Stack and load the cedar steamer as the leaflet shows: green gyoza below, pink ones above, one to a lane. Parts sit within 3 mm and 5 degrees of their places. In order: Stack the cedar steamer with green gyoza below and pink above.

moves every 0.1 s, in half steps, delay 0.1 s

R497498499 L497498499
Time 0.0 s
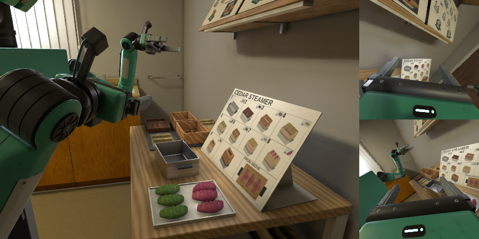C516 R470517370521507598594526478110e405589311 L495491505590508457461470413110e418561577

B495500505
B482500519
B466499536
B453498549
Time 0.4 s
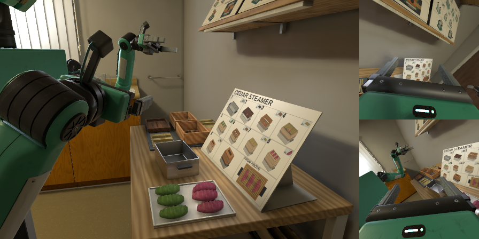C516 R469517374517507598594527481110e405589313 L490492510591508460464470412110e412561579

B447497555
B449498553
B459498543
B474499528
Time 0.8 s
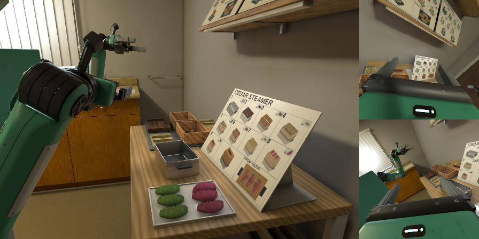C516 R453516395503507600596526496110e402589324 L453491532596507474477470407110e370561588

hold
hold
hold
hold
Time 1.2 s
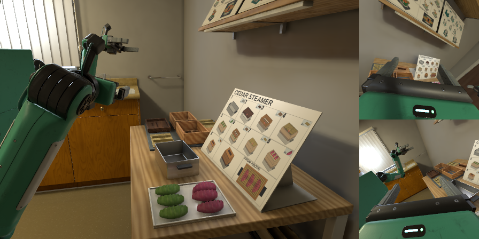C516 R453517398499507600596527499110e401589327 L448491536597508477481470407110e356561590

hold
hold
hold
hold
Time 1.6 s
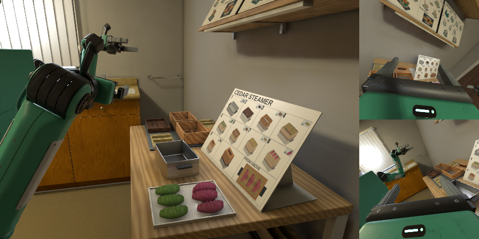C516 R451516398499507600596526499110e401589327 L446491536597507477481470407110e356561589

R505508496496506502460 L501518506502498505460
R509518491492512501460 L501540517505496511460
R518530486488520503460 L504568529508492518460
R525540482485526505460 L511590539511490524460
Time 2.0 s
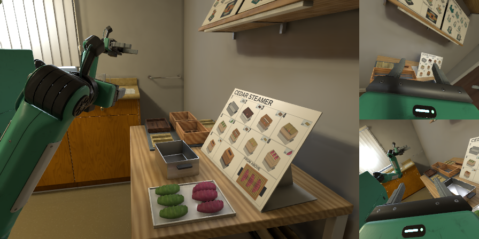C516 R454519397505511599596527492070e399589326 L447497538597513479484471406063e355563589

R530546480481528506500 L513602543510490526467
R532550479479530507500 L512606545510488528500
R532550479479532507500 L510606546510488528500e468524488
R530550478481532506500 L510606546512488527500e469520490
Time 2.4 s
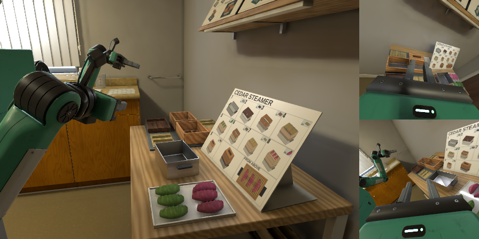C516 R460529393524525594590529469040e394588319 L450518547594533489496476403022e348570586

R531550477481530506500 L509608544510490528500e470512492
R531550477479530507500 L509608544510490528500e469504494
R529552476479532507500 L509606544512488527500e475500498
R529552476479532507500 L509606544512488527500e480498500
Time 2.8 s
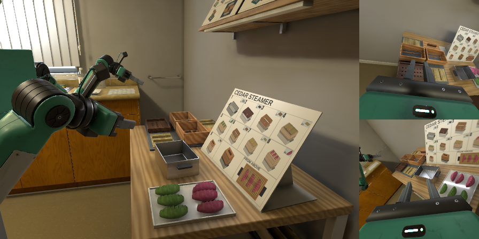C516 R467540389542539582579528446040e388586313 L453541557586551498507485401022e341573584

R529552476479530507500 L507606541511490526500e483496501
R531552475479530507500 L506606539509490525500e485496500
R528554474481530506500 L506602537508490523500e489498500
R528554474480532505500 L506594532509492520500e496498500
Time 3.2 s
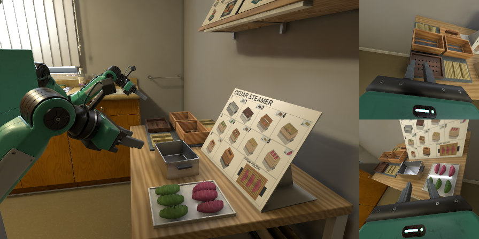C516 R474551384556553564564522426040e386585310 L455564565575566509516494402022e336574583

R528554474478532505500 L503576521507496515500e497502497
R527554473479532507500 L500552511503498507500
R525556473481530506500 L497526503502498504500
R523560474481530506500
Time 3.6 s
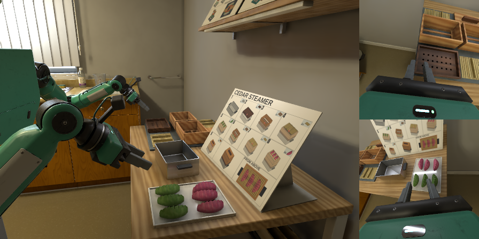C516 R480563378565563542544513411040e385585310 L456579570569571514520500402022e335574583

R523564474481530506500
R522564477481528506500
R514556483486520504500e503518521
R508540490493512503500
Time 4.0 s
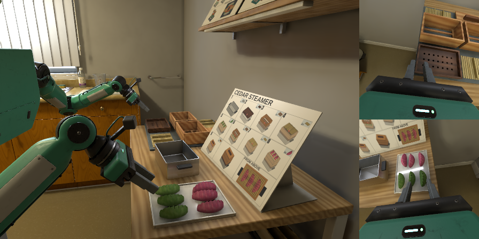C516 R485577374568570519525502403040e386587312 L456579570568572514520500402022e335574583

R502522495496506502500
R498506496
hold
hold
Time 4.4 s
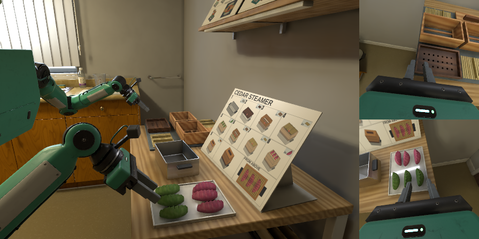C516 R486581373568571515522500402040e386589314 L456579570568572514520500402022e335574583

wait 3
R497496497 L497496499
hold
L496496500
hold
hold
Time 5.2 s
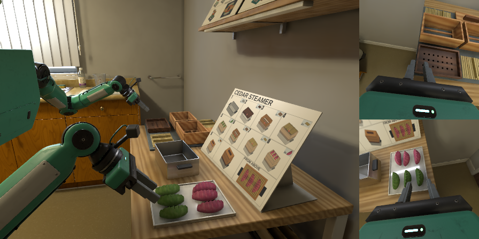C516 R486581373568571515522500402040e386589314 L456579570568572514520500402022e335574583

L510512502
L522530505499500498500
L533542509
L533544509e522516490
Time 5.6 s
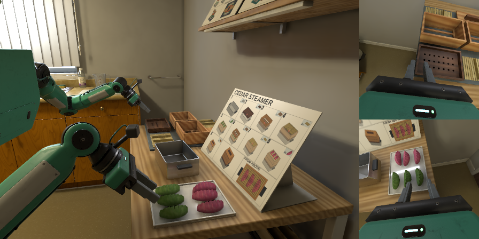C516 R486581372568571515522500402040e386589314 L458582570568571514520500402022e336575583

L528536509
L522530505
L520524504
L517522503500498500500
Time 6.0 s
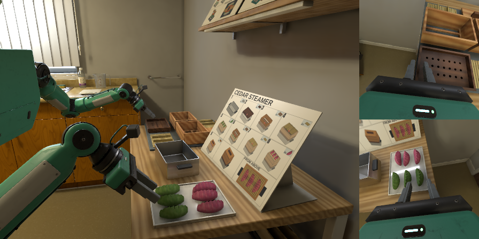C516 R486581373568571515522500402040e386589314 L464590572569571514520500402022e339577581

L509512500
hold
L497498499
L497498499499500498478
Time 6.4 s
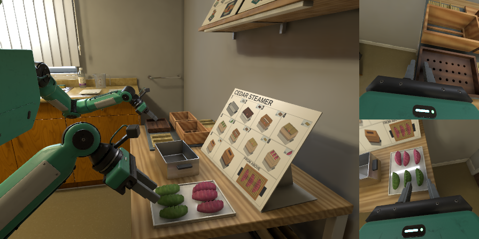C516 R486581373568571515522500402040e386589314 L467593573568572514521500402022e341578580

hold
hold
hold
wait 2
L498480496
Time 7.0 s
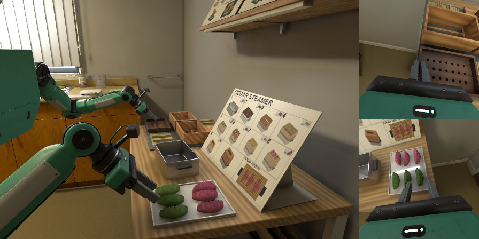C516 R486581373568571515522500402040e386589314 L467593573569571514521499402006e341579580

L500460489e516490506
L501446462e530494504
L503446433500498500500e546500499
L507452409e560508493
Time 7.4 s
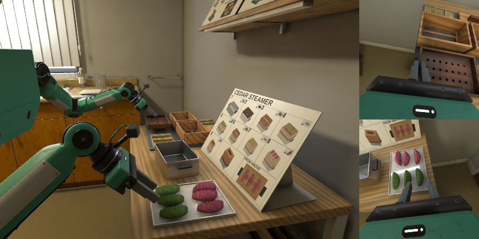C516 R486581373568571515522500402040e386589314 L467586568569571514521500402006e343577581

L511458397500498500500e571516482
L510466390498498501500e577524472
L507470389498496501500e582528463
L508476387e587530454
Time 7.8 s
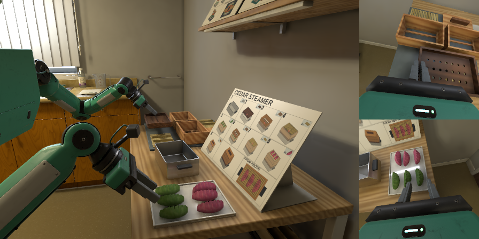C516 R486581373568571515522500402040e386589314 L469578547568572516523500403006e357580578

L508478387499498498500e590530447
L508478387499498498500e591528439
L509480388e593526428
L510480386498498501500
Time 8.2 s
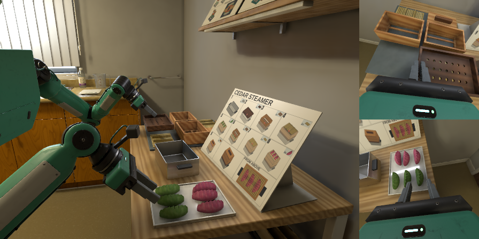C516 R486581372568571515522500402040e386589314 L471574523568571518525500403006e375586567

L510482386498496501500
L509484388e584512414
L509486388499498498500e577510408
R498498501 L508488387499498498500e570506407
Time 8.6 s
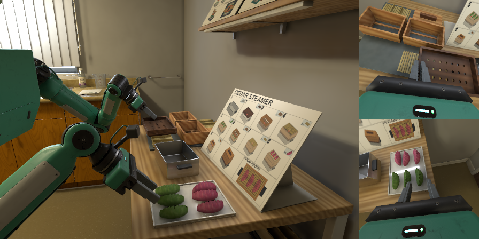C516 R486581372568571515521500402040e386589314 L473571500567572519528500404006e393590550

L508488387498498501500e571492413
L509490384498498501500e587440463
L510496386e600392499
L508506396498498501500e589396493
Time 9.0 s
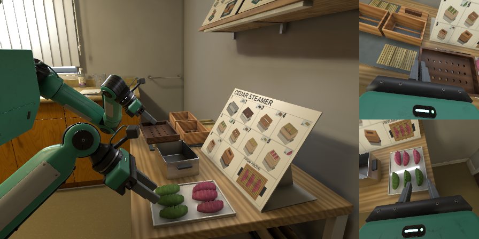C516 R486581372568571515522500402040e386589314 L475569475567571521530500405006e409586535

L506516405496498502500e566430466
L504524430498498501500e540462467
L502526460e517486479
L500518485
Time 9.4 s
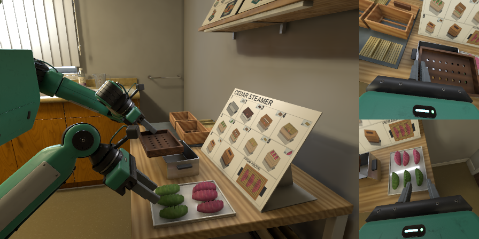C516 R486581372568571515522500402040e386589314 L477573458566571523532501405006e424570530

hold
hold
hold
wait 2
L497498503
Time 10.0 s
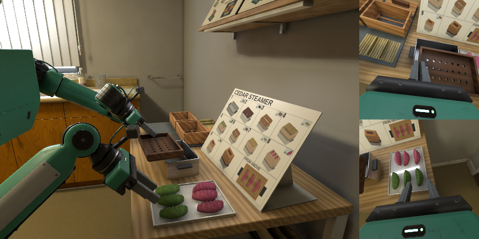C516 R486581372568571515522500402040e386589314 L477574457566572522531500405006e424570529

L498498505
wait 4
L498498501
hold
hold
L514502511
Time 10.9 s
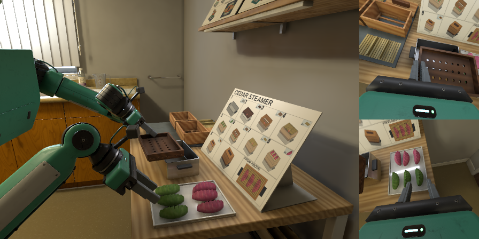C516 R486581372568571515522500402040e386589314 L477575457566572522531500405006e424570530

L534506522
L550508533
L553508535497500499500
L544508531
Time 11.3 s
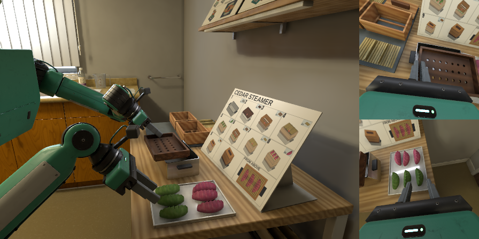C516 R486581372568571515522500402040e386589314 L483576461566572522531500405006e424569532

L530510522
L514512511
L505514506
L501516502
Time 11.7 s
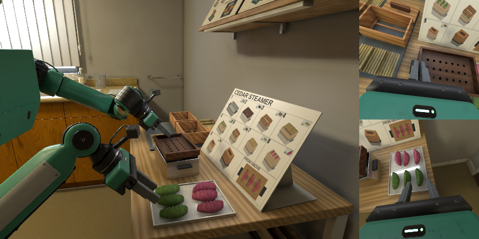C516 R486581372568571515522500402040e386589314 L491578466566572522532500405006e422568536

L498516501
L498510501
hold
hold
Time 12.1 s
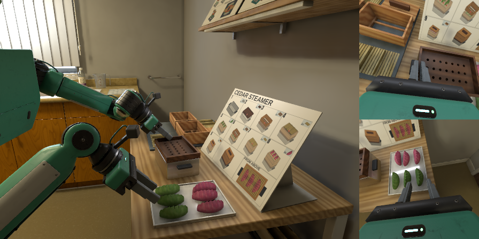C516 R486581372568571515522500402040e386589314 L491581466567571522531500405006e422569536

L498498501500500500500
hold
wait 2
L498498501500500500512
hold
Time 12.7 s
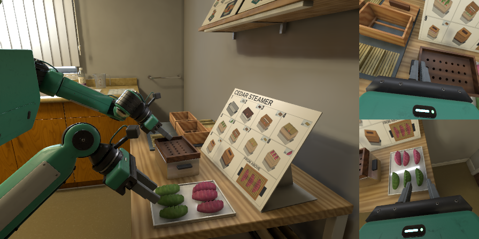C516 R486581372568571515522500402040e386589314 L491581466567571522531500405006e422569536

hold
hold
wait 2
L499482503
L498462505498500501500
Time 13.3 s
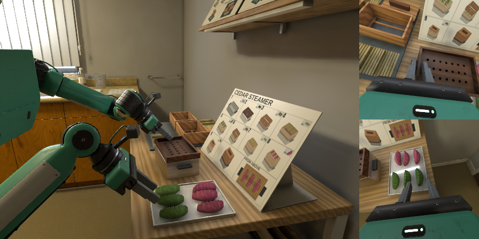C516 R486581372568571515522500402040e386589314 L491581466567571522531500405018e422569536

L496438521
L496428539
L497430567502502499500
L498444589502504499504
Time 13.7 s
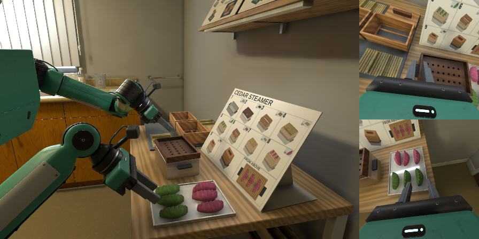C516 R486581372568571515522500402040e386589314 L491570469566572521531499405018e423564539

L497458602
L497466606500502500500
L496476609500502500500
L496482609500504500500
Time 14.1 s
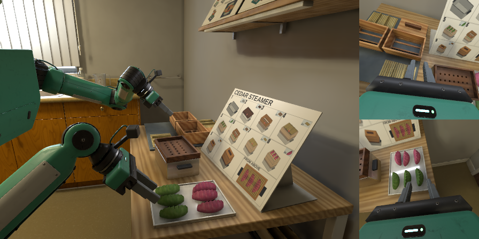C516 R486581372568571515522500402040e385589314 L491561489567571520529500404022e417558555

L496486609e434488573
L496488609500502500500
L498494608502502499500
L497494611502504499500
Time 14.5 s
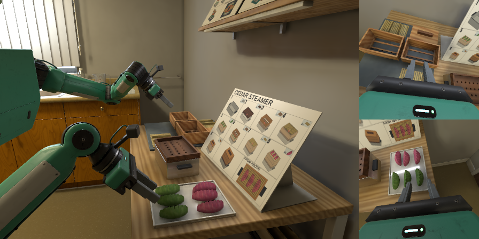C516 R486581372568571515522500402040e385589314 L491558512567571519527500404022e404555571

L496496609
L496498609499502498500
L498502608499504498500
L498504608
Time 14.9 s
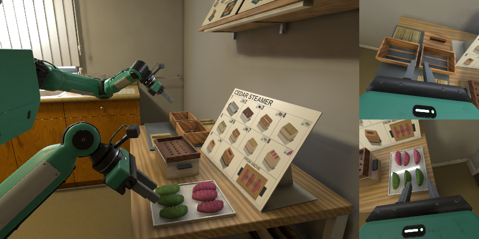C516 R486581373568571515522500402040e385589314 L491558535568571517525500403022e388549583

L497510606502504499500
L497516606
L496524605500502500500
L497534600500502500500
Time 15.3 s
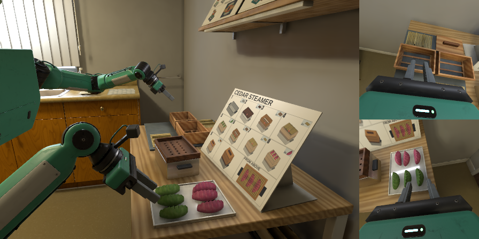C516 R486581373568571515522500402040e385589314 L492560557569571516522500403022e374543591

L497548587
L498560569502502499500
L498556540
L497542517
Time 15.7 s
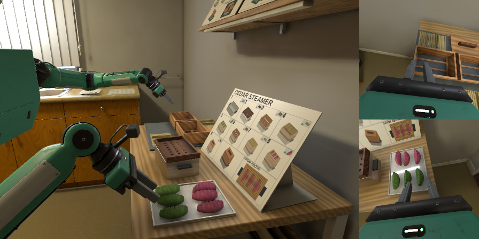C516 R486581373568571515522500402040e385589314 L492570576569571515521500402022e365540595

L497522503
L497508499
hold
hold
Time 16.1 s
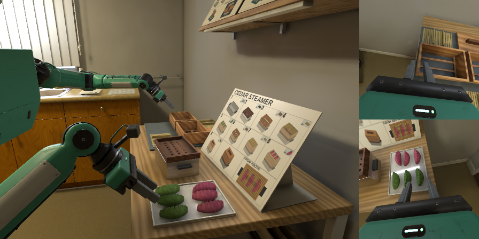C516 R486581373568571515522500402040e386589314 L492576579569571515521500402022e364540595

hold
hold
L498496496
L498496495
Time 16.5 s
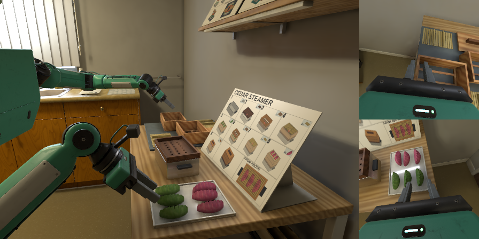C516 R486581373568571515522500402040e386589314 L492577578569571515521500402022e364540595

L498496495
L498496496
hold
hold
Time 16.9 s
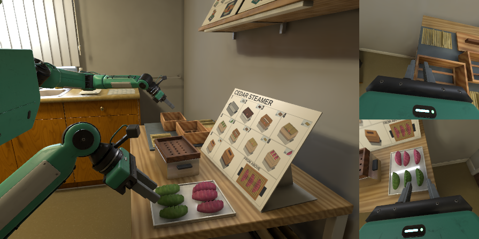C516 R486581373568571515522500402040e386589314 L492576578569571515521500402022e364540595

L486488498500502500500
L472480495
L456472494500502500500
L449474490498502501500
L452488491499502503500
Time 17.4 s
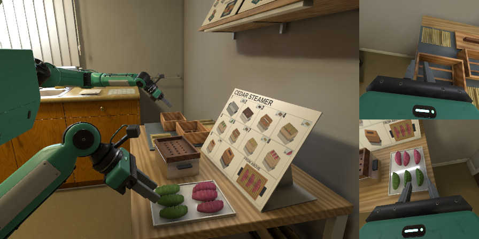C516 R486581373568571515522500402040e385589314 L487573577569571514520500402022e359536596

L464506492
L478520495500502500500
L488524499500502500500
L495516498
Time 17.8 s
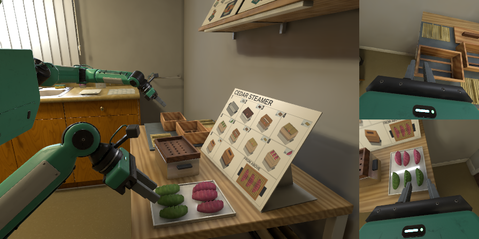C516 R486581373568571515522500402040e386589314 L480574576569571513518500402022e353530598

hold
hold
hold
hold
L509514500
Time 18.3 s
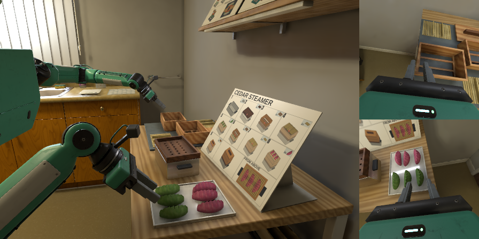C516 R486581373568571515522500402040e386589314 L479576576569571513518500402022e353530598

L520528504
L524536505
L522530505
L521526504
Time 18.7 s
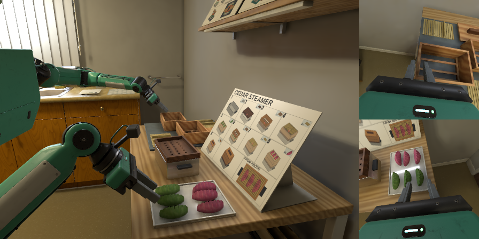C516 R486581373568571515522500402040e386589314 L483582577569572512518500402022e356534597

L521526504
L521524502
L517522503
L509512500
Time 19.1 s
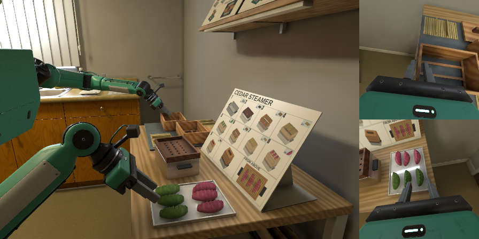C516 R486581373568571515522500402040e386589314 L488588578569572512518500402022e360540596

hold
hold
L497496499500500500478
hold
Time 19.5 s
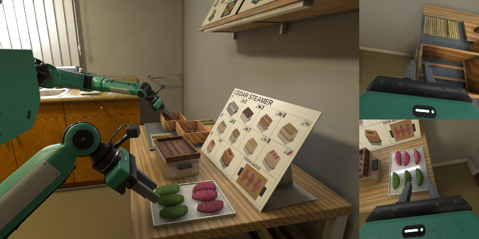C516 R486581373568571515522500402040e386589314 L489589578569572512518500402022e361541595

hold
hold
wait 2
L499476498
L498450496
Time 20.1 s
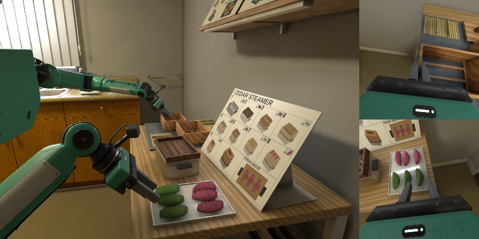C516 R486581373568571515522500402040e386589314 L489589578569572512518500402006e361541595

L498418495
L495398489499498498500
L495386480
L496388467
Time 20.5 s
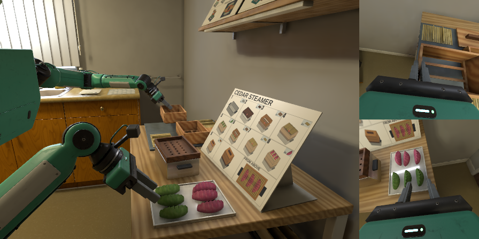C516 R486581373568571515522500402040e386589314 L489575577569571513518500402006e361538596

L495398450
L492410433500498500500
L489434413
L489456397500496500500
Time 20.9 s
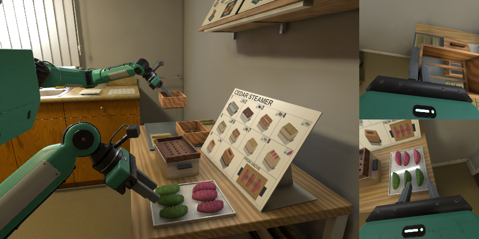C516 R486581373568571515522500402040e386589314 L488554568569571513519500402006e366536595

L489478387
L490490384500496500500
L488496385
L488496385497496499500
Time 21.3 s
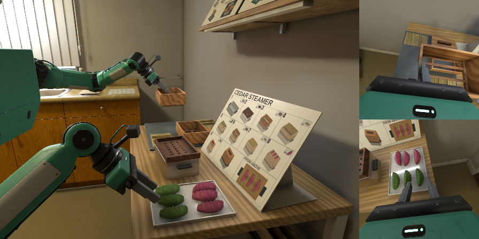C516 R486581373568571515522500402040e386589314 L486548546568571515522500402006e378541590

L488494385
L488496385500496500500
L488496385
L488496385500498500500
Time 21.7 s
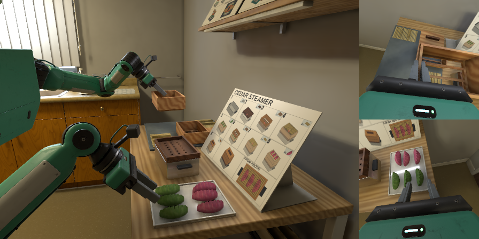C516 R486581373568571515522500402040e386589314 L483548522568571517524500403006e395547580

L486496386498498501500
L486496386498496501500
L488494385e580484425
L488496385499498498500e575454432
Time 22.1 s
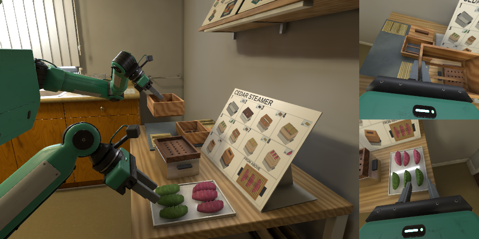C516 R486581373568571515522500402040e386589314 L481548499567572519527500404006e412550565

L487498388499498498500e570430436
L487502388498498501500e566426431
L487518392498498501500e558432428
L488538400498498501500e548438430
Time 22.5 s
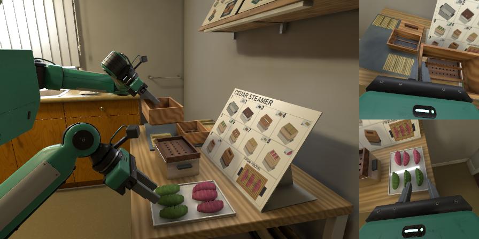C516 R486581372568571515522500402040e386589314 L478548475567571521529500404006e427538550

L490562423498498501500e533452450
L492576449e520462462
L493570475e509488481
L496552491
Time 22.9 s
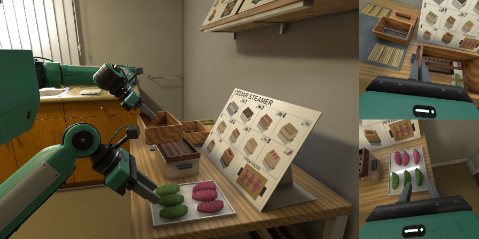C516 R486581372568571515522500402040e386589314 L477560458567571522531501405006e435527538

L497526499
hold
hold
hold
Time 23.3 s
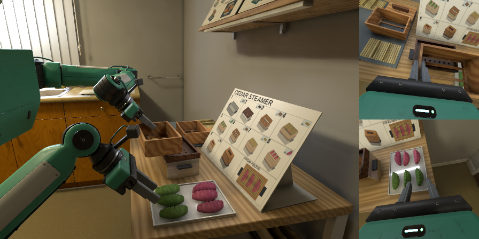C516 R486581372568571515522500402040e386589314 L476567456567571521530500405006e435528537

hold
L498500505
hold
hold
hold
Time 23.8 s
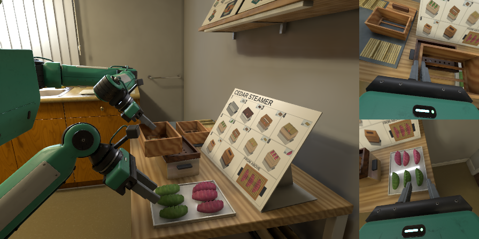C516 R486581372568571515522500402040e386589314 L476567457567571521530500405006e435528538

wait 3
L515498513499498498500
L535498524
L550500534
L553500535
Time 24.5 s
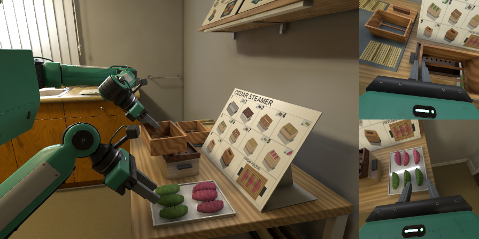C516 R486581372568571515522500402040e386589314 L481567460567571522531500405006e434528540

L545502532
L535504524497500499500
L519508513
L508512507
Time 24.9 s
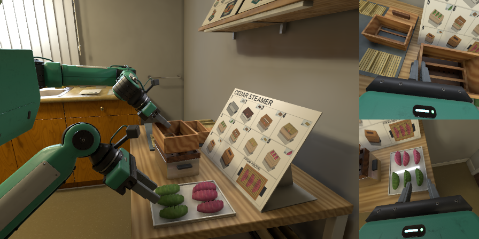C516 R486581372568571515522500402040e386589314 L491569466567571522531499405006e432528544

L501516502
L498516501
hold
L498502501
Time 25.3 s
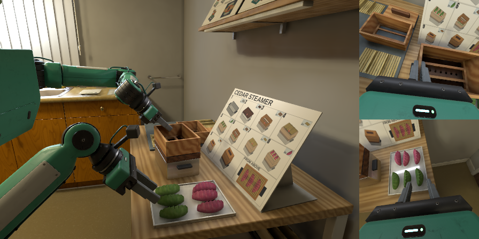C516 R486581372568571515522500402040e386589314 L491572466567571521531499405006e432530544

hold
hold
L498500501500500500512
hold
hold
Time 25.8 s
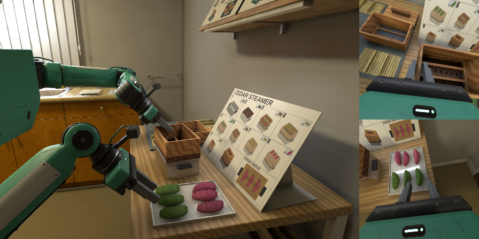C516 R486581372568571515522500402040e386589314 L491572466567571522531500405018e432530544

hold
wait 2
L498476501
L499450503
L500420509
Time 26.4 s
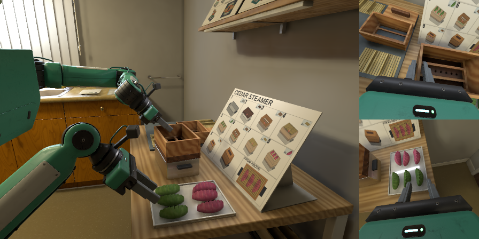C516 R486581372568571515522500402040e386589314 L491571466567571521531499405018e432530544

L505404520
L513408543
L523424566500502500500
L532452591
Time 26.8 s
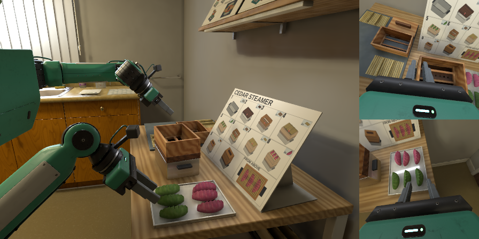C516 R486581372568571515522500402040e386589314 L493553470567571521531499405018e430521547

L538474604500502500500
L537496608501504502500
L539508607e451506561
L539520607500504500500e454510554
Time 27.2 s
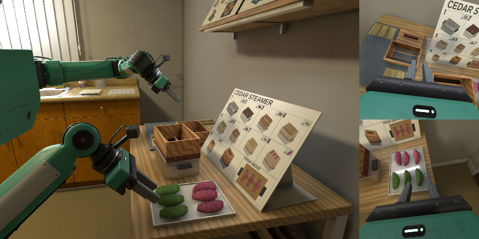C516 R486581372568571515522500402040e385589314 L501547490567572520529500404018e422519561

L538526605e454512549
L536530604500504500500
L538530604
L537534602500502500500
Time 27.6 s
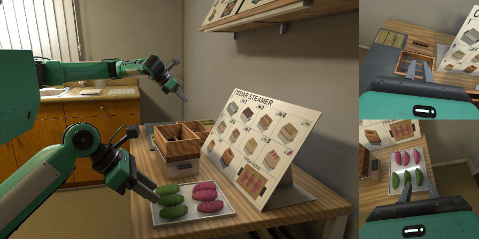C516 R486581372568571515522500402040e386589314 L510553512566572518527500404018e412521572

L536538600500502500500
L536538600500504500500
L537540602500504500500
L536540600
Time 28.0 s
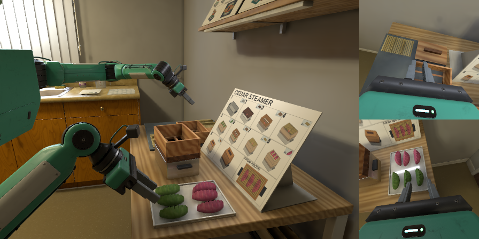C516 R486581373568571515522500402040e386589314 L518561533566573517525500403018e405524577

L535544598500502500500
L536546596500504500500e500510500
L534550595
L531552589
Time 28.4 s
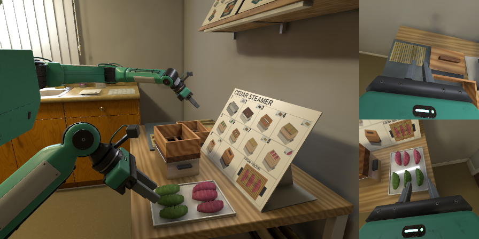C516 R486581373568571515522500402040e386589314 L526571554566573515522500403018e403527579

L528556577500502500500
L520552555
L510542528
L504522509
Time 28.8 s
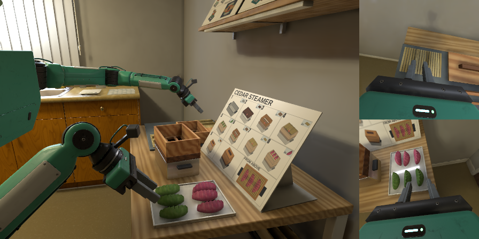C516 R486581373568571515522500402040e386590314 L533582570566574514521500402018e404532577

hold
hold
hold
hold
hold
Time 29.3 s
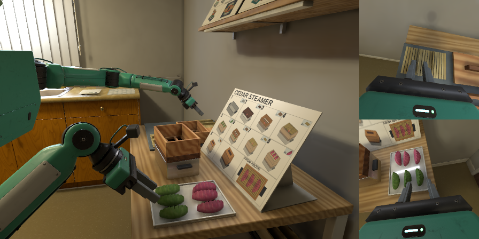C516 R486581373568571515522500402040e386590314 L533585572566573514521500402018e405533577

hold
L498496495
hold
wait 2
L506508499
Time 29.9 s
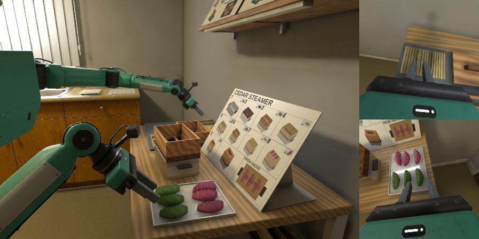C516 R486581373568571515522500402040e386590314 L533585571566573514521500402018e405533577

L514520502499502498500
L521528502
L520530506
L519528503
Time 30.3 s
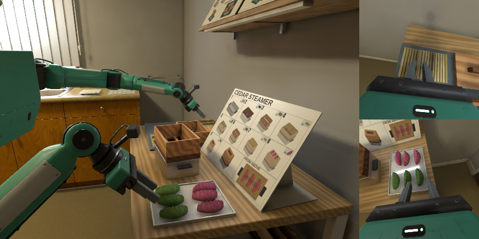C516 R486581373568571515522500402040e386590314 L537590571567573513520499402018e407535574

L515522504
L513516501
L512516501
L506510499
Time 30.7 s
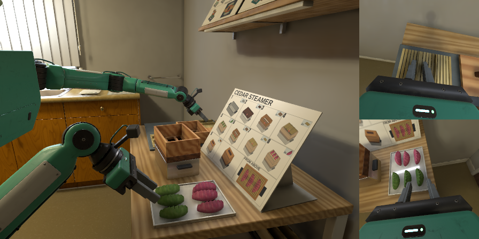C516 R486581373568571515522500402040e386590314 L541595572567573513520499402018e411538570

hold
L498498501500500500482
hold
hold
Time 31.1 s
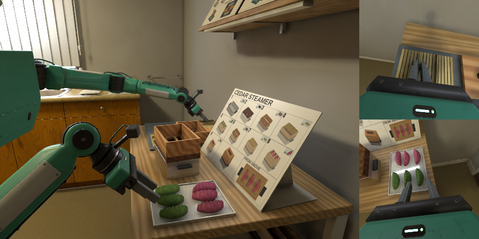C516 R486581373568571515522500402040e386590314 L542596573567573513520499402003e412539569

hold
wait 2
L497474497
L495450494
L490420483
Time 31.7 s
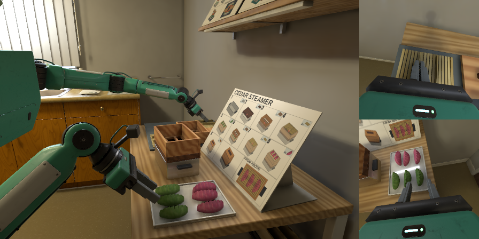C516 R486581373568571515522500402040e386590314 L541595572567573513520500402003e412538569

L483404468
L475402445500498500500
L469412426e489462514
L464430411500498500500e495464509
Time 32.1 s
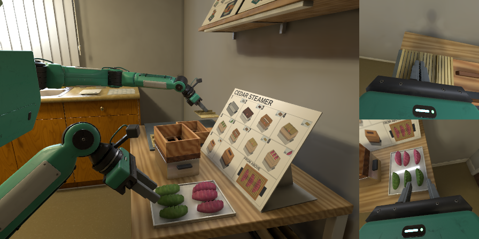C516 R486581373568571515522500402040e386590314 L539577566567573514521499402003e409531573

L460442406500498500500
L457452399501498502500
L456458397501498502500
L456466392500498500500
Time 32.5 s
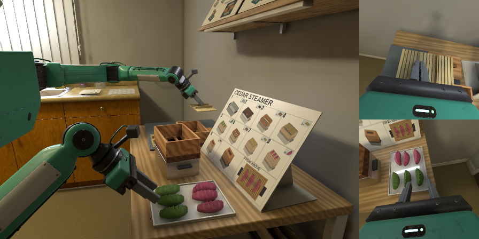C516 R486581373568571515522500402040e386590314 L531565548567573515522500402003e408525575

L455474391500496500500
L455478391
L455480391498498501500
L454482391498498501500
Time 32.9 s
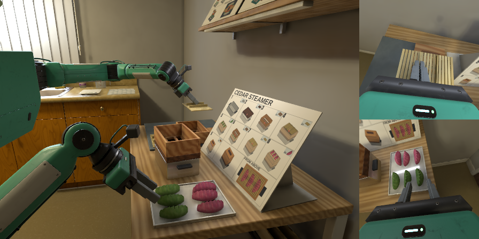C516 R486581373568571515522500402040e386590314 L522559526567573517524500403003e410523573

L454486391500496500500e538486463
L454488391e542486457
L454488391500498500500
L454490391501498502500
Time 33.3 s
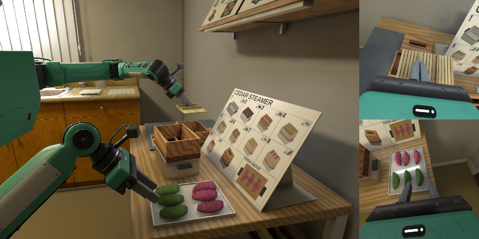C516 R486581373568571515522500402040e386590314 L512556503566572518526500404003e417521566

L454492393501496502500
L454492391
L454494391498498501500
L454498393500498500500
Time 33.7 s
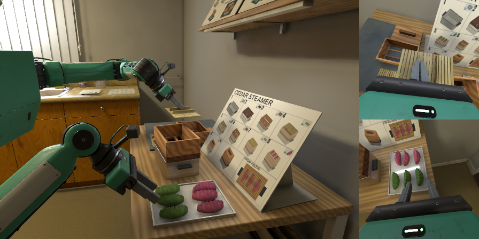C516 R486581372568571515522500402040e386590314 L503555481565573520528500404003e426520554

L454502393500496500500
L455510395
L459516404
L470524432
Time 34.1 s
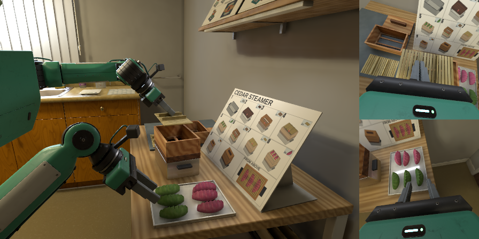C516 R486581372568571515522500402040e386590314 L493555459565573521530500405003e435521537

L480528461500498500500
L490518487
L495506498
hold
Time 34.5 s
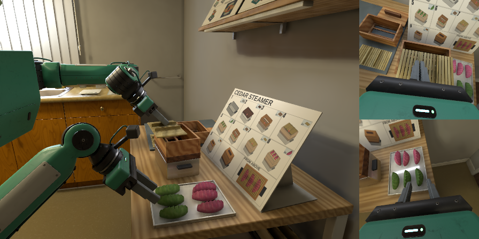C516 R486581372568571515522500402040e386590314 L489560448565573522531501405003e438523528

hold
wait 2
L500498504
L499498507
Le499496503
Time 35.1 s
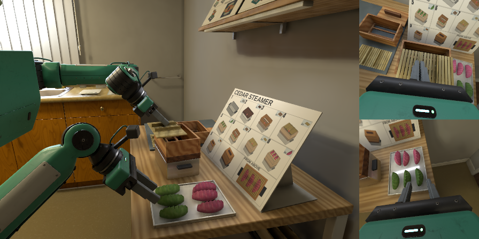C516 R486581372568571515522500402040e386590314 L489560449565573522531500405003e438523528

hold
hold
hold
hold
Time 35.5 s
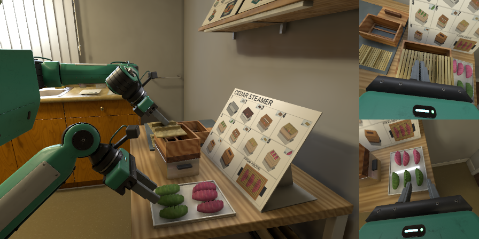C516 R486581372568571515522500402040e386589314 L489561449565573522531500405003e438523529

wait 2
L504498505496500506500
L512496508493500514500
L523496512490500522500
L527496512490500526500
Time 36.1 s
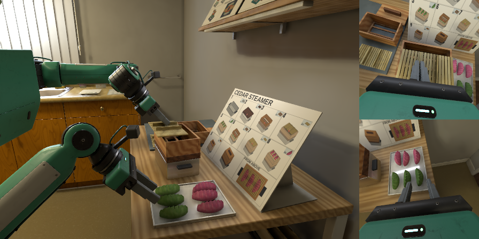C516 R486581372568571515522500402040e386589314 L490560450561576520531500405003e438523530

L527500512490500526500
L522506510492500521500
L515518509494500511500
L509528505498500505500
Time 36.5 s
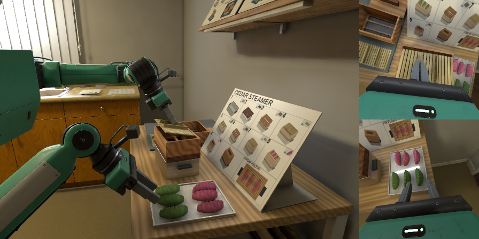C516 R486581372568571515522500402040e386589314 L496561452546587515531500405003e438524530

L504536505500500500500
L503538501501500493500
L499536503504500485500
L496532500507500477500
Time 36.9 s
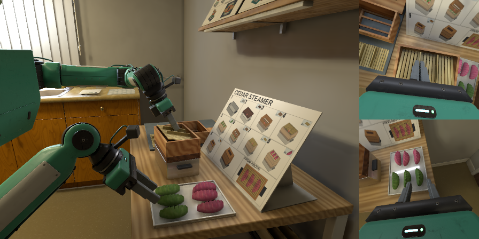C516 R486581372568571515522500402040e386589314 L498568452546588515532499405003e438527530

L494528501508500474500
L494522501508500474500
L496514500506500480500
L496510500504500485500
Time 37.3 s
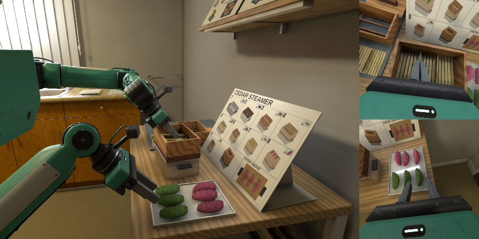C516 R486581372568571515522500402040e386589314 L497575452560578519532499405003e437531531

L496504500503500492500
L496500502
hold
hold
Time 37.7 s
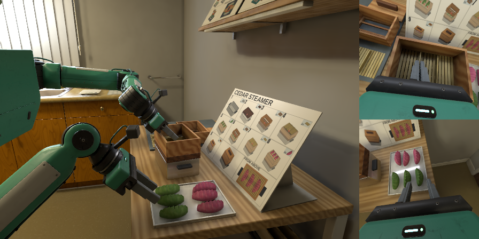C516 R486581372568571515522500402040e386589314 L497576452565573521531499405003e437532530

L498498501500500500511
hold
hold
hold
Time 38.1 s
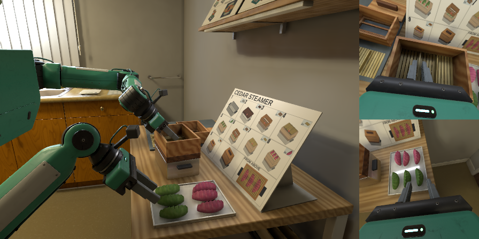C516 R486581372568571515522500402040e386589314 L497576452565573521531499405014e437532530

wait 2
R509510505500498500500 L499478503
R520522506 L497454503
R530530508500498500500 L497434503
R533532509499496498500 L498430510
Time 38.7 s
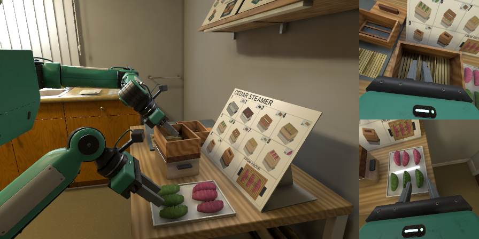C516 R489584373568571516523500403040e386590315 L497570452565573521531499405014e437529530

R528530509 L499438533e492462530
R523526507 L502454563500502500508
R518520507 L503474591501504497500
R517518508 L503488610501504497500
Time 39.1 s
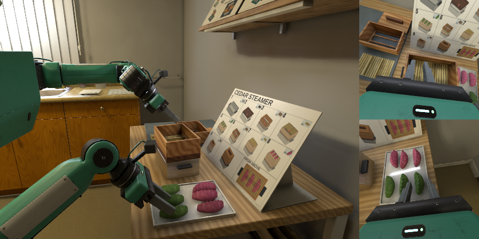C516 R495591374568571517524500403040e388592317 L498559460565573520530499405022e436522536

R514520507 L503500615501504497500
R511516506 L504504617500506500500
R505510502 L503510615500506500500
R503504501 L503514615501504497500
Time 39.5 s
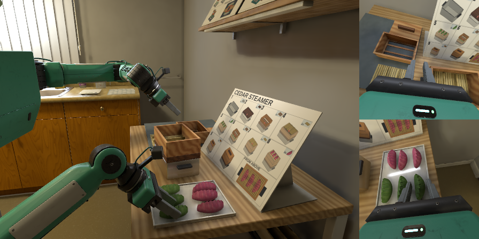C516 R498595375568571517524500403040e389593319 L499559484567572518527499404022e425522556

L502518613501504497500
L504520612502504499500
L504522612502504499500e431502562
R498498501500500500482 L503528610501504497500
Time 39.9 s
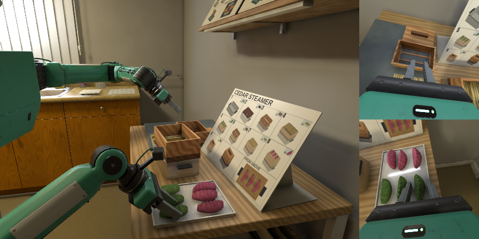C516 R499595375568571517524500403040e389593320 L501564507568571517524500403022e411525573

L503536604499504498500
L501544591499504498500
L501544561
L499538531502502499500
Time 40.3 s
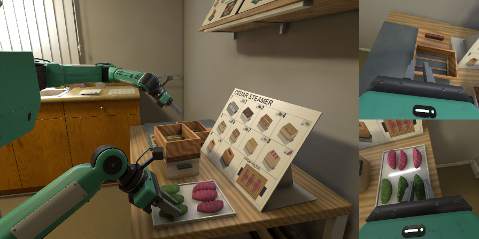C516 R499595376568571517524500403025e389593320 L502572528569571514521499402022e397527583

L500522509
R498498496500500500497
hold
hold
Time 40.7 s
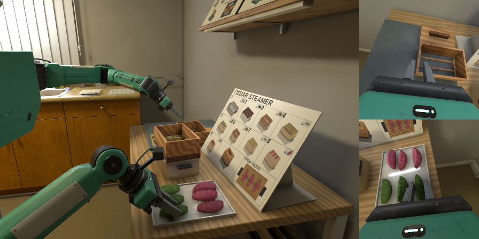C516 R499595375568571517524500403024e389593320 L502576531570570514520500402022e394529585

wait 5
L498498496
hold
hold
hold
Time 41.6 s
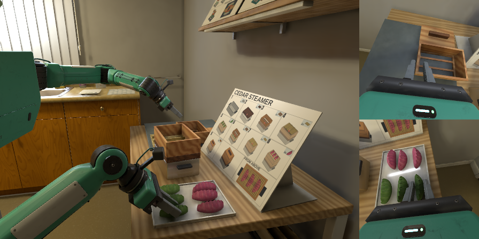C516 R499595375568571517524500403024e389593320 L502576530570570514520500402022e395529584

R498476501e505484502 Le504492498
R499450503
R498420510
R495406522500498500500
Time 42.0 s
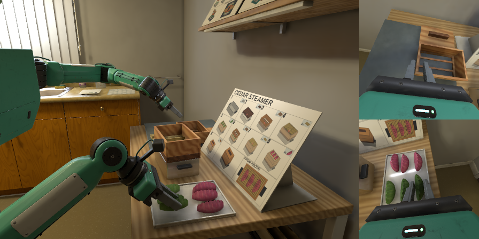C516 R499588376568571517524500403024e391591320 L502576530570570515520500402022e395527584

R495396542
R493402562
R489414579500498500500
R488426591
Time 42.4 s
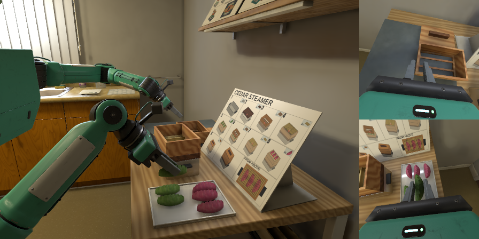C516 R498568386568571517525500403024e403585324 L502576530570570515520500402022e395527584

R489440602500496500500e569470561
R487452609e569450541
R485464609502498499500e565442537
R486470611502496499500e561440543
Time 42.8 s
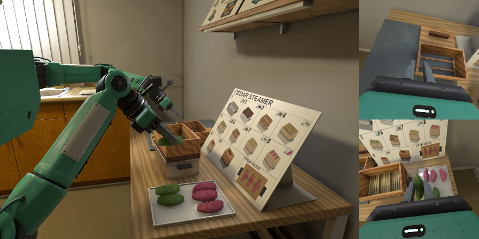C516 R496557407568571518527499404024e417578335 L502576530570570514520500402022e395528584

R485478614e557440549
R485480614e555440554
R483484615501496502500e550440559
R485490614e542454569
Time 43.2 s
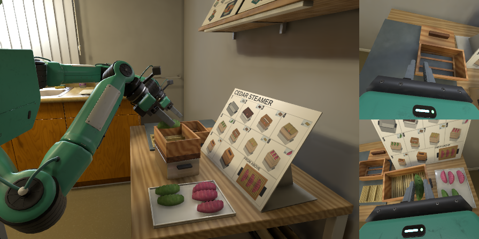C516 R494553431568571520528500404024e430565345 L502576530570570514520500402022e395527584

R485500609502496499500e536454565
R485514599502496499500e523472562
R490522566
R492528536
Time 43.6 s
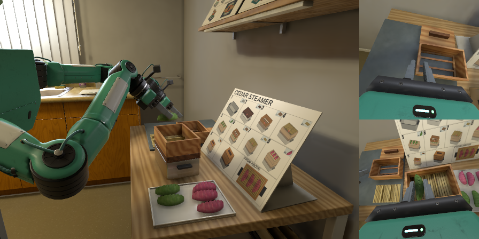C516 R492555453567571521531500405024e438556358 L502576530570570514520500402022e395527584

R496520511
hold
hold
hold
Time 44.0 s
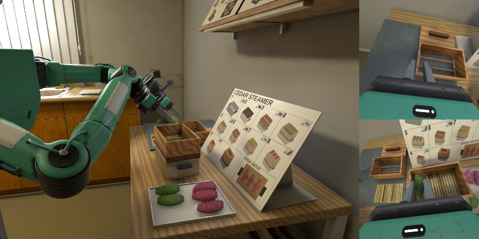C516 R492558456567571522531500405024e437557362 L502576530570570514520500402022e395527584

hold
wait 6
R510510498
R519522498499500498500
R516536497
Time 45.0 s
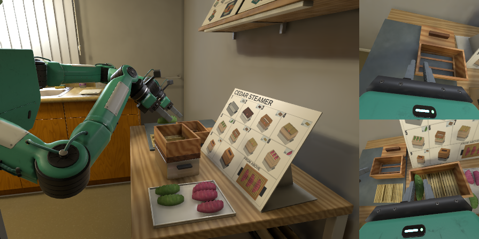C516 R492559456567571522531500405024e437558362 L502576530570570514520500402022e395527584

R505542498
R501544497500500500500
R498538496
R498528496
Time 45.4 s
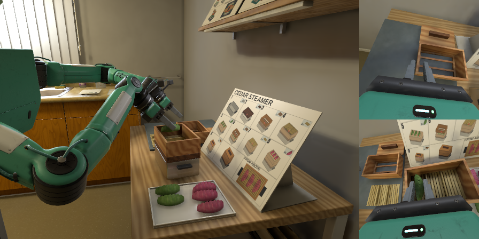C516 R495567456567571522531500405024e435561361 L502576530570570514520500402022e395527584

R497520497
R497510499
hold
hold
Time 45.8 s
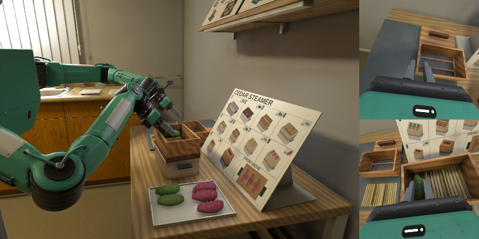C516 R495572456567571521531500405024e434564360 L502576530570570514520500402022e395527584

hold
R497498497500500500505
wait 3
R499496498
hold
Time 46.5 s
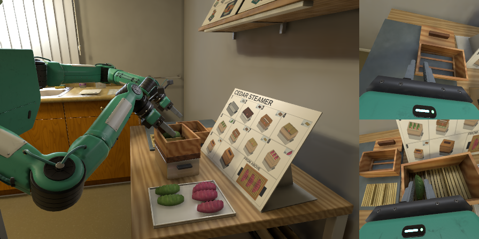C516 R495572456567571521531500405029e434564360 L502576530570570514520500402022e395527584

hold
hold
R497478497
R498454496
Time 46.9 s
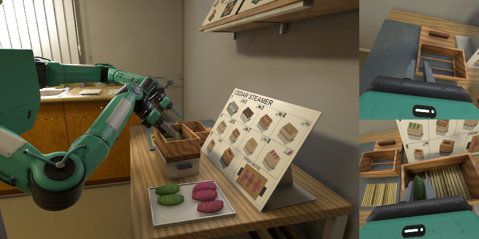C516 R495572456567571521531500405029e434564360 L502576530570570514520500402022e395527584

R499428492
R498416481
R494422457500504500500
R492442429500506500511
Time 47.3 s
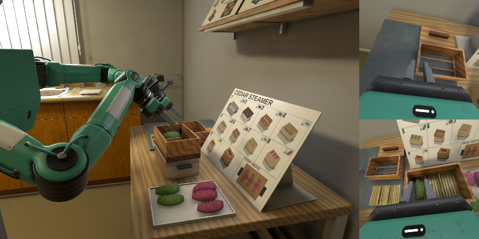C516 R495560454567571521531500405029e437557360 L502576530570570514520500402022e395527584

R491468406500508500500
R490488390500508500500
R489508387500508500500
R489518387500508500500
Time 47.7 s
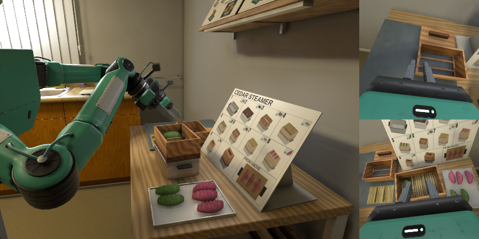C516 R493552437568571518526500403040e435555347 L502576530570570514520500402022e395527584

R488526389500508500500
R488530389500508500500
R489538391500508500500
R490544395500508500500
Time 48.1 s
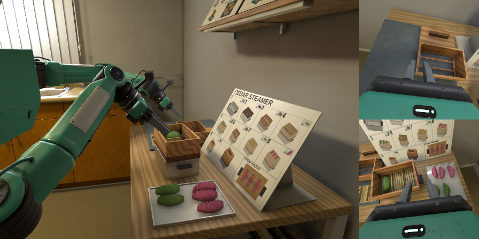C516 R490557414569571515521500402040e425559327 L502576530570570514520500402022e395527584

R489556402501508502500
R490566410500508500500
R491578427500506500500
R492582449
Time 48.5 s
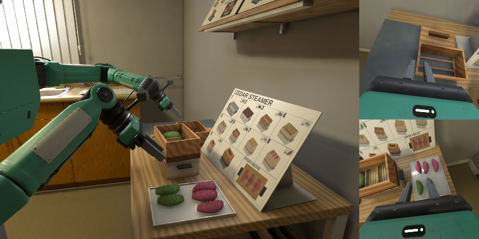C516 R488568394570571511515500401040e410562311 L502576530570570514520500402022e395527584

R495570469500502500500
R496550486
R498526496
hold
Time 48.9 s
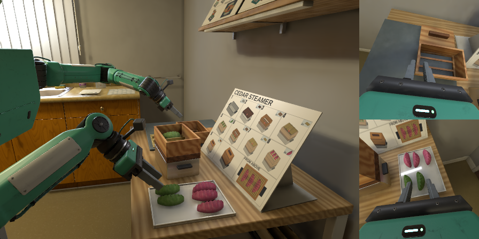C516 R487583386570571510514500401040e401566305 L502576530570570514520500402022e395527584

hold
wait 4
R498498501
R499498503
hold
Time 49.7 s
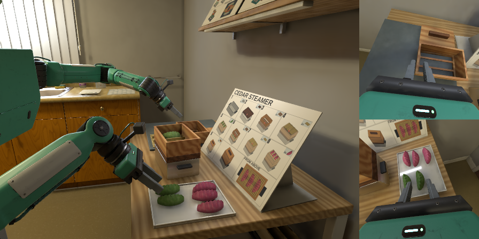C516 R487584386570571510514500401040e400567305 L502576530570570514520500402022e395527584

hold
R497498499
R499500498
R508512499
R517522499
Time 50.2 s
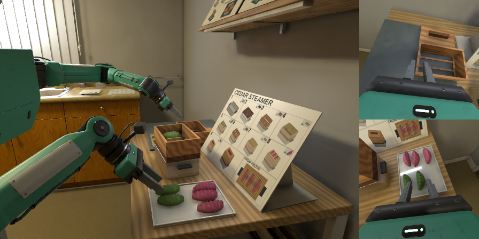C516 R488584386570571510513500401040e400567305 L502576530570570514520500402022e395527584

R521528502
R520526500
R518524501
R518524501498500501500
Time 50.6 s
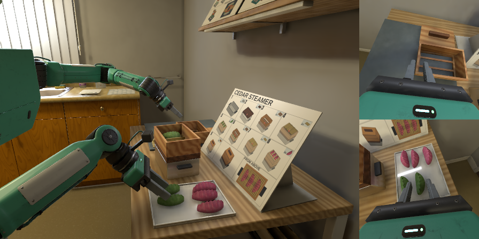C516 R492590386570571510514500401040e401569307 L502576530570570514520500402022e395527584

R516522502
R512516503
R507510501
R503504501
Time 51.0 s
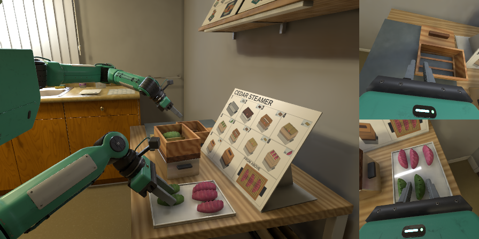C516 R496594387569571509514500401040e402571309 L502576530570570514520500402022e395527584

hold
R499498498
R499498498502500499482
hold
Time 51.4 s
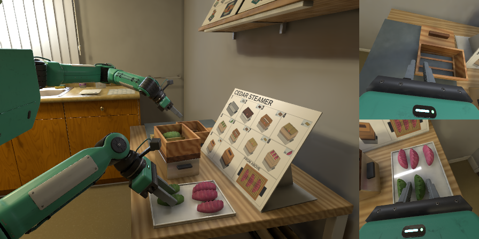C516 R496595387569571509514500401038e402571309 L502576530570570514520500402022e395527584

hold
hold
hold
hold
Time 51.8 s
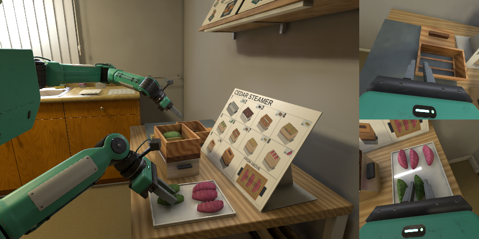C516 R496595387570571510514500401024e402571309 L502576530570570514520500402022e395527584

R497478499
R498454501
R499426503e527470501
R498408510500498500500
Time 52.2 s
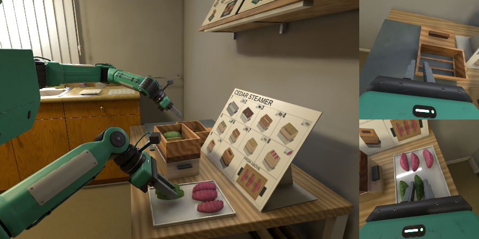C516 R496589387570571510514500401024e403570309 L502576530570570514520500402022e395527584

R498396521
R498396534500496500500
R498402549500496500500
R497412563500494500500
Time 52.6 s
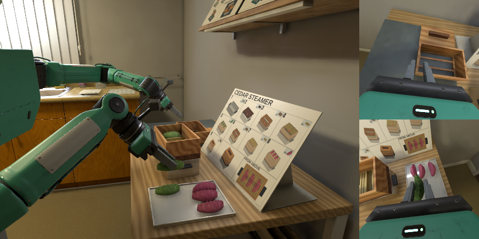C516 R496568392570571511516500401024e411563312 L502576530570570514520500402022e395527584

R498426580500492500500
R498442593500492500500
R496460603500492500500
R495474607500490500500
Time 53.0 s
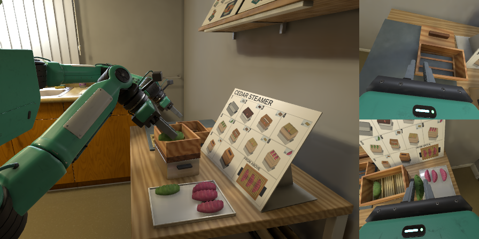C516 R496555410569571515521500402024e424557324 L502576530570570514520500402022e395527584

R495484607502490499500
R495492607502490499500
R494506599500490500500
R495518586499492498500
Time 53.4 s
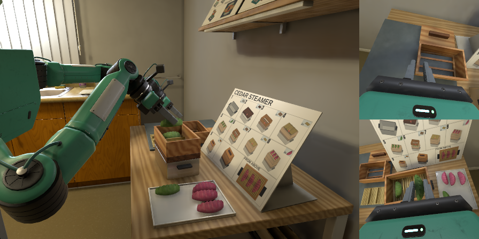C516 R496552433567571520528500404024e433556341 L502576530570570514520500402022e395527584

R496528554502494499500
R497532528
R496520506
R497506499
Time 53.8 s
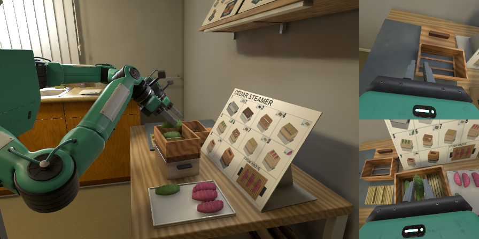C516 R496558443567571522531500405024e435558351 L502576530570570514520500402022e395527584

hold
hold
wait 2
R498498495
hold
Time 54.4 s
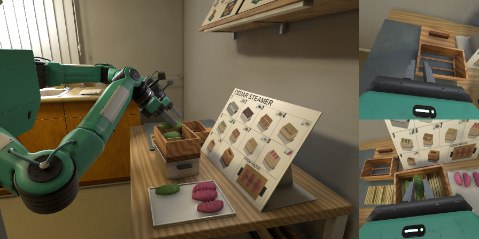C516 R496559443567571522531501405024e435558351 L502576530570570514520500402022e395527584

hold
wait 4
R507510501499500498500
R517522503
R514534502
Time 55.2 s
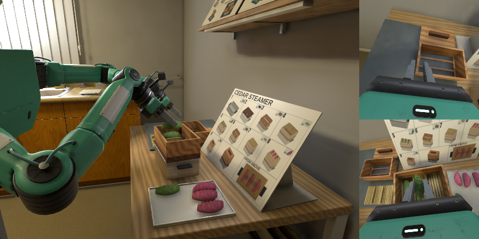C516 R497559443567571522531500405024e435559350 L502576530570570514520500402022e395527584

R504540500
R499540498500500500500
R498536496
R497526497
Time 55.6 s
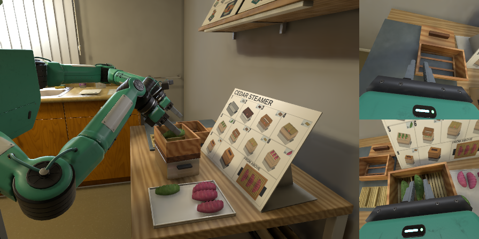C516 R499568444567571522531500405024e433562350 L502576530570570514520500402022e395527584

R497518497
R497508499
hold
hold
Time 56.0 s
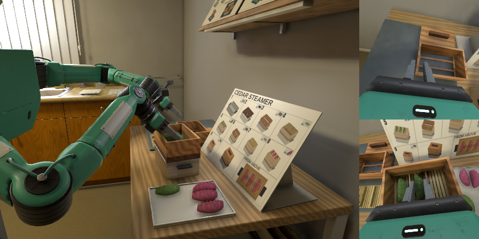C516 R499572444567571522531500405024e432564350 L502576530570570514520500402022e395527584

R497498499500500500505
hold
hold
hold
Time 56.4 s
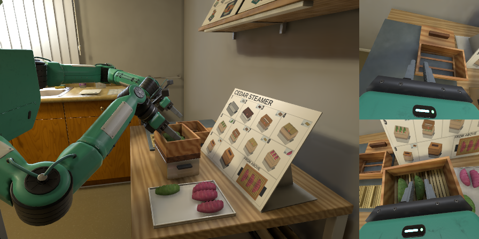C516 R499572444567571521531500405029e432564350 L502576530570570514520500402022e395527584

hold
hold
R498476496
R498454496
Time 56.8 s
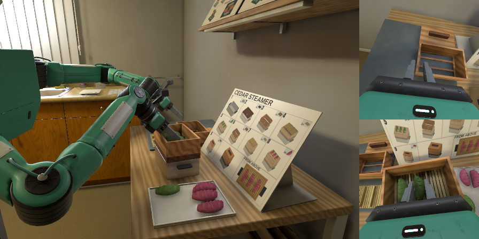C516 R499572444567571521531500405029e432564350 L502576530570570514520500402022e395527584

R496438491
R493438479
R487450451500502500500
R479466424500504500511
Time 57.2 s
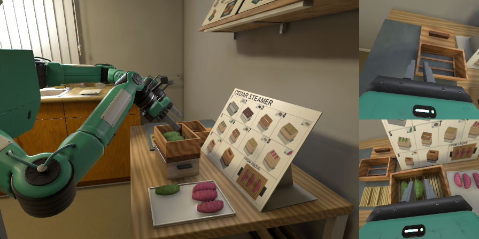C516 R498560441567571521531500405029e434559350 L502576530570570514520500402022e395527584

R471490401500504500500
R468506394500504500500
R469522391500504500500
R470532395501504502500
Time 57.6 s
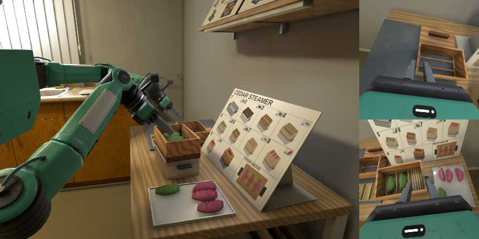C516 R492559421568571520528500404040e428559334 L502576530570570514520500402022e395527584

R471548401501504502500
R473562411500504500500
R478578431500504500500
R485586452e442522454
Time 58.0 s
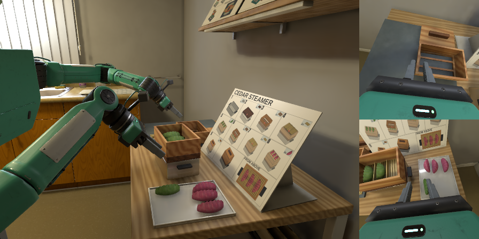C516 R487570402568571518526500403040e414563316 L502576530570570514520500402022e395527584

R490574474
R495552489
R497526497
hold
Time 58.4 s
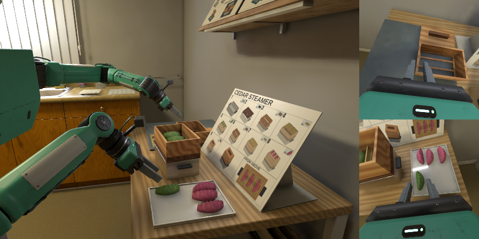C516 R485584397568571518525500403040e405567309 L502576530570570514520500402022e395527584

hold
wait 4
R498498501
hold
hold
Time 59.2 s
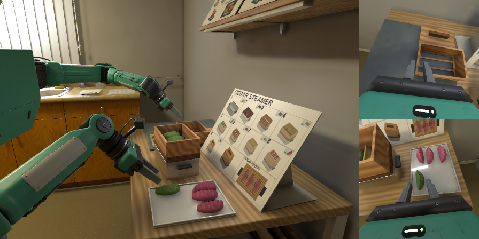C516 R485584397568571518525500403040e404568309 L502576530570570514520500402022e395527584

hold
R510510502
R519522503
R521528504
R518526505499500498500
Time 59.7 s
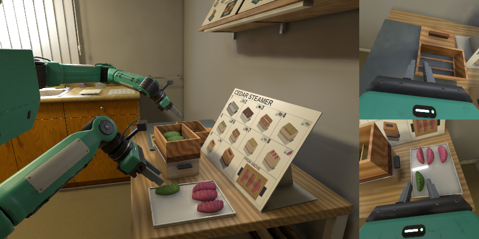C516 R487587398568571517525500403040e405569310 L502576530570570514520500402022e395527584

R516524506
R517524503
R515520504
R512516503
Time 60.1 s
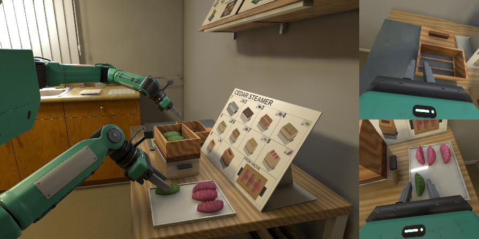C516 R491592399568571517525500403040e405571312 L502576530570570514520500402022e395527584

R508508503
R504504500
hold
hold
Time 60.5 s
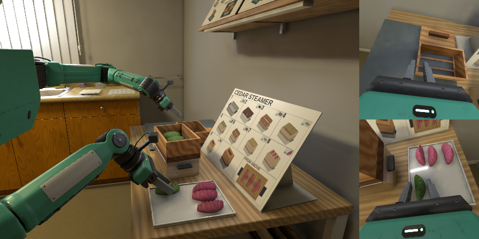C516 R494595400568571517525500403040e406572314 L502576530570570514520500402022e395527584

R497498499500500500482
hold
hold
hold
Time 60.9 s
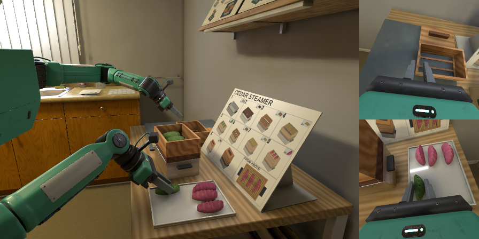C516 R494595400568571517525500403027e406572314 L502576530570570514520500402022e395527584

hold
hold
hold
R497476499
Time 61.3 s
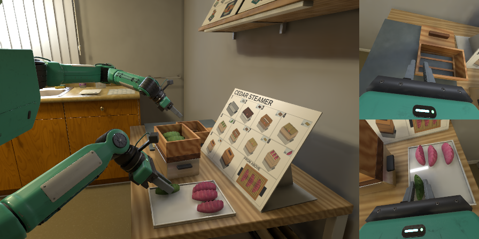C516 R494595400568571517525500403024e406572314 L502576530570570514520500402022e395527584

R497452499
R499420503
R501402508e539460509
R503390521497498499500
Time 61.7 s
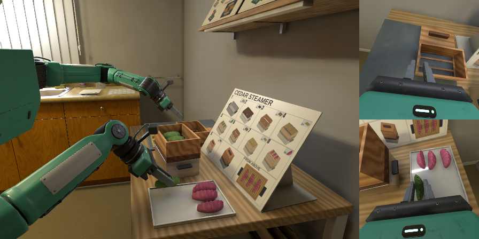C516 R494586400568571517525500403024e408569314 L502576530570570514520500402022e395527584

R505390531
R507396550496496500500
R512410565493496499500
R514430586492496497500
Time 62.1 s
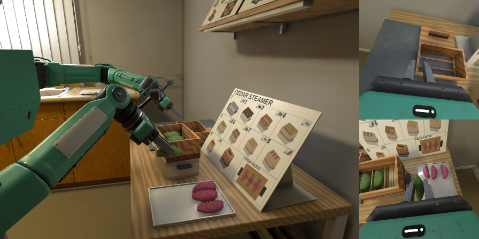C516 R495564406568571517526498404024e419560320 L502576530570570514520500402022e395528584

R517450596492494497500
R514478590492494497500
R510500572495496498500
R504522544497498499500
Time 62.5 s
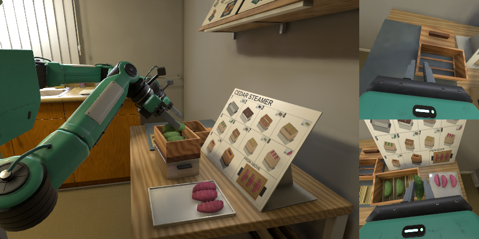C516 R499554425569571515530491405024e432554337 L502576530570570514520500402022e395528584

R501530522499498498500
R500522504
R497508499
hold
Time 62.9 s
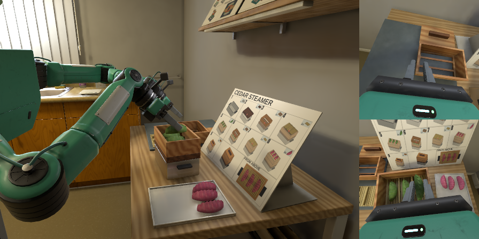C516 R500559431569571515531490405024e433556343 L502576530570570514520500402022e395528584

R497498499
hold
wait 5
R498498496
hold
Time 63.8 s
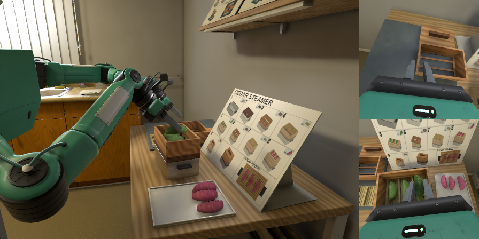C516 R500559431569571515531490405024e433556343 L502576530570570514520500402022e395528584

hold
hold
R506508499
R516520502
R513534501
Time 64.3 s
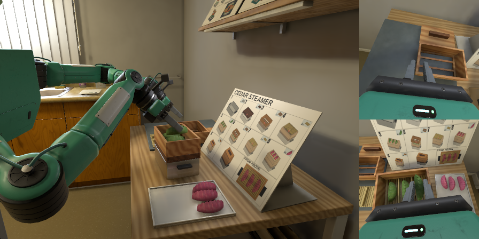C516 R501560431569571515531490405024e433556342 L502576530570570514520500402022e395528584

R504540500
R497540499
R497534497
R498524496
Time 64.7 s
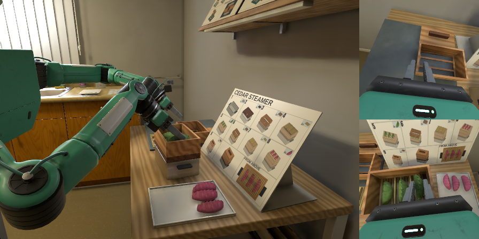C516 R503568432569571515531490405024e432560343 L502576530570570514520500402022e395528584

R498518496
R497508499
R497502499
hold
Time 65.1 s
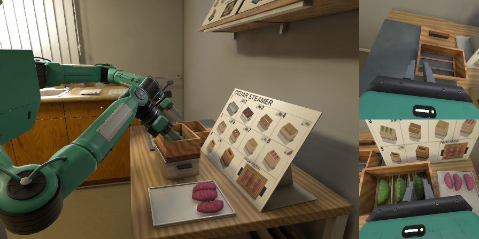C516 R503572432569571515531490405024e431562342 L502576530570570514520500402022e395528584

hold
R498498496500500500505
hold
hold
hold
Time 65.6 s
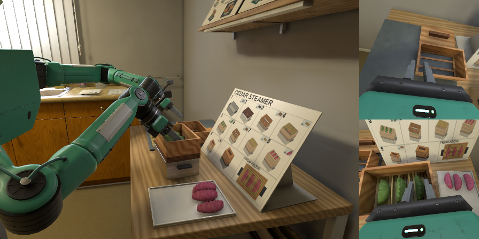C516 R503572431569571515531490405029e431562342 L502576530570570514520500402022e395528584

hold
R497498499
hold
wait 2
R499478498 L510512502
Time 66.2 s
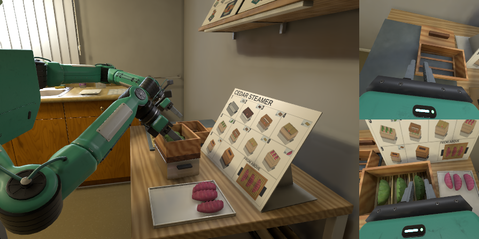C516 R503572432569571515531490405029e431562342 L502576530570570514520500402022e395528584

R498458496497498499500 L520526506
R501442493489490500500 L525532506
R505444487477478504500 L522530505
R513454475461458506500 L522526505
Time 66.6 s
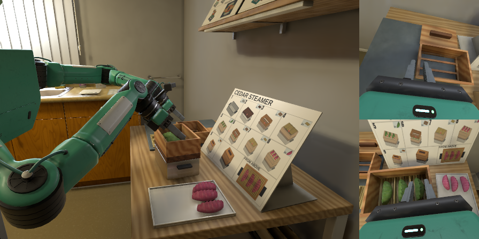C516 R503565431569571514534487407029e433558342 L506581531569570514520500402022e397529583

R517476464444438507506 L521526504499500498500
R519492459437426511500 L521524502
R519500459437420511500 L519522503
R519504459442416513500 L512510501
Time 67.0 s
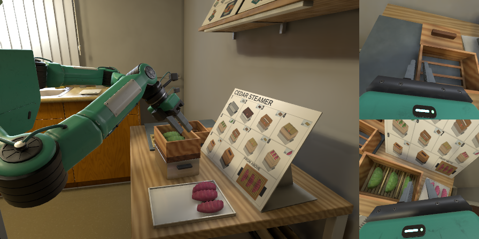C516 R506559425559580512567461437035e436543338 L511587533570570514520500402022e399532581

R518508457445414514500 L502502499500500500500
R518510457449410514500
R518512457452408515500
R520514456456406515500
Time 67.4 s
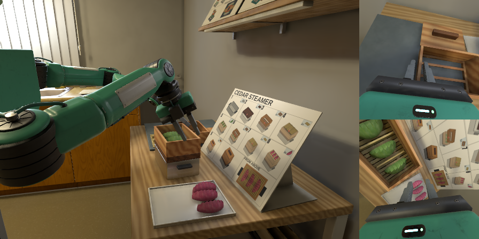C516 R511561417543590510590457505035e437532336 L512589533570570514520500402022e400533580

R519516459461406515500 L499498498500500500478
R519518459466404517500
R519520459469402518500
R518524457474400520500e512496532
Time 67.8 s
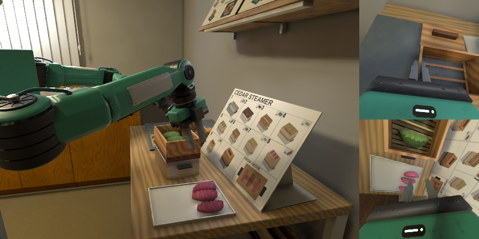C516 R515565408526596506567478570035e438527337 L513589533570570514520500402007e400533580

R516526458479400521500e511504534
R517534460483404521500e511506539
R516542462487412519500e513504543
R510544474493436514500
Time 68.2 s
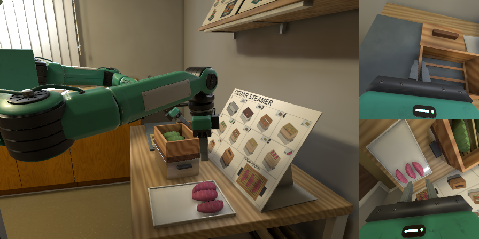C516 R519571399508600502506497600035e440526343 L512589533570570514520500402006e400533580

R504538485497462508500
R499522492
R498506496
hold
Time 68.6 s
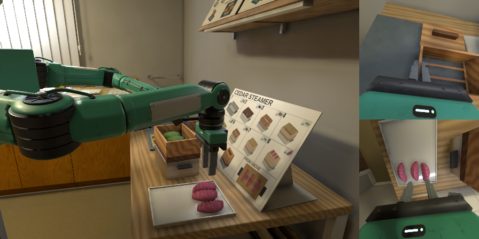C516 R521579396500600500475499597035e441528347 L513589533570570514520500402006e400533580

R497498499500500500500
hold
hold
L497476497
L497450497
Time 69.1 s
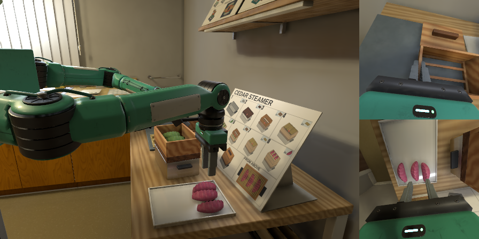C516 R521579396500600500475500597035e441528347 L512589533570570514520500402006e400533580

L497416497
L495396494
L494382487
L493382484500498500500
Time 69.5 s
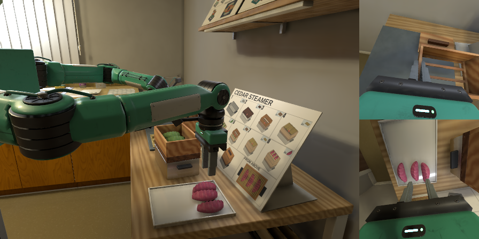C516 R521579396500600500475500597035e441528347 L512572532570570514520500402006e399527581

L488384477e515456493
L483388468e517454488
L476396452500498500500
L468414433500496500500
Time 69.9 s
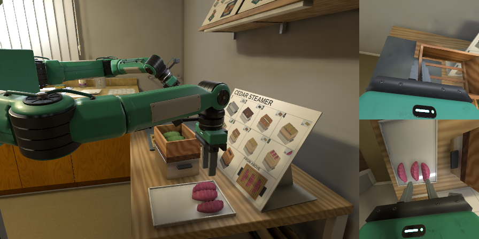C516 R521579396500600500475500597035e441528347 L509548527569570515521500402006e401518581

L462444416
L457472405500496500500
L452494399500496500500
L450504393500496500500
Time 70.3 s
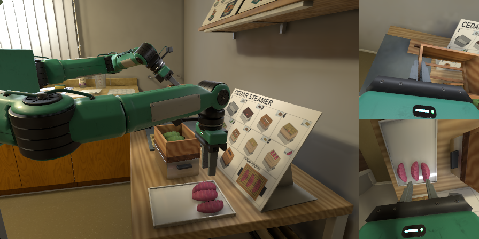C516 R521579396500600500475500597035e441528347 L501539510569570517524500403006e407513576

L450508393500496500500e552492450
L450508393500496500500e555490442
L450508393498496501500e556490435
L450508393498496501500e559494426
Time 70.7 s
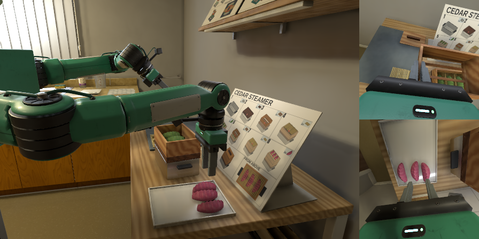C516 R521579396500600500475500597035e441528347 L491541488569570519527500404006e417511565

L451512395500496500500
L452518397500496500500
L455530404500496500500
L460542419
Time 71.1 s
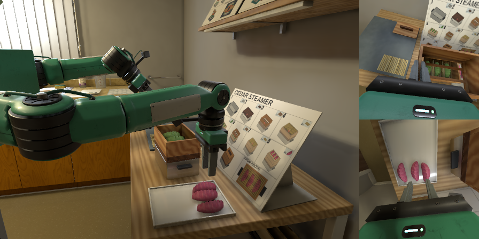C516 R521579395500600500475500597035e441528347 L481544467568570521530500405006e429510549

L472548447498498501500
L486542473
L494526492
hold
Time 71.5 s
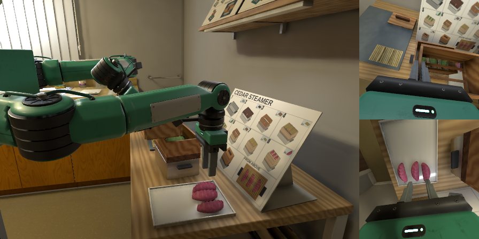C516 R521579395500600500475500597035e441528347 L476553457567571522531500405006e435515537

hold
hold
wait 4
L496498502499500498500
hold
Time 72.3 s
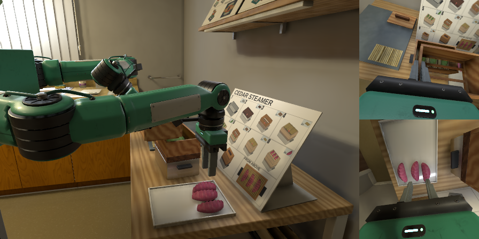C516 R521579395500600500475500597035e441528347 L477554457567571522531500405006e435516537

hold
hold
L511498510
L526498519
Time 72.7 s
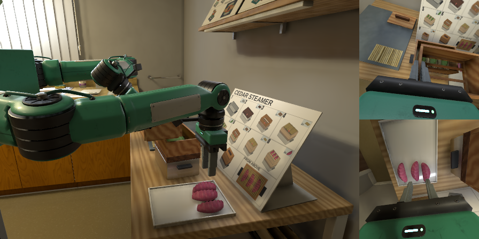C516 R521579395500600500475500597035e441528347 L477554457568570522531500405006e435516538

L540500526
L545500528
L546500530
L541500528
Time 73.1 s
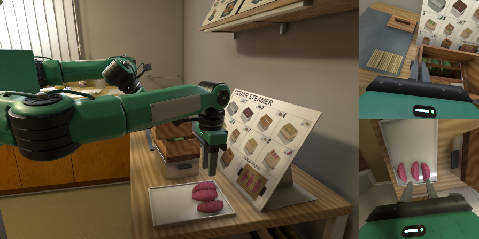C516 R521579395500600500475500597035e441528347 L486554462567571522531500405006e433516541

L528504518
L516506511
L507510506
L501512502
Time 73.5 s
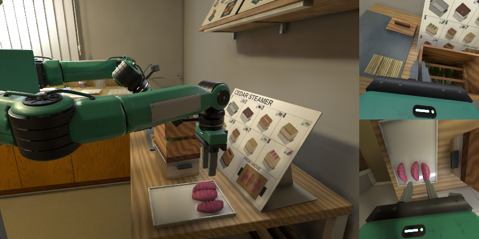C516 R521579395500600500475500597035e441528347 L491556466568570522531500405006e432517544

L498514501
L497512499
L497506499
hold
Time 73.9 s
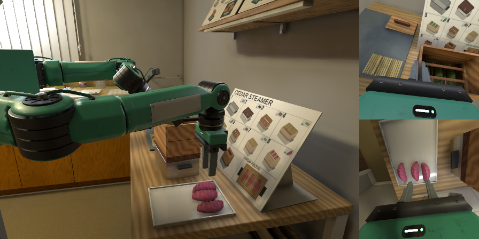C516 R521579395500600500475500597035e441528347 L492559466568570522531500405006e432518544

hold
L497498499500498500512
hold
hold
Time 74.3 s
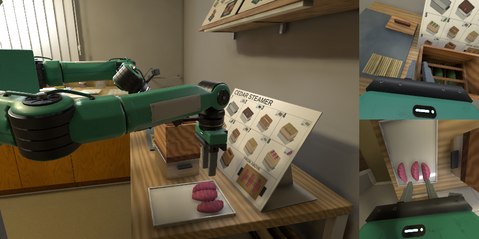C516 R521579395500600500475500597035e441528347 L492559466568570523532500405018e432519544

hold
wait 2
L498478501
L496454502
L494430507500502500500
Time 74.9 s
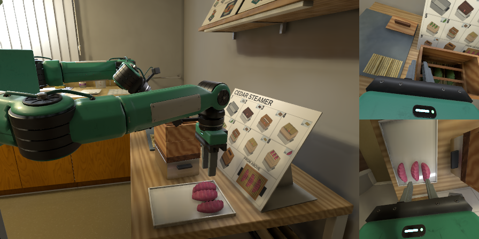C516 R521579395500600500475500597035e441528347 L492556466567570523532500405018e432518544

L489422516
L483434532500502500500
L476464550499504503500
L467500574499506503500e452500574
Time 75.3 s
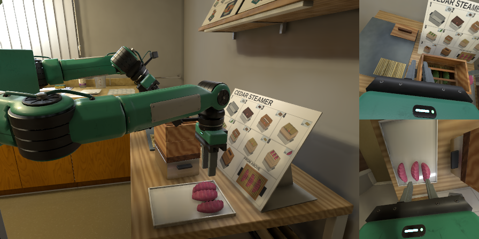C516 R521579395500600500475500597035e441528347 L489543470568571521530500405018e430511547

L460528588499506503500
L459548589499506503500
L461560583499506503500
L463566580501506502500
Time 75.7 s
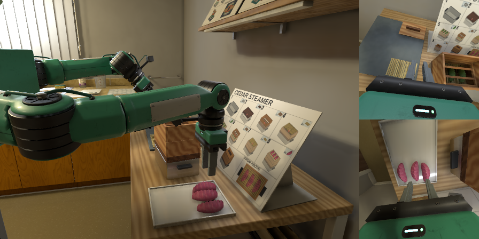C516 R521579396500600500475500597035e441528347 L482550488567572518526499403018e418514564

L464572575501506502500
L467582568499506503500
L472588559499504503500
L478592545
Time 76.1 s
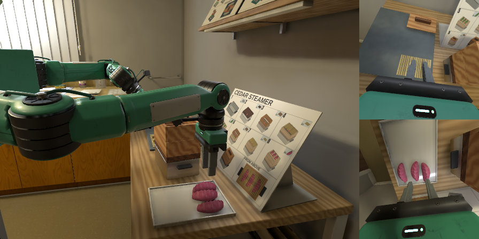C516 R521579396500600500475500597035e441528347 L476566503567573514522500402018e403522579

L484592529501502502500
L489576516
L494552507
L496526500
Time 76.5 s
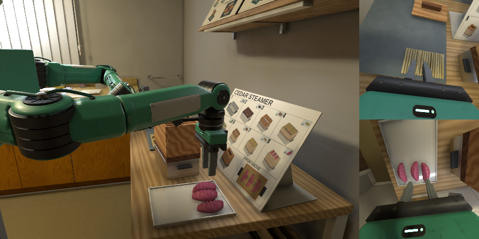C516 R521579396500600500475500597035e441528347 L473583510566574514521500402018e395529584

hold
hold
L499496498
hold
hold
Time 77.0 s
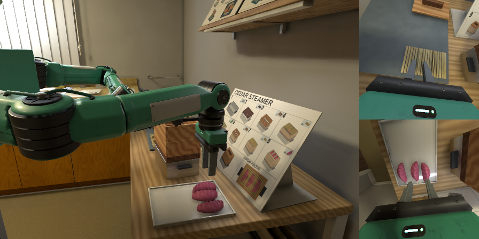C516 R521579396500600500475500597035e441528347 L473585510566574514521500402018e395530584

hold
hold
hold
L498498496e504494500
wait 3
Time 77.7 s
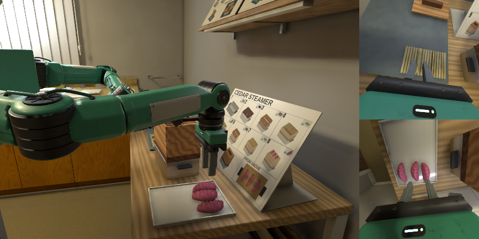C516 R521579396500600500475500597035e441528347 L473585509566574514521500402018e395530584

L507508501
L516520502
L522528501
L523530503
L521528504
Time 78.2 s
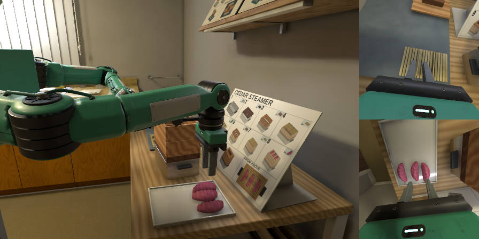C516 R521579396500600500475500597035e441528347 L476589510566574514521500402018e397531583

L516522502
L514518502
L512516501
L507510501
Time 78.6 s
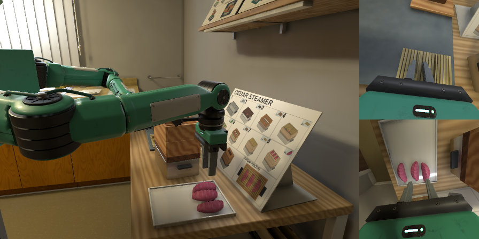C516 R521579396500600500475500597035e441528347 L480595510566574514521500402018e398533581

hold
L499500498498502501500
L499498498498502501482
L497498499500500500500
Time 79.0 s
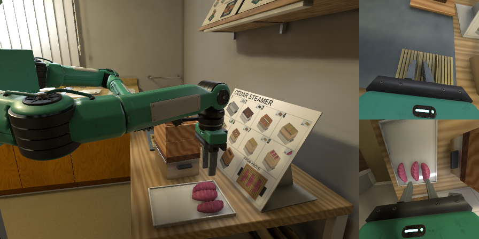C516 R521579396500600500475500597035e441528347 L482596511566574514520500402019e399534581

hold
L499500498
hold
hold
hold
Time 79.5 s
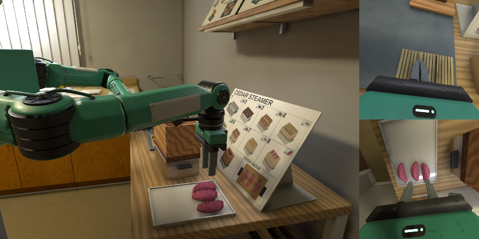C516 R521579396500600500475500597035e441528347 L482596511566574514520500402003e399534581

L499480498
L499456498
L499426498
L498406495
L498394490e508454499
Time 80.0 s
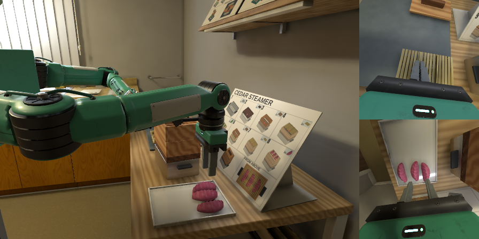C516 R521579396500600500475500597035e441528347 L482588511566574513520500402003e398531582

L500390485
L501392478500498500500
L502394471
L503398462
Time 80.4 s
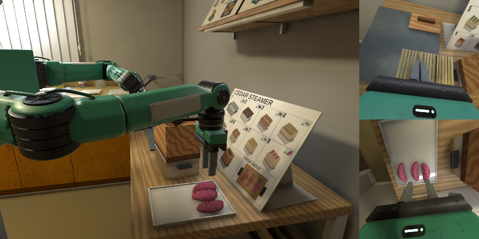C516 R521579396500600500475500597035e441528347 L482566508566574514521499402003e400522581

L505402452500498500500
L506412436500496500500
L507424422502496499500e565456440
L510444410502496499500
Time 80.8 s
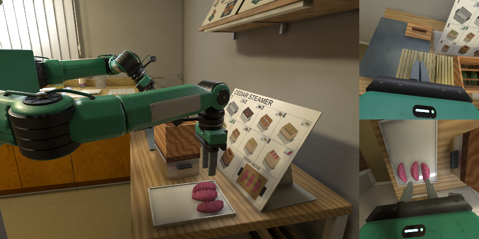C516 R521579396500600500475500597035e441528347 L483547498565574514522499403003e408514574

L512462400500494500500
L512482394499494498500
L511492392499494498500
L512502394
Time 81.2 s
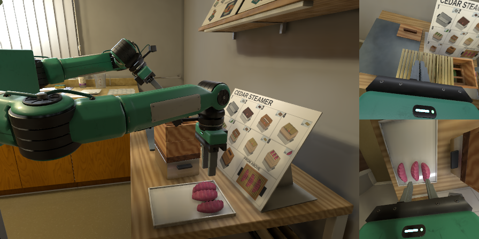C516 R521579396500600500475500597035e441528347 L486538478565574517526500403003e423507557

L510508395500496500500
L509522404500496500500
L510532414499496498500
L505536443
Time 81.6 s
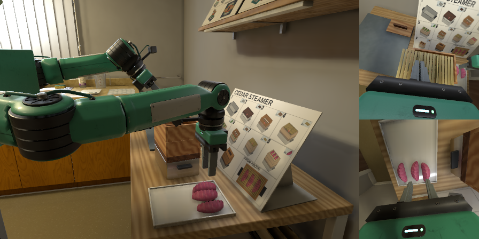C516 R521579395500600500475500597035e441528347 L488541457564574520529500404003e434507537

L500534471500498500500
L499520492
Le501500497
hold
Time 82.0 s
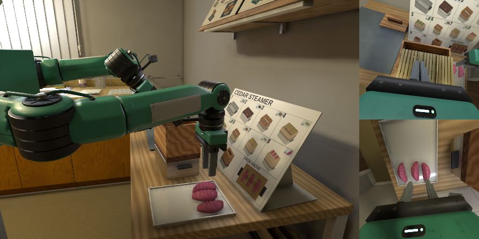C516 R521579395500600500475500597035e441528347 L489547449564574521531500405003e438510529

hold
hold
hold
L497498503
hold
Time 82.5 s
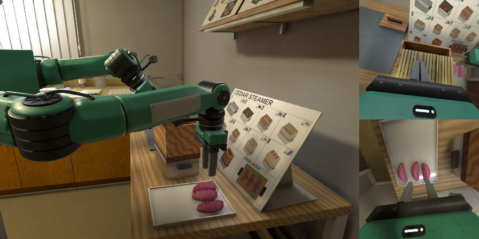C516 R521579395500600500475500597035e441528347 L489548449564574521531500405003e438509529

hold
hold
L498498501
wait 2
L504496505498500505500
L511496506495500513500
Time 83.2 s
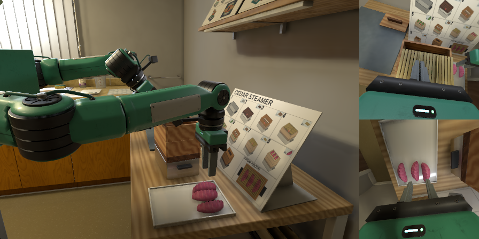C516 R521579395500600500475500597035e441528347 L489548449564574521531500405003e438509529

L522496510492500521500
L527498512490500526500
L528500514490500526500
L522506510492500521500
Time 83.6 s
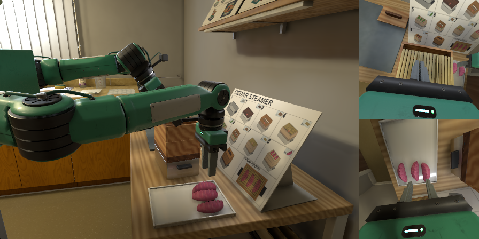C516 R521579395500600500475500597035e441528347 L493547451553583517531500405003e437510530

L516518506495500513500
L508528503
L503536503499500498500
L502538504501500493500
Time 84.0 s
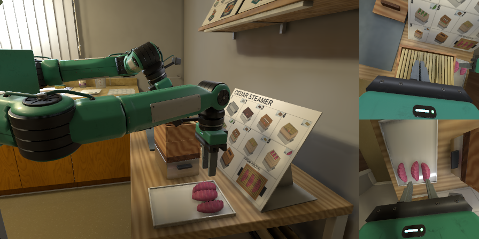C516 R521579395500600500475500597035e441528347 L498551452543589514531500405003e438513530

L498536501504500485500
L495532498508500479500
L495528498508500474500
L495522498509500476500
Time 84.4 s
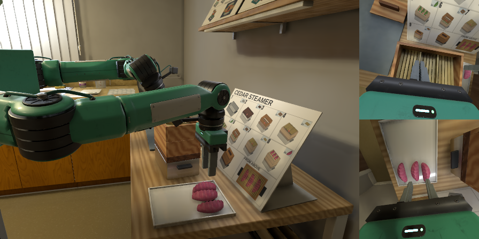C516 R521579395500600500475500597035e441528347 L498559452551584516531499405003e438517531

L496514500506500480500
L496508500504500485500
L496504502503500492500
hold
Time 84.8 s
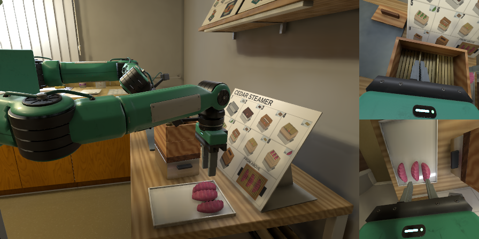C516 R521579395500600500475500597035e441528347 L497563452563575520531499405003e438519531

hold
hold
L497498499499500498511
hold
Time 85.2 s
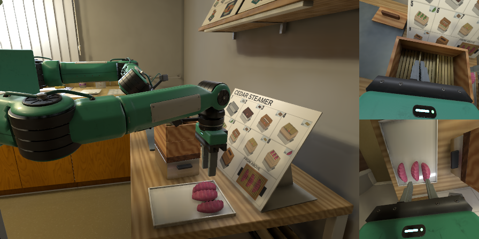C516 R521579395500600500475500597035e441528347 L497563452564574521531500405003e438519531

L498498501500500500500
hold
hold
hold
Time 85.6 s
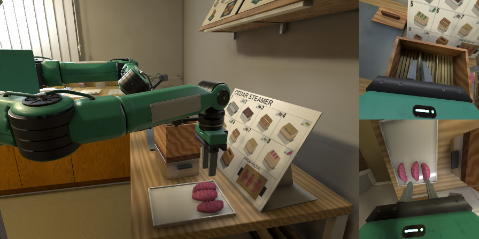C516 R521579395500600500475500597035e441528347 L497563452564574521531500405014e438519531

R491496515 L496478502
R487498530 L496454502
R485512535 L498432501
R487528530 L502426505e497456499
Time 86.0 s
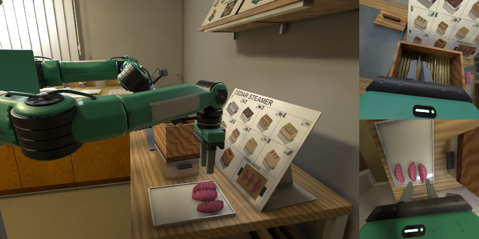C516 R520579399500600500475500597035e442528348 L497557452564574521531500405014e438517531

R490536517 L514432522e492460512
R495532509 L529442544501502497500e487476530
R497518503 L544458570501504497500e481490546
L556468587502504495540
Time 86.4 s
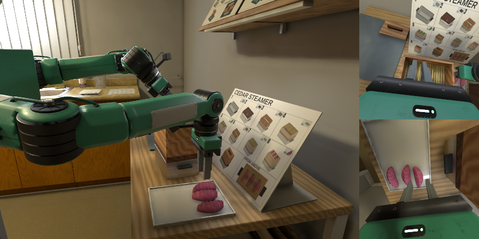C516 R519586402500600500475500597035e442532350 L502544458565573520530500405014e436509534

R496498502 L562478595502504495540
L562484595502504495540
L562490595500504496540
L561494593500504496540
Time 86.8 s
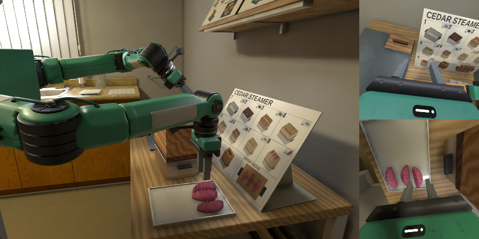C516 R519586403500600500475500597035e442532350 L515540477568571519527500404068e431508545

L561500593502506495531
L561510591502506495500
L560526589502504495500
L557540584502504495500e490526517
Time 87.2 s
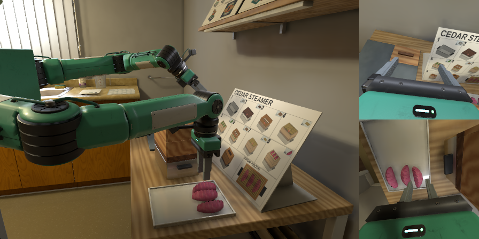C516 R519586403500600500475500597035e442532350 L529542496570569517524500403110e426511554

L551558576e492528512
L542574564500504496500
L533590549
L525598537
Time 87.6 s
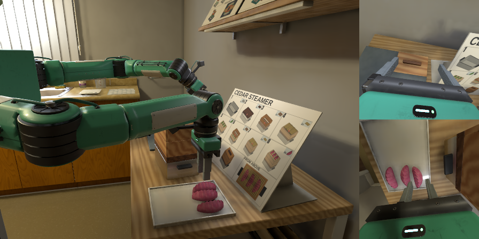C516 R519586403500600500475500597035e442532350 L540555512572567516521500402110e424517557

L514602522501502497500
L508598512
L502578505
L500552500
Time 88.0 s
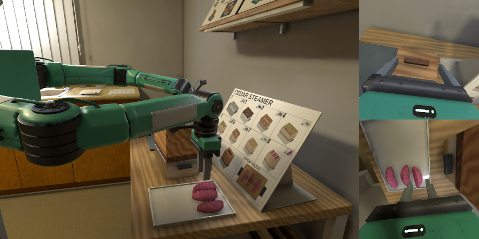C516 R519586403500600500475500597035e442532350 L543576516573567515520500402110e424528557

L497524499
hold
hold
hold
hold
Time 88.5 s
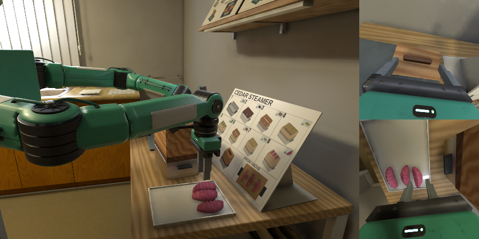C516 R519586403500600500475500597035e442532350 L543582516573566515520500402110e424531557

hold
hold
L497496497
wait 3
R499514498
R500528496
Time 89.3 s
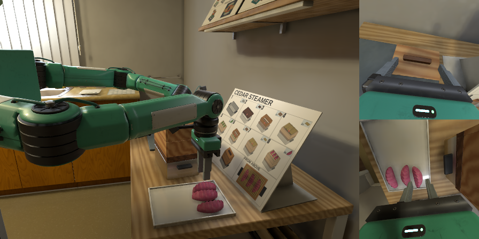C516 R519586403500600500475500597035e442532350 L543581516573566515520500402110e424531557

R500534496499500498500
R500530496 L499498498
R498528496
R497522499500500500500
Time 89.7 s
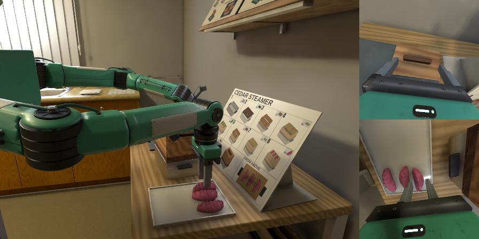C516 R519593402500600500475500597035e441535350 L543582516573566515520500402110e424531557

R497512499
R497506499
hold
hold
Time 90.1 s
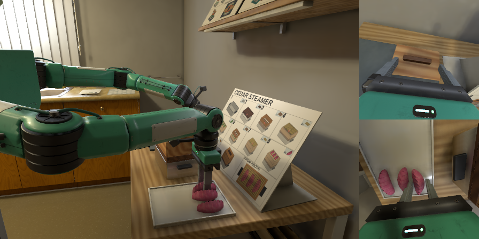C516 R519596402500600500475500597035e441537351 L543582516573566515520500402110e424531557

R497498499500500500486
hold
hold
hold
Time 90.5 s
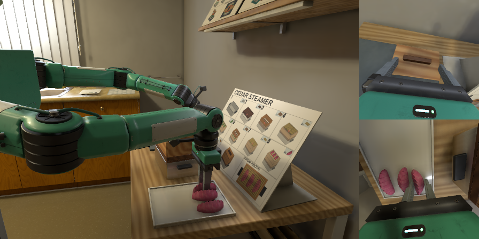C516 R519596402500600499475501597026e441537351 L543581516573566515520500402110e424531557

hold
hold
R498482496
R500458491500502500500
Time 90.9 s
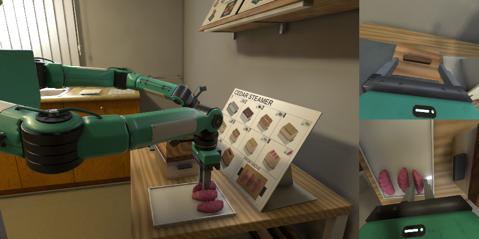C516 R519596402500600499475501597023e441537351 L543582516573566515520500402110e424531557

R501426488500508500500
R499406492500518500500
R495394498499536498500
R491392504499554498500
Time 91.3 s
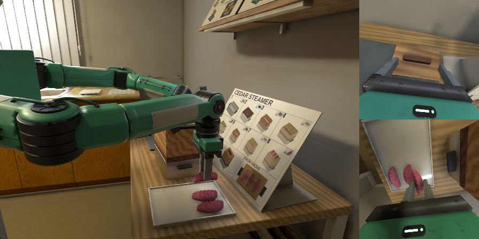C516 R520583401500600499481501598023e442531349 L543582516573566515520500402110e424531557

R486396513497574499500
R481404522497588499500
R478416530497596497500
R475428533498598495500
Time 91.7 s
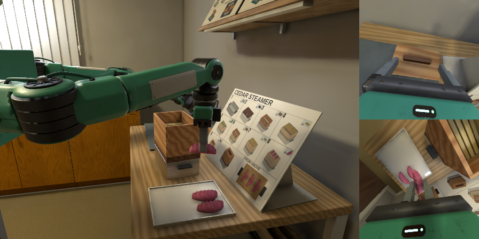C516 R517562403501600498530502595023e443521350 L543582516573566515520500402110e424531557

R474438536498600495500
R476444535498600496500
R476452535500600496500e503466527
R475456537499600494500e500464524
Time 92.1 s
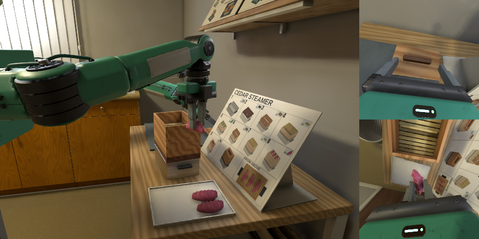C516 R513549411501600496585501552023e443514354 L543582516573566515520500402110e424531557

R474460536499600492500e500454524
R474462536499600492500e499458527
R474466536499600492500
R473474538499600492500e499468531
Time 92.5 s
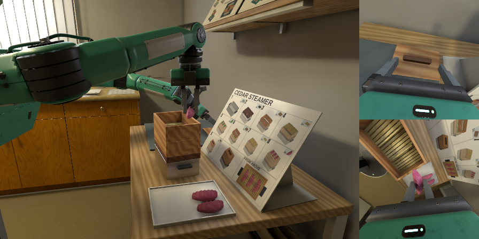C516 R508541419502600493599496483023e443505357 L543581516573566515520500402110e424531557

R475484537500600491500e497466528
R474494536500596491500e502484528
R476520530500588491500e502506519
R481540526500574491500e505518515
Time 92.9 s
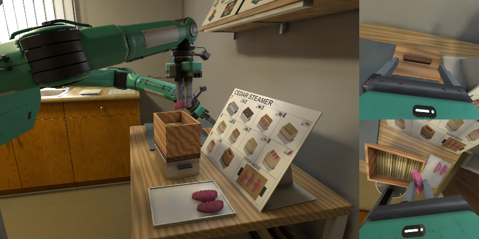C516 R504537427503600491564491423023e443499362 L543582516573566515520500402110e424531557

R488548516500546496500e503526507
R494540505501520497500e506528504
R496522500e503516501
R497506497
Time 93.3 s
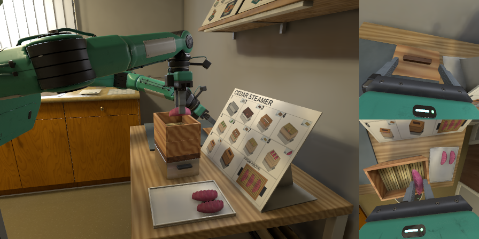C516 R501546431503599490532490406023e444503363 L543582516573566515520500402110e424531557

hold
hold
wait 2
R497498497500502500500
hold
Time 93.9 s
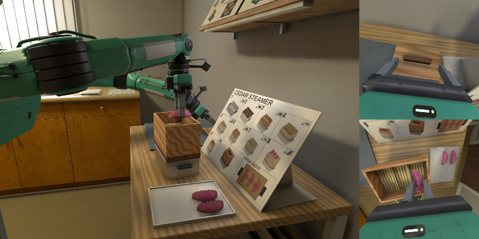C516 R501547431503599490532490406023e444504363 L543582516573566515520500402110e424531557

hold
hold
R497512497
R494526496500502500500
R494538496
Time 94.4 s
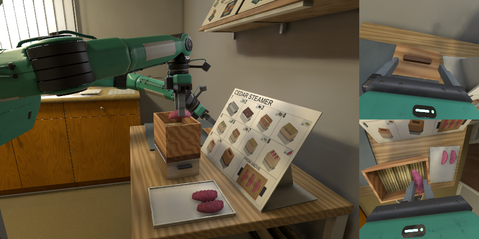C516 R501548431503599490531490405023e444504363 L543582516573566515520500402110e424531557

R497538497
R497534499
R497526499
R497520499
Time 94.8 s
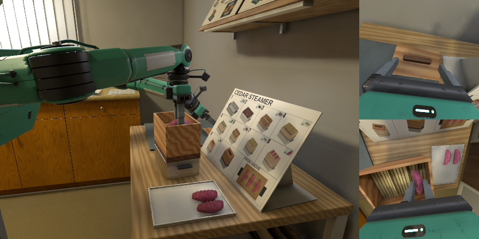C516 R501556431503599490530489405023e444508362 L543582516573566515520500402110e424531557

R498514496
R498508496
hold
hold
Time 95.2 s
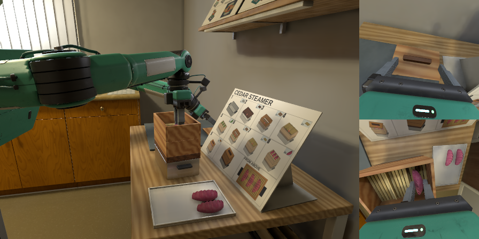C516 R501560431503599490530489405023e444510362 L543582516573566515520500402110e424531557

hold
R497498497500500500505
hold
hold
R497498499
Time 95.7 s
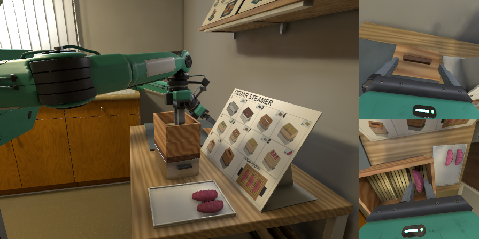C516 R501560431503599490530489405028e444510362 L543582516573566515520500402110e424531557

hold
hold
hold
R497476497
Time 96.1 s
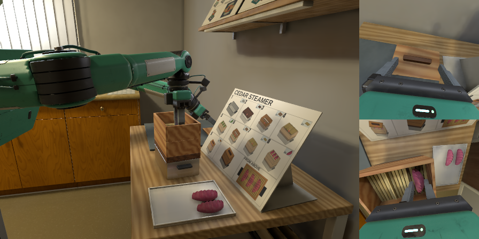C516 R501560431503599490530489405028e444510362 L543582516573566515520500402110e424531557

R498452496
R501430488502500495500
R504426479503502492500
R509446457506502484500
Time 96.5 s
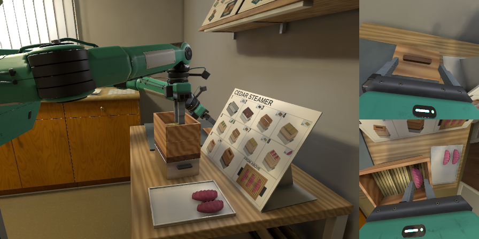C516 R501552430504599490530489405028e444506361 L543582516573566515520500402110e424531557

R516478438511502475512
R522512418515502469500
R523534411516502467500
R524550406515502465500
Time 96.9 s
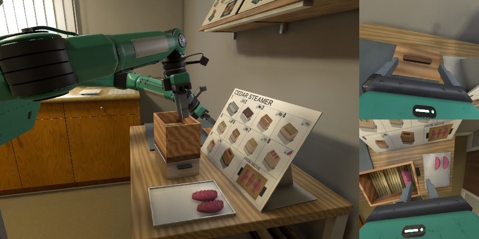C516 R504546419520598496527491404040e440504346 L543582516573566515520500402110e424531556

R523558409515502465500
R522564411515502465500
R521566414515502465500
R520568417516500467500
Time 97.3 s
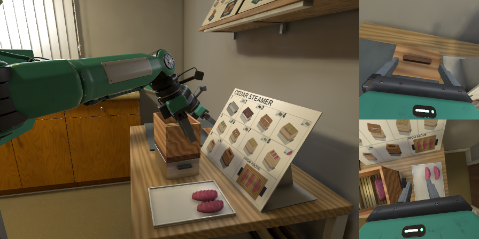C516 R509558400544590505523494403040e431514322 L543582516573566515520500402110e424531557

R519570419514500467500
R517576426513502470500
R514578439511502475500e456550456
R509566461508500483500e471536474
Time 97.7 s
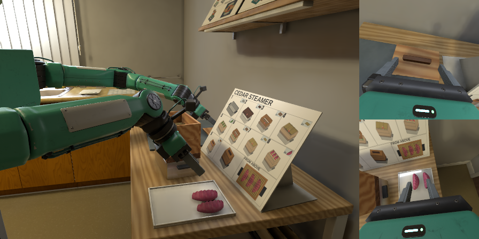C516 R513573383564576513522498402040e418526306 L543581516573566515520500402110e424531557

R504548479505500491500
R501524493
hold
R496496502499500498500
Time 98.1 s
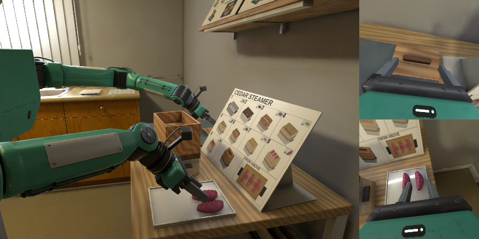C516 R515584377569571515521500402040e414532302 L543582516573566515520500402110e424531556

hold
R498498501
hold
hold
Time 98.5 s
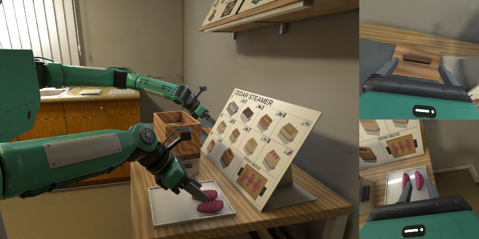C516 R515584377570570515521500402040e414532302 L543581516573566515520500402110e424531556

hold
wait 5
R506510504
R516522506500498500500
R520528506
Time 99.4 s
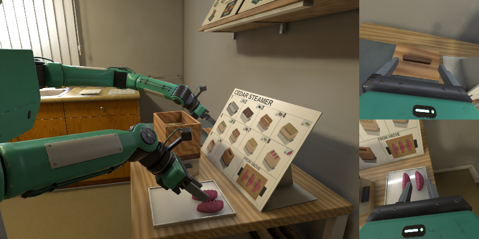C516 R515585377570570515521500402040e414532302 L543581516573566515520500402110e424531556

R520526504
R518522505
R515520504
R513518505
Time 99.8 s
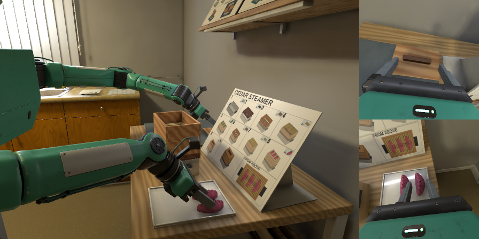C516 R520591379569570516522500402040e417535306 L543582516573566515520500402110e424531556

R511516504
R508510503
hold
R500500500
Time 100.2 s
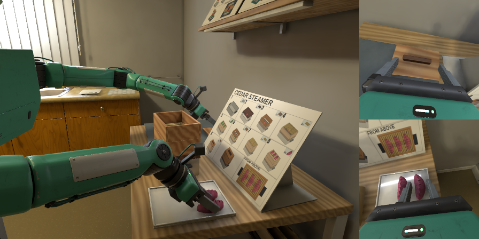C516 R523594379569570516522500402040e419537308 L543582516573566515520500402110e424531556

R498498501500498500482
hold
hold
hold
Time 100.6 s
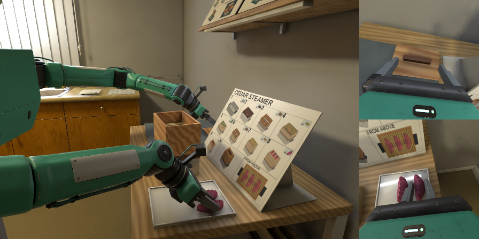C516 R523595379569570516523500403028e419537308 L543581516573566515520500402110e424531556

hold
hold
R497478499
R497456499e504476498
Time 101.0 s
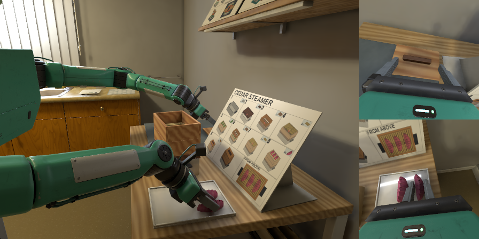C516 R523595379569570516523500403024e419537308 L543582516573566515520500402110e424531556

R497426503e505462498
R494408507e506460499
R493396514e507456501
R489394520
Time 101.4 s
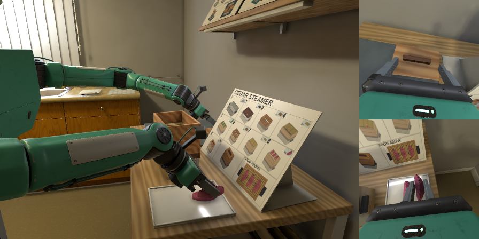C516 R523582380569570516523500403024e419530307 L543582516573566515520500402110e424531556

R485394531
R481400541500498500500
R476408554
R473416562500498500500e525462531
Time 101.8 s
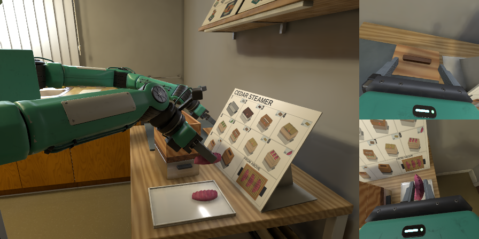C516 R520560386569570517524500403024e420522308 L543581516573566515520500402110e424531556

R465426575e527460536
R462438583500498500500
R459454590500496500500
R459464595500496500500
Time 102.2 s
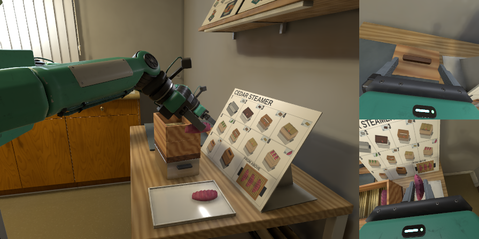C516 R514545401569570518525500403024e425514314 L543582516573566515520500402110e424531557

R456474597500496500500
R455482599500496500500e535484563
R455488599e534486566
R455492599500496500500e534486575
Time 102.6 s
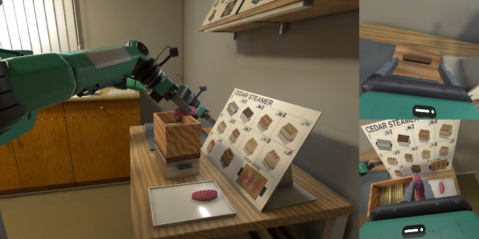C516 R506540421568570520528500404024e432510326 L543582516573566515520500402110e424531557

R455496599e531492574
R454502597502496499500e529496579
R456510592502496499500 L497496499
R462522581
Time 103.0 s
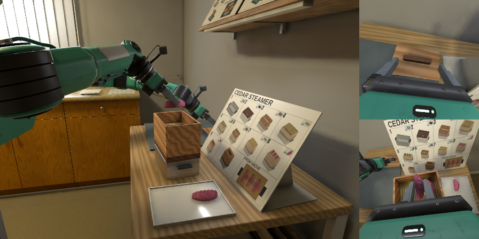C516 R498539442568570521530500404024e439508341 L543581516573566515520500402110e424531556

R473528556500498500500
R484528529
R493518508
hold
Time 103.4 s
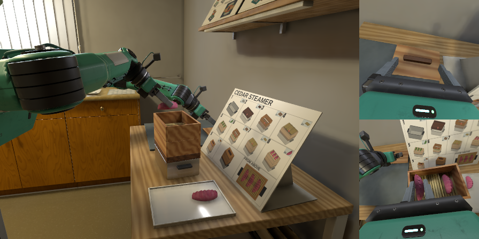C516 R492545455568570522531500405024e442510352 L543582516573566515520500402110e424531557

hold
hold
hold
R499498498
hold
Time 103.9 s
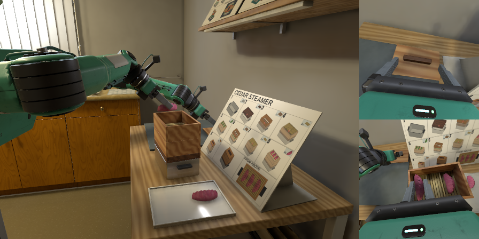C516 R492546456568570522531500405024e443511352 L543582516573566515520500402110e424531557

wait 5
R498498495
hold
hold
hold
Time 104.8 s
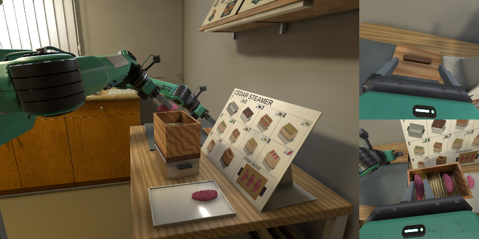C516 R492546455568570522531500405024e442511351 L543582516573566515520500402110e424531557

R506508499
R516520502500502500500
R513534501
R504540498
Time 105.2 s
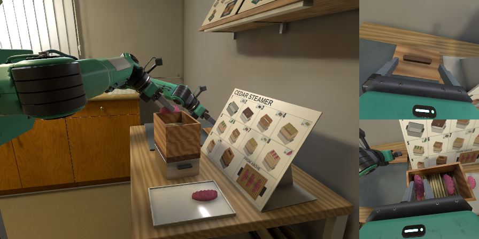C516 R495549455568570522530500405024e443512352 L543581516573566515520500402110e424531557

R497540499
R497534497e501514502
R497524497e501512502
R497518497e501514502
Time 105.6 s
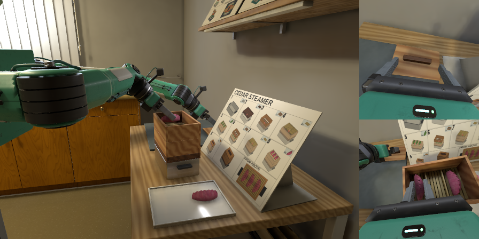C516 R495557455568570521530500405024e443516352 L543582516573566515520500402110e424531557

Re501512502
hold
hold
hold
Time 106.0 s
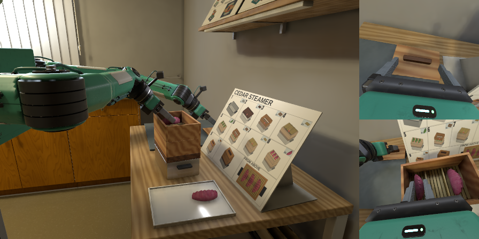C516 R495559455568570522530500405024e443518352 L543582516573566515520500402110e424531556

R499498498
hold
R497498499500500500505
hold
hold
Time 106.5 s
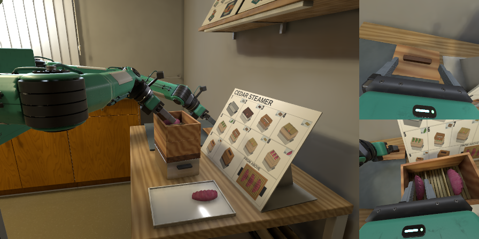C516 R495559455568570522530500405029e443518352 L543582516573566515520500402110e424531556

hold
R498478496
R498456496
R501430493
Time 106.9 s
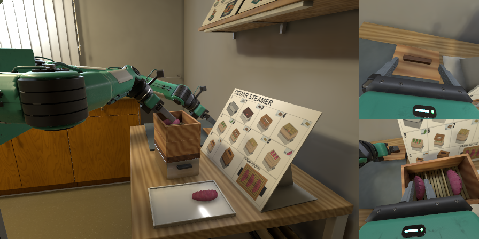C516 R495556455568570522530500405029e443517352 L543582516573566515520500402110e424531556

R502418484e495454494
R509422461499504498500
R516442438500506500511
R522468413500506500500
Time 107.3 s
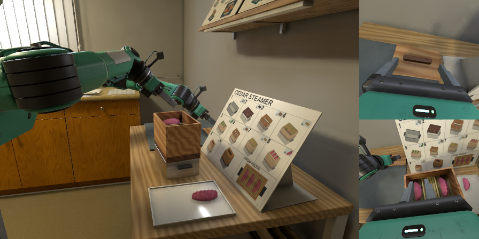C516 R496541450568570520529499404031e442509350 L543582516573566515520500402110e424531557

R527488398500508500500
R529506393500510500500
R528518396500510500500e470516424
R526528396500508500500e468516429
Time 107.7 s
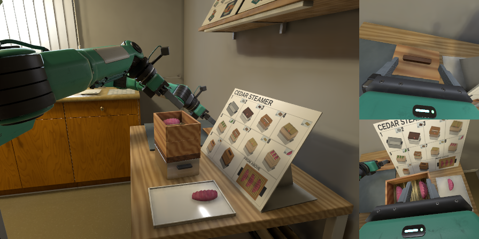C516 R502540430569570517523500403040e437509335 L543581516573566515520500402110e424531557

R527532398500508500500
R526542401500508500500
R524554406500508500500
R521566416500506500500
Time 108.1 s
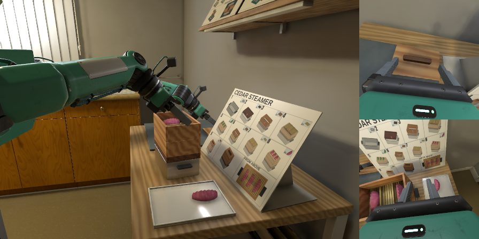C516 R507548409570570513518500402040e430513320 L543581516573566515520500402110e424531557

R519574426500506500500e474536461
R514584439500506500500e479538472
R512592453e486540482
R507598466500504500500
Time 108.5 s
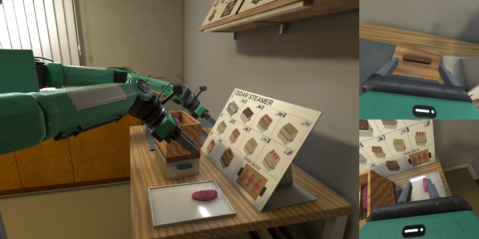C516 R511565394570570510514500401040e423521311 L543581516573566515520500402110e424531557

R504592479
R500570489
R498548496
R497524499
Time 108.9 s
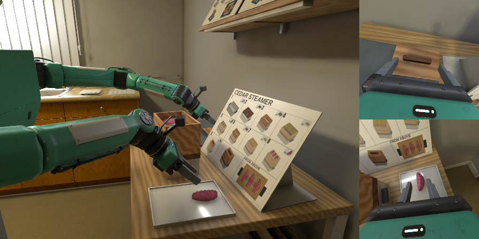C516 R512582390570570509512500401040e422530310 L543581516573566515520500402110e424531557

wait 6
R498498501
hold
hold
R498498501
hold
R500500500
R507510501
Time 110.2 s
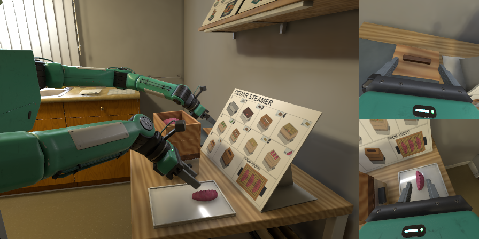C516 R512584391570570509512500401040e422532310 L543581516573566515520500402110e424531557

R516520502500498500500
R519526503
R521526502e513508518
R519524503499500498500
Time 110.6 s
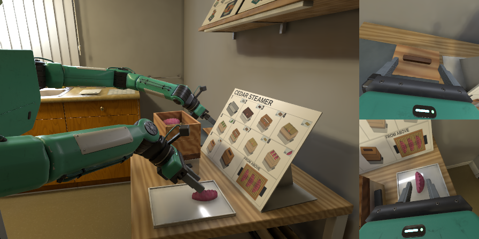C516 R515588391570571509513500401040e423534312 L543581516573566515520500402110e424531557

R516520502
R514518502
R512514501
R507510501
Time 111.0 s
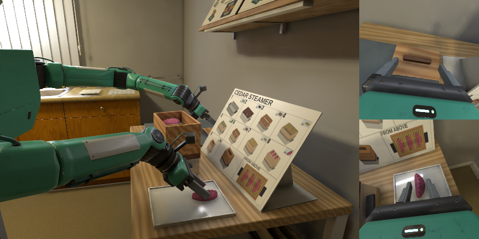C516 R519593391571570509513500401040e424535315 L543581516573566515520500402110e424531557

R503504501
hold
hold
R498498501500500500482
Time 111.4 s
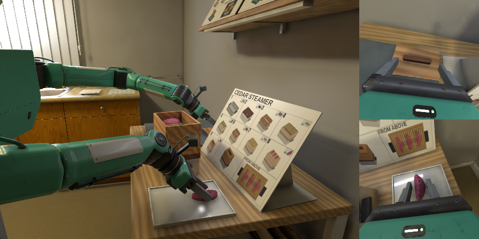C516 R521595391571570509513500401040e425536316 L543581516573566515520500402110e424531557

hold
hold
hold
hold
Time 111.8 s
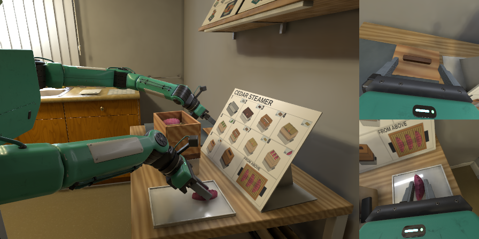C516 R521595391571570509513500401026e425536316 L543581516573566515520500402110e424531557

hold
hold
R497478499
R497454499
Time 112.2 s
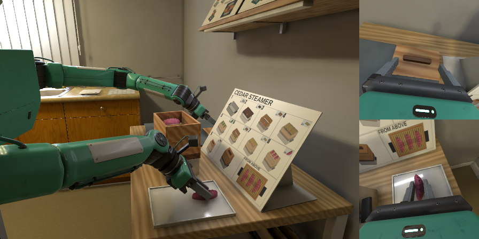C516 R521595392571570509513500401024e425536316 L543581516573566515520500402110e424531557

R498424501e502464495
R495406504e506452499
R493392510e507446501
R490392513500498500500
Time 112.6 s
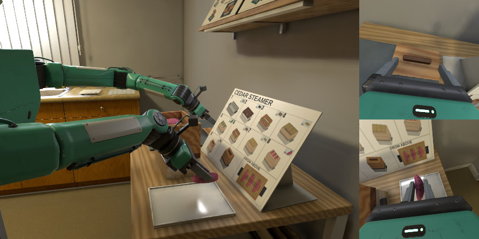C516 R520578392571570509513500401024e425529314 L543581516573566515520500402110e424531557

R487392521
R484394529500496500500
R476400544e513450520
R472408554500494500500
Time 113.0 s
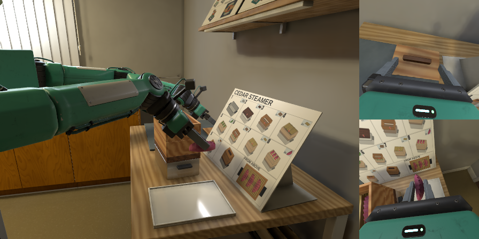C516 R518557397571570511515500401024e426520315 L543581516573566515520500402110e424531557

R465420568500492500500
R459438580500492500500
R454454588500492500500
R448470595500492500500
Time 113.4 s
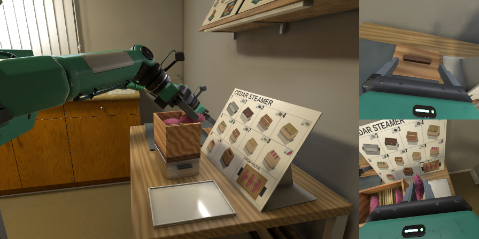C516 R511542412570570514520500402024e430511321 L543581516573566515520500402110e424531557

R447482598500490500500e529484559
R449492597500490500500e528486562
R451508590501490502500e526500558
R456520579501492502500e524506557
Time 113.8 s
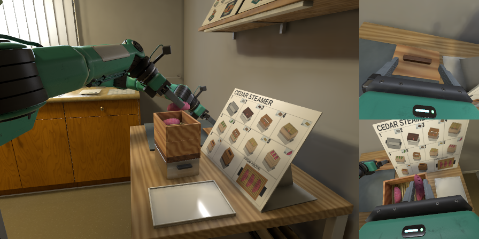C516 R501539433569570519527500404024e436507333 L543581516573566515520500402110e424531557

R470530551502494499500
R485532524
R494520505
hold
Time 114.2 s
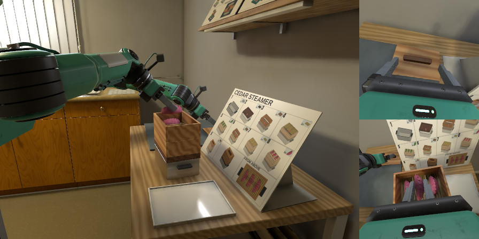C516 R496545442568570522530500405024e439509340 L543582516573566515520500402110e424531557

R497498499
hold
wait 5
R507508501
R515520504498500501500
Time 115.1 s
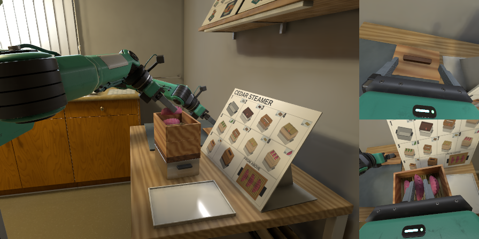C516 R496545443568570522530500405024e439510340 L543582516573566515520500402110e424531557

R513536505
R503542503
R499540498
R497534497
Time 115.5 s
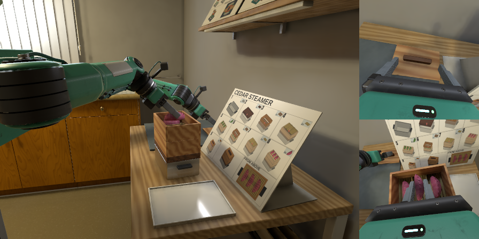C516 R499552444567571521530500405024e440514342 L543582516573566515520500402110e424531557

R497526497
R497518499
R499510498
hold
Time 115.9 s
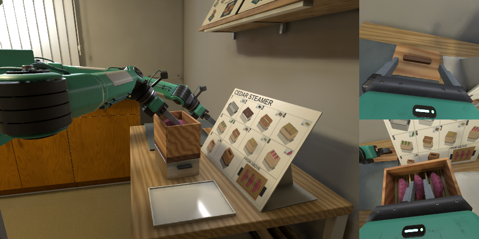C516 R499558443568571521530500405024e440517342 L543582516573566515520500402110e424531557

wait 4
R497498497
hold
hold
hold
R497498499500500500505
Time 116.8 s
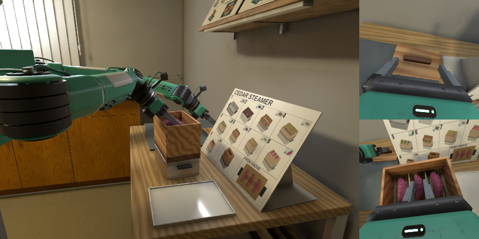C516 R499559443568571521530500405024e440518342 L543582516573566515520500402110e424531557

hold
hold
hold
hold
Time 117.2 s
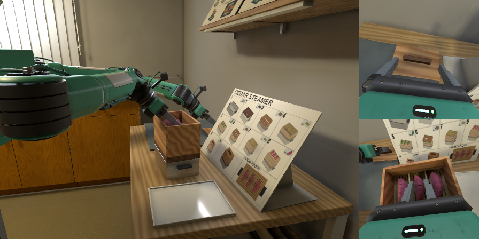C516 R499559443567571521530500405029e440518342 L543582516573566515520500402110e424531557

hold
R497476499 L508510503
R498452496e499472503 L517524508
R502436486e496464491 L520528511e517514475
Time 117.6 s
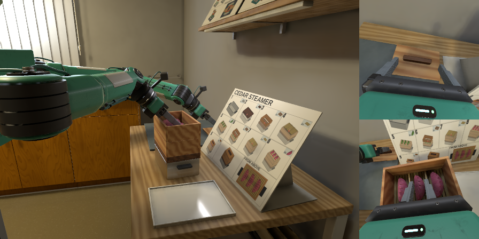C516 R499558443567571521530500405029e440517342 L544582517573566515520500402110e424531556

R506436469e490468478 L519526509e514508476
R512444438e481476452 L520522504e515510474
R518458409500500500540e470490428 L518526501
R523470391500500500540e461496419 L519520503
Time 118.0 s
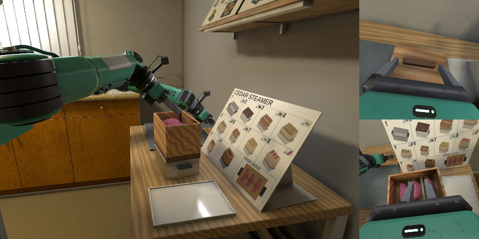C516 R500545437567571521530500405029e438510336 L549589519573567515520500402110e426534552

R525482386500500500539e456500417 L514516502
R525492386 L507510501
R525494386
R524502386
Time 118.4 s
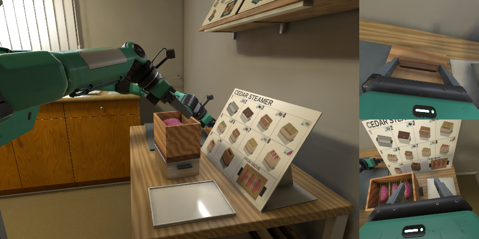C516 R505541414567571521530500405080e428510319 L552593519573566515520500402110e428536549

R524508388500498500500 L497498499500500500460
R524518393e452514442 L497498499500500500460
R522530402 L497498499500500500460
R514536434 L498498501500500500490
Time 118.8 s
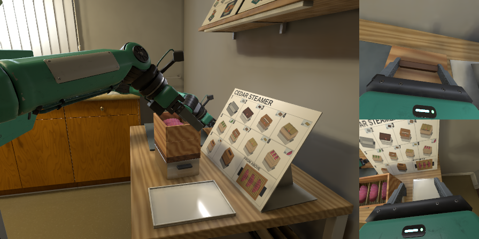C516 R510543391567571522531500405080e418513305 L552593519573566515520500402099e428536549

R505538467 L498498501500500500490
R500522489500500500500 L498498501500500500490
hold
R498498501
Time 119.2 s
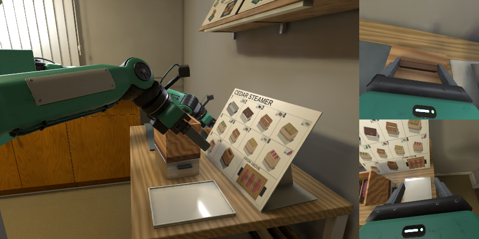C516 R512550381567571522531500405080e413517300 L552593519573566515520500402099e428536549

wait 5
R497498503 L496500502
hold
hold
hold
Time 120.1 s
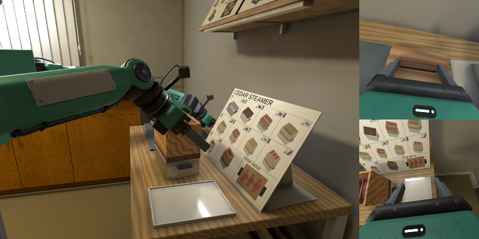C516 R512550382567571522531500405080e413517301 L552593519573566515520500402099e428536549

L498478501
L498452501
L496418500
L491396500
L488384499
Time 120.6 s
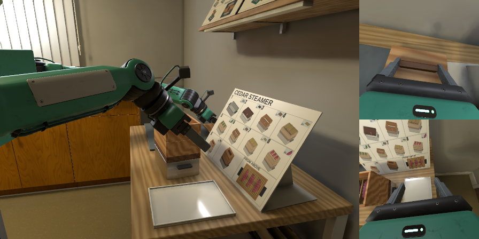C516 R512550382567571522531500405080e413517301 L552584519573567515520500402099e428532550

L485382496
L480384494e496446511
L472386491e492448512
L459390488500498500500e490450513
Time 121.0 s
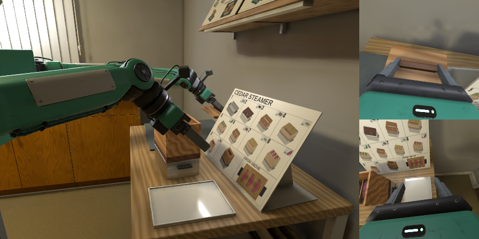C516 R512550382567571522531500405080e413517301 L549561519573567515520500402099e426522554

L447398484e486454517
L431414478500498500500
L413432473500498500500
L399460466500496500500
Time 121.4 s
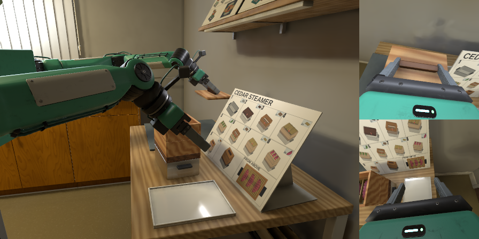C516 R512550382567571522531500405080e413516301 L539540515573566516521500402099e422512560

L394482460
L396496450500496500500
L402500439498496501500e494490505
L412500426498496501500
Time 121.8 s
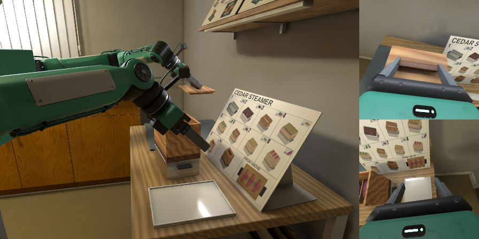C516 R512550382567571522531500405080e413517301 L518535507573566518524500403099e416509567

L420498415501496502500
L433498403501496502500
L443500396
L454500391500496500500
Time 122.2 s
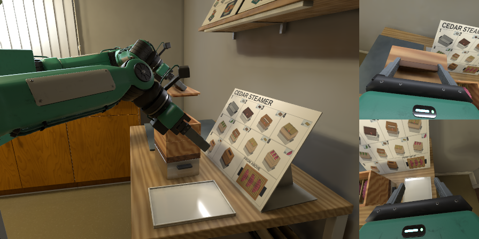C516 R512550382567571522531500405080e413517301 L502534491572566520526500404099e419506562

L460500391500496500500
L462502390500496500500e553490413
L464508391e549492408
L468520398500498500500e543500411
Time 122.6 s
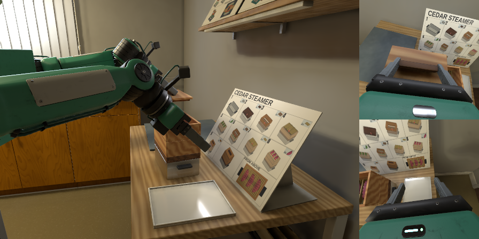C516 R512550382567571522531500405080e413517301 L493535468572566522529500404099e430504546

L471534410500498500500e537510416
L477540440
L487536471
L495522494
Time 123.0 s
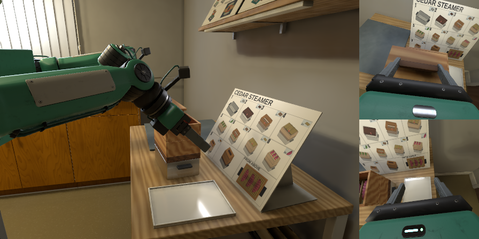C516 R512551381567571522531500405080e413517301 L487541450571566523530501405099e437505530

R497496503
L496498502
hold
hold
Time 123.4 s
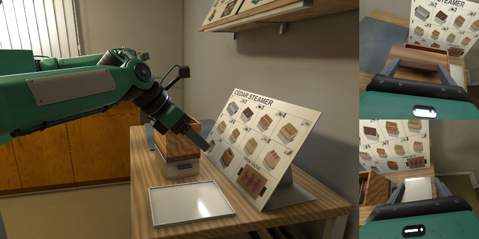C516 R512550382567571522531500405080e413517301 L487544449571566523530500405099e437507529

L498498501500498500500
hold
hold
L497498503
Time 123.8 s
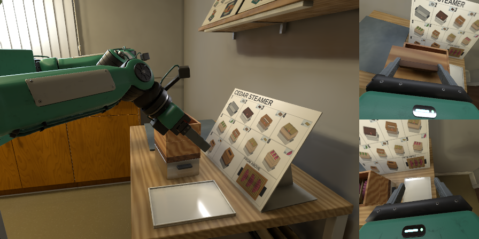C516 R512550381567571522531500405080e413517301 L487544448571566523531500405099e438507528

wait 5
L497498503
hold
hold
hold
L514498498
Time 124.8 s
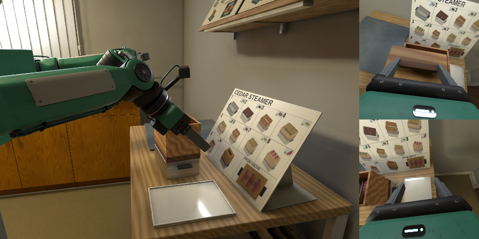C516 R512550381567571522531500405080e413517301 L487544449571566523531500405099e437507528

L532500494
L543502489
L545502488497502499500
L536502493
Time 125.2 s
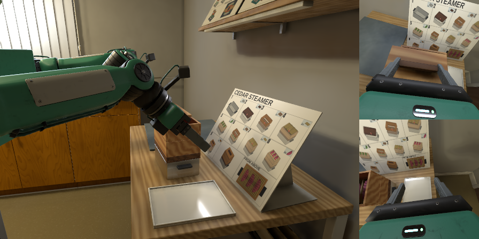C516 R512550381567571522531500405080e413517301 L493545447571567524531501405099e438507526

L523504496499500498500
L508508499
L502512499
L499514503
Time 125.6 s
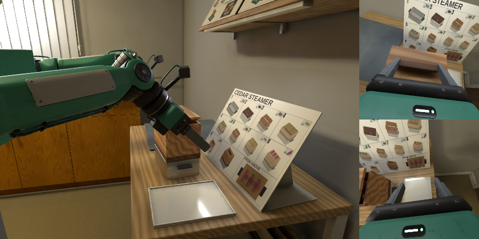C516 R512550381567571522531500405080e413517301 L498546446571566523531500405099e439509524

L497514503
L497508503
hold
hold
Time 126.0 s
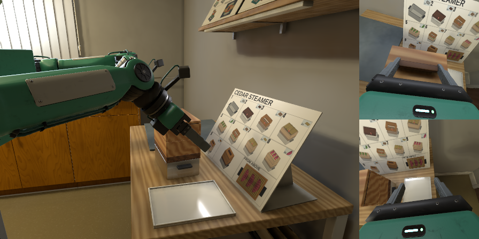C516 R512550381567571522531500405080e413517301 L499549446571566523531500405099e439510524

hold
L496498502500500500511
hold
hold
hold
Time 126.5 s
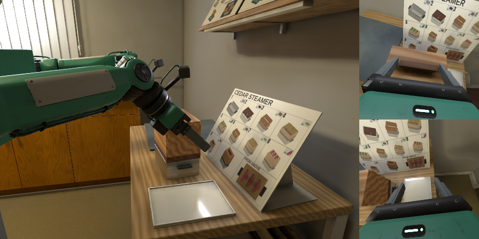C516 R512550381567571522531500405080e413517301 L499549446571566523531500405110e439510524

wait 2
L493482499
L484462498
L468440497
L452430500
L434428503
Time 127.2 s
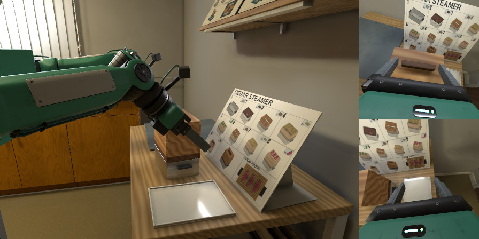C516 R512550381567571522531500405080e413517301 L496543445571566523531500405110e439507524

L423432508e485442511
L419440510e474410516
L422446511e465392514
L437462511e467410508
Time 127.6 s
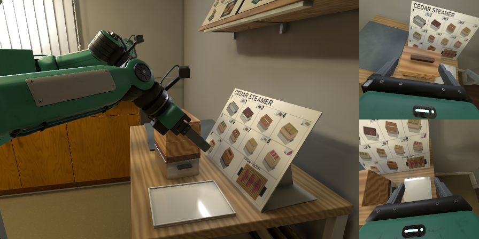C516 R512550381567571522531500405080e413516301 L481529446572566522530499405110e435494526

L456474509e478448505
L478488505
L493496503
hold
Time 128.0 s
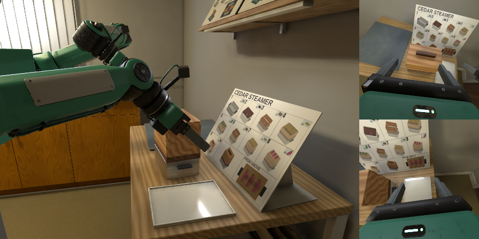C516 R512550381567571522531500405080e413516301 L472523447572566523531499405110e430481528

hold
hold
hold
hold
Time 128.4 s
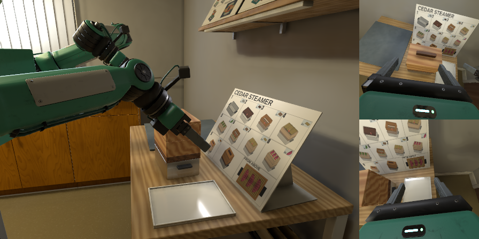C516 R512550381567571522531500405080e413516301 L472523447571566523531500405110e431481528

hold
hold
hold
hold
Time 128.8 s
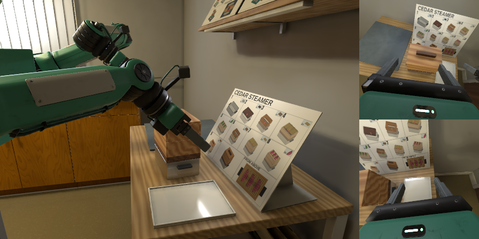C516 R512550381567571522531500405080e413516301 L472523447571566523531500405110e431481528

hold
hold
hold
hold
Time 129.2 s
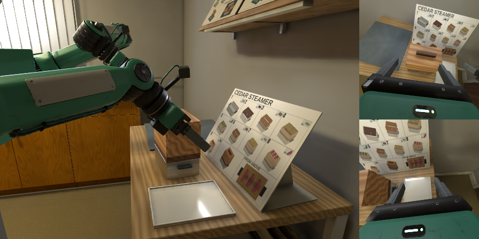C516 R512550381567571522531500405080e413516301 L472523447571566523531500405110e431481528

done
